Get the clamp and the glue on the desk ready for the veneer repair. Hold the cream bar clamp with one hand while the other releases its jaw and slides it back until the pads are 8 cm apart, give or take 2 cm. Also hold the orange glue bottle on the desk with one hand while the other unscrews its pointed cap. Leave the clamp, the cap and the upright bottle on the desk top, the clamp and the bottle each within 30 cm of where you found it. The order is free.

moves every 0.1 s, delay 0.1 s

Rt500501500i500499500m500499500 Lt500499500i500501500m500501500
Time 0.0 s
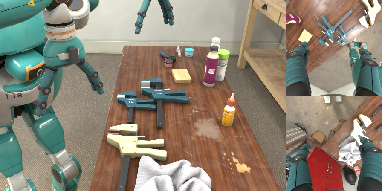C531 R459585384500600500573500569126t500425646i512574647m488574647e397538343 L511569475501600500427501431126t500575645i512426647m488426647e482517544

R504502503502504501500t500509500i500491500m500491500 L504501498500508500500t500491500i500509500m500509500
R511505509504511501500t500512500i500488500m500488500 L510503494500520500500t500488500i500512500m500512500
R519510515507518502500t500511499i500489499m500489499 L517504490500532500500t500489500i500511500m500511500
R524512520509522503500t500508499i500490499m500490499 L521505487500541501500t500492500i500511500m500511500
R527513522510525504500t500506500i500489500m500489500 L523506485500546501500t500494500i500511500m500511500
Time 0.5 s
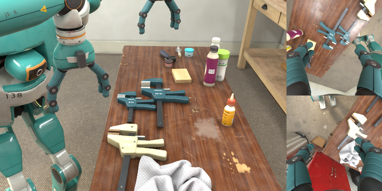C531 R465587389498600508584497554105t500438645i512560647m488560647e401539345 L516570472501600500408501460106t500562646i512439647m488439647e488521542

R528513523510527503500t500506500i500488500m500488500 L523507485500547500500t500494500i500511500m500511500
R528514523511528503500t500506500i500488500m500488500 L523507486500547500500t500494500i500511500m500511500
R528514522511528503500t500507500i500488500m500488500e515510512 L523508485499548500500t500493500i500511500m500511500
R527514522511527502500t500508500i500495500m500495500 L523510485499548500500t500492500i500511500m500511500
R525513522511526500500t500509500i500495500m500495500 L523511486500547499500t500492500i500505500m500505500
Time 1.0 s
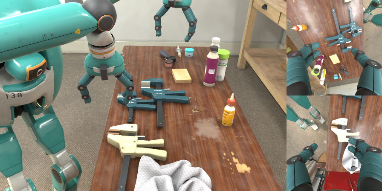C531 R480595402500596528600498506078t500448646i512543647m488543647e411546353 L529574464499600500411499545079t500552646i512456647m488456647e504535533

R523513520513526497500t500509500 L523512485500547499500t500491500i500504500m500504500
R522511518514525492500t500498500i500498500m500499500 L524512485499548499500t500491500
R520511518514524489500t500507499i500491499m500491499 L523512485499548500500t500500499i500504499m500504499e513518481
R519511518513524488500t500504500i500499500m500499500 L523513485500547499500t500488498i500513498m500513498e510509481
R518512517513525489500t500505500 L523515485500547499500t500497500i500502500m500502500e509508481
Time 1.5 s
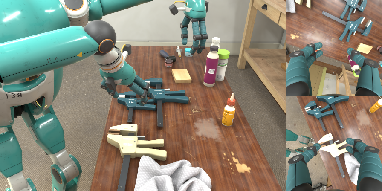C531 R492601413527585544591492459063t500457645i512536646m488537646e411555351 L541581456499600500477500597063t500543646i512463646m488463646e513547523

R518511517513525489500 L523515486499547499500t500485498i500507499m500507499
R519512518514525489500 L523517486499548500500t500502501i500494501m500494501
R519511519514524489500 L524516486500547499500
R518514519514524489500 L523517485500547499500t500507501
R518514517513523489500 L522516485499546499500
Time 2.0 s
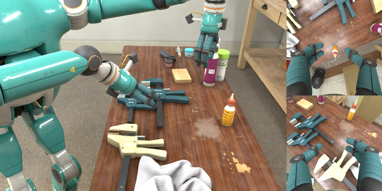C531 R503606422563565542561492421062t500460645i512539647m488539646e409564349 L553590449499600500560500580056t500537646i512464647m488464647e518554512

R520517516512522488500 L522518486499546499500
R523521514511520484500 L522519486499545499500e504506480
R525526511509518482500 L522519486500545499500
R525529507507516481500 L522518486500544499500
R523529505505513482500 L520518487499541499500
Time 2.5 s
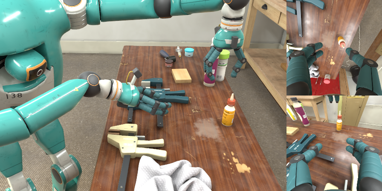C531 R516616430589537526529499404062t500460645i512539647m488539646e409596361 L565600441499600500600501509059t500539646i512463647m488463647e521559500

R519526503503511484500e485553549 L518515489499536499500
R514520502502508488500e487538543 L514511492500528499500
R510515502501506492500e489528537 L509508494500519499500
R506511500501504495500e492519527 L505505496500512499500
L503502499
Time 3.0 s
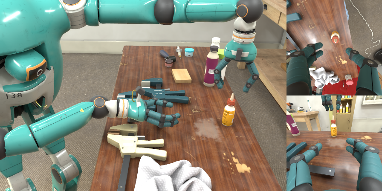C531 R525627431598515513514500401062t500460645i512539647m488539646e403621384 L573606436499600500591501458059t500539646i512463647m488463647e521561489

hold
R500500500
hold
hold
hold
L502512503t500495500i500505500m500505500
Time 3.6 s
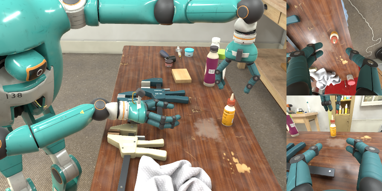C531 R525627431598514513513500401062t500460645i512539647m488539646e402623387 L573607436500600500589500455059t500539646i512463647m488463647e521562488

L504523505t500491500i500509500m500509500
L504525505t500488500i500512500m500512500
L503521503t500497499i500503499m500503499
L501518501499500500500t500493498i500506499m500506499
L500515500t500498500i500501500m500501500
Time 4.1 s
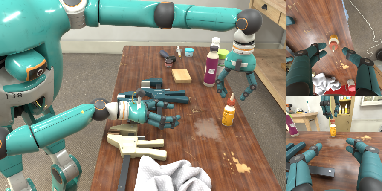C531 R525627431598514513513500401062t500460645i512539647m488539646e402623387 L574616438500600500589500455040t500529646i512472647m488472647e521566490

L500508500t500494499i500505499m500505499
Lt500499501i500502501m500502501
Lt500497500i500503500m500503500
hold
Lt500496500i500505500m500505500
Lt500496500
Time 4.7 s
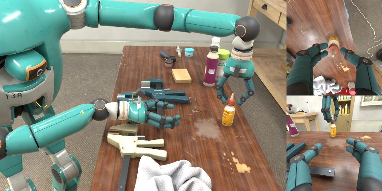C531 R525627431598514513513500401062t500460645i512539647m488539646e402623387 L574620438500600500589500455030t500524645i512476646m488476646e521568490

Lt500496500i500504500m500504500
Lt500496500i500505500m500505500
Lt500496500i500505500m500505500
Lt500496500i500505500m500505500
Lt500499500i500501500m500501500
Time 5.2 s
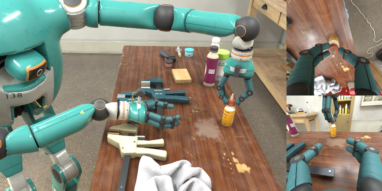C531 R525627431598514513513500401062t500460645i512539647m488539646e402623387 L574620438500600500589500455019t500519645i512482647m488483647e521568490

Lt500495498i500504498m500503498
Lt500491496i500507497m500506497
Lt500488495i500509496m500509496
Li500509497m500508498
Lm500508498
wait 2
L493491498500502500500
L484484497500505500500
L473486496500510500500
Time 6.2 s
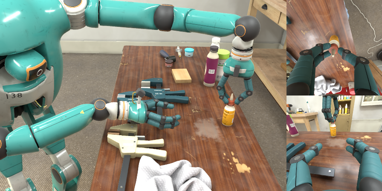C531 R525627431598514513513500401062t500460645i512539647m488539646e402623387 L573619438500600500589500454016t500517645i512483646m488484646e521567491

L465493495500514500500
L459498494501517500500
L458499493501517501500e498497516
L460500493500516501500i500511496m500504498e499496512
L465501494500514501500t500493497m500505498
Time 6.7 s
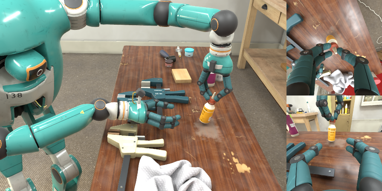C531 R525627431598514513513500401062t500460645i512539647m488539646e402623387 L555615435501600500575500433008t500513643i512485646m488489645e520566500

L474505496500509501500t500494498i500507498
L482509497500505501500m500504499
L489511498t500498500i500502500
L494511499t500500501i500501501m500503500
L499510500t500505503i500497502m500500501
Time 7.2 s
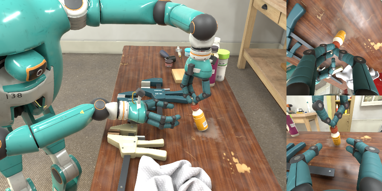C531 R525627431598514513513500401062t500460645i512539647m488539646e402623387 L542618432500600500564500423000t500505640i512494643m488492644e520566504

L501510500t500505503m500498501
Lt500509504i500494503m500495502
Lt500515505i500488503m500489502
Lt500517503i500485501m500486501
Li500488501m500488501
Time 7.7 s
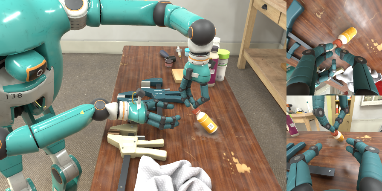C531 R525628431598514513513500401062t500460645i512539647m488539646e402624387 L542621432500600501564500423008t500513644i512488646m488488646e520568504

Lm500493500
Lt500503500
hold
Lt500503500i500497500m500497500
L500496500i500498500
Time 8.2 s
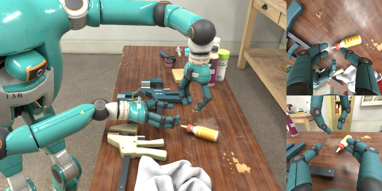C531 R525627431598514513513500401062t500460645i512539647m488539646e402623387 L542621432500600500564500423031t500525645i512476647m488476646e520568504

L500492500m500498500
hold
L500498500
hold
hold
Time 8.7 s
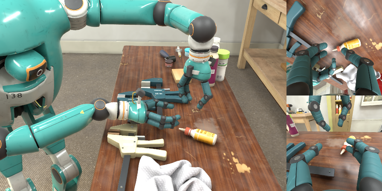C531 R525627430598514513513500401062t500460645i512539647m488539646e402623387 L542618432500600500564500423036t500527645i512474647m488474647e520567504

hold
R486494499 L500502498496491500500t500509500i500491500m500492500
R472487496 L500504497493482499500t500511500i500489500m500489500
R461487488 L499505496490474499500
R458489482e469505470 L499505494488469499500i500495500
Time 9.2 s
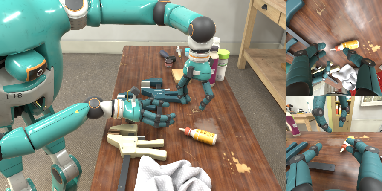C531 R519625430598514512513500401062t500460645i512539647m488539646e398625384 L542619431501600495573496432049t500534645i512468647m488468647e519567506

R462494479e470502471 L499507493488466499500
R471497480e474501477 L499506493488466499500
R480500484e480501484 L499508494487466499500
R487500489 L499507494487466499500
R494500495 L498507494488466499500
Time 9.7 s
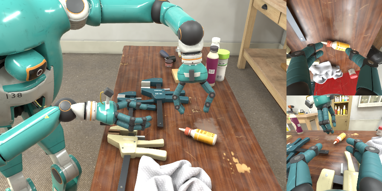C531 R501622420598514512513500401062t500460645i512539647m488539646e383627370 L542623428513596476598484489058t500538645i512464647m488463646e517567515

R498500498 L499507493488466499500
L499507493487466499500
L499507493487466499500
L498507492487466499500
L499507492488468499500
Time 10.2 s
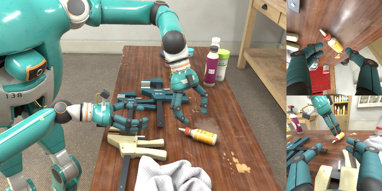C531 R499621419598514512513500401062t500460645i512539647m488539646e381627369 L542626424533589468585487552058t500538645i512463647m488463646e516572517

L499506494490472499500
L499505495492477499500
R500500500 L499504496494483499500
L500502497496490499500
L500501499498495500500
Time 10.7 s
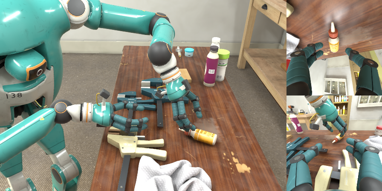C531 R500622419598514512513500401062t500460645i512539647m488539646e381627369 L542629421549583472551499586058t500538645i512463647m488463646e516581512

hold
L500500500
hold
hold
L506507496500499500500t500498500i500502500m500502500
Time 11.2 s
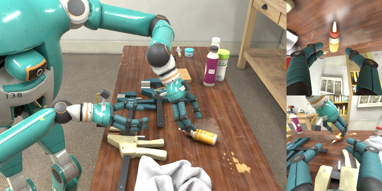C531 R500622419598514512513500401062t500460645i512539647m488539646e381627369 L542629420550582473547500588058t500538645i512463647m488463646e516583511

L512513492t500494499i500505499m500505499
L511517492t500495500i500505500m500505500
L507517496t500499500i500501500m500501500
L504516498t500494500i500505500m500505500
L502513499t500499500i500502500m500502500
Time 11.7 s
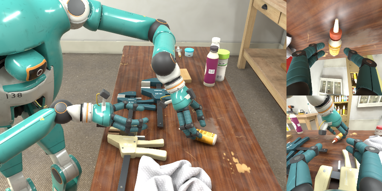C531 R500622419598514512513500401062t500460645i512539647m488539646e381627369 L546635418550582473547500588049t500534645i512468647m488467646e515586508

L501508499t500495499i500505499m500504499
L500503500t500501500i500499500m500500501
Lt500501501m500499501
Lt500498501i500503501m500503501
Lt500489501i500512500m500512500
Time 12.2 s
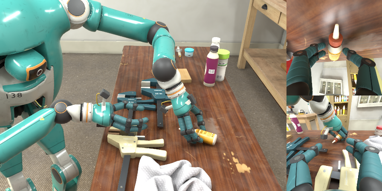C531 R500621419598514513513500401062t500460645i512539647m488539646e381627369 L546639417550582473547500588044t500531645i512470646m488469647e515588508

Lt500488500m500512500
Lt500495499i500504499m500504499
Lt500493497i500504498m500504498
Lt500487494i500509496m500508496
Lt500487495i500510497m500509497
Lt500486495i500512497m500512497
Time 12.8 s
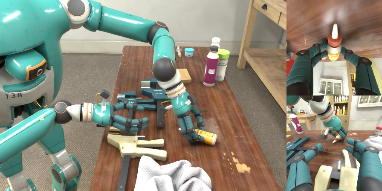C531 R500622419598514512513500401062t500460645i512539647m488539646e381627369 L546639417550582473547500588028t500523645i512477646m488478646e515588508

hold
Lm500511497
hold
L500498500499499501500
L501489500497495505500
L501479500494490510500
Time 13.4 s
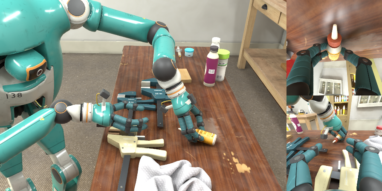C531 R500622419598514513513500401062t500460645i512539647m488539646e381627369 L546639417550583473546502589028t500523645i512477646m488478646e515588508

L501476502491485515500
L500479504490481519500
L499485506489480520500
L499489507488480520500
L499493509488481520500
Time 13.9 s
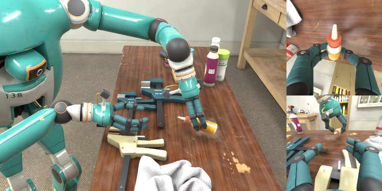C531 R500622419598514513513500401062t500460645i512539647m488539646e381627369 L546629419531590470512528595028t500523645i512477646m488478646e515585509

L498493509488481520500
L498493509489480520500
R502500501 L499493509489480520500
R512501507 L499494509489480520500
R523502514 L499496508488481520500
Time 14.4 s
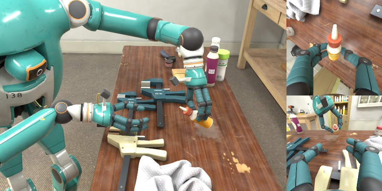C531 R500622419598514513513500401062t500460645i512539647m488539646e382627370 L545625424510590458464543583028t500523645i512477646m488478646e513586517

R532503520e530497522 L499499509488481520500
R536505521e532494525 L498501509489481520500
R533506518e528495524 L498503509489480520500
R527507513e521496521 L498504508488480520500
R519508508e513497515 L497505509488481520500
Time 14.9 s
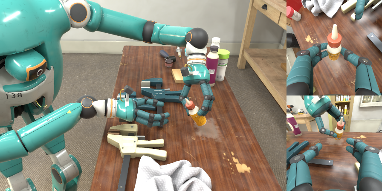C531 R517624429598514513513500401062t500460645i512539647m488539646e395625381 L543626428497580440423536552028t500523645i512477646m488478646e508592525

R512507503 L498504508488481519500
L497505508489481519500
R501502500 L497505508490482519500
L498504507491485516500
L498503506492488513500
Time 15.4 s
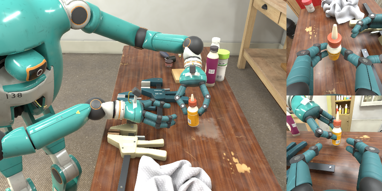C531 R522627430598514513513500401062t500460645i512539647m488539646e399624386 L542628433495564423402511515028t500523645i512477646m488478646e498602533

L499502504495491509500
L499501502497494506500
L499501501498497503500
hold
L500500500
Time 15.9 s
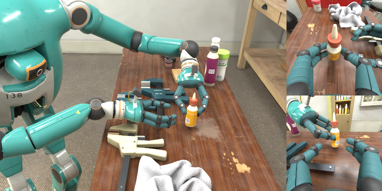C531 R522627430598514513513500401062t500460645i512539647m488539646e399624386 L542629434497557418400499503028t500523645i512477646m488478646e493606536

hold
hold
hold
L500502500i500513496
L500504500
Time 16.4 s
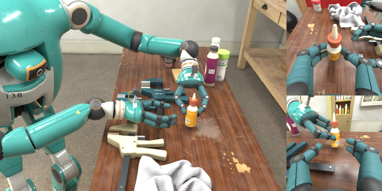C531 R522627430598514513513500401062t500460645i512539647m488539646e399624386 L542629434497557418400500503028t500523645i512477646m488478646e493606536

L500505500
L500505500
L500505500
L500503500
L500502500
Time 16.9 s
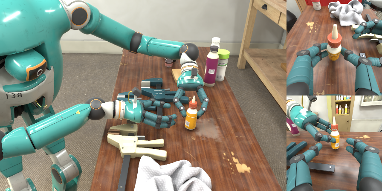C531 R522627430598514513513500401062t500460645i512539647m488539646e399624386 L542632434497557418400500503028t500523645i512478646m488478646e492607536

L500502500
L500502500
L500502500
L500502500
L500502500
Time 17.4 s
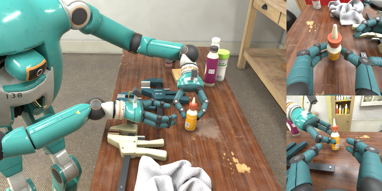C531 R522627430598514513513500401062t500460645i512539647m488539646e399624386 L542633434497557418400500503028t500523645i512478646m488478646e492608535

L500502500
L500503500
L500500500
hold
hold
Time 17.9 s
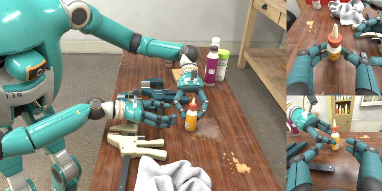C531 R522627430598514513513500401062t500460645i512539647m488539646e399624386 L542633434497557418400500503028t500523645i512478646m488478646e492608535

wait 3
Lt500493498i500507498m500506498
Lt500499500i500501500m500501500
Lt500501500i500499500m500499500
Lt500502500i500497500m500497500
Lt500503500i500496500m500496500
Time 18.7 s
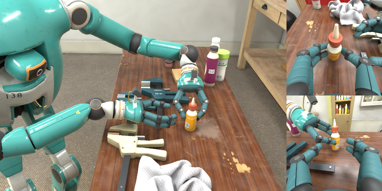C531 R522627430598514513513500401062t500460645i512539647m488539646e399624386 L542633434497557418400500503030t500525645i512477646m488477646e492608535

Lt500507500i500493500m500493500
Lm500493500
hold
Li500498500
hold
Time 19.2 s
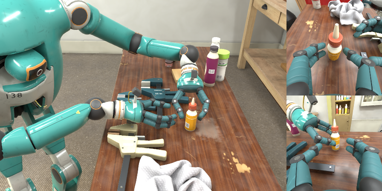C531 R522627430598514513513500401062t500460645i512539647m488539646e399624386 L542633434497557418400500503045t500532645i512470647m488469646e492608535

L500496500504503496500t500502500i500498500m500498500
L500489499511510489500i500498500
L500481498519518482500
L500476497525524477500
L500476498525529475500
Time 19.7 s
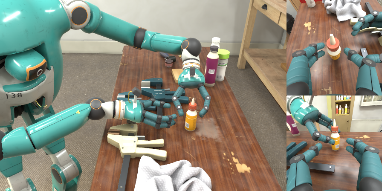C531 R522627430598514512513500401062t500460645i512539647m488539646e399624386 L542629434496570428403513518049t500534645i512468647m488467646e499600534

L501482499521536477500
L501489499517541481500
L501491498515543483500
L500492498515543483500
L500492498516543483500
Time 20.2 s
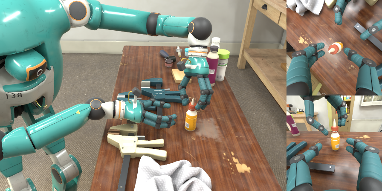C531 R522627430598514512513500401062t500460645i512539647m488539646e399624386 L542621433493593463447528580050t500534645i512467647m488467646e513582520

L500493498514544485500
L500495498510546488500
R503501500t500502500i500499500m500499500 L500497499507548492500
R509503500t500508499i500494499m500494499 L500498499506548494500
R512504500t500503500i500498500m500498500 L500498499505548496500
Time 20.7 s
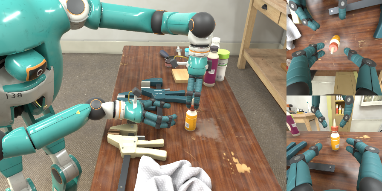C531 R522627430598514513513500401062t500460645i512539647m488539646e400624386 L542617433498599488532512594050t500534645i512467647m488467646e518577508

R510504499t500499500 L500499499505549496500
R506503500 L500499499504549497500t500495500i500505500m500505500
Rt500498500 L500499499503549498500e503488495
L500500499502549499500t500495500i500505500e503485496
L501500500501549501500
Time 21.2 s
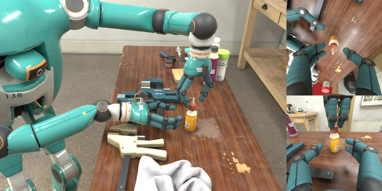C531 R527628430598514513513500401058t500462645i512536646m488537646e402623389 L542617432498600499594502534043t500531645i512470647m488470646e519573503

L501500500501549502500m500502500
L500501499501548502500t500495499i500503499m500503499
L500501499500544502500t500500501i500501500m500501500
L500501499500539503500t500501500i500499500
L501501499501530502500
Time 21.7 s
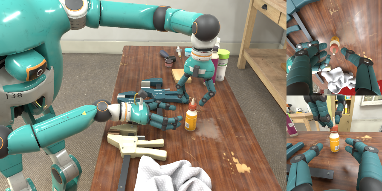C531 R526628430598514513513500401058t500462645i512536646m488537646e402623389 L542617432497600503586505449035t500526645i512474646m488473646e520571500

L501501499501521501500t500501500
L500500500500512500500
L500500500500505500500
hold
L500500500
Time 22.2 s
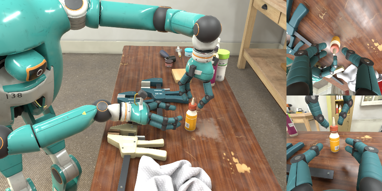C531 R526628430598514513513500401058t500462645i512536646m488537646e402623389 L542617432496600506563507423038t500528646i512473646m488473646e520571499

hold
hold
R511502501t500502500i500499500m500499500
R521505502t500508499i500494499m500494499e512495521
R524505503t500505500i500495500m500495500
R521504502i500498500m500498500
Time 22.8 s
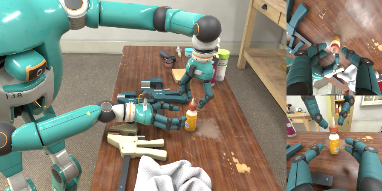C531 R531629430598514513513500401054t500464645i512535646m488535646e405622393 L542617432496600506563507423038t500528646i512473646m488473646e520571499

R517502501t500512498i500490499m500490499
R512502502t500501500i500499500m500499500
R507501502t500507499i500494499m500494499
Rt500495501i500503501m500503501
hold
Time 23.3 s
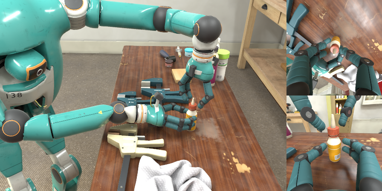C531 R539631432598514513513500401039t500472644i512528646m488528646e411618400 L542617432496600506563507423038t500528646i512473646m488473646e520571499

Rt500502501i500497501m500497501
Rt500504500
Ri500495500m500495500
Rt500505500i500495500m500495500
Ri500495500m500495500
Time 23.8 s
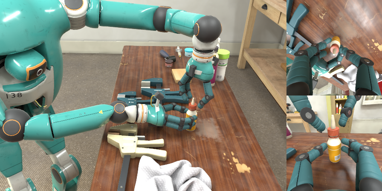C531 R539631432598514513513500401035t500474645i512525647m488525647e411618400 L542617432496600506563507423038t500528646i512473646m488473646e520571499

Rt500499500i500495500m500498500
Rt500506498i500495498m500495498
Rt500518493i500487495m500486495
Rt500530487i500480492m500479492
Rt500531485i500478491m500477491
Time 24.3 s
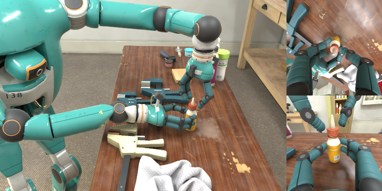C531 R539631432598514513513500401029t500476645i512521646m488522646e411618400 L542617432496600506563507423038t500528646i512473646m488473646e520571499

Ri500477491m500476491
R500503500
R500505500t500529486
R499506499
hold
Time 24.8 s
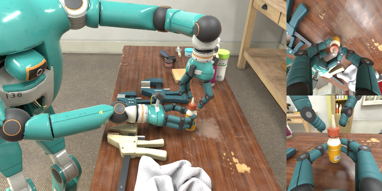C531 R539631432598513513513500401027t500477644i512521646m488522646e411618401 L542617432496600506563507423038t500528646i512473646m488473646e520571499

R500505499
hold
Lt500496500i500504500m500504500
L500502498t500497499i500501500m500501500
L499504496t500494498i500504499m500504499
Lt500495500i500504500m500504500
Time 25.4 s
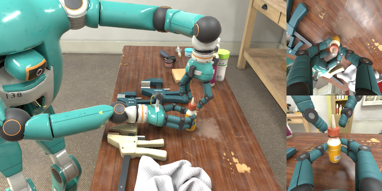C531 R539631432598513513513500401027t500477644i512521646m488522646e411618401 L542618432496600506563507423033t500525645i512475646m488475646e520571498

L500501499t500497501
Lt500498501i500503501m500503501
Lt500496500i500504500m500504500
Lt500495500i500504500m500504500
Lt500495500i500505500m500505500
Lt500496500i500504500m500504500
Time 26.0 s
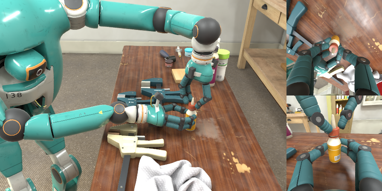C531 R539631432598513513513500401027t500477644i512521646m488522646e411618401 L542618431496600506563507423020t500518645i512481646m488481646e520572498

Lt500501500i500505500m500505500
Li500505500m500505500
Lt500496498i500501499m500501499
Lt500492498i500502499m500502499
Lt500492498
L500502500m500503499
Li500503499
Lt500496499
hold
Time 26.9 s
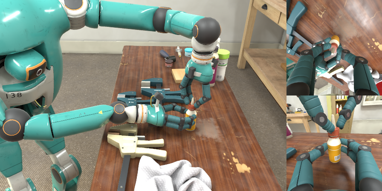C531 R539631432598513513513500401027t500477644i512521646m488522646e411618401 L542618431496600506563507423013t500515645i512484646m488485647e520572498

hold
Lt500498499i500502499m500502499
Lt500499500i500500501m500500501
Lt500501500i500498500m500498500
Lt500503500i500497500m500497500
Lt500503500i500497500m500497500
hold
Li500499500m500499500
Lt500501500
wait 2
Lt500498499i500502499m500502499
Lt500491497i500507498m500508498
Lt500497499i500502499m500503499
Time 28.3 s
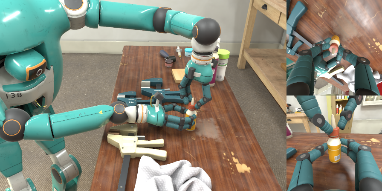C531 R539631432598513513513500401027t500477644i512521646m488522646e411618401 L541619431496600506563507423019t500518645i512482646m488482646e520572498

Lt500490496i500508497m500508497
Lt500492497i500506498m500505498
Lt500496499i500503500m500502500
L500502500t500498500i500501500m500501500
L500504500
L500506500
L500507500
L500508500
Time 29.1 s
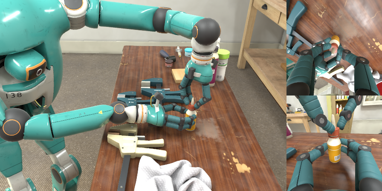C531 R539631432598513513513500401027t500477644i512521646m488522646e411618401 L541619431496600506563507423015t500517645i512485645m488485645e520572498

L500509500
L500509500
Lt500495499i500503500m500503500
L501508500
Lt500494497i500505499m500504499
hold
Lt500493497i500507498m500506498
hold
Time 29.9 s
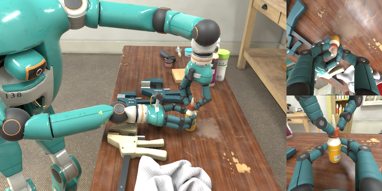C531 R539631432598513513513500401027t500477644i512521646m488522646e411618401 L541619431496600506563507423015t500516644i512484645m488484645e520572498

Lt500491497i500507498m500507498
hold
Lt500489496i500508498m500508498
hold
Lt500488496i500510498m500509498
L500507500500499500500t500487495m500510498
L500508500500496500500
L500508500500493501500t500485494i500512497m500511497
L500508499500491501500
L500508499500491500500t500484493i500513496m500513496
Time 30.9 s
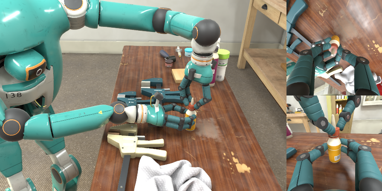C531 R539631432598513513513500401027t500478644i512521646m488522646e411618401 L541619431495600505569507428014t500516644i512484645m488484645e520573498

L500508499500491500500
L500507499500493500500t500482492i500514495m500514495
Rt500528487i500476490 L500507499500496501500
Lt500481491i500515494m500515494
L500508499500499500500
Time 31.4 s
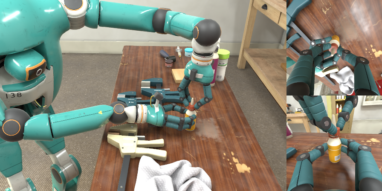C531 R539631432598513513513500401027t500478644i512522646m488522646e411619401 L541619431495600505576507436014t500516644i512484645m488485645e520573498

Lt500479490i500516494m500516494
hold
L500508499500497500500t500478489i500517494m500517494
L500508499500492500500
L499509499500489501500t500476488i500518493m500518493
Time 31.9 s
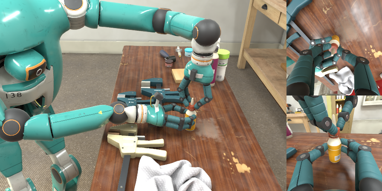C531 R539631432598513513513500401027t500478644i512522646m488522646e411618401 L541619431495600505578507438014t500516644i512485645m488485645e520573498

L499509498500488501500
L499509498500488500500t500475487i500519493m500519492
L500510499500489500500
Rt500527488i500474489m500474489 L500510499500491501500t500474485i500520492m500521491
hold
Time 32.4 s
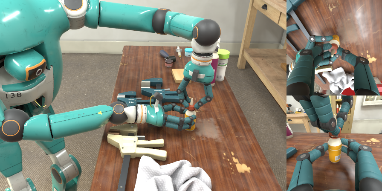C531 R539631432598513513513500401027t500479644i512523646m488523647e410619401 L541620430494600503589506454013t500515644i512485645m488484645e520573498

hold
L500507500500509500500
L500504501500519500500
L501503501500520500500e501496501
L501502501500516500500t500480491i500515495m500517494
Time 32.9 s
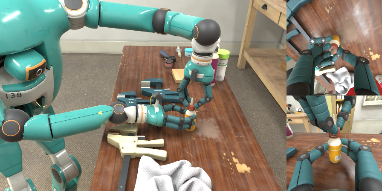C531 R539631432598513513514500401027t500479644i512522646m488523647e410619401 L541619431495600504580507441013t500515643i512485645m488485645e520573498

L501502501500510500500t500493498i500505499m500504499
L501502500500507500500t500501500i500499500m500498500
L500500500499509499500t500503500i500498499m500496500
L499497500498511499500t500504500i500497499m500496500
L500496501498508499500t500503500m500496500
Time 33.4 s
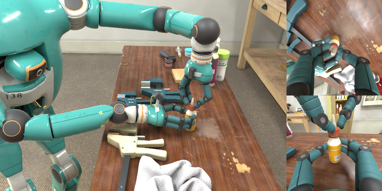C531 R539631432598513513513500401027t500478644i512522646m488522646e411619401 L541618431497600504567505426017t500517643i512483645m488483645e520572498

Lt500503501i500497501m500496501
L501501500500501500500t500504501i500496501m500496501
Lt500504502i500496502
Lt500504501i500497501
Lm500498501
Li500499500
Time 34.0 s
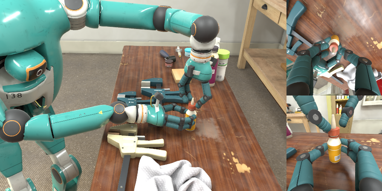C531 R539631432598513513513500401027t500478644i512522646m488522646e411619401 L541617431497600503563504423029t500524645i512478646m488477646e520571500

Lm500499500
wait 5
L500503499
L500504499t500497499i500503499m500503499
Lt500498500i500503500m500503500
Lt500497501i500504501m500504501
Lt500497501i500503501m500504501
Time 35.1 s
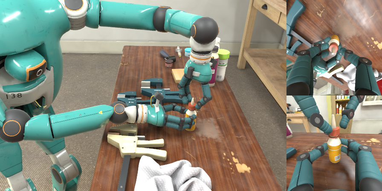C531 R539631432598513513513500401027t500478644i512522646m488522646e411619401 L541618431497600503563504423026t500522645i512479646m488479646e520571499

Lt500496500i500505500m500505500
Lt500495500i500506500m500506500
Lt500495500i500502500m500506500
Lt500498500i500500499m500505500
Lt500498499i500504499m500502499
Lt500495498i500507498m500504498
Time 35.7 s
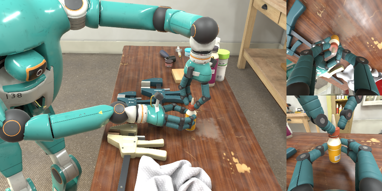C531 R539631432598513513513500401027t500478644i512522646m488522646e411619401 L541618431497600503563504423016t500517646i512483647m488485647e520571499

Lt500494498i500507498
L500502499t500495498i500505498
L500504499
hold
L501503500
L501503500500500500500
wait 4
L501504500
hold
L500505500
L500505500501500501500
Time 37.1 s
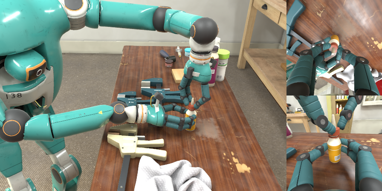C531 R539631432598513513513500401027t500478644i512522646m488522646e411619401 L541619431498600503563504423015t500516645i512483646m488485647e520572499

L501505500i500506499
L501506500t500494498m500505498
hold
L501506500501500501500t500493498i500508498m500506498
hold
L500506500t500491497i500510497m500507498
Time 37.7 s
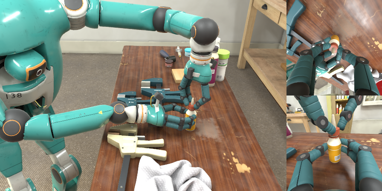C531 R539631432598513513513500401027t500478644i512522646m488522646e411619401 L541619431497600504563505423015t500516645i512483647m488486646e520572499

hold
Lt500489496i500511497m500508497
hold
Lt500488495i500512496m500509496
hold
L500507500t500486495i500513496m500510497
Lt500486494i500514495
hold
Lt500484494i500515495m500511496
L500508500501500501500
hold
L500509500501498501500
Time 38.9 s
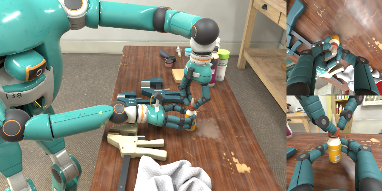C531 R539631432598513513513500401027t500478644i512522646m488522646e411619401 L541619431496600505563506423013t500515644i512483646m488487646e520572498

L500509500501497501500
L500509500501497501500t500484493i500516494m500512496
L500509500500497501500
L500509500500497501500t500483492i500518493m500513495
L500510500501497501500
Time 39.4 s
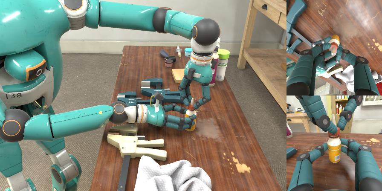C531 R539631432598513513513500401027t500478644i512522646m488522646e411619401 L541619430496600505566507425013t500515644i512483646m488487646e520572498

L500510500501497501500t500482491i500519493m500514494
L500510500501497500500
L499510500501497501500
L499511500501497501500t500485494i500515495m500512496
L500511500500496501500t500489496i500512496m500509497
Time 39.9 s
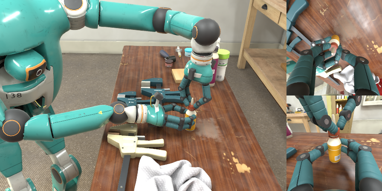C531 R539631432598513513513500401027t500478644i512522646m488522646e411619401 L541619430495600505570507429012t500514644i512484646m488487646e520572497

L499511500500496501500t500493498i500509497m500506498
hold
Lt500490497
hold
Lt500489496i500511497m500509497
Lt500488496i500512497m500510497
L500508500t500487495
L500507500t500486494i500513496m500511496
hold
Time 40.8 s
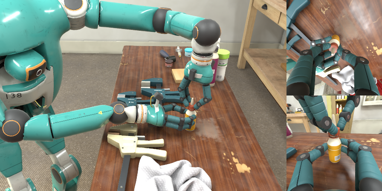C531 R539631432598513513513500401027t500478644i512522646m488522646e411619401 L541619430495600505573507432014t500516644i512483646m488486646e520572498

L499507499t500485494i500515496m500512496
hold
L499507500t500484493i500516494m500513495
Lt500483493m500513495
Lt500482492i500517494m500513495
Lt500483493i500515495m500512496
Lt500487495i500511496m500508497
Lt500491497i500508498m500505498
L500505500500504500500t500496499i500505499m500502499
L500503500499507499500t500497500i500504500m500502500
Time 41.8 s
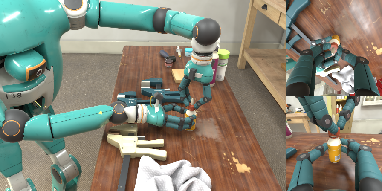C531 R539631432598513513513500401027t500478644i512522646m488522646e411619401 L541619430495600505573507432013t500516644i512484646m488487646e520572497

L500502500499507499500t500498500i500502500m500501500
L500503500499505500500t500500499i500500499m500501500
L500505500499505500500t500501499i500499499m500499500
L500506500499505500500t500496499i500505499m500503499
Lt500483494i500515496m500512496
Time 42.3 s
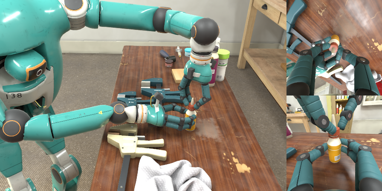C531 R539631432598513513513500401027t500478644i512522646m488522646e411619401 L541619430497600504565505424017t500518645i512482646m488485646e520572499

Lt500473487i500523491m500520491
Lt500471484i500526488m500523489
Lm500520490
Li500527488
Lt500478489i500523490m500517492
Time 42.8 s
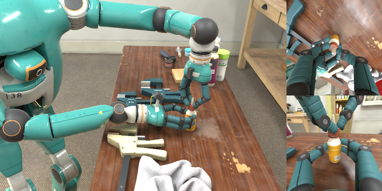C531 R539631432598513513513500401027t500478644i512522646m488522646e411619401 L541619430497600503563504423010t500513643i512483646m488489645e520572499

Lt500482492i500520492m500514494
Lt500486494i500517494m500511496
L501501500500500500500t500490496i500514495m500507497
Lt500494498i500510497m500504498
Lt500498500i500507498m500501500
Lt500499500i500506498m500499500
L501501500t500498500i500506498
L501501500
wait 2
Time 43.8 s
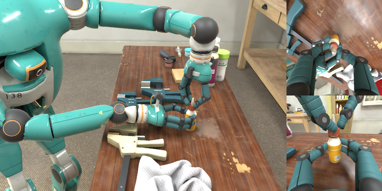C531 R539631432598513513513500401027t500478644i512522646m488522646e411619401 L541618430497600503563504423012t500515645i512483647m488488645e520572499

L501500500
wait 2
Lt500497499i500505499m500502500
hold
Lt500498500i500502500m500501500
Lt500501500i500500499m500500499
Lt500502500i500498500m500498500
Lt500503500i500497500m500497500
Lt500504500i500496500m500496500
Lt500504500i500496500m500495500
L500501500t500503500
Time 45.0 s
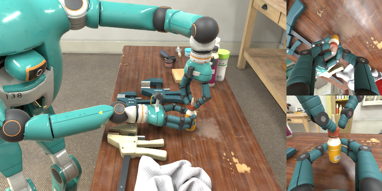C531 R539631432598513513513500401027t500478644i512522646m488522646e411619401 L541618430497600503563504423017t500517645i512481646m488485646e520572499

Lt500503500i500499500m500496500
L500502500m500497501
L500506500t500502500m500497501
L500507501t500496501i500504501m500503501
L500505501i500504500
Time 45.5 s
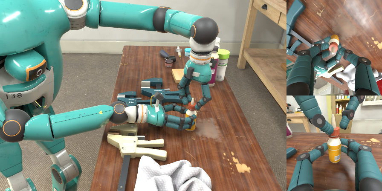C531 R539631432598513513513500401027t500478644i512522646m488522646e411619401 L541619430497600503563504423025t500522645i512479646m488480646e520572499

L501502500i500505500m500505500
Lt500494500i500501500m500505500
Lt500499500m500505500
Lt500498499i500502499m500501500
Lt500488495i500510497m500508497
Lt500478489i500517493m500515493
Lt500477489i500519493m500517493
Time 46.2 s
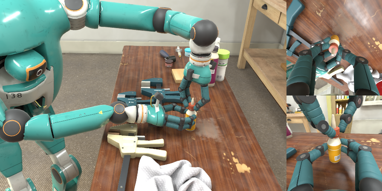C531 R539631432598513513513500401027t500478644i512522646m488522646e411619401 L541620431497600503563504423016t500517646i512481647m488485647e520572499

hold
Li500519493m500514494
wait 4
L501499501
hold
hold
L500499500
hold
hold
L500499500500499500500
L500499500500498500500
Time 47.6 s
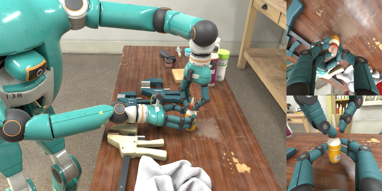C531 R539631432598513513513500401027t500478644i512522646m488522646e411619401 L541620431497600503563504423013t500515645i512482646m488488646e520573499

L501499500500497500500
L501499500500496500500
L500499500500494500500t500476488i500522491m500516493
L500500500500493500500t500473486i500524490m500518492
L500500500500493500500t500471483i500526488m500520490
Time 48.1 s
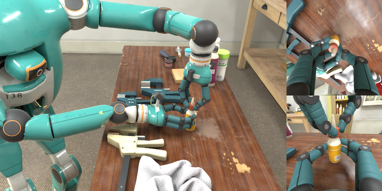C531 R539631432598513513513500401027t500478644i512522646m488522646e411619401 L541620431497600503568504427013t500515645i512482646m488488646e520573499

L500500500500493500500
Rt500527488i500475490m500474489 L500500500500492500500
L500500500500491500500i500527488m500518491
hold
L501500500500497501500
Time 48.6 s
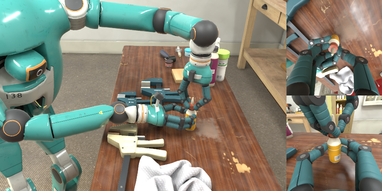C531 R539631432598513513514500401027t500478644i512521646m488522646e411619401 L541620430497600503578504437011t500514645i512482646m488490645e520573499

hold
L500500500500499500500
hold
hold
L501500501500497500500
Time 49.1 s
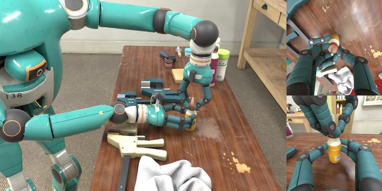C531 R539631432598513514514500401027t500478644i512522646m488522646e411619400 L541620430496600503579505438011t500514644i512482646m488490645e520573499

L502500502500495500500
L502500502500493500500
L502501502500491500500
L502501502501490500500
L502501502501491500500
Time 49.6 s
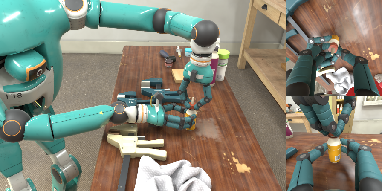C531 R539631432598513514514500401027t500477644i512521646m488522646e411619401 L541620431496600502583504445011t500514644i512482646m488489645e520573500

L501501502
L501501502
hold
hold
L501501502500496500500
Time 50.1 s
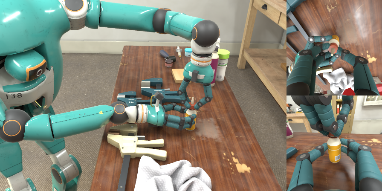C531 R539631432598513514514500401027t500477644i512521646m488522646e411619401 L541621431496600502587505451012t500514644i512482646m488489645e520573500

L501500503500492500500
L501500503500490500500
L501500502500489500500
L501500502501492500500t500472485i500527487
hold
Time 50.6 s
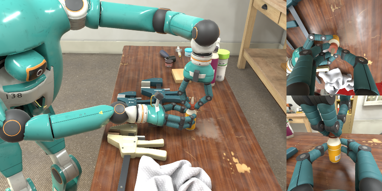C531 R539631433598513514515500401028t500477644i512521646m488522646e411619400 L541621431495600501593505462012t500514644i512482646m488488645e520573501

L501500501500498500500
hold
L501500502500497500500
L501500502500495500500
L500500501501493500500
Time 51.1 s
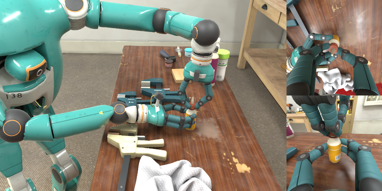C531 R539631433598513515515500401028t500477644i512521647m488522646e411618400 L542621432495600501593505464012t500514645i512483646m488488645e520573501

L500500501501491500500
L500500501500490500500
L500500502500492500500
Lm500516493
Lm500513494
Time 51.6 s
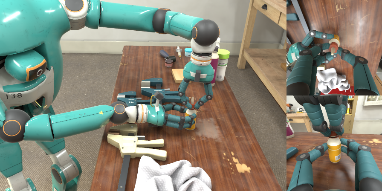C531 R539631433598513515515500401028t500477644i512521647m488522646e411618400 L541621431495600501597505475010t500514645i512482646m488492644e520574501

hold
L501500501500500500500
L501500501500508500500
L500499500501517500500
L500499499501520500500i500528486
L500499499500519500500t500478489i500522490m500509496
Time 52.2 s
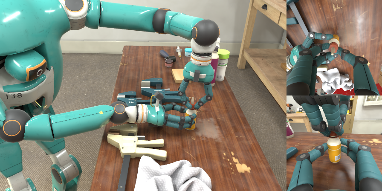C531 R539631433598513514515500401028t500477644i512521647m488522646e411619400 L541620431496600502593505463010t500514645i512482646m488492644e520574500

L500499500500512500500t500493497i500509497m500502499
L501499500500505500500t500501500i500501500m500498500
Lt500503500i500499500m500497500
Lt500503500i500498500m500496500
hold
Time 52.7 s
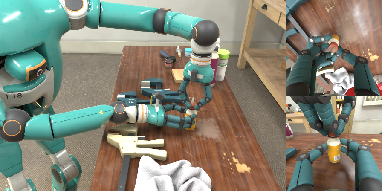C531 R539631432598513514514500401027t500477645i512521646m488521646e411619401 L541620431496600503584505446014t500516645i512479647m488491644e520573499

Lm500497501
Lt500501500m500497500
L500500501500501500500i500500499
L500499501500506500500m500497500
L501499500500510500500
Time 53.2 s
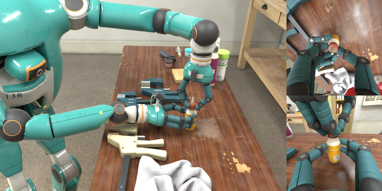C531 R539631432598513513513500401027t500476645i512520646m488521645e411619401 L541620431496600503583505445019t500519645i512478646m488488644e520573500

L501499500500508500500i500502501
hold
Li500503500
Rt500529487i500477490m500476490
Lm500500501
Li500502500
Li500503499m500501500
hold
Lt500503500i500500499m500496500
Lt500506500i500497499m500490501
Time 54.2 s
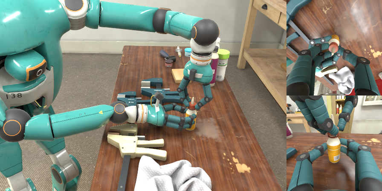C531 R539631432598513513513500401027t500476645i512520646m488521645e411619401 L541620431496600503578505438019t500519645i512480646m488487645e520573499

Li500496500m500487502
hold
Lm500496501
L501501500t500501500m500500501
Lm500501500
L501500501
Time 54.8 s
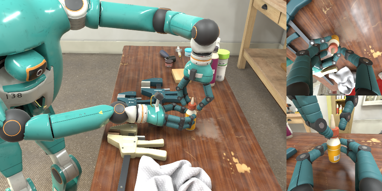C531 R539631432598513513513500401027t500476645i512520646m488521645e411619401 L541620431496600503578505438033t500525645i512476646m488475647e520573500

hold
hold
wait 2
L500501500
L499501500t500497500i500504500m500504500
Lt500496500m500505500
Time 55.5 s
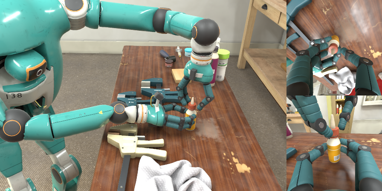C531 R539631432598513513513500401027t500476645i512520646m488521645e411619401 L541620431496600503578505438032t500525645i512476646m488476647e520573500

Li500504500m500505500
Lt500496500i500504500m500505500
Lt500496500i500504500m500505500
Lt500496500i500504500m500505500
Lt500496500i500505500m500505500
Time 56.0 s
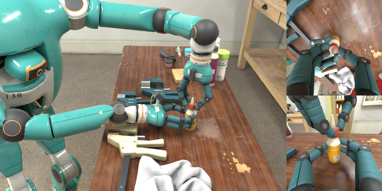C531 R539631432598513513513500401027t500476645i512520646m488521645e411619401 L541620431496600503578505438021t500520645i512481646m488483647e520573500

Lt500501500i500499500m500502500
Rt500530487m500477491 Lt500490496i500508497m500508497
Lt500478490i500517493m500517493
Lt500477489i500519492m500518492
Lt500480491i500517493m500515493
Lt500480491i500518493m500515493
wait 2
L501500500500499500500
L501500500500498500500
L500500499500496500500
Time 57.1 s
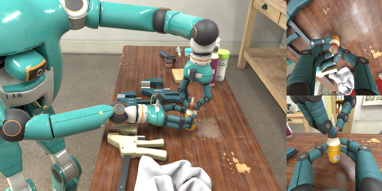C531 R539631432598513513513500401027t500476645i512520646m488521645e411619401 L541620431496600503579505438014t500516644i512483646m488487646e520573500

L500500499500495500500
L500501500500494500500t500479490i500519493m500516493
L500501500500492500500t500476488i500521491m500518492
L500501500500491500500t500473486i500523490m500520491
L500501499500490500500t500472485i500524489m500521490
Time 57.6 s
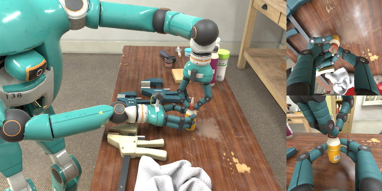C531 R539631432598513513513500401027t500476645i512520646m488521646e411619401 L541620431496600502585505448014t500516644i512484646m488487646e520573500

L500502499500489500500
L500502499500489500500
L500502500500493501500
hold
hold
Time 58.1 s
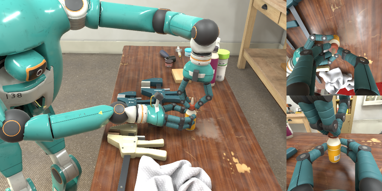C531 R539631432598513514514500401028t500477645i512521646m488521646e411619401 L541620431495600502592505461013t500516644i512484646m488487646e520574500

L500502498500496500500
L500502498500493500500
L499502498500491500500
L500502498500491500500
L500502497500491500500
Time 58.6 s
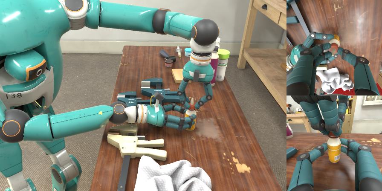C531 R539631432598513514514500401027t500477644i512521646m488522646e411619400 L541620431496600501595504469013t500516644i512484646m488488646e520574500

L500502498500492500500
hold
L500502499500497501500m500517492
hold
hold
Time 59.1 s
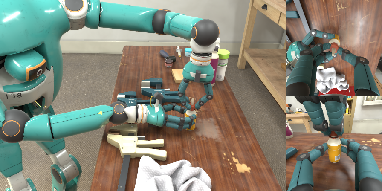C531 R539631432598513514514500401027t500478644i512522646m488522646e411619400 L541620430495600501597505478012t500516644i512484646m488490645e520574500

L500502500500498500500
L501502502500497500500
L501502503500496500500
L501501503500495500500
L501501503500494500500
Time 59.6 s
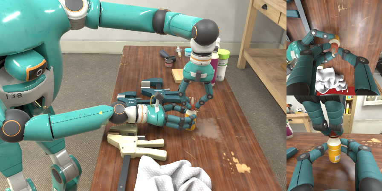C531 R539631432598513514514500401028t500477644i512521646m488522646e411619400 L541620431496600501598504481012t500516644i512484646m488489645e520574500

L501502503500493501500
L500502503500492501500
L500502503501492500500
hold
hold
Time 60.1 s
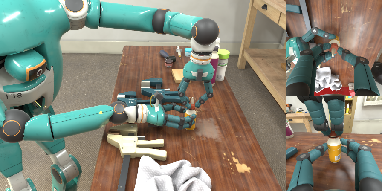C531 R539631433598513514514500401028t500477644i512521646m488522646e411619400 L541620432496600500600504492013t500516644i512484646m488488646e519574501

L501502501500495500500m500520491
L501502500500493500500
hold
hold
L501502500500495501500
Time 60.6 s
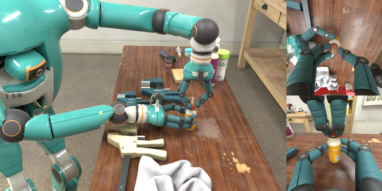C531 R539631432598513514514500401028t500478644i512522646m488522646e411619400 L541620432496600500600504497013t500516644i512484646m488488646e519574501

L501502499500493501500
L501502499501495500500
Rt500528488i500475489m500474489
L501502500500498500500
hold
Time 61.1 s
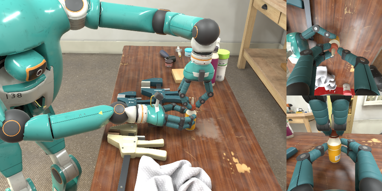C531 R539631432598513514514500401028t500478644i512522646m488522646e411619400 L541620431495600500600505503013t500516644i512484646m488487646e519574501

L501502500500498500500
L501502499500496500500
L501502498500494500500
L501502499500494500500
hold
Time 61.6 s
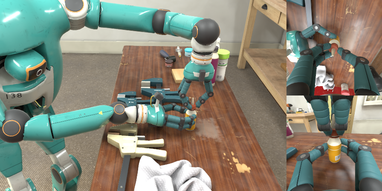C531 R539631432598513514514500401028t500478644i512522646m488522646e411619400 L542620431495600499600505507013t500516644i512485646m488487646e519575501

hold
L500502499500496500500
L500502498500493500500m500522490
hold
hold
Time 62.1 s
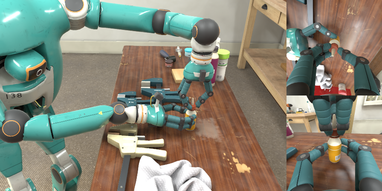C531 R539631432598513514514500401028t500478644i512522647m488523647e411619400 L541620431495600499599505513013t500516644i512485646m488487646e519575501

L501502499
hold
L501502499500498500500
L501502499500495500500
L501502498500493500500
hold
Rt500526489i500474488 L501502499500497500500
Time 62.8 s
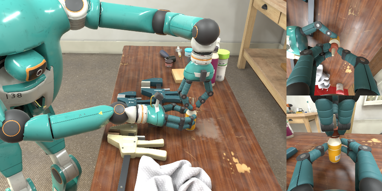C531 R539631432598513514514500401028t500478644i512522647m488523647e411618400 L542620431495600499598505517013t500516644i512484646m488488646e519575501

hold
hold
L501502499500496500500
L501502499500493500500
hold
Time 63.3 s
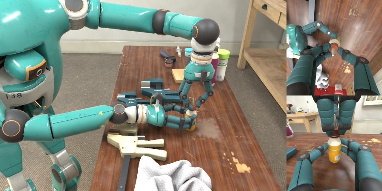C531 R539631432598513514514500401028t500478644i512522647m488523647e411618400 L542620431495600499598505520013t500516644i512484646m488488646e519575501

L500502499500497500500
Li500525489m500517491
hold
L501501500500498500500
L501501500500495500500
L501501501500493500500
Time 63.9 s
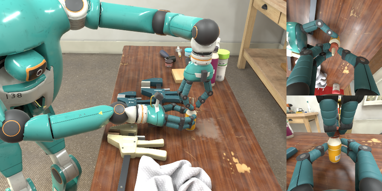C531 R539631432598513514514500401028t500478644i512522647m488523647e411619400 L542620431496600499597505524012t500516644i512484646m488490645e519575501

hold
hold
Li500527487m500513494
hold
L500501500500498500500
L500501501500496500500
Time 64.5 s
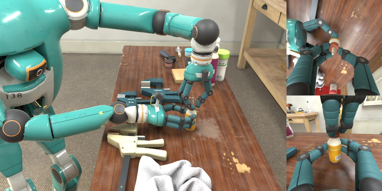C531 R539631432598513514514500401028t500478644i512522646m488523647e411619400 L542620431496600499596504529011t500515644i512483647m488492644e519575501

L500500502500494500500
L500501502500495501500
hold
hold
L501500500500506500500m500511495e501496499
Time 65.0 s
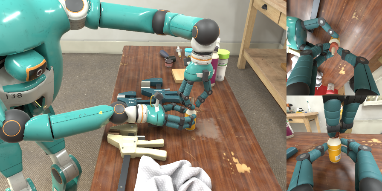C531 R539631433598513514514500401028t500478644i512522646m488523647e411619400 L542620431495600498594505533010t500515644i512483647m488493644e519575502

L502499499500512500500t500479490i500521491m500509497
L502499499500509500500t500493497i500508497m500503499
Lt500501500i500499500m500499500
Lt500502500i500499500m500498500
Lt500503500i500498500m500497499
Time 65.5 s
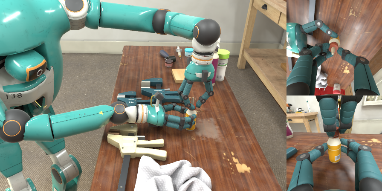C531 R539631432598513514514500401028t500477644i512521646m488522646e411619400 L542620431495600499598505521013t500516644i512481647m488491645e519574501

Lt500504500i500497500m500497500
Lt500509501i500494500m500487501
Lt500506501i500494499m500484501
Lt500504501i500497499m500487501
Lm500495501
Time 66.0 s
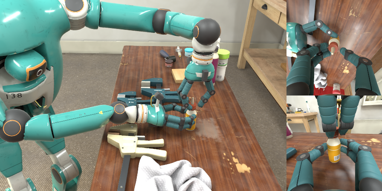C531 R539631432598513513513500401027t500476645i512520645m488521646e411619401 L542620431495600499597505522030t500524645i512475647m488479646e519574501

L500501500500502500500t500501500i500501500
L500501500500510500500m500501500
L500500500500519499500
L500500500500527499500m500501500
L499500501500532500500
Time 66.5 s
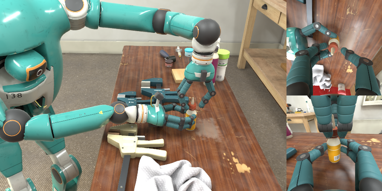C531 R539631432598513513513500401027t500476645i512520645m488521646e411619401 L542620431496600499600504508034t500526645i512475646m488474646e520574501

Rt500529488i500476490m500476490 L499500501500534500500
L500500500500533499500
L500500500500529499500
L499500499500524500500
L500500500500514500500
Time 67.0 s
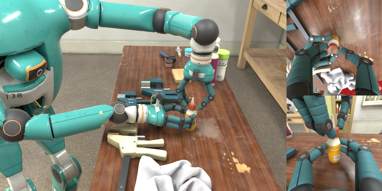C531 R539631432598513513513500401028t500476645i512520645m488521646e411619401 L542620431497600502587503451034t500526645i512475646m488475647e520573500

hold
hold
hold
hold
L500500500500497500500
L500500501499493500500t500496500i500504500m500504500
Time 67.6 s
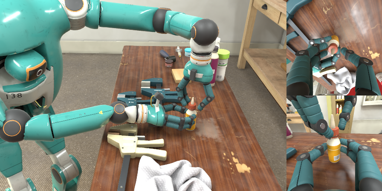C531 R539631432598513513513500401028t500476645i512520645m488521645e411619401 L542620431497600502580503441034t500526645i512475646m488475647e520573500

Lm500505500
L501501500500498501500t500496500i500504500m500505500
Lt500496500i500504500m500505500
Lt500496500i500504500m500505500
L500500500t500496500i500504500m500505500
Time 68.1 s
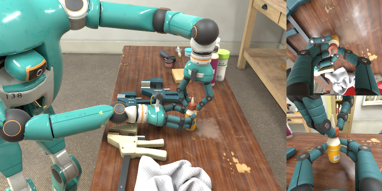C531 R539631432598513513513500401027t500476645i512520645m488521645e411619401 L542620431497600502584504446024t500521645i512479646m488480647e520573500

Lt500496500i500501500m500505500
Rt500530487i500477491m500477491 Lt500496500i500499500m500499500
Lt500490496i500508497m500508497
Lt500480490i500518493m500517492
Lt500480490i500518493m500518492
Lt500480490i500518493m500518493
Lt500480490i500518493
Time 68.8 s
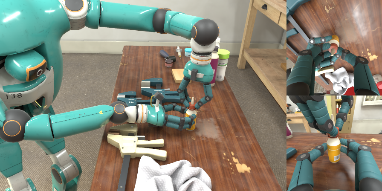C531 R539631432598513513513500401027t500476645i512520645m488521645e411619401 L542620431497600502584504446014t500515645i512483646m488485646e520573500

hold
hold
Lm500516494
L501500500
hold
L501501499
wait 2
Lt500479490i500519493m500517493
L502502499
hold
Lt500477488i500522491m500520491
L501502499t500474486i500524490m500522490
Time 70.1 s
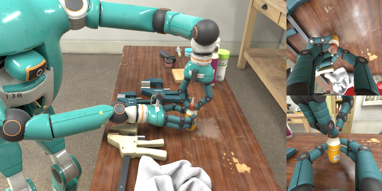C531 R539631432598513513513500401027t500476645i512521646m488521645e411619401 L542620431496600502584504446014t500515644i512482646m488486646e520573500

Lt500473485i500525489m500523489
L502503499
hold
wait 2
L502503499500496499500
L502503498500491499500
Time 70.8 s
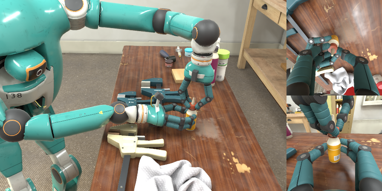C531 R539631432598513513513500401027t500477645i512521646m488521646e411619401 L542620431497600502584504446013t500514644i512482646m488486646e520574500

L502504497500489500500
L502504497500490500500
L502504498500493500500
hold
hold
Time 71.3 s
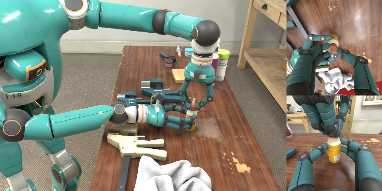C531 R539631432598513513513500401027t500477645i512522646m488522646e411619401 L542620430497600502591504459013t500514644i512482646m488486646e520574499

L502505498500494500500
L502505497500489500500
L502505497499491500500
hold
Ri500474488m500474489
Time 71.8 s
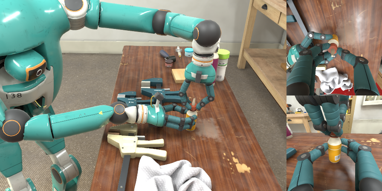C531 R539631432598513513513500401028t500478645i512523647m488523647e411619401 L542620430496600501595504468013t500514644i512482646m488486646e520574499

hold
L502505498500498499500
L503505497500494499500
L503505497500490500500
L503505497500492500500
hold
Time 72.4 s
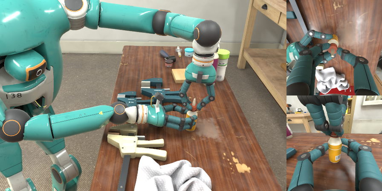C531 R539631431598513513513500401028t500479644i512524647m488524647e411618400 L543620429496600501597504476013t500514644i512482646m488485646e520575498

Rt500526488i500472488
hold
L502505498499498499500
L503505497499494500500
L503506497500491500500
hold
L502505497499497499500
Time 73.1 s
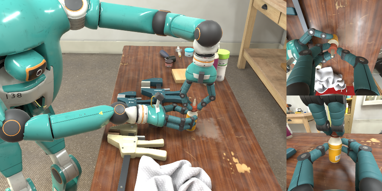C531 R539631431598513513513501401028t500480644i512524647m488524647e411618400 L543620429496600501598504482013t500514644i512483646m488485646e520575498

hold
hold
L503506498500495500500
L503506499500492500500
L503505498499493499500t500475486
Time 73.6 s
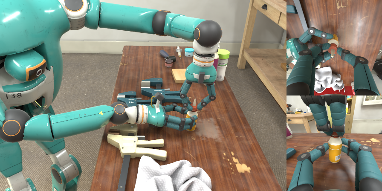C531 R539631431598513513513501401028t500480644i512524647m488524647e411618400 L543621429496600501599504486013t500514644i512482646m488485646e520575498

L503505498499496499500
Rt500525489i500471487
hold
hold
L503505498500495499500
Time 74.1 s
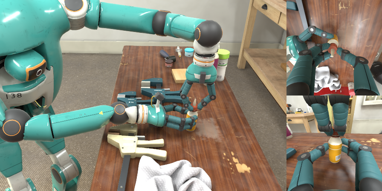C531 R539631431598513513514501401028t500480644i512524647m488524647e411618400 L543621429496600500599504491013t500514644i512482646m488486646e520575498

L503505498500491499500
hold
L503505498499497500500
hold
hold
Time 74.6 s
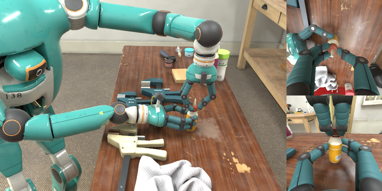C531 R539631431598513514514501401028t500480644i512524647m488524647e411618400 L543621429496600500600505497013t500514644i512482645m488485646e520575498

L503505498499494499500
L503505498499491499500
L503505498500493499500
hold
Rt500524490i500470486m500472488
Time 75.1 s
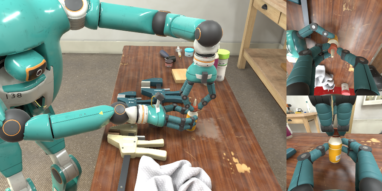C531 R539631431598513514514501401028t500480644i512524647m488524647e411618400 L543621429496600500600504504013t500514644i512483645m488485646e520575498

hold
hold
L503505498499495499500
L504506498499493499500
hold
L503505498500496499500
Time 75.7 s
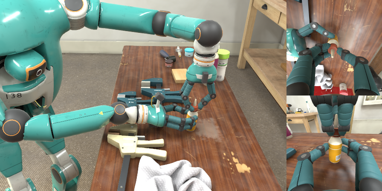C531 R540631431598513514514501401028t500480644i512524647m488524647e411618400 L543621429496600500600504508013t500514644i512483645m488485646e520575498

hold
hold
L504506499499495500500
L504506499499493500500
L504506499500494499500
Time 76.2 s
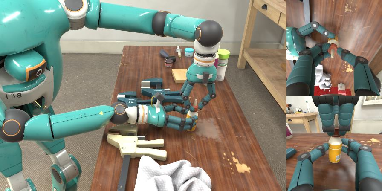C531 R540631431598513514514501401028t500480644i512525647m488524647e411618400 L544621429495600499599505512013t500514644i512483645m488485646e520575498

hold
hold
L503506499500495499500e500498502
L504506500500492499500
Rt500523491i500469485 Lt500475487i500523491m500525489
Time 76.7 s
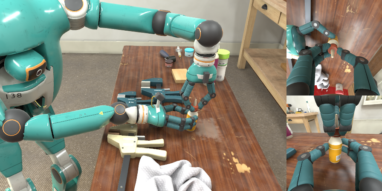C531 R539631431598513514514501401028t500480644i512525648m488524647e411618400 L543621430496600500599504516013t500514644i512483645m488485646e520575499

L504506499
hold
hold
L504506499500494499500
L504506500500492499500
L504506500500493499500
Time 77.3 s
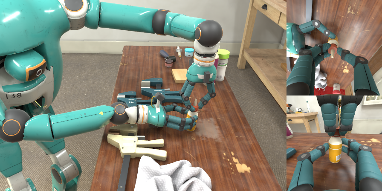C531 R540631431598513514514500401028t500480644i512525648m488524647e411618400 L544621430496600499598504522013t500514644i512483645m488484646e520575499

hold
Lm500527487
hold
L503506499500499499500
L501504501500507499500
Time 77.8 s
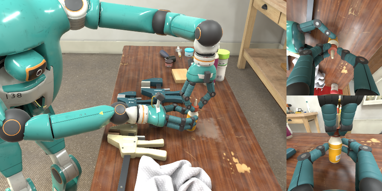C531 R540631431598513514514501401028t500480644i512525648m488524647e411618400 L544621430496600499597504524013t500514644i512485645m488484646e520575499

L499502503500515499500
L498501505500519500500
L497500505500518500500t500480491i500516494m500521491
L498499503500511500500t500493497i500506498m500507497
Rt500527488i500474488m500475490 L499499501500504500500t500501500i500500499m500499500
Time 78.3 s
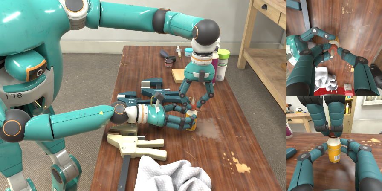C531 R539631432598513514514500401028t500477646i512521645m488521646e411619400 L542621432496600500600504497014t500515644i512484646m488484646e520574501

Lt500502500i500499499m500498500
Lt500502500i500497499m500497500
Lt500503500i500496500m500496500
Lt500508500i500492501m500493500
Li500492501
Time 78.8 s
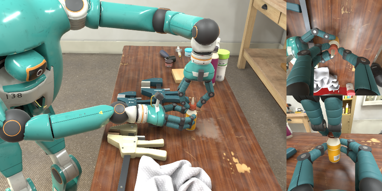C531 R539631432598513513513500401027t500476646i512520645m488521645e411619401 L542620432496600500600504495023t500519645i512480645m488479647e519574502

Li500496501m500497500
Lt500502501
Rt500529487i500475489m500477491 L500501500500502500500
L500500498500514500500
L499499497500528500500
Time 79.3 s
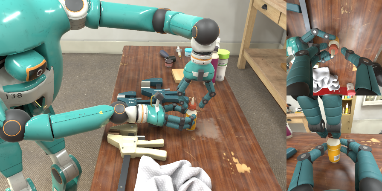C531 R539631432598513513513500401027t500476646i512520645m488521645e411619401 L542620432496600500600504492034t500526646i512475646m488475647e519574502

L499499498499535500500
L499501499499535500500
L499501500500534500500
L499501500500531500500
L500500500500519500500
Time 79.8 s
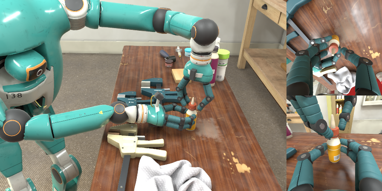C531 R539631432598513513513500401027t500476646i512520645m488521645e411619401 L541620431497600502576504435034t500526646i512475646m488475647e520573500

L501500500500507500500
hold
hold
hold
Ri500476490 L500501499500500499500
L500501499500501499500t500495500i500504501m500505500
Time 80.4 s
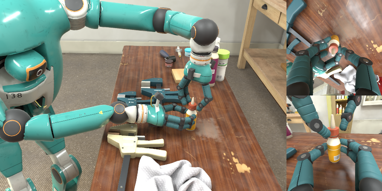C531 R539631432598513513513500401027t500476646i512520645m488521645e411619401 L541620431497600502568504427034t500526646i512475646m488475647e520573500

Lt500494500
Lt500494500i500505500m500506500
Lt500494500i500506500m500506500
Lt500494500i500506500m500506500
Lt500494500i500503500m500506500
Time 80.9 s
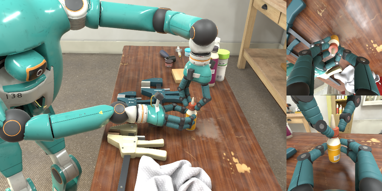C531 R539631432598513513513500401027t500476646i512521645m488521645e411619401 L541620431498600502568503426020t500518646i512480647m488482647e520573500

Lt500499499i500501499m500506499
Lt500492497i500508497m500505498
Lt500481491i500517494m500513494
Rt500530486 Lt500476488i500520492m500517492
L501500500
Lt500478489i500520492m500515494
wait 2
L501500499
L501501499500499500500
L501501499500498500500
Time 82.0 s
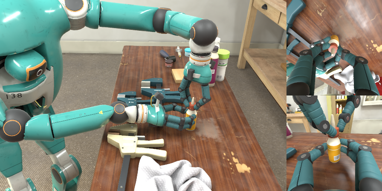C531 R539631432598513513513500401027t500477646i512521645m488521645e411619401 L541620431498600502568503427014t500515645i512482647m488486646e520573500

L501501499500497500500
L501501499t500476488i500523491m500517493
L501502498500498500500t500474485i500525489m500519491
L501502498500498500500t500471484i500527488m500522490
L501502498500498500500
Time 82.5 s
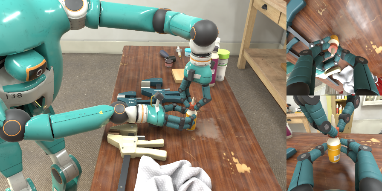C531 R539631432598513513513500401027t500477646i512521645m488521645e411619401 L542620430498600502571503429013t500514645i512482647m488487646e520573499

L501502498500498500500m500521490
L502502498500498500500i500528487
L502503498500498500500
L502503498499497500500
hold
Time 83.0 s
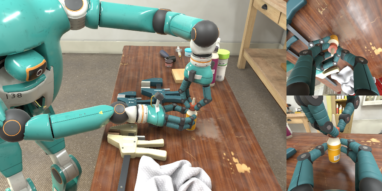C531 R539631432598513513513500401027t500477645i512521645m488521646e411619401 L542620430498600503573504432012t500514644i512481647m488487646e520574498

L502504498500498500500
hold
hold
hold
L501504499499495500500
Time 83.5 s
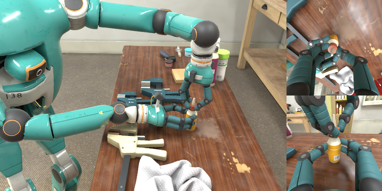C531 R539631432598513513513500401027t500477645i512521646m488521646e411619401 L542620430498600503575504433012t500513644i512481647m488487646e520574498

L502504498499491500500
L502505497499489500500
L502505497499489500500
hold
L501505498500497500500
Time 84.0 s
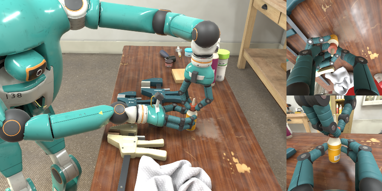C531 R539631431598513513513500401027t500478645i512522646m488522646e411619401 L542621429497600502583504444012t500513644i512481646m488486646e520574498

hold
hold
L503505497499494499500
L504506496499489499500
L503506496499491500500
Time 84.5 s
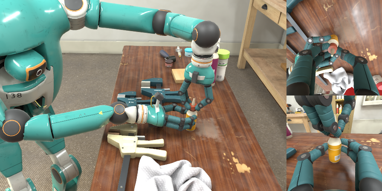C531 R539631431598513513513500401028t500478645i512523646m488523646e411619400 L542621429497600503586504448012t500513644i512481646m488486646e520574498

hold
Rt500526488i500472488m500473489
hold
L502506498499498499500t500474486m500522490
L503506498499495499500
L504506498499492500500
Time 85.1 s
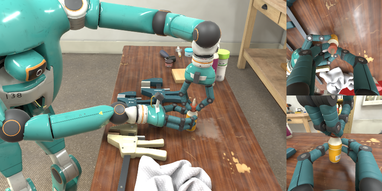C531 R539631431598513513513500401028t500479644i512524647m488524647e411618400 L542621429497600502589504455012t500513644i512481646m488486646e520575497

L504506498499493500500
Li500527489
L502506498
L502506498500499499500
Rt500525489i500470487m500472489
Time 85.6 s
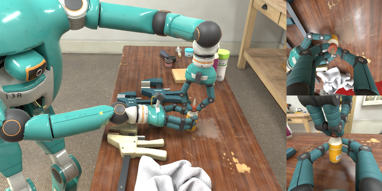C531 R539631431598513513513500401028t500480644i512524647m488524647e411618400 L543621429496600502592504461012t500513644i512481646m488486646e520575497

hold
L503506498499496500500
L503507498499493500500
hold
L503506498499497499500
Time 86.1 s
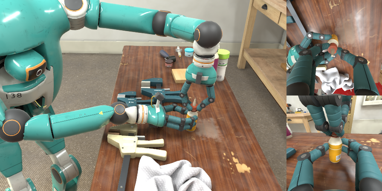C531 R539631431598513513513500401028t500480644i512524647m488524647e411618400 L543621429496600502594504465012t500513644i512481646m488486646e520575497

hold
hold
L503507498499496499500
L503507498499493499500
Rt500524490i500469486
hold
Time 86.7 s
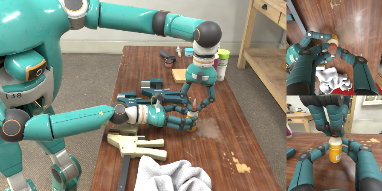C531 R539631431598513513514500401028t500480644i512525648m488525647e411618400 L543621429497600501595504469012t500513644i512481646m488486646e520575497

hold
L503507498500495499500
L504507498500493499500
L503507498499494500500
hold
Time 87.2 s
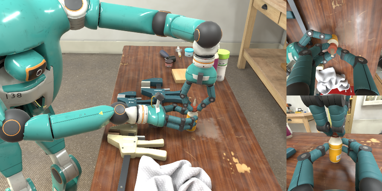C531 R539631431598513514514500401028t500480644i512525648m488525647e411618400 L543621429497600502596504474012t500513644i512481646m488486646e520575497

hold
hold
L504507498499495499500
Rt500523491i500468485m500471488 L504507498499493499500
L504507498500494499500
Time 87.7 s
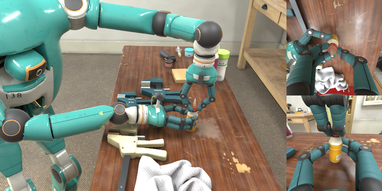C531 R539631431598513514514500401028t500481644i512525648m488525647e411618400 L543621428496600501597504478012t500513644i512481646m488486646e520575497

hold
L503507498499497499500
hold
hold
L504507498499495499500
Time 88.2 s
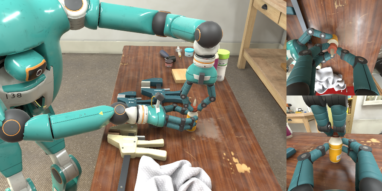C531 R539631431598513514514500401028t500481644i512525648m488525647e411618400 L543621429496600501598504480012t500513644i512481646m488486646e520575497

L504507498499493499500
L504507498499493499500m500523489
hold
Lt500478488i500532487m500511495
Lt500482490i500534486m500505498
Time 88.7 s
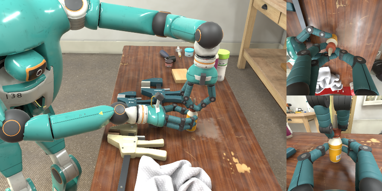C531 R539631431598513514514500401028t500480644i512524647m488525647e411618400 L544621428496600501599504486001t500508643i512475648m488503638e520576497

L502505499500500499500
L500503500500505499500
L497501502499511500500t500487493i500528490m500502499
L496500504499514500500t500495498i500510498m500501500
L495499505499514500500t500500499i500499500m500499500
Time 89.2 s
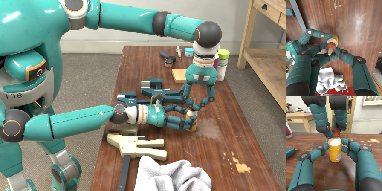C531 R539631432598513513514500401028t500479645i512523646m488524647e411618400 L543621429497600501597504475002t500509643i512476648m488504639e520575497

Rt500526489i500472487m500473489 L496499503500510500500t500501499i500497500m500497500
L497499501500506500500t500502500i500496500m500495501
Rt500529487i500476490m500477491 L498499499500504500500t500502500i500495500m500494501
L498499498500505500500t500505500i500497499m500487503
Lt500514501i500494499m500479506
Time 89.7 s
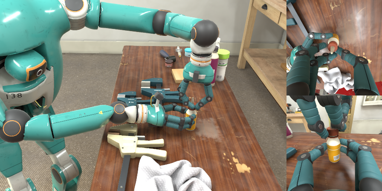C531 R539631432598513513513500401027t500476646i512520645m488521646e411619401 L541620430497600501592503461012t500515644i512471648m488499639e520575499

Lt500516501i500498499m500479506
Lt500510501i500501500m500484504
Lt500503501i500505500m500491502
hold
L501500500500502500500t500497500i500504499m500499500
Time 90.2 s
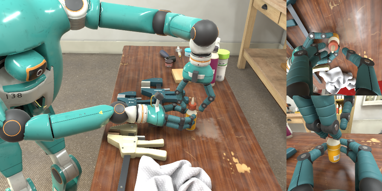C531 R539631432598513513513500401027t500476646i512520645m488521646e411619401 L541620429497600502591503459039t500529646i512471647m488475646e520575499

L500500501500513500500t500497499m500502500e500496503
L500500503500524500500t500492498i500506499m500506499
L500500503500530500500t500497500i500502500m500501500
Rt500530486m500478491 L501501502500532500500t500501501i500500501m500498501
L501501502500531500500m500497501
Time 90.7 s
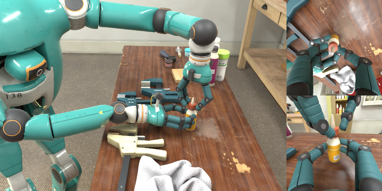C531 R539631432598513513513500401027t500476646i512520645m488521646e411619401 L541620430498600502571503430029t500523645i512476646m488477646e520573499

L501501502500528500500i500499500
L500501501500517500500
hold
hold
hold
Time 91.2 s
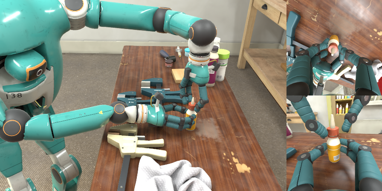C531 R539631432598513513513500401027t500476646i512520645m488521646e411619401 L541620431499600503545503411033t500526646i512475646m488475647e520573500

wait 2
L501500500
Lt500495500i500505500m500505500
Ri500477491
Lt500495500i500505500m500506500
Lt500495500i500505500m500506500
Lt500495500i500505500m500506500
Lt500495500i500499500m500506500
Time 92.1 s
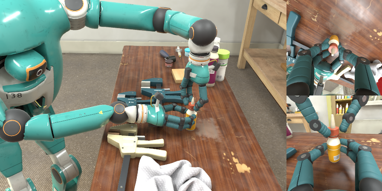C531 R539631432598513513513500401027t500476646i512520645m488521646e411619401 L541620431499600503545503411022t500520646i512480647m488481647e520572500

Lt500499500i500501500m500501500
Lt500488495i500510496m500509496
Lt500480490i500519493m500516493
Lt500478489i500519492m500517492
Li500518493m500516493
Rt500531485m500478492
Li500518493
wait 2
L501500499
L501501499500499500500
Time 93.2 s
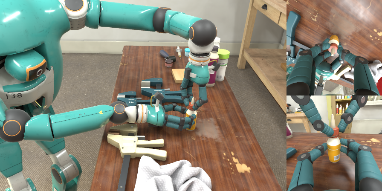C531 R539631432598513513513500401027t500476646i512521645m488521646e411619401 L541620431499600503545503411014t500515645i512482646m488486646e520573500

L501501499
L501501499500499500500
L501501499
L501502498500499500500
Lt500477489i500521492m500518493
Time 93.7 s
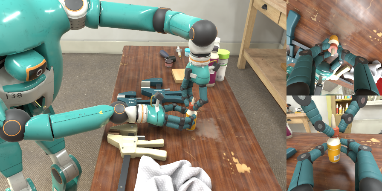C531 R539631432598513513513500401027t500477646i512521645m488521646e411619401 L541620431499600503546503411014t500515645i512482646m488486646e520573499

L501502498500499500500t500475486i500523490m500520491
Lt500472485i500526489m500522490
L502503498500499500500t500473485
hold
L501503498500499500500m500523490
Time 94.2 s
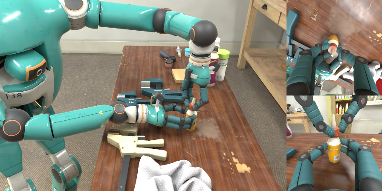C531 R539631432598513513513500401027t500477645i512521646m488521646e411619401 L542620430499600503548504412013t500514644i512482646m488486646e520573499

L501504498
L502504498499499500500
L502504498499499500500
hold
hold
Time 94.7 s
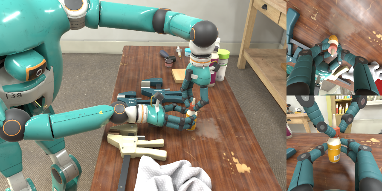C531 R539631432598513513513500401027t500477645i512522646m488522646e411619401 L542620430499600503549503413013t500514644i512482646m488486646e520573498

L502504498500495500500
L502505497500491500500
L502505496499490500500
L503505496499490500500
Rt500528486m500475490 L503505497499493500500
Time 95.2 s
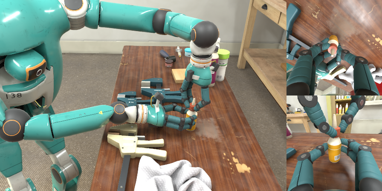C531 R539631431598513513513500401027t500478645i512523646m488523647e411619401 L542621429498600503557504418013t500514644i512482646m488486646e520574498

L502505498
hold
Rt500527487i500472488m500473489
hold
L503506497500494499500
L504506496500489499500
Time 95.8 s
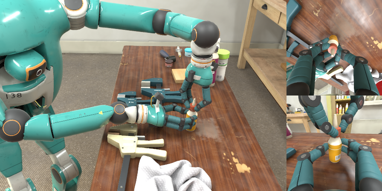C531 R539631431598513513513500401027t500479644i512523647m488523647e411618401 L542621429498600503562504422013t500514644i512482646m488486646e520574497

L503506497499491500500
hold
hold
hold
Rt500526488 L503506497499493499500
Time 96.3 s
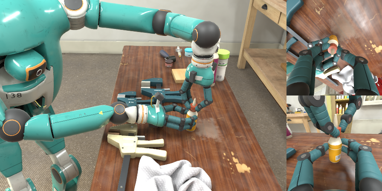C531 R539631431598513513513500401027t500479644i512524647m488524647e411618401 L542621429497600503569504428013t500513644i512482646m488486646e520574497

L504506497499488499500
L504506498499491500500
L503506498499496500500
hold
hold
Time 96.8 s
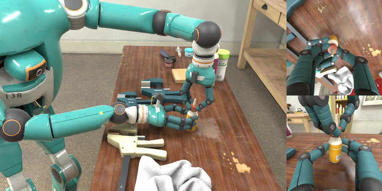C531 R539631431598513513513500401028t500480644i512525648m488524647e411618400 L543621429497600503576504436013t500513644i512482646m488486646e520574497

L503506498499494499500
Rt500524489i500470486 L504506498499490499500
L504506498499492500500
hold
hold
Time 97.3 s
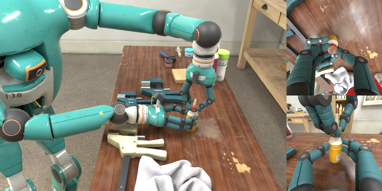C531 R539631431598513513514500401028t500480643i512525648m488524647e411618400 L543621429497600503581504442013t500513644i512482646m488485646e520574497

L503506497499494499500
L503507497499491499500t500475486m500524488
L503507498499493499500
hold
hold
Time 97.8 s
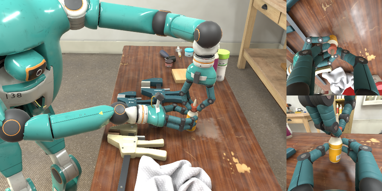C531 R539631431598513513513500401027t500480643i512525648m488524647e411618400 L543621429497600502585504448013t500513644i512482646m488484646e520575497

hold
Rt500523491i500469486m500471488 L503506498500495500500
L503506498500491500500
L503506498
hold
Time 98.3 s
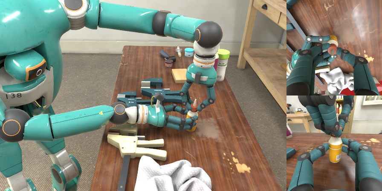C531 R539631431598513513514500401028t500480644i512525648m488524647e411618400 L543621429496600503589504454013t500513644i512482646m488484646e520575496

L503505498499498499500
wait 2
L503506497499495499500
L504506496499493499500
L504506496499494500500
hold
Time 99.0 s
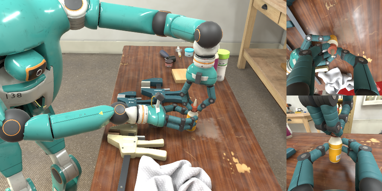C531 R539631431598513513513500401028t500480644i512525648m488524647e411618400 L543621428497600503591504458013t500513644i512482646m488484646e520575496

hold
Ri500468485 L503506496499496499500
L503506495499493499500
Lt500474485i500525490m500524490
hold
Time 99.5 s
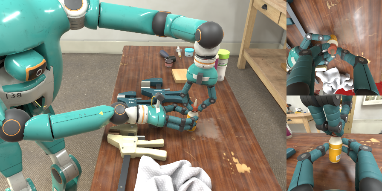C531 R540631431598514513513500401028t500480644i512525648m488524647e411618400 L544621428496600503593504462013t500513644i512482646m488484646e520575495

hold
L504506497498495499500
Rt500522491 L504506497498493499500
hold
L503507497499497499500
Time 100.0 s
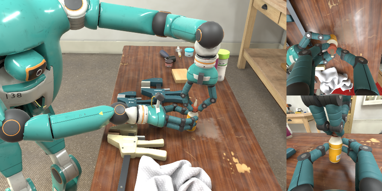C531 R540631431598513514514501401028t500481644i512526648m488524647e411618400 L544621428496600502594504467013t500513644i512481646m488484646e520575496

hold
hold
L503506497499495499500
L504506497499493499500
Rt500521492i500467484m500471487
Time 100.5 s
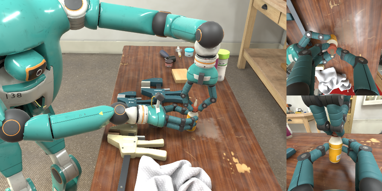C531 R539631431598513514514501401028t500481643i512526648m488525647e411618400 L544621428496600502595504470013t500513644i512481646m488484646e520575496

L503507497
hold
hold
L501505500499507499500
L498503504499516499500
L496502507499521499500
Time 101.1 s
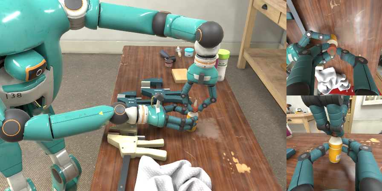C531 R539631431598513513513501401028t500480644i512525648m488524647e411618400 L544621428496600502594504467013t500513644i512482646m488483647e520575496

L496500507499520500500t500480490i500519493m500520492
Rt500525490i500472487m500473489 L498499505500512500500t500493497i500507498m500507498
Rt500527488i500474488m500475490 L499500502500504500500t500501500i500499500m500499500
Lt500501500i500498500m500497500
Lt500502500i500496500m500496500
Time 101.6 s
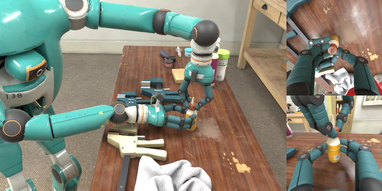C531 R539631432598513513513500401028t500476646i512520645m488521646e411619401 L542621431497600502582503443016t500515644i512481646m488483647e520574500

Lt500503500i500496500m500496500
Lt500513500i500489500m500489500
Lt500513501i500491500m500491500
Rt500529487i500476489m500477491 Li500496500m500494500
hold
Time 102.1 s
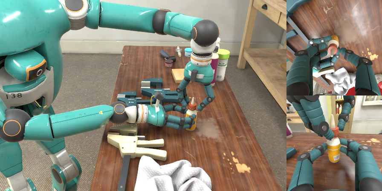C531 R539631432598513513513500401028t500476646i512520645m488521645e411619401 L542620431497600502583503444037t500526645i512471647m488473647e520574500

L500501500500502500500
L498500500500514500500e501494501
L496500500500526500500
L494499501500532500500
L495500502500531500500
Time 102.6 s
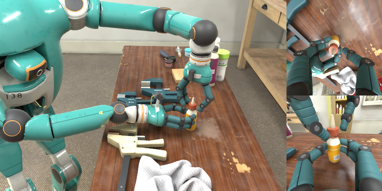C531 R539631432598513513513500401027t500476646i512520645m488521645e411619401 L541620431498600503570503429042t500530645i512471647m488471647e520573500

L497501502500520500500
L499501501
hold
hold
hold
L500500500t500499500i500501500m500501500
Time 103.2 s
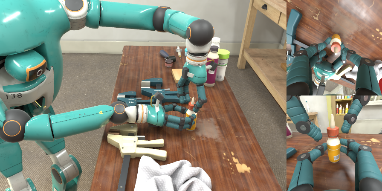C531 R539631432598513513513500401027t500476646i512520645m488521645e411619401 L540620432499600503546503411042t500530645i512471647m488471647e520572501

Lt500496500i500504500m500505500
Rt500530486i500476490 L500500501t500495500i500505500m500506500
Lt500495500i500505500m500506500
Lt500495500i500505500m500506500
Lt500495500i500505500m500506500
Lt500501500i500505500m500506500
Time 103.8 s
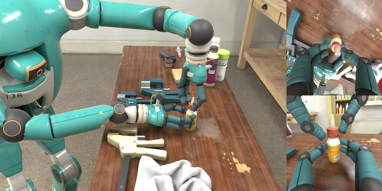C531 R539631432598513513513500401027t500476646i512520645m488521645e411619401 L539620432499600503546503411028t500524646i512478647m488479647e520572502

Lt500501500i500505500m500506500
Li500505500m500506500
Li500505500m500506500
Li500505500m500506500
Li500505500m500506500
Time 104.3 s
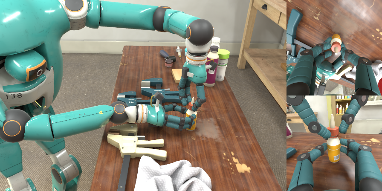C531 R539631432598513513513500401027t500476646i512520645m488521645e411619401 L539620432499600503546503411021t500524646i512485647m488488647e520572502

Li500505500m500506500
Lt500499499i500501499m500501499
Ri500477491m500478491 Lt500487496i500509496m500508496
Lt500475490i500517492m500516491
Lt500469485i500524488m500521488
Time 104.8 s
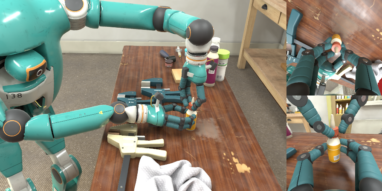C531 R539631432598513513513500401027t500476646i512520645m488521645e411619401 L539620432499600503546503411013t500522645i512487647m488496645e520572502

L500500500t500474487i500524488m500513493
Lt500474487i500528486m500504499
Lm500504499
Lm500504498
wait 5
L500500501
L500501501
hold
Rt500531485i500478492m500478492
hold
L501501501
hold
L500502501t500475489i500530485
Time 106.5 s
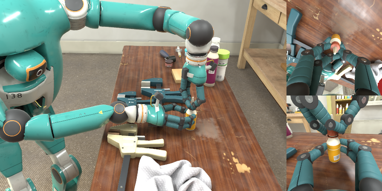C531 R539631432598513513513499401027t500476646i512520645m488521645e411619401 L539620432499600503546503411003t500518644i512485647m488510638e520572502

hold
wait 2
L501503500500496500500
L501503500500492500500
L501504499500490500500
L501504499500490501500
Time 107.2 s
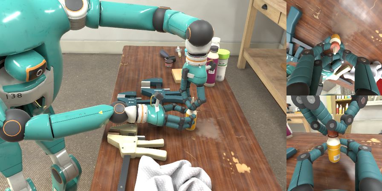C531 R539631432598513513513500401027t500476646i512520645m488521646e411619401 L539620432499600503551503414003t500518644i512485647m488510638e520572501

L501504500500493501500
hold
hold
L502505500500494500500
L502505499500489500500
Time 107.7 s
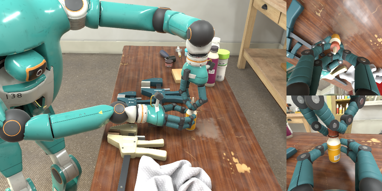C531 R539631432598513513513500401028t500477645i512521646m488521646e411619401 L539621431498600503559503419003t500517644i512485647m488510638e520573501

L502505499500491500500
Lt500477489i500531484
hold
hold
L501505500500493501500
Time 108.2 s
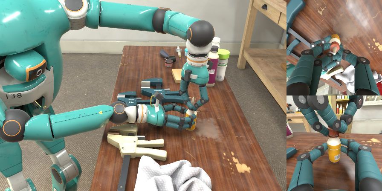C531 R539631432598513513513500401028t500477645i512521646m488522646e411619401 L540621431499600502566503425003t500517644i512485647m488510638e520573501

L501506500500488501500
L501506500500491500500
hold
hold
L501505500500494501500
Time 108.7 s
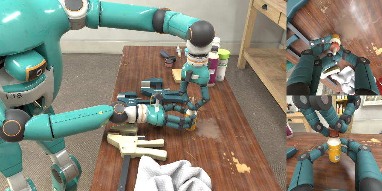C531 R539631432598513513514500401028t500478645i512522646m488522646e411619401 L540621431499600502574503433003t500517644i512485647m488510638e520573500

L502506500500490501500i500532483m500504497
hold
Ri500475490m500475490 L501505500500497500500
L501505501500498500500
hold
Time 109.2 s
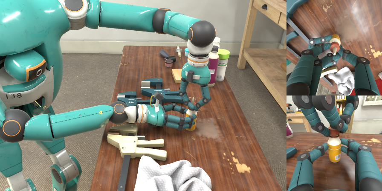C531 R539631432598513514514500401028t500478645i512522647m488523647e411619401 L540621431498600502579503439003t500517644i512485646m488510638e520574500

L501506500500498501500
L501506500500494501500
L501506500500491500500
L501506500500493500500
Lt500478490i500530485m500503498
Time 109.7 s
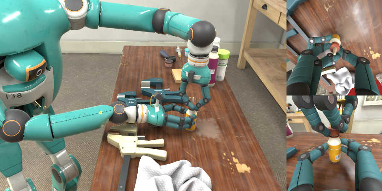C531 R539631432598513514514500401028t500478644i512523647m488523647e411619400 L540621430498600502583503444003t500517644i512485646m488510638e520574500

hold
hold
L501506500500494501500t500477489i500531483m500504497
Rt500527487i500473489 L502506500500490501500
Li500529485
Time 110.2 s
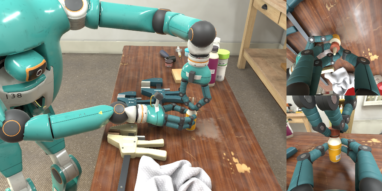C531 R539631432598513514514499401028t500479644i512523647m488523647e411619400 L540621430497600502586503449003t500517644i512485646m488510638e520574500

L501506501500496500500
Lt500478490m500503498
Li500532484
hold
L501506500500494500500
L502506500500490500500
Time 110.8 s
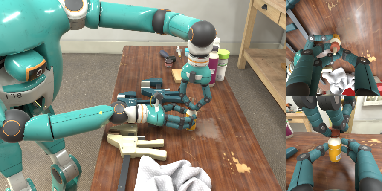C531 R539631432598513514514499401028t500479644i512523647m488523647e411619400 L540621430498600502588503452003t500517644i512485646m488510638e520574500

L502506500500492501500
L502506501
hold
hold
L500502501500511500500
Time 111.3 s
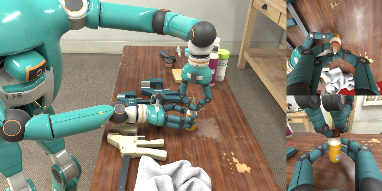C531 R539631432598513514514499401028t500479644i512523647m488523647e411619401 L540621430497600501591503460002t500516644i512485646m488510638e520574500

Rt500526489i500473488m500473489 L498499502500520500500t500484493i500525488m500503498
L498499501500515500500t500494498i500509497m500501499
Lt500501500i500499500m500499500
Rt500528487m500475489 L500500500500501500500t500501500i500498500m500498501
Lt500502500i500497500m500496501
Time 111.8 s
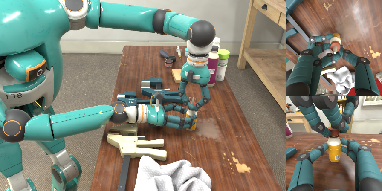C531 R539631432598513513513500401028t500477645i512522646m488522647e411619401 L539621430498600502582503442005t500519644i512483647m488509638e520574500

Lt500503500i500497500m500495501
Lt500512500i500491500m500476505
Lt500514500m500474506
Lt500507501i500495500m500475506
Lt500499501m500485503
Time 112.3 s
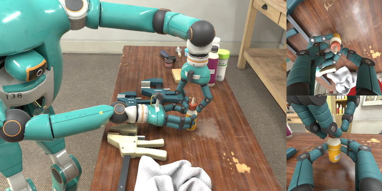C531 R539631432598513513513500401028t500477645i512522646m488522646e411619401 L539621430498600502582503442033t500531645i512475647m488486644e520574500

L501500500500501500500t500495501m500491502
L502500501500505500500
L503499502500509500500t500498500
L504500502500511500500
L504500502500510500500t500495500i500505500m500504500
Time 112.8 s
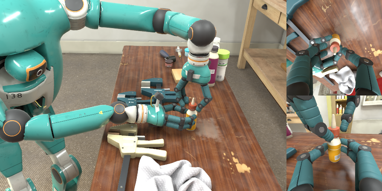C531 R539631432598513513513500401028t500477645i512522646m488522646e411619401 L540620431498600502576503435035t500527646i512474647m488475647e520574500

L503500501500506500500t500495499i500504499m500503499
Lt500486496i500511497m500511497
Lt500497499i500503499m500502499
Lt500490497i500508498m500508498
Lt500503502i500498502m500498502
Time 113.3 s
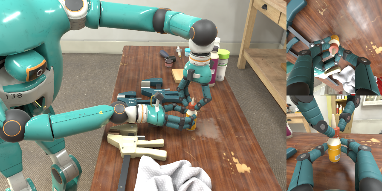C531 R539631432598513513513500401027t500477645i512521646m488522646e411619401 L541620431498600502571503430018t500518644i512482645m488483645e520573500

Lt500504502i500497502
Lt500505502
Lt500502501i500499500
Lm500499500
Lt500499499
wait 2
L502500499500497500500
L503500498500494500500
L503500497
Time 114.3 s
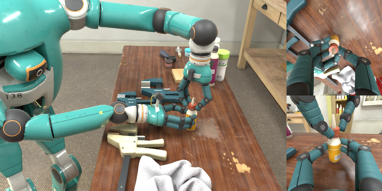C531 R539631432598513513513500401027t500477645i512522646m488522646e411619401 L542620431498600502573503432025t500521645i512479647m488480647e520573500

L504501497500498500500
L504501497
L504501496i500502499
L503501497i500503499
Li500505499
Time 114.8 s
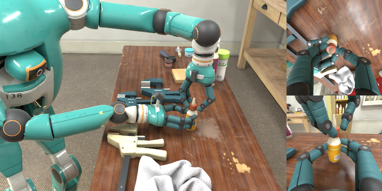C531 R539631432598513513513500401027t500478645i512522646m488522646e411619401 L543620429498600502575503434027t500521645i512476647m488478647e520574498

L502501499i500506499m500502500
Lm500503499
Li500507498
Li500508498m500504499
Li500509498
hold
Li500509498
L502501497i500509498m500504499
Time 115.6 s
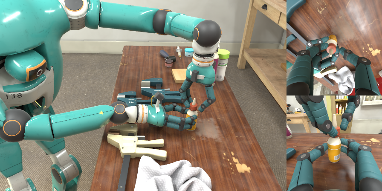C531 R539631432598513513513500401027t500478645i512522646m488522646e411619401 L543620429498600502575503434026t500521645i512477647m488479647e520574498

L502501496i500509498
L502502495i500510498
L503502494
Li500511497
Li500512497
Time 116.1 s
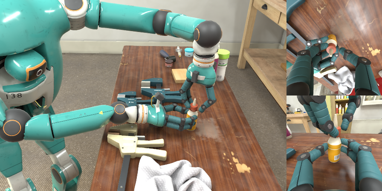C531 R540631431598513513513501401028t500478645i512523646m488522646e411619401 L543620428498600503575504434027t500521645i512477647m488479647e520574496

Lm500504500
Li500513497m500505500
hold
Li500514496m500505499
hold
Li500514496
Lt500497500i500508498m500504499
Lt500496500i500503499m500502499
Lt500496500i500502499
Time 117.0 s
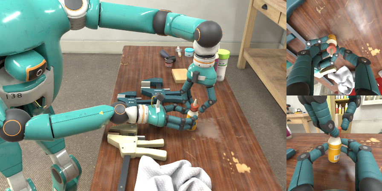C531 R540631431598513513512501401028t500478645i512523647m488522646e411619401 L544620428498600503575504434025t500520645i512477647m488479647e520574496

Lt500496500i500502499m500502499
Lt500496500i500502499m500502499
Lt500496500i500502499m500502499
Lt500496500i500502499m500502499
Lt500496501i500501500m500501500
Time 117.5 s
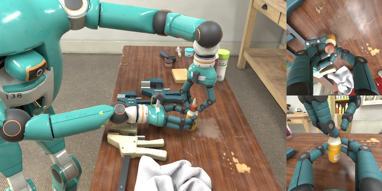C531 R539631431598513513513501401028t500478645i512523646m488522646e411619401 L544620428498600503575503434023t500514645i512472647m488476647e520574496

Lt500496501i500501500
Lt500495500i500501500
Lm500502499
Lt500493496i500508498m500508497
Lt500485491i500517496m500517495
Lt500476484i500525492m500525491
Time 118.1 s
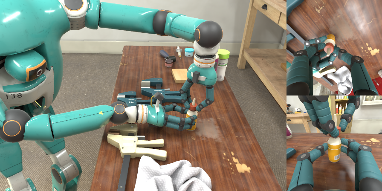C531 R539631431598513513513500401028t500478645i512522646m488522646e411619401 L544620428498600502575503434017t500507645i512470647m488475647e520574496

Lt500476483i500527491m500526490
Lt500476484m500524491
Lt500477485i500527491
Lm500522492
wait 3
L501501498500499500500
hold
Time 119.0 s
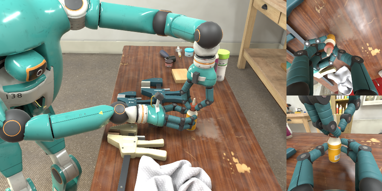C531 R539631432598513513513500401028t500478645i512522646m488522646e411619401 L544621428498600503575503434012t500504643i512471646m488479646e520574496

L501501499499499500500
L501501499499498500500
hold
L501502499
L501502499499498499500
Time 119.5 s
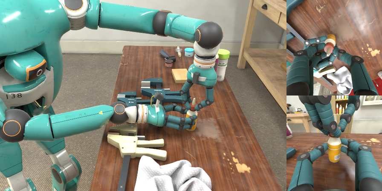C531 R539631432598513513513500401028t500478644i512523646m488522646e411619401 L544621428497600503576504435012t500504643i512471646m488479646e520574496

hold
Lt500478486
L502503498500499500500
L502503499500498500500
hold
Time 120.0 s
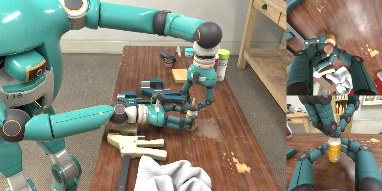C531 R539631432598513513513500401028t500478644i512523646m488522646e411619401 L544621428498600503577504437012t500504643i512471646m488479646e520574496

L501503499
hold
hold
L503503499499496500500
L504504499499492500500
L505505499499490500500
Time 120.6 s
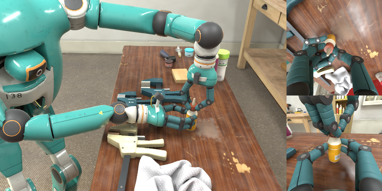C531 R539631432598513513513500401028t500478644i512523646m488522646e411619401 L544621428497600503580504440012t500504643i512471646m488478646e520574495

L505505499499490499500
hold
hold
hold
L503506500499494499500
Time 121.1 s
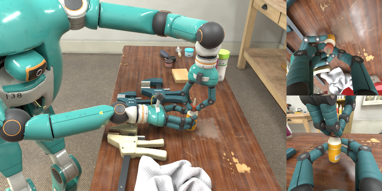C531 R539631431598513513513500401028t500478644i512523647m488522646e411618401 L545621428497600502586504448012t500504643i512471646m488478646e520575495

L504506501499490499500t500479487i500527491m500523491
L504506501500492499500
Rt500527488i500472487m500475490
L503506499
hold
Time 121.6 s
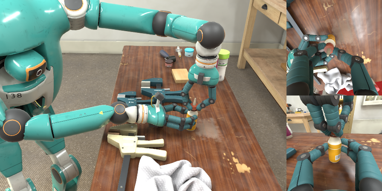C531 R539631432598513513513500401028t500479644i512523647m488523646e411618401 L545621428497600502590504456012t500504643i512472646m488478646e520575496

L503506500499498499500
L504506501499495499500
L505506501499492499500
hold
L504506501500496499500
hold
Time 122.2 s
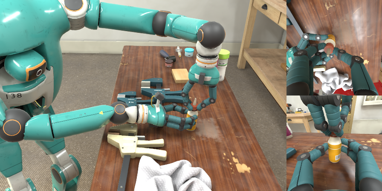C531 R540631432598513513514500401028t500479644i512523647m488523646e411618400 L545621429496600501592504462012t500504643i512472646m488479646e520575496

hold
L504505501499495499500
L504505501499492499500
L504506501500493499500
hold
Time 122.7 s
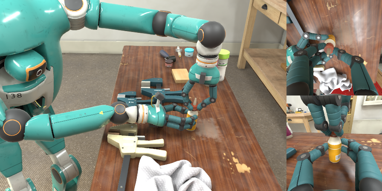C531 R540631432598513514514500401028t500479644i512523647m488523646e411618400 L545621429496600501594504467012t500504643i512472646m488479646e520575497

Rt500526489i500471486
hold
hold
L504506501500494499500
L504506502500491499500t500480488i500527491m500523491
L504506502499493499500
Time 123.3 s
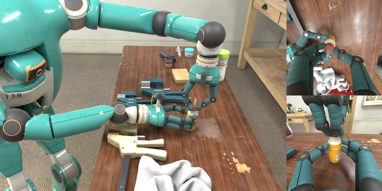C531 R539631432598513514514500401027t500479644i512523647m488523647e411618400 L546621429496600502596504472012t500504643i512472646m488479646e520575497

hold
L503506501500498499500
hold
L503506500500498499500
L504506501500494499500
L506507502500491499500
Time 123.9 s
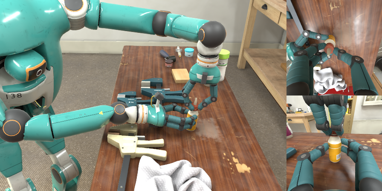C531 R539631432598513514514500401027t500479644i512523647m488523647e411618400 L546621429496600501597504476012t500504643i512472646m488479646e520575497

hold
L504506502
hold
Rt500524490i500471486m500474489
L503506501500499499500
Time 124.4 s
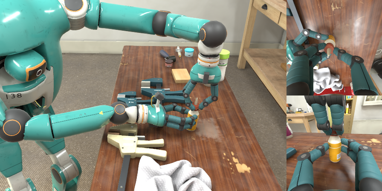C531 R539631432598513514514500401027t500480644i512523647m488523647e411618400 L547621430496600501598504482012t500505643i512472646m488479646e520575497

L500505500500507499500
L497503499500516499500
L495502498500520499500
L495501498500520499500t500484491i500520494m500516494
L496501499500513499500t500494497i500507498m500505498
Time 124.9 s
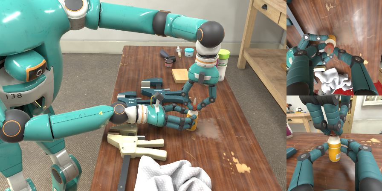C531 R539631432598513513514500401027t500478645i512522646m488521646e411619400 L545621429497600501591503459011t500505643i512472646m488481645e520575497

Rt500527488i500474488m500477491 Lt500501500i500499500m500498500
Lt500501500i500498500m500497500
Lt500502500i500497500m500497500
Lt500503500i500496500m500496500
Lt500518501i500493501m500492501
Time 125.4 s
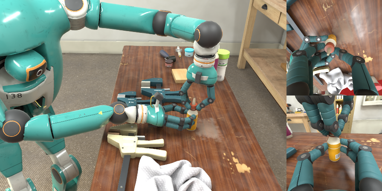C531 R539631432598513513513500401027t500477645i512521645m488521646e411619401 L544621429498600502588503452018t500508644i512469646m488477646e520575498

Lt500518501i500495501m500495501
Lt500513501i500499501m500499501
Li500503500m500503500
Li500506500
Li500507500
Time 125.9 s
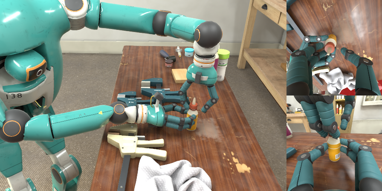C531 R539631432598513513513500401027t500477645i512521645m488521646e411619401 L544621429498600502588503452039t500526645i512466647m488473647e520575498

Li500507500
Li500506500
Li500506499
L499499502500503500500
L498498503500507500500i500506499
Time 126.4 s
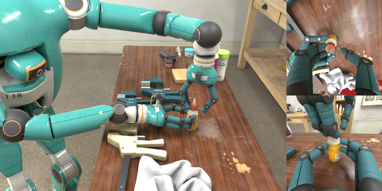C531 R539631432598513513513500401027t500478645i512521645m488521646e411619401 L544621429498600502588503452035t500526645i512472647m488474646e520575498

Rt500528487i500475490 L497498504500508500500
L496498504500508501500
Li500501500
Li500499500
Li500498500
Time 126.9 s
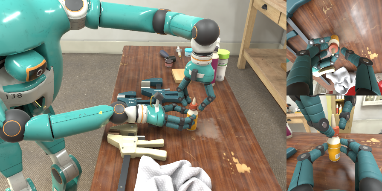C531 R539631432598513513513500401027t500478645i512521645m488521646e411619401 L542620431497600502582503442033t500526645i512477646m488474646e520574500

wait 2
R500502499
R500501499t500522491i500481493m500483494
R500500499t500508498i500493498m500494498
Rt500499500i500501500m500501500
Rt500498500i500502500m500502500
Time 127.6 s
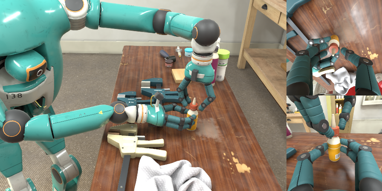C531 R539631432598514513513500401028t500477645i512521645m488521646e411619400 L542620431497600502582503442034t500526645i512475646m488474646e520574499

Rt500498500i500503500m500503500
Rt500497500i500504500m500504500
Rt500496500i500505501m500505500
Rt500496500m500504500
Rm500503500
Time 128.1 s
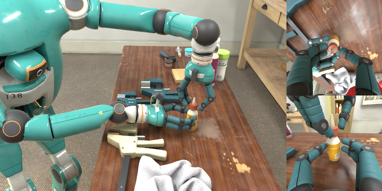C531 R539631432598514513513500401039t500471646i512527646m488527646e411619400 L542620431497600502582503442034t500526645i512475646m488474646e520574499

Rt500499500
hold
R502500500
R504500501
hold
hold
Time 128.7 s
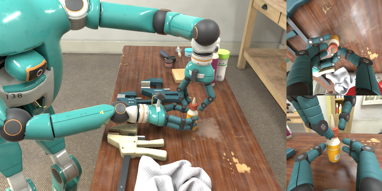C531 R540631432598514513513500401042t500470646i512528646m488529646e411618401 L542620431497600502582503442034t500526645i512475646m488474646e520574499

hold
hold
R500501500
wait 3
L500498501500504500500
Rt500505500i500496500m500496500 L501496502500506500500
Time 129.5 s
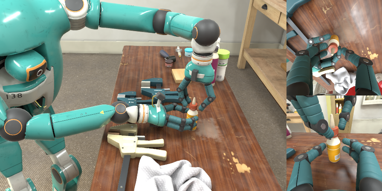C531 R540631432598514513513500401042t500470646i512528646m488529646e411618401 L542620431497600502582503442034t500526645i512475646m488474646e520574499

L501497502500505499500
Rt500505500i500495500m500495500
Rt500505500i500495500m500496500 L500500500500500500500
Rt500500499m500496500 L500500500
Rt500501499i500499500m500500501
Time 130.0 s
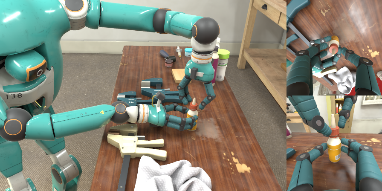C531 R540631432598514513513500401033t500474646i512524647m488524646e411618401 L543619431498600502578503437034t500526645i512475646m488474646e520573500

Rt500513496i500492498m500492498
Rt500526490i500483494m500483494
Rt500532485i500476490m500476490
R500501499i500475490
R500502499m500476490
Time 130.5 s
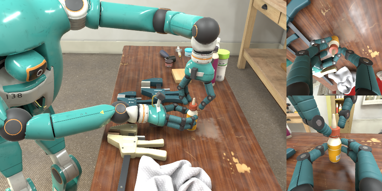C531 R540631432598514513513500401028t500478645i512523646m488523646e411618401 L543619431498600502578503437034t500526645i512475646m488474646e520573500

R500504499i500475490
hold
R500504499
hold
hold
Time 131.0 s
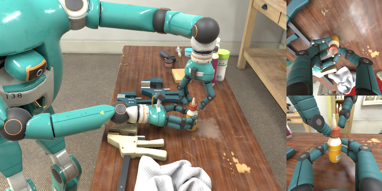C531 R540631432598514513513500401028t500478644i512523646m488523646e411618402 L543619431498600502578503438034t500526645i512475646m488474646e520573500

L500500499500490500500
L500500499500480500500
L499501499500475500500
L499500499500474500500
L500500499500477500500e500498501
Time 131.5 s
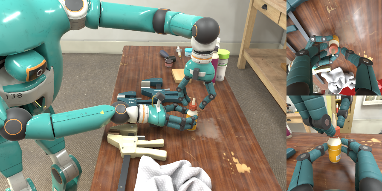C531 R540631432598514513513500401028t500478644i512523646m488523646e411618402 L542619431497600501591503458034t500526645i512475646m488474646e520574500

L500500500500481500500
L501500500500489500500
hold
hold
hold
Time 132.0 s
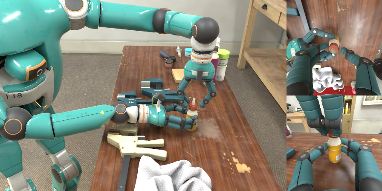C531 R540631432598514513513500401028t500478644i512523646m488523646e411618402 L542619431497600501599503484034t500526645i512475646m488474646e520574500

Rt500529487m500475490
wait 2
L500500500m500501500
hold
Lt500495500i500504500m500505500
hold
Lt500495500i500504500m500505500
Lt500495500i500504500m500505500
Lt500495500i500504500m500505500
Lt500495500i500504500m500505500
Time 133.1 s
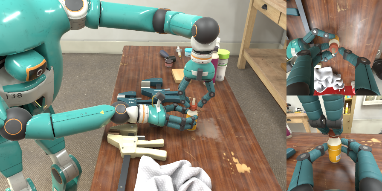C531 R540631432598514513513500401028t500478644i512523646m488523646e411618402 L542619431497600501599503484023t500520645i512480646m488481646e520573500

Lt500501500i500504500m500505500
L500500500t500499500i500501500m500501500
Lt500487495i500508497m500508497
Lt500475488i500516493m500516493
Lt500469482i500523489m500522489
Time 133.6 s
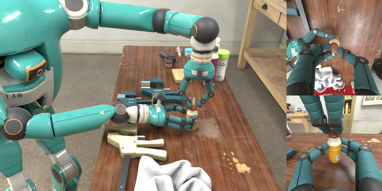C531 R540631432598514513513500401028t500478644i512523646m488523646e411618402 L542619431497600501599503484015t500516645i512483646m488485646e520573500

Lt500472484
Lt500478489i500520492m500518492
L501503500i500516493
L501505500500499500500t500483491i500518493m500517493
Lt500482490i500519492m500518492
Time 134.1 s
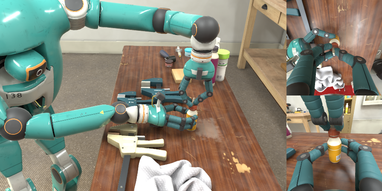C531 R540631432598514513513500401028t500478644i512523646m488523646e411618402 L542618431497600501599503484001t500506641i512487645m488489645e520573500

L501507500
Lt500481489i500521491m500520491
Rt500528488i500474489 L502508500
L502509500
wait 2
L501505500i500522490m500521490
L501501500t500485492i500517493m500516493
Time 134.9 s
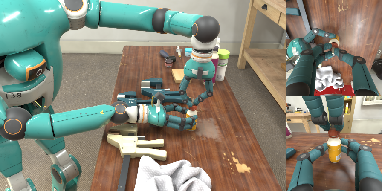C531 R540631432598514513513500401028t500478645i512522646m488523646e411618402 L542618431496600500599504485002t500506641i512486646m488488646e520573500

L501500500t500495498i500506498m500506498
Lt500501500i500499500m500499500
Lt500502500i500498500m500498500
Lt500503500i500497500m500497500
Lt500504501i500495500m500495500
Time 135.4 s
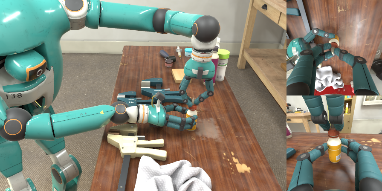C531 R540631432598514513513500401028t500478645i512522646m488522646e411618402 L542618431497600501599503485005t500508641i512484646m488487646e520573500

Lt500515503i500489500m500487500
Lt500520504i500489501m500486501
R500504499 Lt500517503i500495500m500492500
Lt500507501
Lt500500501i500501500
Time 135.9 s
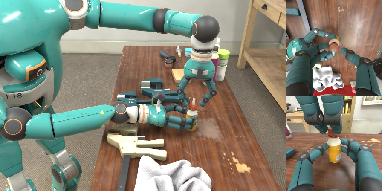C531 R540631432598514513513500401028t500477645i512522646m488522646e411618402 L542618431497600501599503485036t500527645i512474646m488475646e520573500

L500504500
L500507500
L500506500
Lm500500501
L501501500
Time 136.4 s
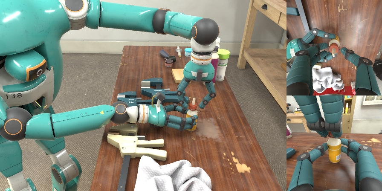C531 R540631432598514513513500401028t500477645i512522646m488522646e411618402 L542620431497600500599503485034t500526646i512475646m488474647e520574501

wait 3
Lm500501500
L501500500t500495500i500504501m500505500
Lm500506500
Lt500494500i500505500m500506500
L501501500t500494500i500506500m500506500
Lt500494500i500506500m500506500
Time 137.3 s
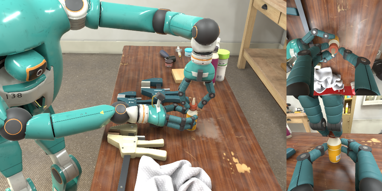C531 R540631432598514513513500401028t500477645i512522646m488522646e411618402 L542620431497600501599503485023t500520646i512479647m488481647e520574500

Lt500494500i500506500m500506500
Lt500494498i500505498m500505498
Lt500483492i500514494m500513494
Lt500473485i500522490m500521490
Lt500470482i500525488m500524488
Lm500524489
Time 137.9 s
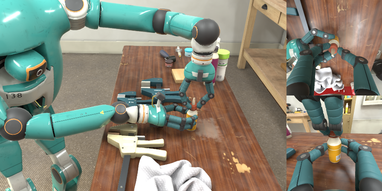C531 R540631432598514513513500401028t500477645i512522646m488522646e411618402 L542620431497600501599503485014t500515645i512483647m488485646e520574500

Li500526488
Lt500472484
Lm500522490
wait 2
L501500500500498500500
L502501500500497500500
L502502499500496500500
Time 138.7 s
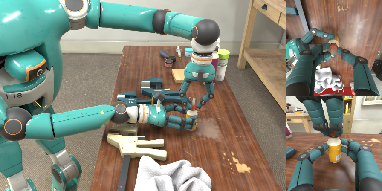C531 R540631432598514513513500401028t500477645i512522646m488522646e411618402 L543620431497600501599503486013t500514645i512482647m488486646e520574500

L502502499500496500500
L503503499500496500500
L503503499500496500500
hold
hold
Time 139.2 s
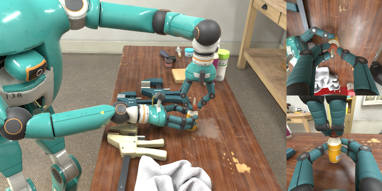C531 R540631432598514513513500401028t500478645i512522646m488522646e412618402 L543620431497600500600503493013t500514644i512483646m488485646e520574500

L503504499500495500500
L503505499500491500500
Rt500527489i500473488m500475489 L504505499500490499500
L504506499500491499500
L504506499500494499500
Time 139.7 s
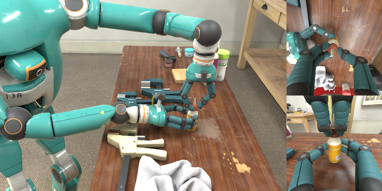C531 R540631432598514513513500401028t500478645i512523646m488522646e412618402 L543621430496600500600504503013t500514644i512482646m488485646e520575499

hold
L503505499
hold
L503505499500498499500
L503505500500495499500
L503506500500492499500
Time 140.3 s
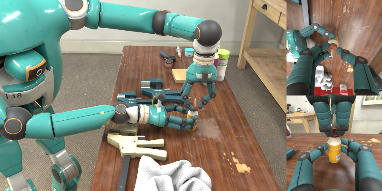C531 R540631432598514513513500401028t500478645i512523646m488522646e412618402 L544621430496600500600503508013t500514644i512482646m488485646e520575499

L503506500500493500500
L503505499
L503505499500498499500
hold
L503505500500498499500t500473485m500524489
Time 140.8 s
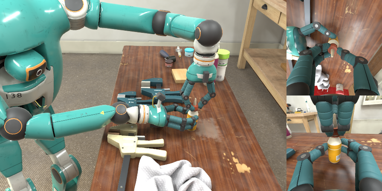C531 R540631431598514513513500401028t500478645i512523647m488522646e412618402 L544621430496600500599504514013t500514644i512483646m488485646e520575499

L504506500500495499500
L504507499500491499500
hold
L503506500500496499500
hold
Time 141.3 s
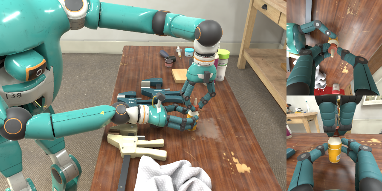C531 R540631431598513513513500401028t500478645i512524647m488523646e412618402 L544621430496600499598504521013t500514644i512483646m488485646e519575499

hold
L504506498500494499500
L505506498500491499500
Rt500525490i500471486m500474488 L504506498500493499500
L504506499500496499500
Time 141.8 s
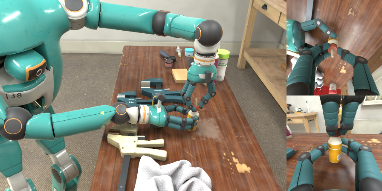C531 R540631431598513514514500401028t500479644i512524647m488523647e412618401 L544621430497600499596504528013t500514644i512483646m488485646e519575499

hold
L503506499
L503506499500498499500
L503506498500495499500
L503506496500492499500
hold
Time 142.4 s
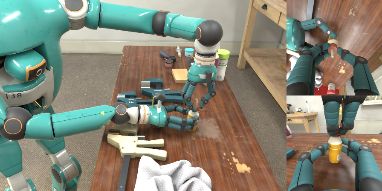C531 R541631431598513514514500401027t500479644i512524647m488523647e412618401 L544621430497600499595504531013t500514644i512483646m488485646e519576499

hold
Rt500523491i500469485m500472488
hold
L503506499500497499500
L503506498500494499500i500525490
L503506498500492499500
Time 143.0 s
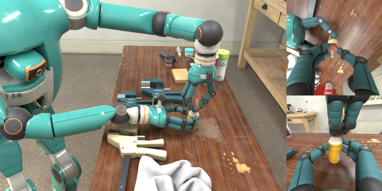C531 R541631431598513514514501401027t500480644i512525647m488524647e412617401 L544621429497600499593504536013t500514644i512483646m488485646e519576498

hold
hold
L504506498500494499500
L505506497500491499500
Rt500521492i500468485m500471487
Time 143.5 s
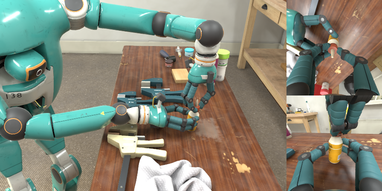C531 R541631431598513514514501401027t500481644i512525647m488524647e412617401 L545621429496600499590504543013t500514644i512483646m488485646e519576498

hold
hold
L504505498499495499500
L505505498499492499500
L505505498500493499500
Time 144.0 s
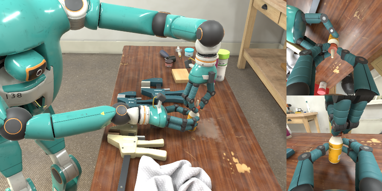C531 R541631431598513514514501401027t500481644i512526647m488524647e412617401 L545621429496600498588504548013t500514644i512483646m488485646e519576498

hold
hold
L504506500500495498500
L505506500500492498500
hold
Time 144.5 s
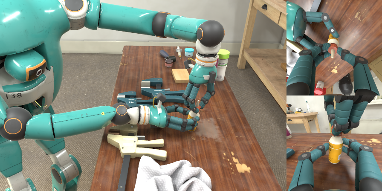C531 R541631431598513514514501401027t500481644i512526647m488524647e412617401 L545621429496600499585504552013t500514644i512483646m488485646e519576498

Lm500525488
hold
hold
Rt500520493i500467484m500471486 L505506499500494499500
L505506500500492499500
L505505500500493498500
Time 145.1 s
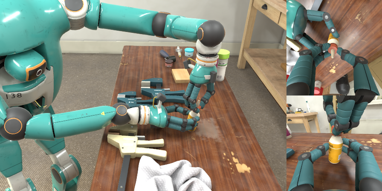C531 R541631431598513514514501401027t500481644i512526647m488524647e412617401 L545621429496600498582504557013t500514644i512483646m488485646e519576498

hold
hold
L504506499500494499500
L505506499500492499500
hold
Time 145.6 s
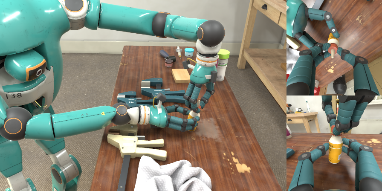C531 R541631431598513514514500401028t500481644i512526647m488524647e412617401 L545621429496600498579504561013t500514644i512483646m488485646e519576498

Rt500527486i500472489m500475490 L504506500500496498500
hold
hold
Rt500523489i500469488m500471488
hold
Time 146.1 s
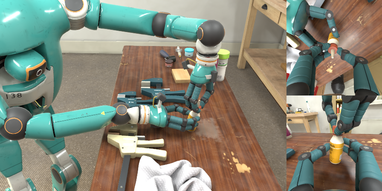C531 R541631431598513514514500401027t500483642i512528648m488526648e412617401 L546621429497600498578504563013t500514644i512483646m488485646e519577498

hold
hold
Rt500522490i500468487
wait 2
R497503502 L501505501500510499500
R497502502 L497504503500522499500
R497501501 L494502504500528499500
R498500501t500517493i500476492m500477492 L493501504500526499500
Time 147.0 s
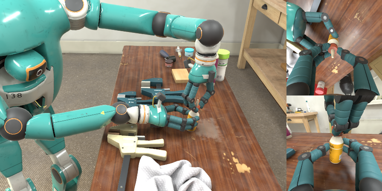C531 R540631432598514513514500401027t500482643i512527648m488525648e412618401 L544621429496600498589504545013t500514644i512483646m488486646e519576499

Rt500507497i500493499m500493498 L495501503500517499500
Rt500502499i500504502m500503501
Rt500502499i500506502m500505501
Rt500501499i500506501m500506501
Rt500499499i500506500m500505500 Lt500478490i500523491m500519491
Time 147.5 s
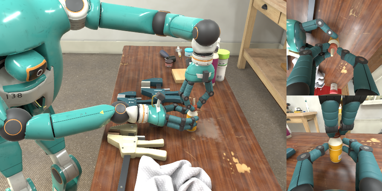C531 R540631432598514512513500401033t500479644i512529648m488528648e411618401 L543621430497600499596503526013t500514644i512482647m488487646e519576500

Rt500493500i500503499m500504499 Lt500482492i500520492m500516492
Rt500490501i500500499m500501499
Rt500492502i500498499 Lt500481491
Rt500496501m500499499
Ri500499499 L500501500500502500500
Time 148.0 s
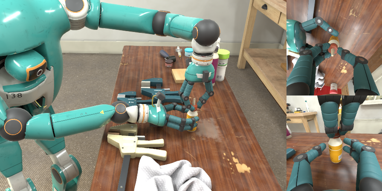C531 R540631432598514513513500401045t500469645i512531647m488531647e411618401 L543621430497600499596503526013t500515645i512482647m488487646e519576500

L500501499500512500500
L500501499500522500500
L500501499500527500500
L500501499500528500500
L500501498500527500500
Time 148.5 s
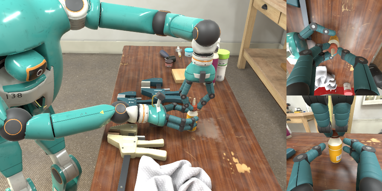C531 R540631432598514513513500401045t500469645i512530646m488530646e411618401 L543621430497600500600503494013t500515645i512482647m488487646e519575500

L500501498500525500500
L500501499500515500500
hold
L500501500500501500500
Lt500478489i500522491m500518492
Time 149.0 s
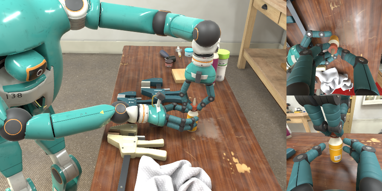C531 R540631432598514513513500401045t500469645i512530646m488530646e411618401 L543621430497600501594503466013t500515645i512482647m488487646e520575499

Lt500479490i500521492m500517493
Lt500476488i500523490m500519491
Lt500474486i500526489m500521490
Lt500472485i500527488m500522489
L500501500500501500500
R500500498500496500500 L500501500500510500500
R500500496500492500500 L499501500500520500500
R501501495500491500500 L499501499500525500500
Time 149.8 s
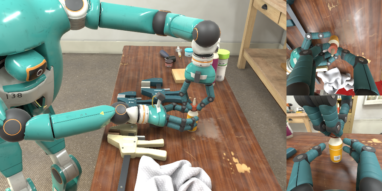C531 R540631431598514516516500401045t500469645i512530646m488530646e412618400 L543621430498600501590503457013t500514645i512482646m488487646e520575499

R501501495500491500500 L499501499500526500500e501495500
R500500496500491500500 L499501500500526500500
R500500495500490500500 L499501501500526500500
R501500497500490500500 L499501500500526500500
R501500498500491501500 L500501500500524500500
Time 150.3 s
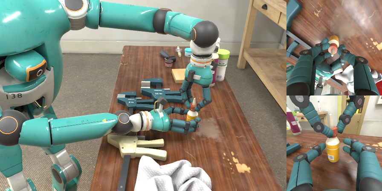C531 R540631430593513533533500406045t500469645i512530646m488530646e415611388 L542621430499600503560503420013t500514645i512482646m488487646e520573499

R501500499 L500501500500515501500
R501500499500498500500
hold
R500500500
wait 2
Rt500502500i500498500m500498500 L500502500
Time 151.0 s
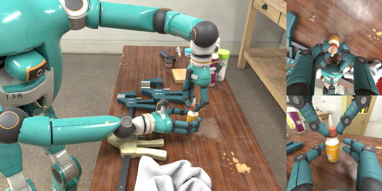C531 R540631430591514539540500408045t500469645i512530646m488530646e417607386 L542621430499600503544503410013t500514645i512482646m488487646e520573498

R500500501t500507499i500494499m500494499 L500503500
Rt500504500i500495500m500495500
Rt500499500i500496500m500496500
Ri500496501m500496501
Ri500496500m500496500
Ri500495500m500495500
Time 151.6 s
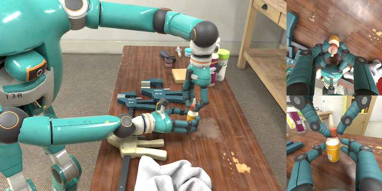C531 R540631430591514539539500408037t500470645i512524647m488524647e417607386 L542621430499600503544503410013t500514645i512482646m488487646e520573499

Ri500495500m500495500
Ri500495500m500495500
Ri500495500m500495500
Rt500507499i500495498m500495498
Rt500519495i500487495m500487495
Rt500529488i500479490m500479490
R500501501t500530487i500477489m500477489
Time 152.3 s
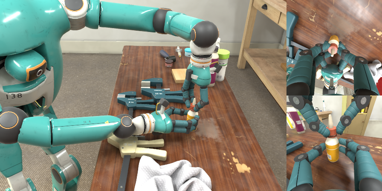C531 R540631430591514539539500408029t500472645i512518646m488518646e417607386 L542621430499600503544503410013t500514645i512482646m488487646e520573499

Rt500530487i500475489m500475489 L500504500
R500503500
L500505500
R500504500
Li500527487m500521490
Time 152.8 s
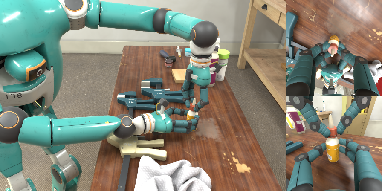C531 R540631430591513539539500408028t500473644i512518646m488518646e417607386 L542621430499600503544503410013t500514645i512482646m488487645e520573499

hold
hold
R500502500
R500501500t500523492i500481493m500481493
Rt500508498i500493498m500493498
R500501500t500499500i500501500m500501500
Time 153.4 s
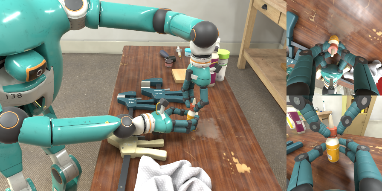C531 R540631430591514539539500408028t500473645i512518646m488518646e417607386 L542621430499600503544503410013t500514645i512482646m488487645e520573499

Rt500498500i500502500m500502500
Rt500497500i500503500m500503500
hold
R501500500
Rt500501500
Rt500503500i500505500m500506500
R501500500
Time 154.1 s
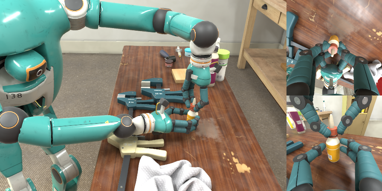C531 R540631430591514539540500408036t500469645i512522647m488522647e417607386 L542621430499600503544503410013t500514645i512482646m488487645e520573499

R502500500t500502501i500495500m500495500
Rt500504501i500495500m500495500
Rt500499500i500495500m500495500
Rm500495500 L500505500
Ri500499500m500495500
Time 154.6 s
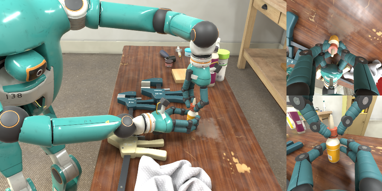C531 R541631430591514539540500408032t500472646i512521647m488521647e417606386 L542621430499600503544503410013t500514645i512483646m488487645e520573499

Rt500501500m500499500
Rt500514497i500491497m500492497
Rt500526491i500482493m500483493
Rt500532486i500476490m500476489
R500502500 Li500527487m500520491
R500503500i500476490m500475489
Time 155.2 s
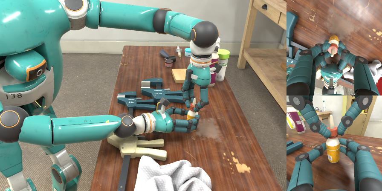C531 R541631430591514539539500408028t500474645i512519646m488519646e417606386 L542621430499600503544503410013t500514645i512482646m488487645e520573499

R500504500
hold
R500504499
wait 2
L501506498500496500500
L502507497500493500500
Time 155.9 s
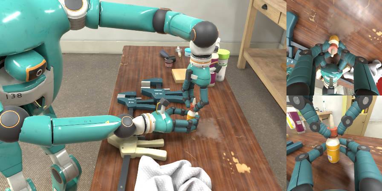C531 R541631430591513539539500408028t500474645i512519646m488519646e417607387 L542621430499600503544503410013t500514645i512482646m488487646e520573499

L502507496500492500500
L503507496500492500500
L503507497500494500500
R500505501t500529488i500474489
hold
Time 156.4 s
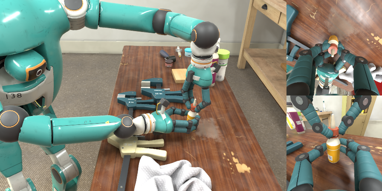C531 R541631430591513539539500408027t500476644i512520647m488519647e417607387 L542621429499600503554503416012t500514645i512482646m488487646e520574497

hold
L501507497500496500500
L501507496500493500500
L501508496500491500500
L502508496499491501500
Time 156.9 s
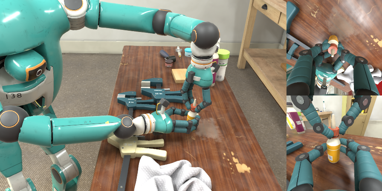C531 R541631430591513539539500408027t500476644i512520647m488520647e417607387 L542621428499600504559504419012t500514645i512482646m488486646e520574497

Rt500527489i500473488m500473488 L502507496499494501500
L501508497
hold
Lt500472484i500525490m500523490
L501507497499498500500
L502507497499494500500
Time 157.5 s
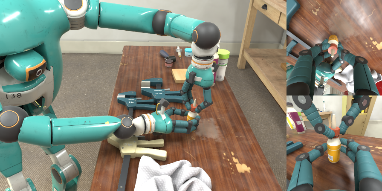C531 R540631430591513539540500408027t500477644i512521647m488520647e417607386 L542621428498600503564504423012t500514644i512482646m488486646e520574496

L503507497499491500500
Ri500472487m500472487 L503507497500493500500
hold
hold
L502507497499493500500
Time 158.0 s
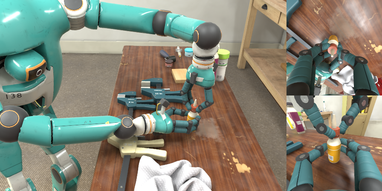C531 R541631430591513539540500408027t500477644i512521647m488521647e417606386 L543621428498600504569504428012t500513644i512482646m488486646e520574495

L503507497499490500500
L503507497499492500500
Rt500525490i500471486m500471486
hold
hold
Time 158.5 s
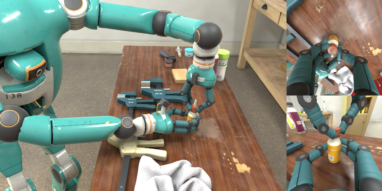C531 R541631430591513540540500408027t500478643i512521647m488521648e418606386 L543621428497600503575504434012t500513644i512482646m488486646e520574495

L503508498499494499500
L504508499499490499500
L504508499499492500500
Rt500524491i500470486m500470485 L504508499499495500500
L503508498
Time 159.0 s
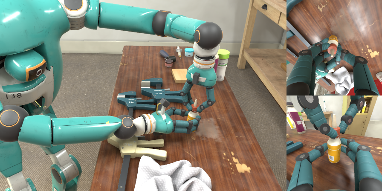C531 R541631430591513540540500408027t500478643i512521647m488521648e418606387 L543621428497600503579504439012t500513644i512481646m488486646e520575495

hold
L503508499499496499500
L504508500499486499500
L505508501499477500500
L505508501500481500500
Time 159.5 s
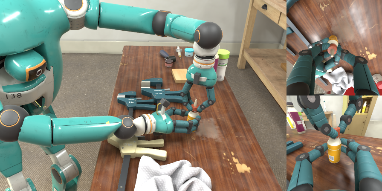C531 R541631430591513540540500409027t500478643i512522648m488521648e418606387 L544621428497600502585504448012t500513644i512482646m488485646e520575496

Rt500523492i500469485m500469485
Lm500527488
hold
hold
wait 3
L501505500499506499500
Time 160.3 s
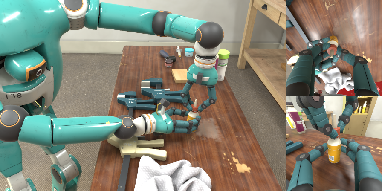C531 R541631430591513540540500409027t500478643i512521647m488521648e418606387 L544621428496600502590504457013t500513644i512483646m488483647e520575496

L499503502499514499500
L498501503499517499500
L498500503500516499500t500479489i500519493m500521491
L499500502500510500500t500493497i500506498m500507498
Rt500527489i500473487m500472486 L499500501500503500500t500501500i500499500m500499500
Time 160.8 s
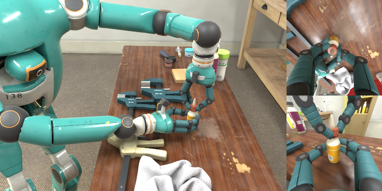C531 R541631430591513540540500408027t500475645i512519646m488519647e417607386 L543621429498600502577503437013t500513644i512483646m488483647e520574498

Lt500501500i500498500m500498500
Lt500502500i500496500m500497500
Lt500503500i500496500m500496500
Lt500509500i500492500m500493500
Lt500509500i500493500m500495500
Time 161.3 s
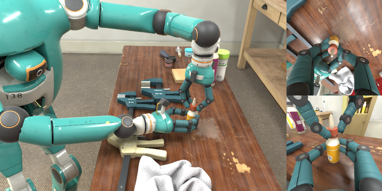C531 R541631430591513539540500408027t500474645i512518646m488518646e417607387 L543621430498600502576503435021t500517645i512479646m488480647e520574498

Li500497500
Li500501500
L501500500500497500500t500501501
Rt500529489i500475489m500474488 L500499501500481500500
L500498502500463500500
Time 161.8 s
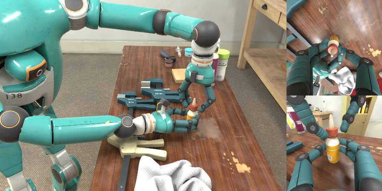C531 R541631430591513539540500408027t500474645i512518646m488518646e417607387 L543621430498600502577503436035t500526645i512475646m488475647e520574498

L500499503500453500500
L500500502500449500500
L500500501500450500500
L501500501500455500500
L501501500500472501500
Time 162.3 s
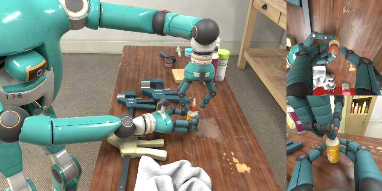C531 R541631430591513539540500408027t500474645i512518646m488518646e417607387 L542620431497600500599503512034t500527646i512475646m488475647e519575500

L500501500500490501500
L500501500
hold
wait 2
Lt500499500m500501500
L501500500
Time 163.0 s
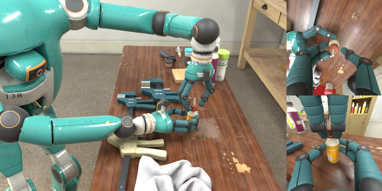C531 R541631430591513539540500408027t500474645i512518646m488518646e417607387 L542620431497600499593503536034t500526646i512475646m488475647e519576501

Lt500494500i500505500m500506500
hold
Lt500494500i500505500m500506500
Lt500494500i500505500m500506500
Lt500494500i500505500m500506500
Lt500497500i500505500m500506500
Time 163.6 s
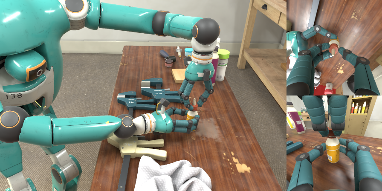C531 R541631430591513539540500408027t500474645i512518646m488518646e417607387 L543620431497600499593503536020t500519646i512481646m488482647e519576501

Lt500494498i500504499m500505498
Lt500482491i500512495m500514494
Lt500471484i500520490m500521489
Lt500469482i500523489m500523488
Lm500523489
Li500522490
Lt500471484m500522490
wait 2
Lt500485494i500512496m500512496
Lt500500499i500501500m500501500
Rt500530487 Lt500501500i500499500m500499500
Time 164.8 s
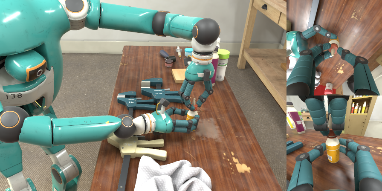C531 R541631430591513539540500408027t500474645i512518646m488518646e417607387 L543620431497600499593503536016t500517645i512483646m488485647e519576501

Lt500502500i500497500m500498500
Lt500502500i500497500m500497500
Lm500498499
Lm500498499
Lt500501500m500498500
L501501500t500501500m500498500
L501501499t500502500
L501501499t500495500i500505500m500504500
Lt500495500
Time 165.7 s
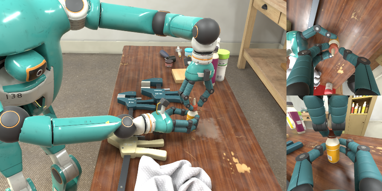C531 R541631430591513539540500408027t500474645i512518646m488518646e417607387 L543620431497600499593503536024t500521645i512480646m488480646e519576500

Lt500495500i500505500
Lt500501500i500499500m500504501
Lm500501500
Lt500487495i500510496m500507497
Lt500476490i500519493m500515493
Lt500477489i500519493m500516493
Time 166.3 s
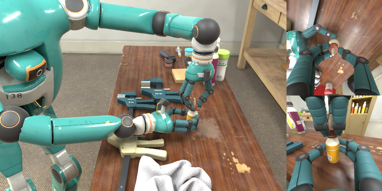C531 R541631430591513539540500408027t500474645i512518646m488518646e417607387 L543620431497600499593503536016t500516645i512482646m488485646e519576500

Lt500479490i500519493
hold
Lm500514494
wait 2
L501501500500498500500
L502502500500497500500
L503502500500496500500e500497501
L503503500500496500500
L503503501500496500500t500477488i500522491m500516493
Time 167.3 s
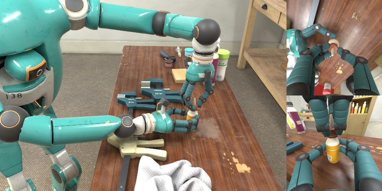C531 R541631430591513539540500408027t500474645i512518646m488518646e417607387 L543620430497600499592503539014t500515645i512482647m488486646e519576500

L503504501500496500500t500475487i500524490m500519492
Lt500472484i500527488m500521490
Lt500473485
Lm500521491
Lm500520491
L503503500500498499500
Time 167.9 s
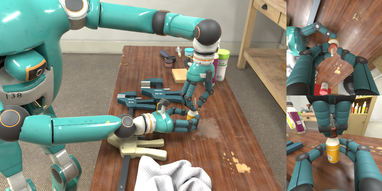C531 R541631430591513539540500408027t500474645i512518646m488518646e418606387 L544620431496600498590504543013t500514644i512482646m488487645e519575501

L504504500500495499500
L504504500501492499500
L505505500501490499500
L505505500500491499500
L505505501500494500500
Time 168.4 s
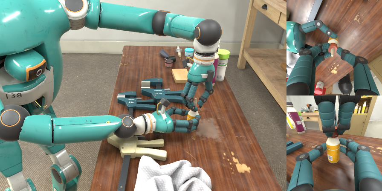C531 R541631430591513539540500408027t500475645i512519647m488519646e418606387 L544621430497600498585504553013t500514644i512482646m488487645e519576500

hold
L504505501501498499500
Rt500527489
hold
L504506501500498499500
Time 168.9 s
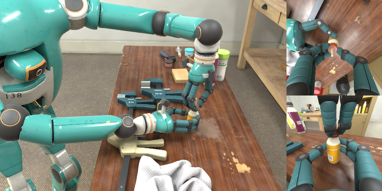C531 R541631430591513540540500408027t500475645i512520647m488519647e418606387 L544621430496600498583504555012t500514644i512482646m488487645e519576500

L504506500500494499500
L504506500501491499500
L504506500501493499500
hold
hold
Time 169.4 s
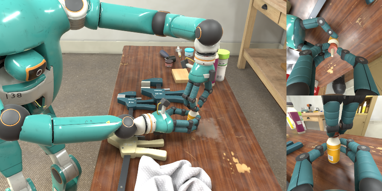C531 R541631430591513540540500408027t500476644i512520647m488520647e418606387 L544621430496600498579504561012t500514644i512482646m488487645e519576500

L504506501500494499500
L505506500501490499500
L505506500501492499500
Li500530487m500518493
Lt500475486i500531486m500515494
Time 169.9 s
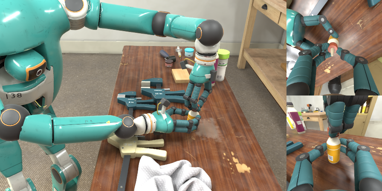C531 R541631430591513540540500408027t500476644i512520647m488520647e418606387 L545621430497600497574504568011t500513644i512481646m488489644e519576500

hold
L503505501500498499500
Ri500472487m500472486 L503506503500494499500
L503506505501491499500
L503506505501493499500
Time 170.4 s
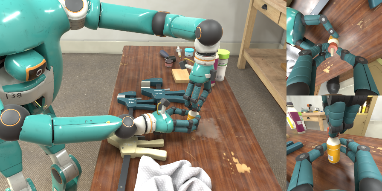C531 R541631430591513540540500408027t500476644i512520647m488520647e418606387 L545621430497600497571505571011t500513644i512481646m488489645e519576500

hold
Li500530487
hold
L503506502501498499500
L503506503501494499500
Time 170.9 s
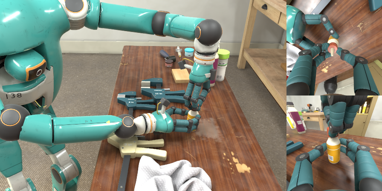C531 R541631431591513540540500409027t500476644i512520647m488520647e418606387 L545621431497600497568505573011t500513644i512481646m488489645e519576501

L503506504501491499500
hold
hold
hold
L501507504501495499500
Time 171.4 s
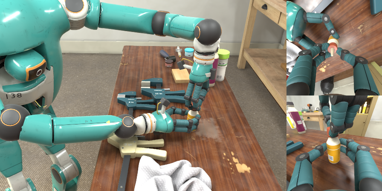C531 R541631431591513540541500409027t500476644i512520647m488520647e418606387 L545621431497600496563505577011t500513644i512481646m488489645e519576502

L500507506501492499500
L500507505
L501507504
hold
hold
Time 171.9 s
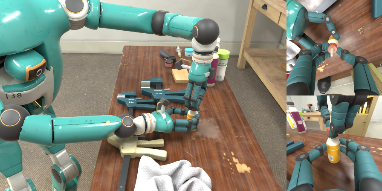C531 R541631431591513540541499409027t500476644i512519647m488520647e418606387 L544621432498600496559505581012t500513644i512481646m488488645e519576503

L501506504502496500500
L500506504502493500500
hold
hold
Rt500526490m500471485 Lt500476487i500529486m500518492
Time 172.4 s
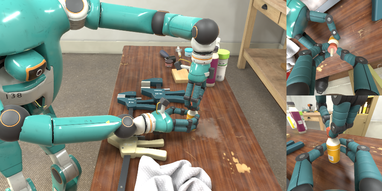C531 R541631431590513541541499409027t500475644i512519647m488520647e418606387 L544621432498600496555504584012t500513644i512481646m488488645e519576503

hold
L502506504501498500500
L502507504501495500500
L503507504502493500500
L503507503502494500500
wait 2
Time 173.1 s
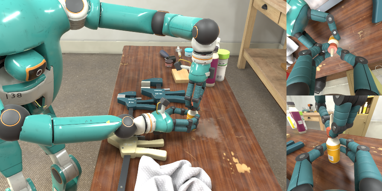C531 R541631431590513541541499409027t500475645i512519647m488519647e418606388 L544621432498600496550505586011t500513644i512481646m488488645e519577503

L503507503501495499500
L505507503501493499500
L505507503502494500500
L504507503502496500500
hold
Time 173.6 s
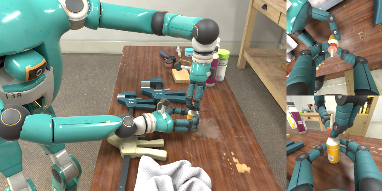C531 R541631431590513541541500409027t500475645i512519647m488520647e418606388 L544621432498600496546505588012t500513644i512481646m488488645e519577503

hold
L504506503501494499500
L505506503501492499500
Rt500526491i500472486
L504506503502496500500
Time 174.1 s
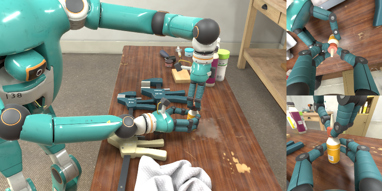C531 R541631431590513541541500409027t500476645i512520647m488520647e418606388 L545621432498600495542505591012t500513644i512481646m488488645e519577503

hold
hold
L503506503501494499500
L502506504501491499500
L502507504502492499500
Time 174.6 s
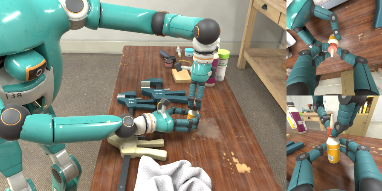C531 R541631431590513541541500409027t500475645i512519647m488519647e418606388 L545621432498600495538505592012t500513644i512481646m488488645e519577503

hold
Rt500529488i500474487m500474487 Lt500476488i500532485m500514494
L503506502
hold
L502506503501496499500
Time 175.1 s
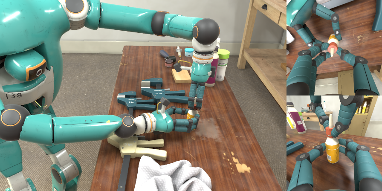C531 R541631431591513540540500408027t500473646i512517646m488517646e418606388 L545621433499600496533504594010t500513644i512480646m488491644e519577503

L502506504501492499500
L502507504501494500500
hold
Rt500531487i500476488
Li500533484m500512495
L503506503
L501504501
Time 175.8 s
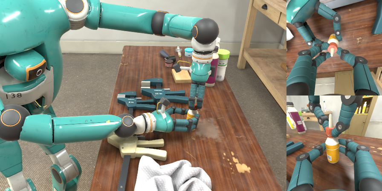C531 R541631431591513540540500408027t500473646i512517646m488517646e418606388 L544621433499600495527505596010t500513644i512480646m488491644e518577504

L499501499
L497499497
Ri500476489m500476489 L497497496t500481491i500525489m500509496
L498497497t500493497i500509497m500503498
Lt500500499i500499500m500499500
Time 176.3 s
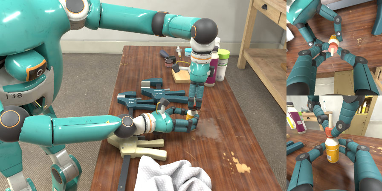C531 R541631431591513540540500408027t500473646i512517645m488517645e417607387 L543621432499600497526503596011t500514645i512481646m488490645e519577503

Lt500501500i500498500m500499500
Lt500502500i500497500m500498500
Lt500503500i500496500m500497500
Lt500509500i500493500m500488500
Lt500510500i500496500m500485501
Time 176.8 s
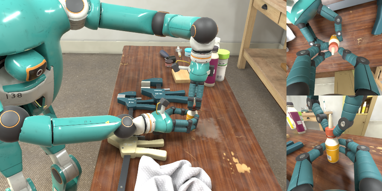C531 R541631431591513539540500408027t500473646i512517645m488517645e417607387 L543620432499600497526504596021t500519645i512476646m488486645e519577503

L500501500t500507500i500499500m500490501
Lt500502500i500502500m500496501
L500501500500503500500
L500501499501520500500
L500501498501538499500
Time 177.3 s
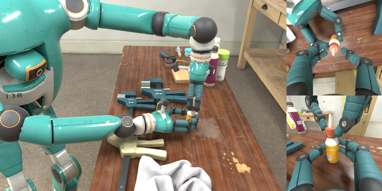C531 R541631431591513539540500408027t500473646i512517645m488517645e417607387 L543620432499600497531503595035t500527645i512475646m488474647e519577503

L499501498501547499500
L499501499501549499500
L499501499501550499500
Ri500477490 L500500499500549499500
L500500499500549499500
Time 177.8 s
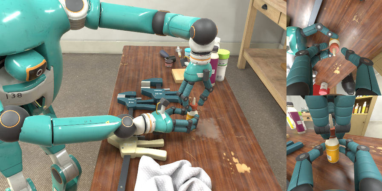C531 R541631431591513539540500408027t500473646i512517645m488517645e417607387 L542620431500600500593501537035t500526645i512475646m488474647e519576501

L500501499500545499500
L500501499500529499500
L501501500500511500500
L501500500
hold
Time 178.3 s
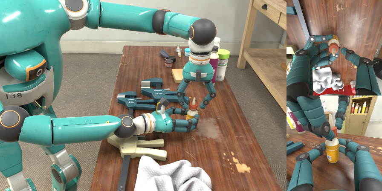C531 R541631431591513539540500408027t500473646i512517645m488517645e417607387 L542620431500600500599500485035t500526645i512475646m488474647e519575501

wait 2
L501501501t500499500i500501500m500502500
Lt500495499i500504499m500505499
L501501501t500496500i500505500m500505500
Rt500532486i500478490m500477490 Lt500496500m500505500
Lt500497501i500504501m500504501
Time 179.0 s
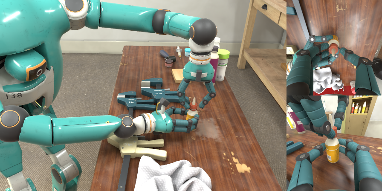C531 R541631431591513539540500408027t500473646i512517645m488517645e417607387 L542620431500600500599500485027t500523645i512479646m488479646e519575501

Lt500496500i500504500m500505500
Lt500496500i500505500m500505500
Lt500495500i500505500m500506500
Lt500501500i500500499m500506500
Lt500496498i500504498m500504498
Lt500490496i500508497m500507496
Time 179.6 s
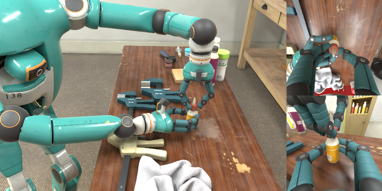C531 R541631431591513539540500408027t500473646i512518646m488517646e417607387 L542620431500600500599500485018t500519646i512483647m488485648e519575501

L501501500500497500500t500489496
L501500501500478500500
L501500501500458500500m500507498
L500500501500449500500e500500500
L500500501501447500500
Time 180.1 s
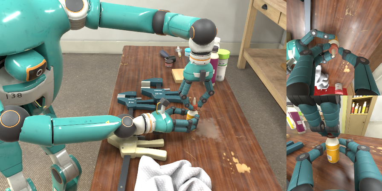C531 R541631431591513540540500408027t500473646i512518646m488517646e417607387 L543620431500600500597500526016t500517645i512484646m488485646e519575501

L500500501500447500500t500489496i500509497m500509497
L500500501500447500500t500488495i500510497m500510496
L499500501500447501500t500487495i500511497m500511496
L499500501500446501500e501494503
L499500501500446500500i500511496
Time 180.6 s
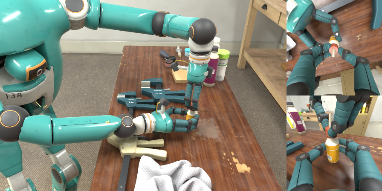C531 R541631431591513540540500408027t500473646i512518646m488518646e417607387 L542620432500600500532500595015t500517645i512484646m488486646e519577501

L498499500500447500500
L498500500500447500500
L499500500500446500500
L499500499500446500500e500499499
L499500499500447501500e501492501
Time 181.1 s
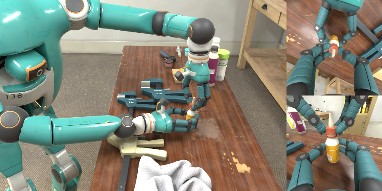C531 R540631431591513540540500408027t500473646i512517645m488518646e417607387 L542620432501600500438500579015t500517645i512484646m488485646e519576502

L499500498500447501500
L499500498500447500500
L499500498500446500500
L500500498500446500500
L500500498500446500500e500500499
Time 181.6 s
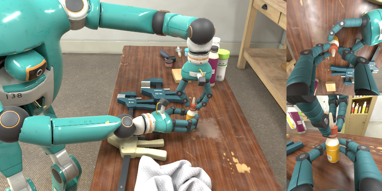C531 R540631431591513540540500408027t500474646i512518646m488518646e417607387 L541620431500600500400500492015t500517645i512484646m488485646e519576501

L500500498500447500500e501492501
L501500498500447500500
L501500499499447500500
Rt500532485i500476490 L501500499499446500500
L502499499500450500500
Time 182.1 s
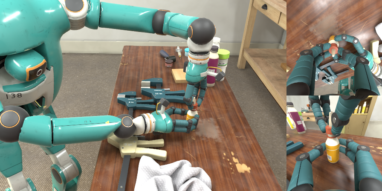C531 R541631430591513540540500408027t500474646i512518646m488518646e417607387 L541619431501600500452500412015t500517645i512484646m488486646e519575501

L502498499500468500500
L501496499500488500500
L500497500
hold
hold
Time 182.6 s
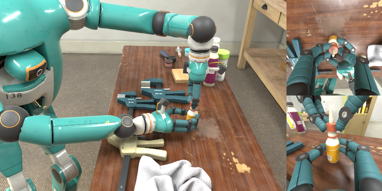C531 R541631431591513539540500408027t500474645i512518646m488518646e417607387 L542618430500600500489500401015t500517645i512484646m488486646e519576500

R500503498 L501495500
L501489501
R500502498 L506487503
R500501499t500525490i500482493m500482493 L513490507
Rt500509497i500493498m500494498 L523497514
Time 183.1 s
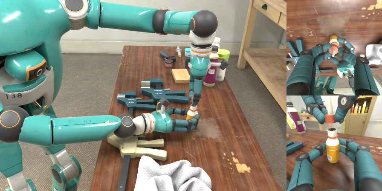C531 R541631430591513539540500408027t500474645i512518646m488518646e417607387 L543614431500600500488500401015t500517645i512484646m488486646e520574500

Rt500499500i500501500m500501500 L531505519e500493509
Rt500498500i500502500m500502500 L534515520
Rt500497500i500503500m500503500 L532522518
R501500499t500497500i500504500m500504500 L523530513
Rt500489500i500514500m500515500 L514535508
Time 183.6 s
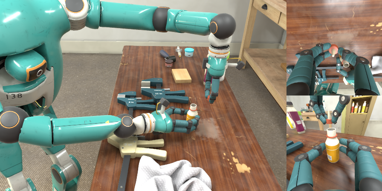C531 R541631430591514539539500408034t500470646i512521646m488521646e417607386 L559620441500600500488500401015t500517645i512484646m488486646e519573503

R500500500t500485499i500517500m500517500 L507535504
R498500499t500490500 L504530503
R488497495t500498500 L502524501
R476493490500501501500t500499500i500506500m500506500 L501519501
R467487486499503503500t500491500i500513500m500513500 L501512500
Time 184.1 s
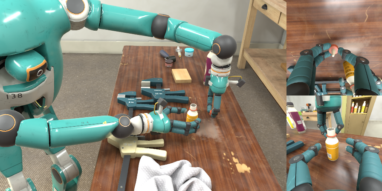C531 R537630429591514539539500408063t500458646i512538646m488538646e416607383 L562637443500600500488500401015t500517645i512484646m488486646e518579503

R462482484498505507500t500488500i500514500m500514500e475493454 L500507500
R460476483497508512500e481480454 L500505500
R459474482496511517500i500505500e489467458 L500505500
R463480480494514520500e498462467 L500505500
R469490479493514521500e504464480 L500504500
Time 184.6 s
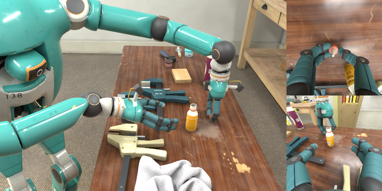C531 R517619419591534524525501403089t500446646i512552646m488552647e405601360 L562640443500600500488500401015t500517645i512484646m488486646e518581503

R473498478494514520500e506469488 L500504500
R476501478495513519500e507474493 L501503500
R480503481495512517500e507480496 L500503500
R484502485496510514500e507484499
R489501489497507510500
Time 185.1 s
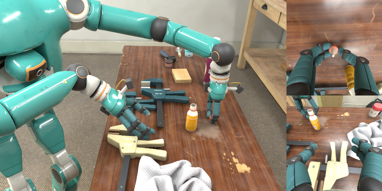C531 R503620408577564499502496400090t500446646i512553646m488552646e407586353 L562642443500600500488500401015t500517645i512484646m488486646e518582503

R493501492498505507500
R497500496
R500500499
hold
hold
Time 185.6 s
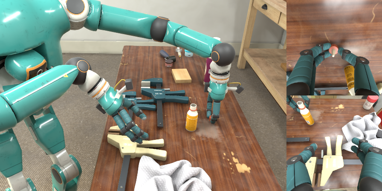C531 R500620405571570493496493400090t500446646i512553646m488552646e408583353 L562642443500600500488500401015t500517645i512484646m488486646e518582503

R500500500 Lt500489496i500510496m500508497
Lt500495499i500504499m500503499
Lt500501500i500499500m500499500
Lt500502500i500498500m500498500
Lt500503500i500497500m500497500
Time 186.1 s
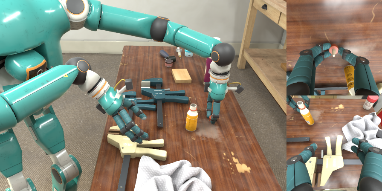C531 R500620405571570493496494400090t500446646i512553646m488552646e408583353 L562642443500600500488500401017t500518645i512483646m488485646e518582503

Lt500503500i500496500m500496500
Lt500511500i500489500m500487500
Lt500513500i500488500m500485500
Lt500512500i500488500m500486500
Lt500506500m500490500
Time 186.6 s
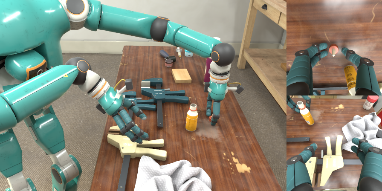C531 R500620405571570493496494400090t500446646i512553646m488552646e408583353 L562642443500600500488500401040t500530645i512473646m488473646e518582503

Lt500499500
Lt500496501i500497501
Lt500496500i500499501m500499501
Lt500493499i500504500m500504500
Lt500481494i500516497m500516497
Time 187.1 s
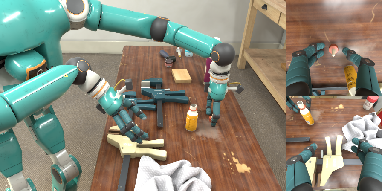C531 R500620405571570493496494400090t500446646i512553646m488552646e408583353 L562642443500600500488500401046t500530645i512468646m488466646e518582503

R500501500 Lt500473490i500524494m500524494
R500502500 L500497499499500500500t500506502i500499501m500501501
R500502500e498495503 L501490499t500516505m500492503e497500499
R500502500e496490505 L501485500499500499500t500518504i500490502m500490503e494499496
Re494487506 L501482499t500507501i500496501m500496501e493495495
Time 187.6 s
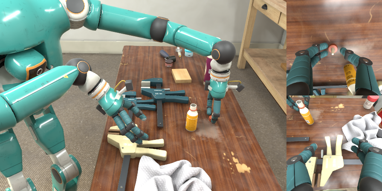C531 R500621404571570493496493400090t500446646i512553646m488552646e408582353 L563639443501600499488499401035t500526645i512474646m488474646e517582503

R499503501500500501500e493488508 L500483500t500501500i500499500e492493493
Re492486509 L501481499e491491492
R500500500e491484509 L501482499500500499500e490489491
R499501500e492486509 L499488501t500499500e490492491
R500499500e493487508 L500491501e490495491
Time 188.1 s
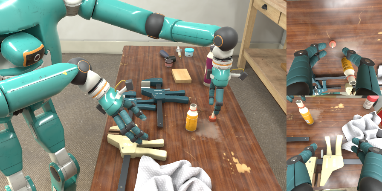C531 R500621405571570493496493400090t500446646i512553646m488552646e404575357 L563629443501600499488499401041t500530646i512472647m488472647e513578499

R500500500500500500500e495492505 L499497501501500501500e492501490
Re498497502 L499502501e494506492
L500503500e497506496
R500499499
hold
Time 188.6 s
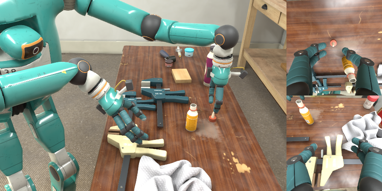C531 R500621405571570493496493400090t500446646i512553646m488552646e402571360 L562628443500600500488500401040t500529646i512472647m488472647e509578495

L500499500
L499498501500501500500t500503500i500497500m500497500
L495490506497507498500t500512500i500488500m500488500
L489480512494514494500t500514500i500486500m500486500
L483472518491520491500
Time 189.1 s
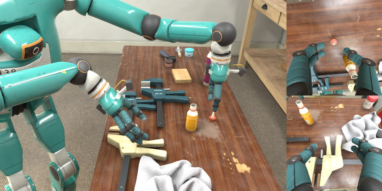C531 R500621404571570493496493400090t500446646i512553646m488552646e402571360 L561625444503600497481498402054t500536646i512465647m488465647e509579498

L476469520489525491500t500501500i500498500m500498500
L465475516489527490500t500507500i500493500m500493500
L453485510489528490500t500515500i500485500m500485500
L442497504489527491500t500518500i500482500m500482500
L436505500489525492500
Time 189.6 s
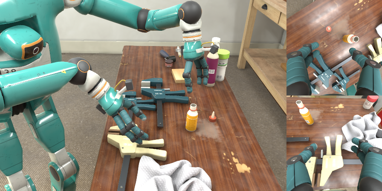C531 R500621404571570493496493400090t500446646i512553646m488552646e402571360 L543613452515595473438488423086t500552646i512449647m488449647e502581527

L434509498489524492500
L434510497489524492500
L435511496489525491500
L437512493489525491500
L443514485489524492500
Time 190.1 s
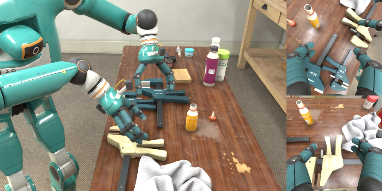C531 R500621404571570493496493400090t500446646i512553646m488552646e402571360 L509618450513585449409490460103t500560646i512441647m488441647e484590547

L452517476490521493500
L465518471492517494500
L476518469494513495500
L486514475496509497500
L492509484498506498500
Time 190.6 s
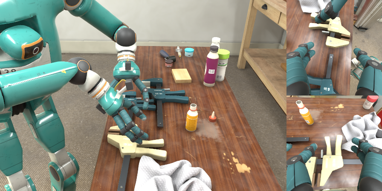C531 R500621404571570492496493400090t500446646i512553646m488552646e402571360 L488627436504575435400499493103t500561646i512440647m488441647e474600547

L496504492499503499500
L499501497499501500500
hold
hold
hold
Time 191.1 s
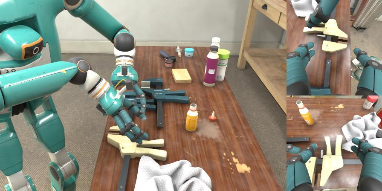C531 R500621404571570492496493400090t500446646i512553646m488552646e402571360 L487628433502574433400500497103t500561646i512440647m488441647e475602544

L501507495
L501514490500499500500t500498500m500499500
L501516488t500494500i500503500m500502500
L501514490t500499500i500502500
L501512493t500496500i500503500m500503500
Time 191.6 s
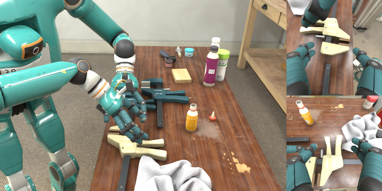C531 R500621404571570492496493400090t500446646i512553646m488552646e402571360 L487634429503574433400500496099t500557646i512442647m488441647e474605541

L500511495t500502500i500499500m500499500
L500510496i500499500m500500499
L500508496i500499500
L500505498
hold
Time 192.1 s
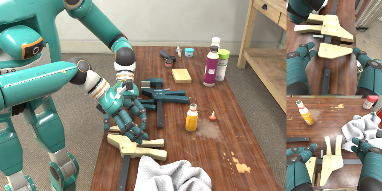C531 R500621404571570492496493400090t500446646i512553646m488552646e402571360 L487639426503574433400500496099t500559646i512442647m488443646e472608538

hold
Lt500495500i500503500m500506501
Lt500488500i500511500m500514501
Lt500488500i500511500
Lt500503500i500510500m500505500
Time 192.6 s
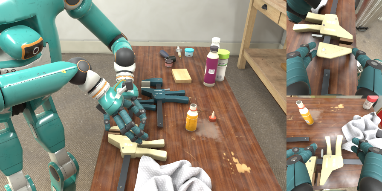C531 R500621404571570492496493400090t500446646i512553646m488552646e402571360 L487639426503574433400500496088t500554646i512448647m488449647e472608538

Lt500498500i500500501
Lt500490500i500503500m500509500
R500500501 Lt500481500i500507500m500512500
R499504507 L499500504t500483500i500509500
R497507514500500499500 L497499508t500480499i500513499m500517499
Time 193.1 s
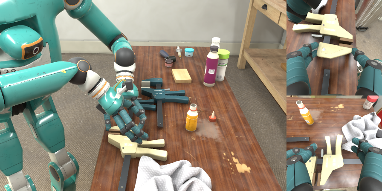C531 R500621405571570492496493400090t500446646i512553646m488552646e402571360 L487639426503574433400500496085t500553646i512452647m488450647e472608538

R497508517e501515509 L496500511
R497508515e499519510 L496500510m500518499
R498506511e499516508 L496500509
R498505508e500509505 L496500508
R499502505 L497500505
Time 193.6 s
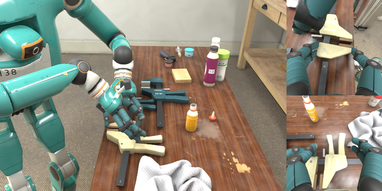C531 R499624412571570492496493400090t500446646i512553646m488552646e403578364 L485639431503574433400500496084t500552646i512453647m488450647e470606543

hold
hold
hold
hold
R500510499
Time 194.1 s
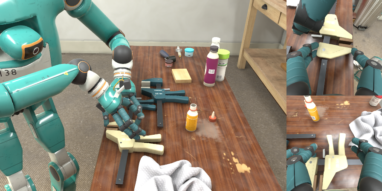C531 R498625413571570492496493400090t500446646i512553646m488552646e403579365 L485639432503574433400500496084t500552646i512453647m488450647e469606544

R500519499
R500520499
R500515500500499499500
R500514500e498505502
R500514500500500500500
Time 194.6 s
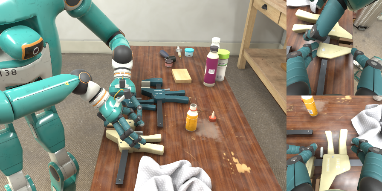C531 R498633413572569493497493400090t500446646i512553646m488552646e401583366 L485639432503574433400500496084t500552646i512453647m488450647e469606544

R500513500
R499511501e495511505 L500500501
R499507501t500501500e496509504
R499504501t500499500 L500499500
hold
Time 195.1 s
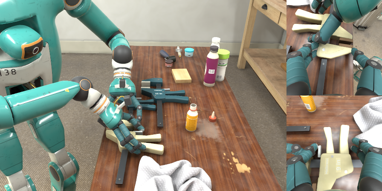C531 R499638412572569493496494400087t500448646i512553646m488552646e400587368 L485639432503574433400500496084t500552646i512453647m488450647e469606544

Rt500504500i500495500m500495500
Rt500511500i500488500m500488500
Rt500498500i500488500m500488500
Rt500497500i500494500m500499500
Rt500503500i500499500m500496500
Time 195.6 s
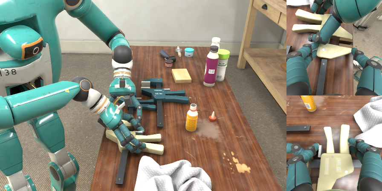C531 R499638412572569493496494400077t500451646i512542646m488547646e400587368 L485639432503574433400500496084t500552646i512453647m488451647e469606544

Rt500513499i500495500m500492500
Rt500518499i500491500m500488500
Ri500490500m500487500
Rt500515498i500483498m500481498
Rt500514498i500482498m500480498
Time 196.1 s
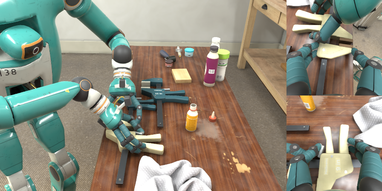C531 R499638412572569492496493400067t500459646i512541647m488545647e400587368 L484639432503574433400500496084t500553646i512453647m488451647e469606544

Ri500482497
R499501501
R499501495
R498501488t500515498m500482498
R498501482
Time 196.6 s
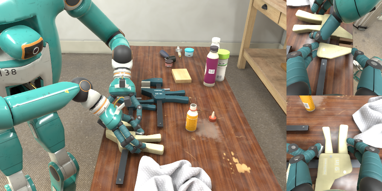C531 R498638411572569493496493400066t500457646i512538646m488541647e400587368 L485639432503574433400500496084t500553646i512453647m488451647e469606544

R498501479t500519497i500488498m500487498
R498501478m500489499
R498501477
R498501477e493493487
R498501477m500487498e493492488
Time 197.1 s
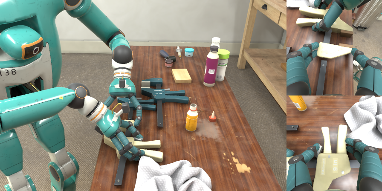C531 R498638402572569493496494400067t500454646i512537646m488539646e396586363 L484639432502574433400500496084t500553646i512453647m488451647e469606544

R498501480e493494490
R499501483
R499501488
hold
hold
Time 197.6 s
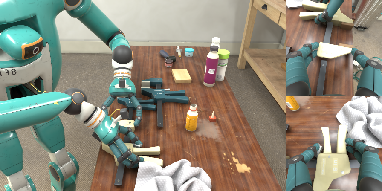C531 R497638396572569493496493400067t500454645i512537646m488539646e394584360 L484639432502574433400500496083t500553646i512453647m488451647e469606544

hold
hold
R499501493 L501501503
R499501490 L501501504
R499501489
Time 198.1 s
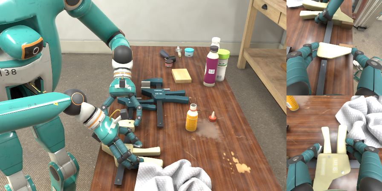C531 R497638395572569493496493400067t500454645i512536646m488539646e393584359 L485639432502574433400500496084t500553646i512453647m488451647e469606544

R499501489 L501500504
hold
hold
hold
R500500497 L500500501
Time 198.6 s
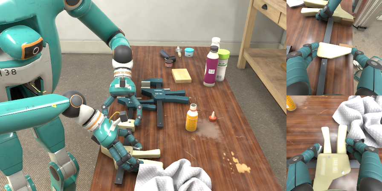C531 R497638393572569493496493400067t500454645i512536646m488539646e392583358 L485639432502574433400500496083t500553646i512453647m488451647e469605545

R500499499i500490499 L499499500t500486500i500509500m500513500
Rt500515499i500495500m500492500 Lt500495500i500503500m500504500
R500499499t500503500i500504500m500502500 L500499500t500501500i500499500m500499500
Rt500496500i500511500m500508500 Lt500502500i500498500m500498500
Rt500494500i500512500m500508500 Lt500503500i500497500m500497500
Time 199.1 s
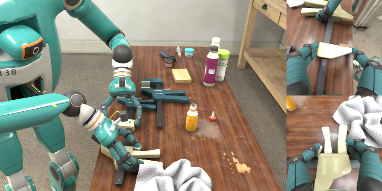C531 R497638393572569492496493400069t500455645i512539646m488542647e393583358 L484639432503574433400500496087t500555645i512452647m488449647e469606544

Rt500496500m500507500 Lt500504500i500495500m500496500
Rt500499500i500504500 Li500493500m500495500
Ri500501500m500501500 Lt500501500i500494500m500497500
Rm500499500
Lt500499500
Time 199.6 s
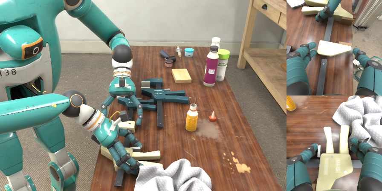C531 R497638393572569493496493400085t500448645i512549647m488550647e393583358 L484639432503574433400500496096t500558645i512445647m488444647e469606544

R499497500t500501500 L500498501
R499486500 L500486504
R498471500t500502500e501483490 L502471508
R495458498e500474485 L512460513
R492451494t500501500e497470483 L522456515
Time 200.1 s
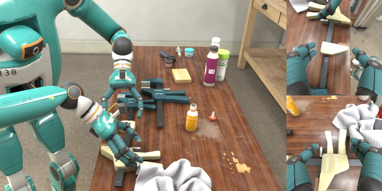C531 R496629393572569493497493400083t500450645i512549647m488550647e393580356 L485630435503574433400500496096t500557645i512444647m488444647e471603546

R490450490e493470482 L529457516
R488455489e491472483 L530462515
R489462490e491476486 L527469513
R491468491e492480489 L523473510
R494478493e494486493 L517481507
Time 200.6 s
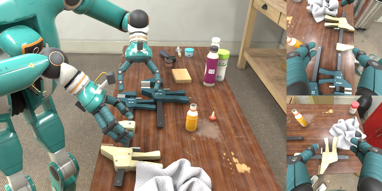C531 R490605388572569493497493400083t500450645i512549647m488550647e389565347 L500610443503574433400500496096t500557645i512444647m488444647e481588551

R496486496e496491496 L511488504
R498493498e498495498 L506494502
hold
L500500500
hold
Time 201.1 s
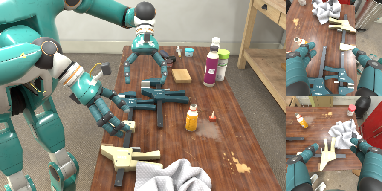C531 R489600386572569493497493400083t500450645i512549647m488550647e387561345 L504605445503574433400500496096t500557645i512444647m488444647e483585552

hold
hold
hold
hold
hold
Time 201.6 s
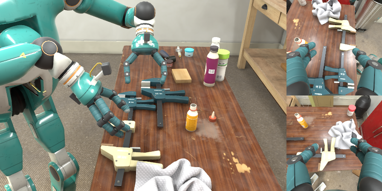C531 R489600386572569493497493400083t500450645i512549647m488550647e387560345 L504605444503574433400500496096t500557645i512444647m488444647e483584552

hold
hold
hold
hold
hold
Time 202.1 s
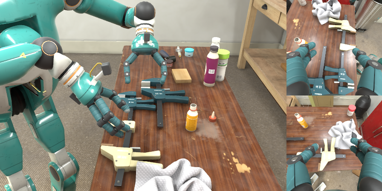C531 R489600386572569493497493400083t500450645i512549647m488550647e387560345 L504605444503574433400500496096t500557645i512444647m488444647e483584552

hold
hold
hold
hold
hold
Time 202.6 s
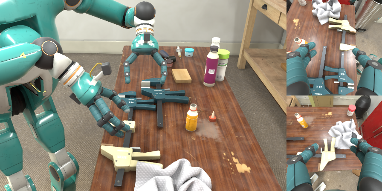C531 R489600386572569493497493400083t500450645i512549647m488550647e387560345 L504605444503574433400500496096t500557645i512444647m488444647e483584552

done
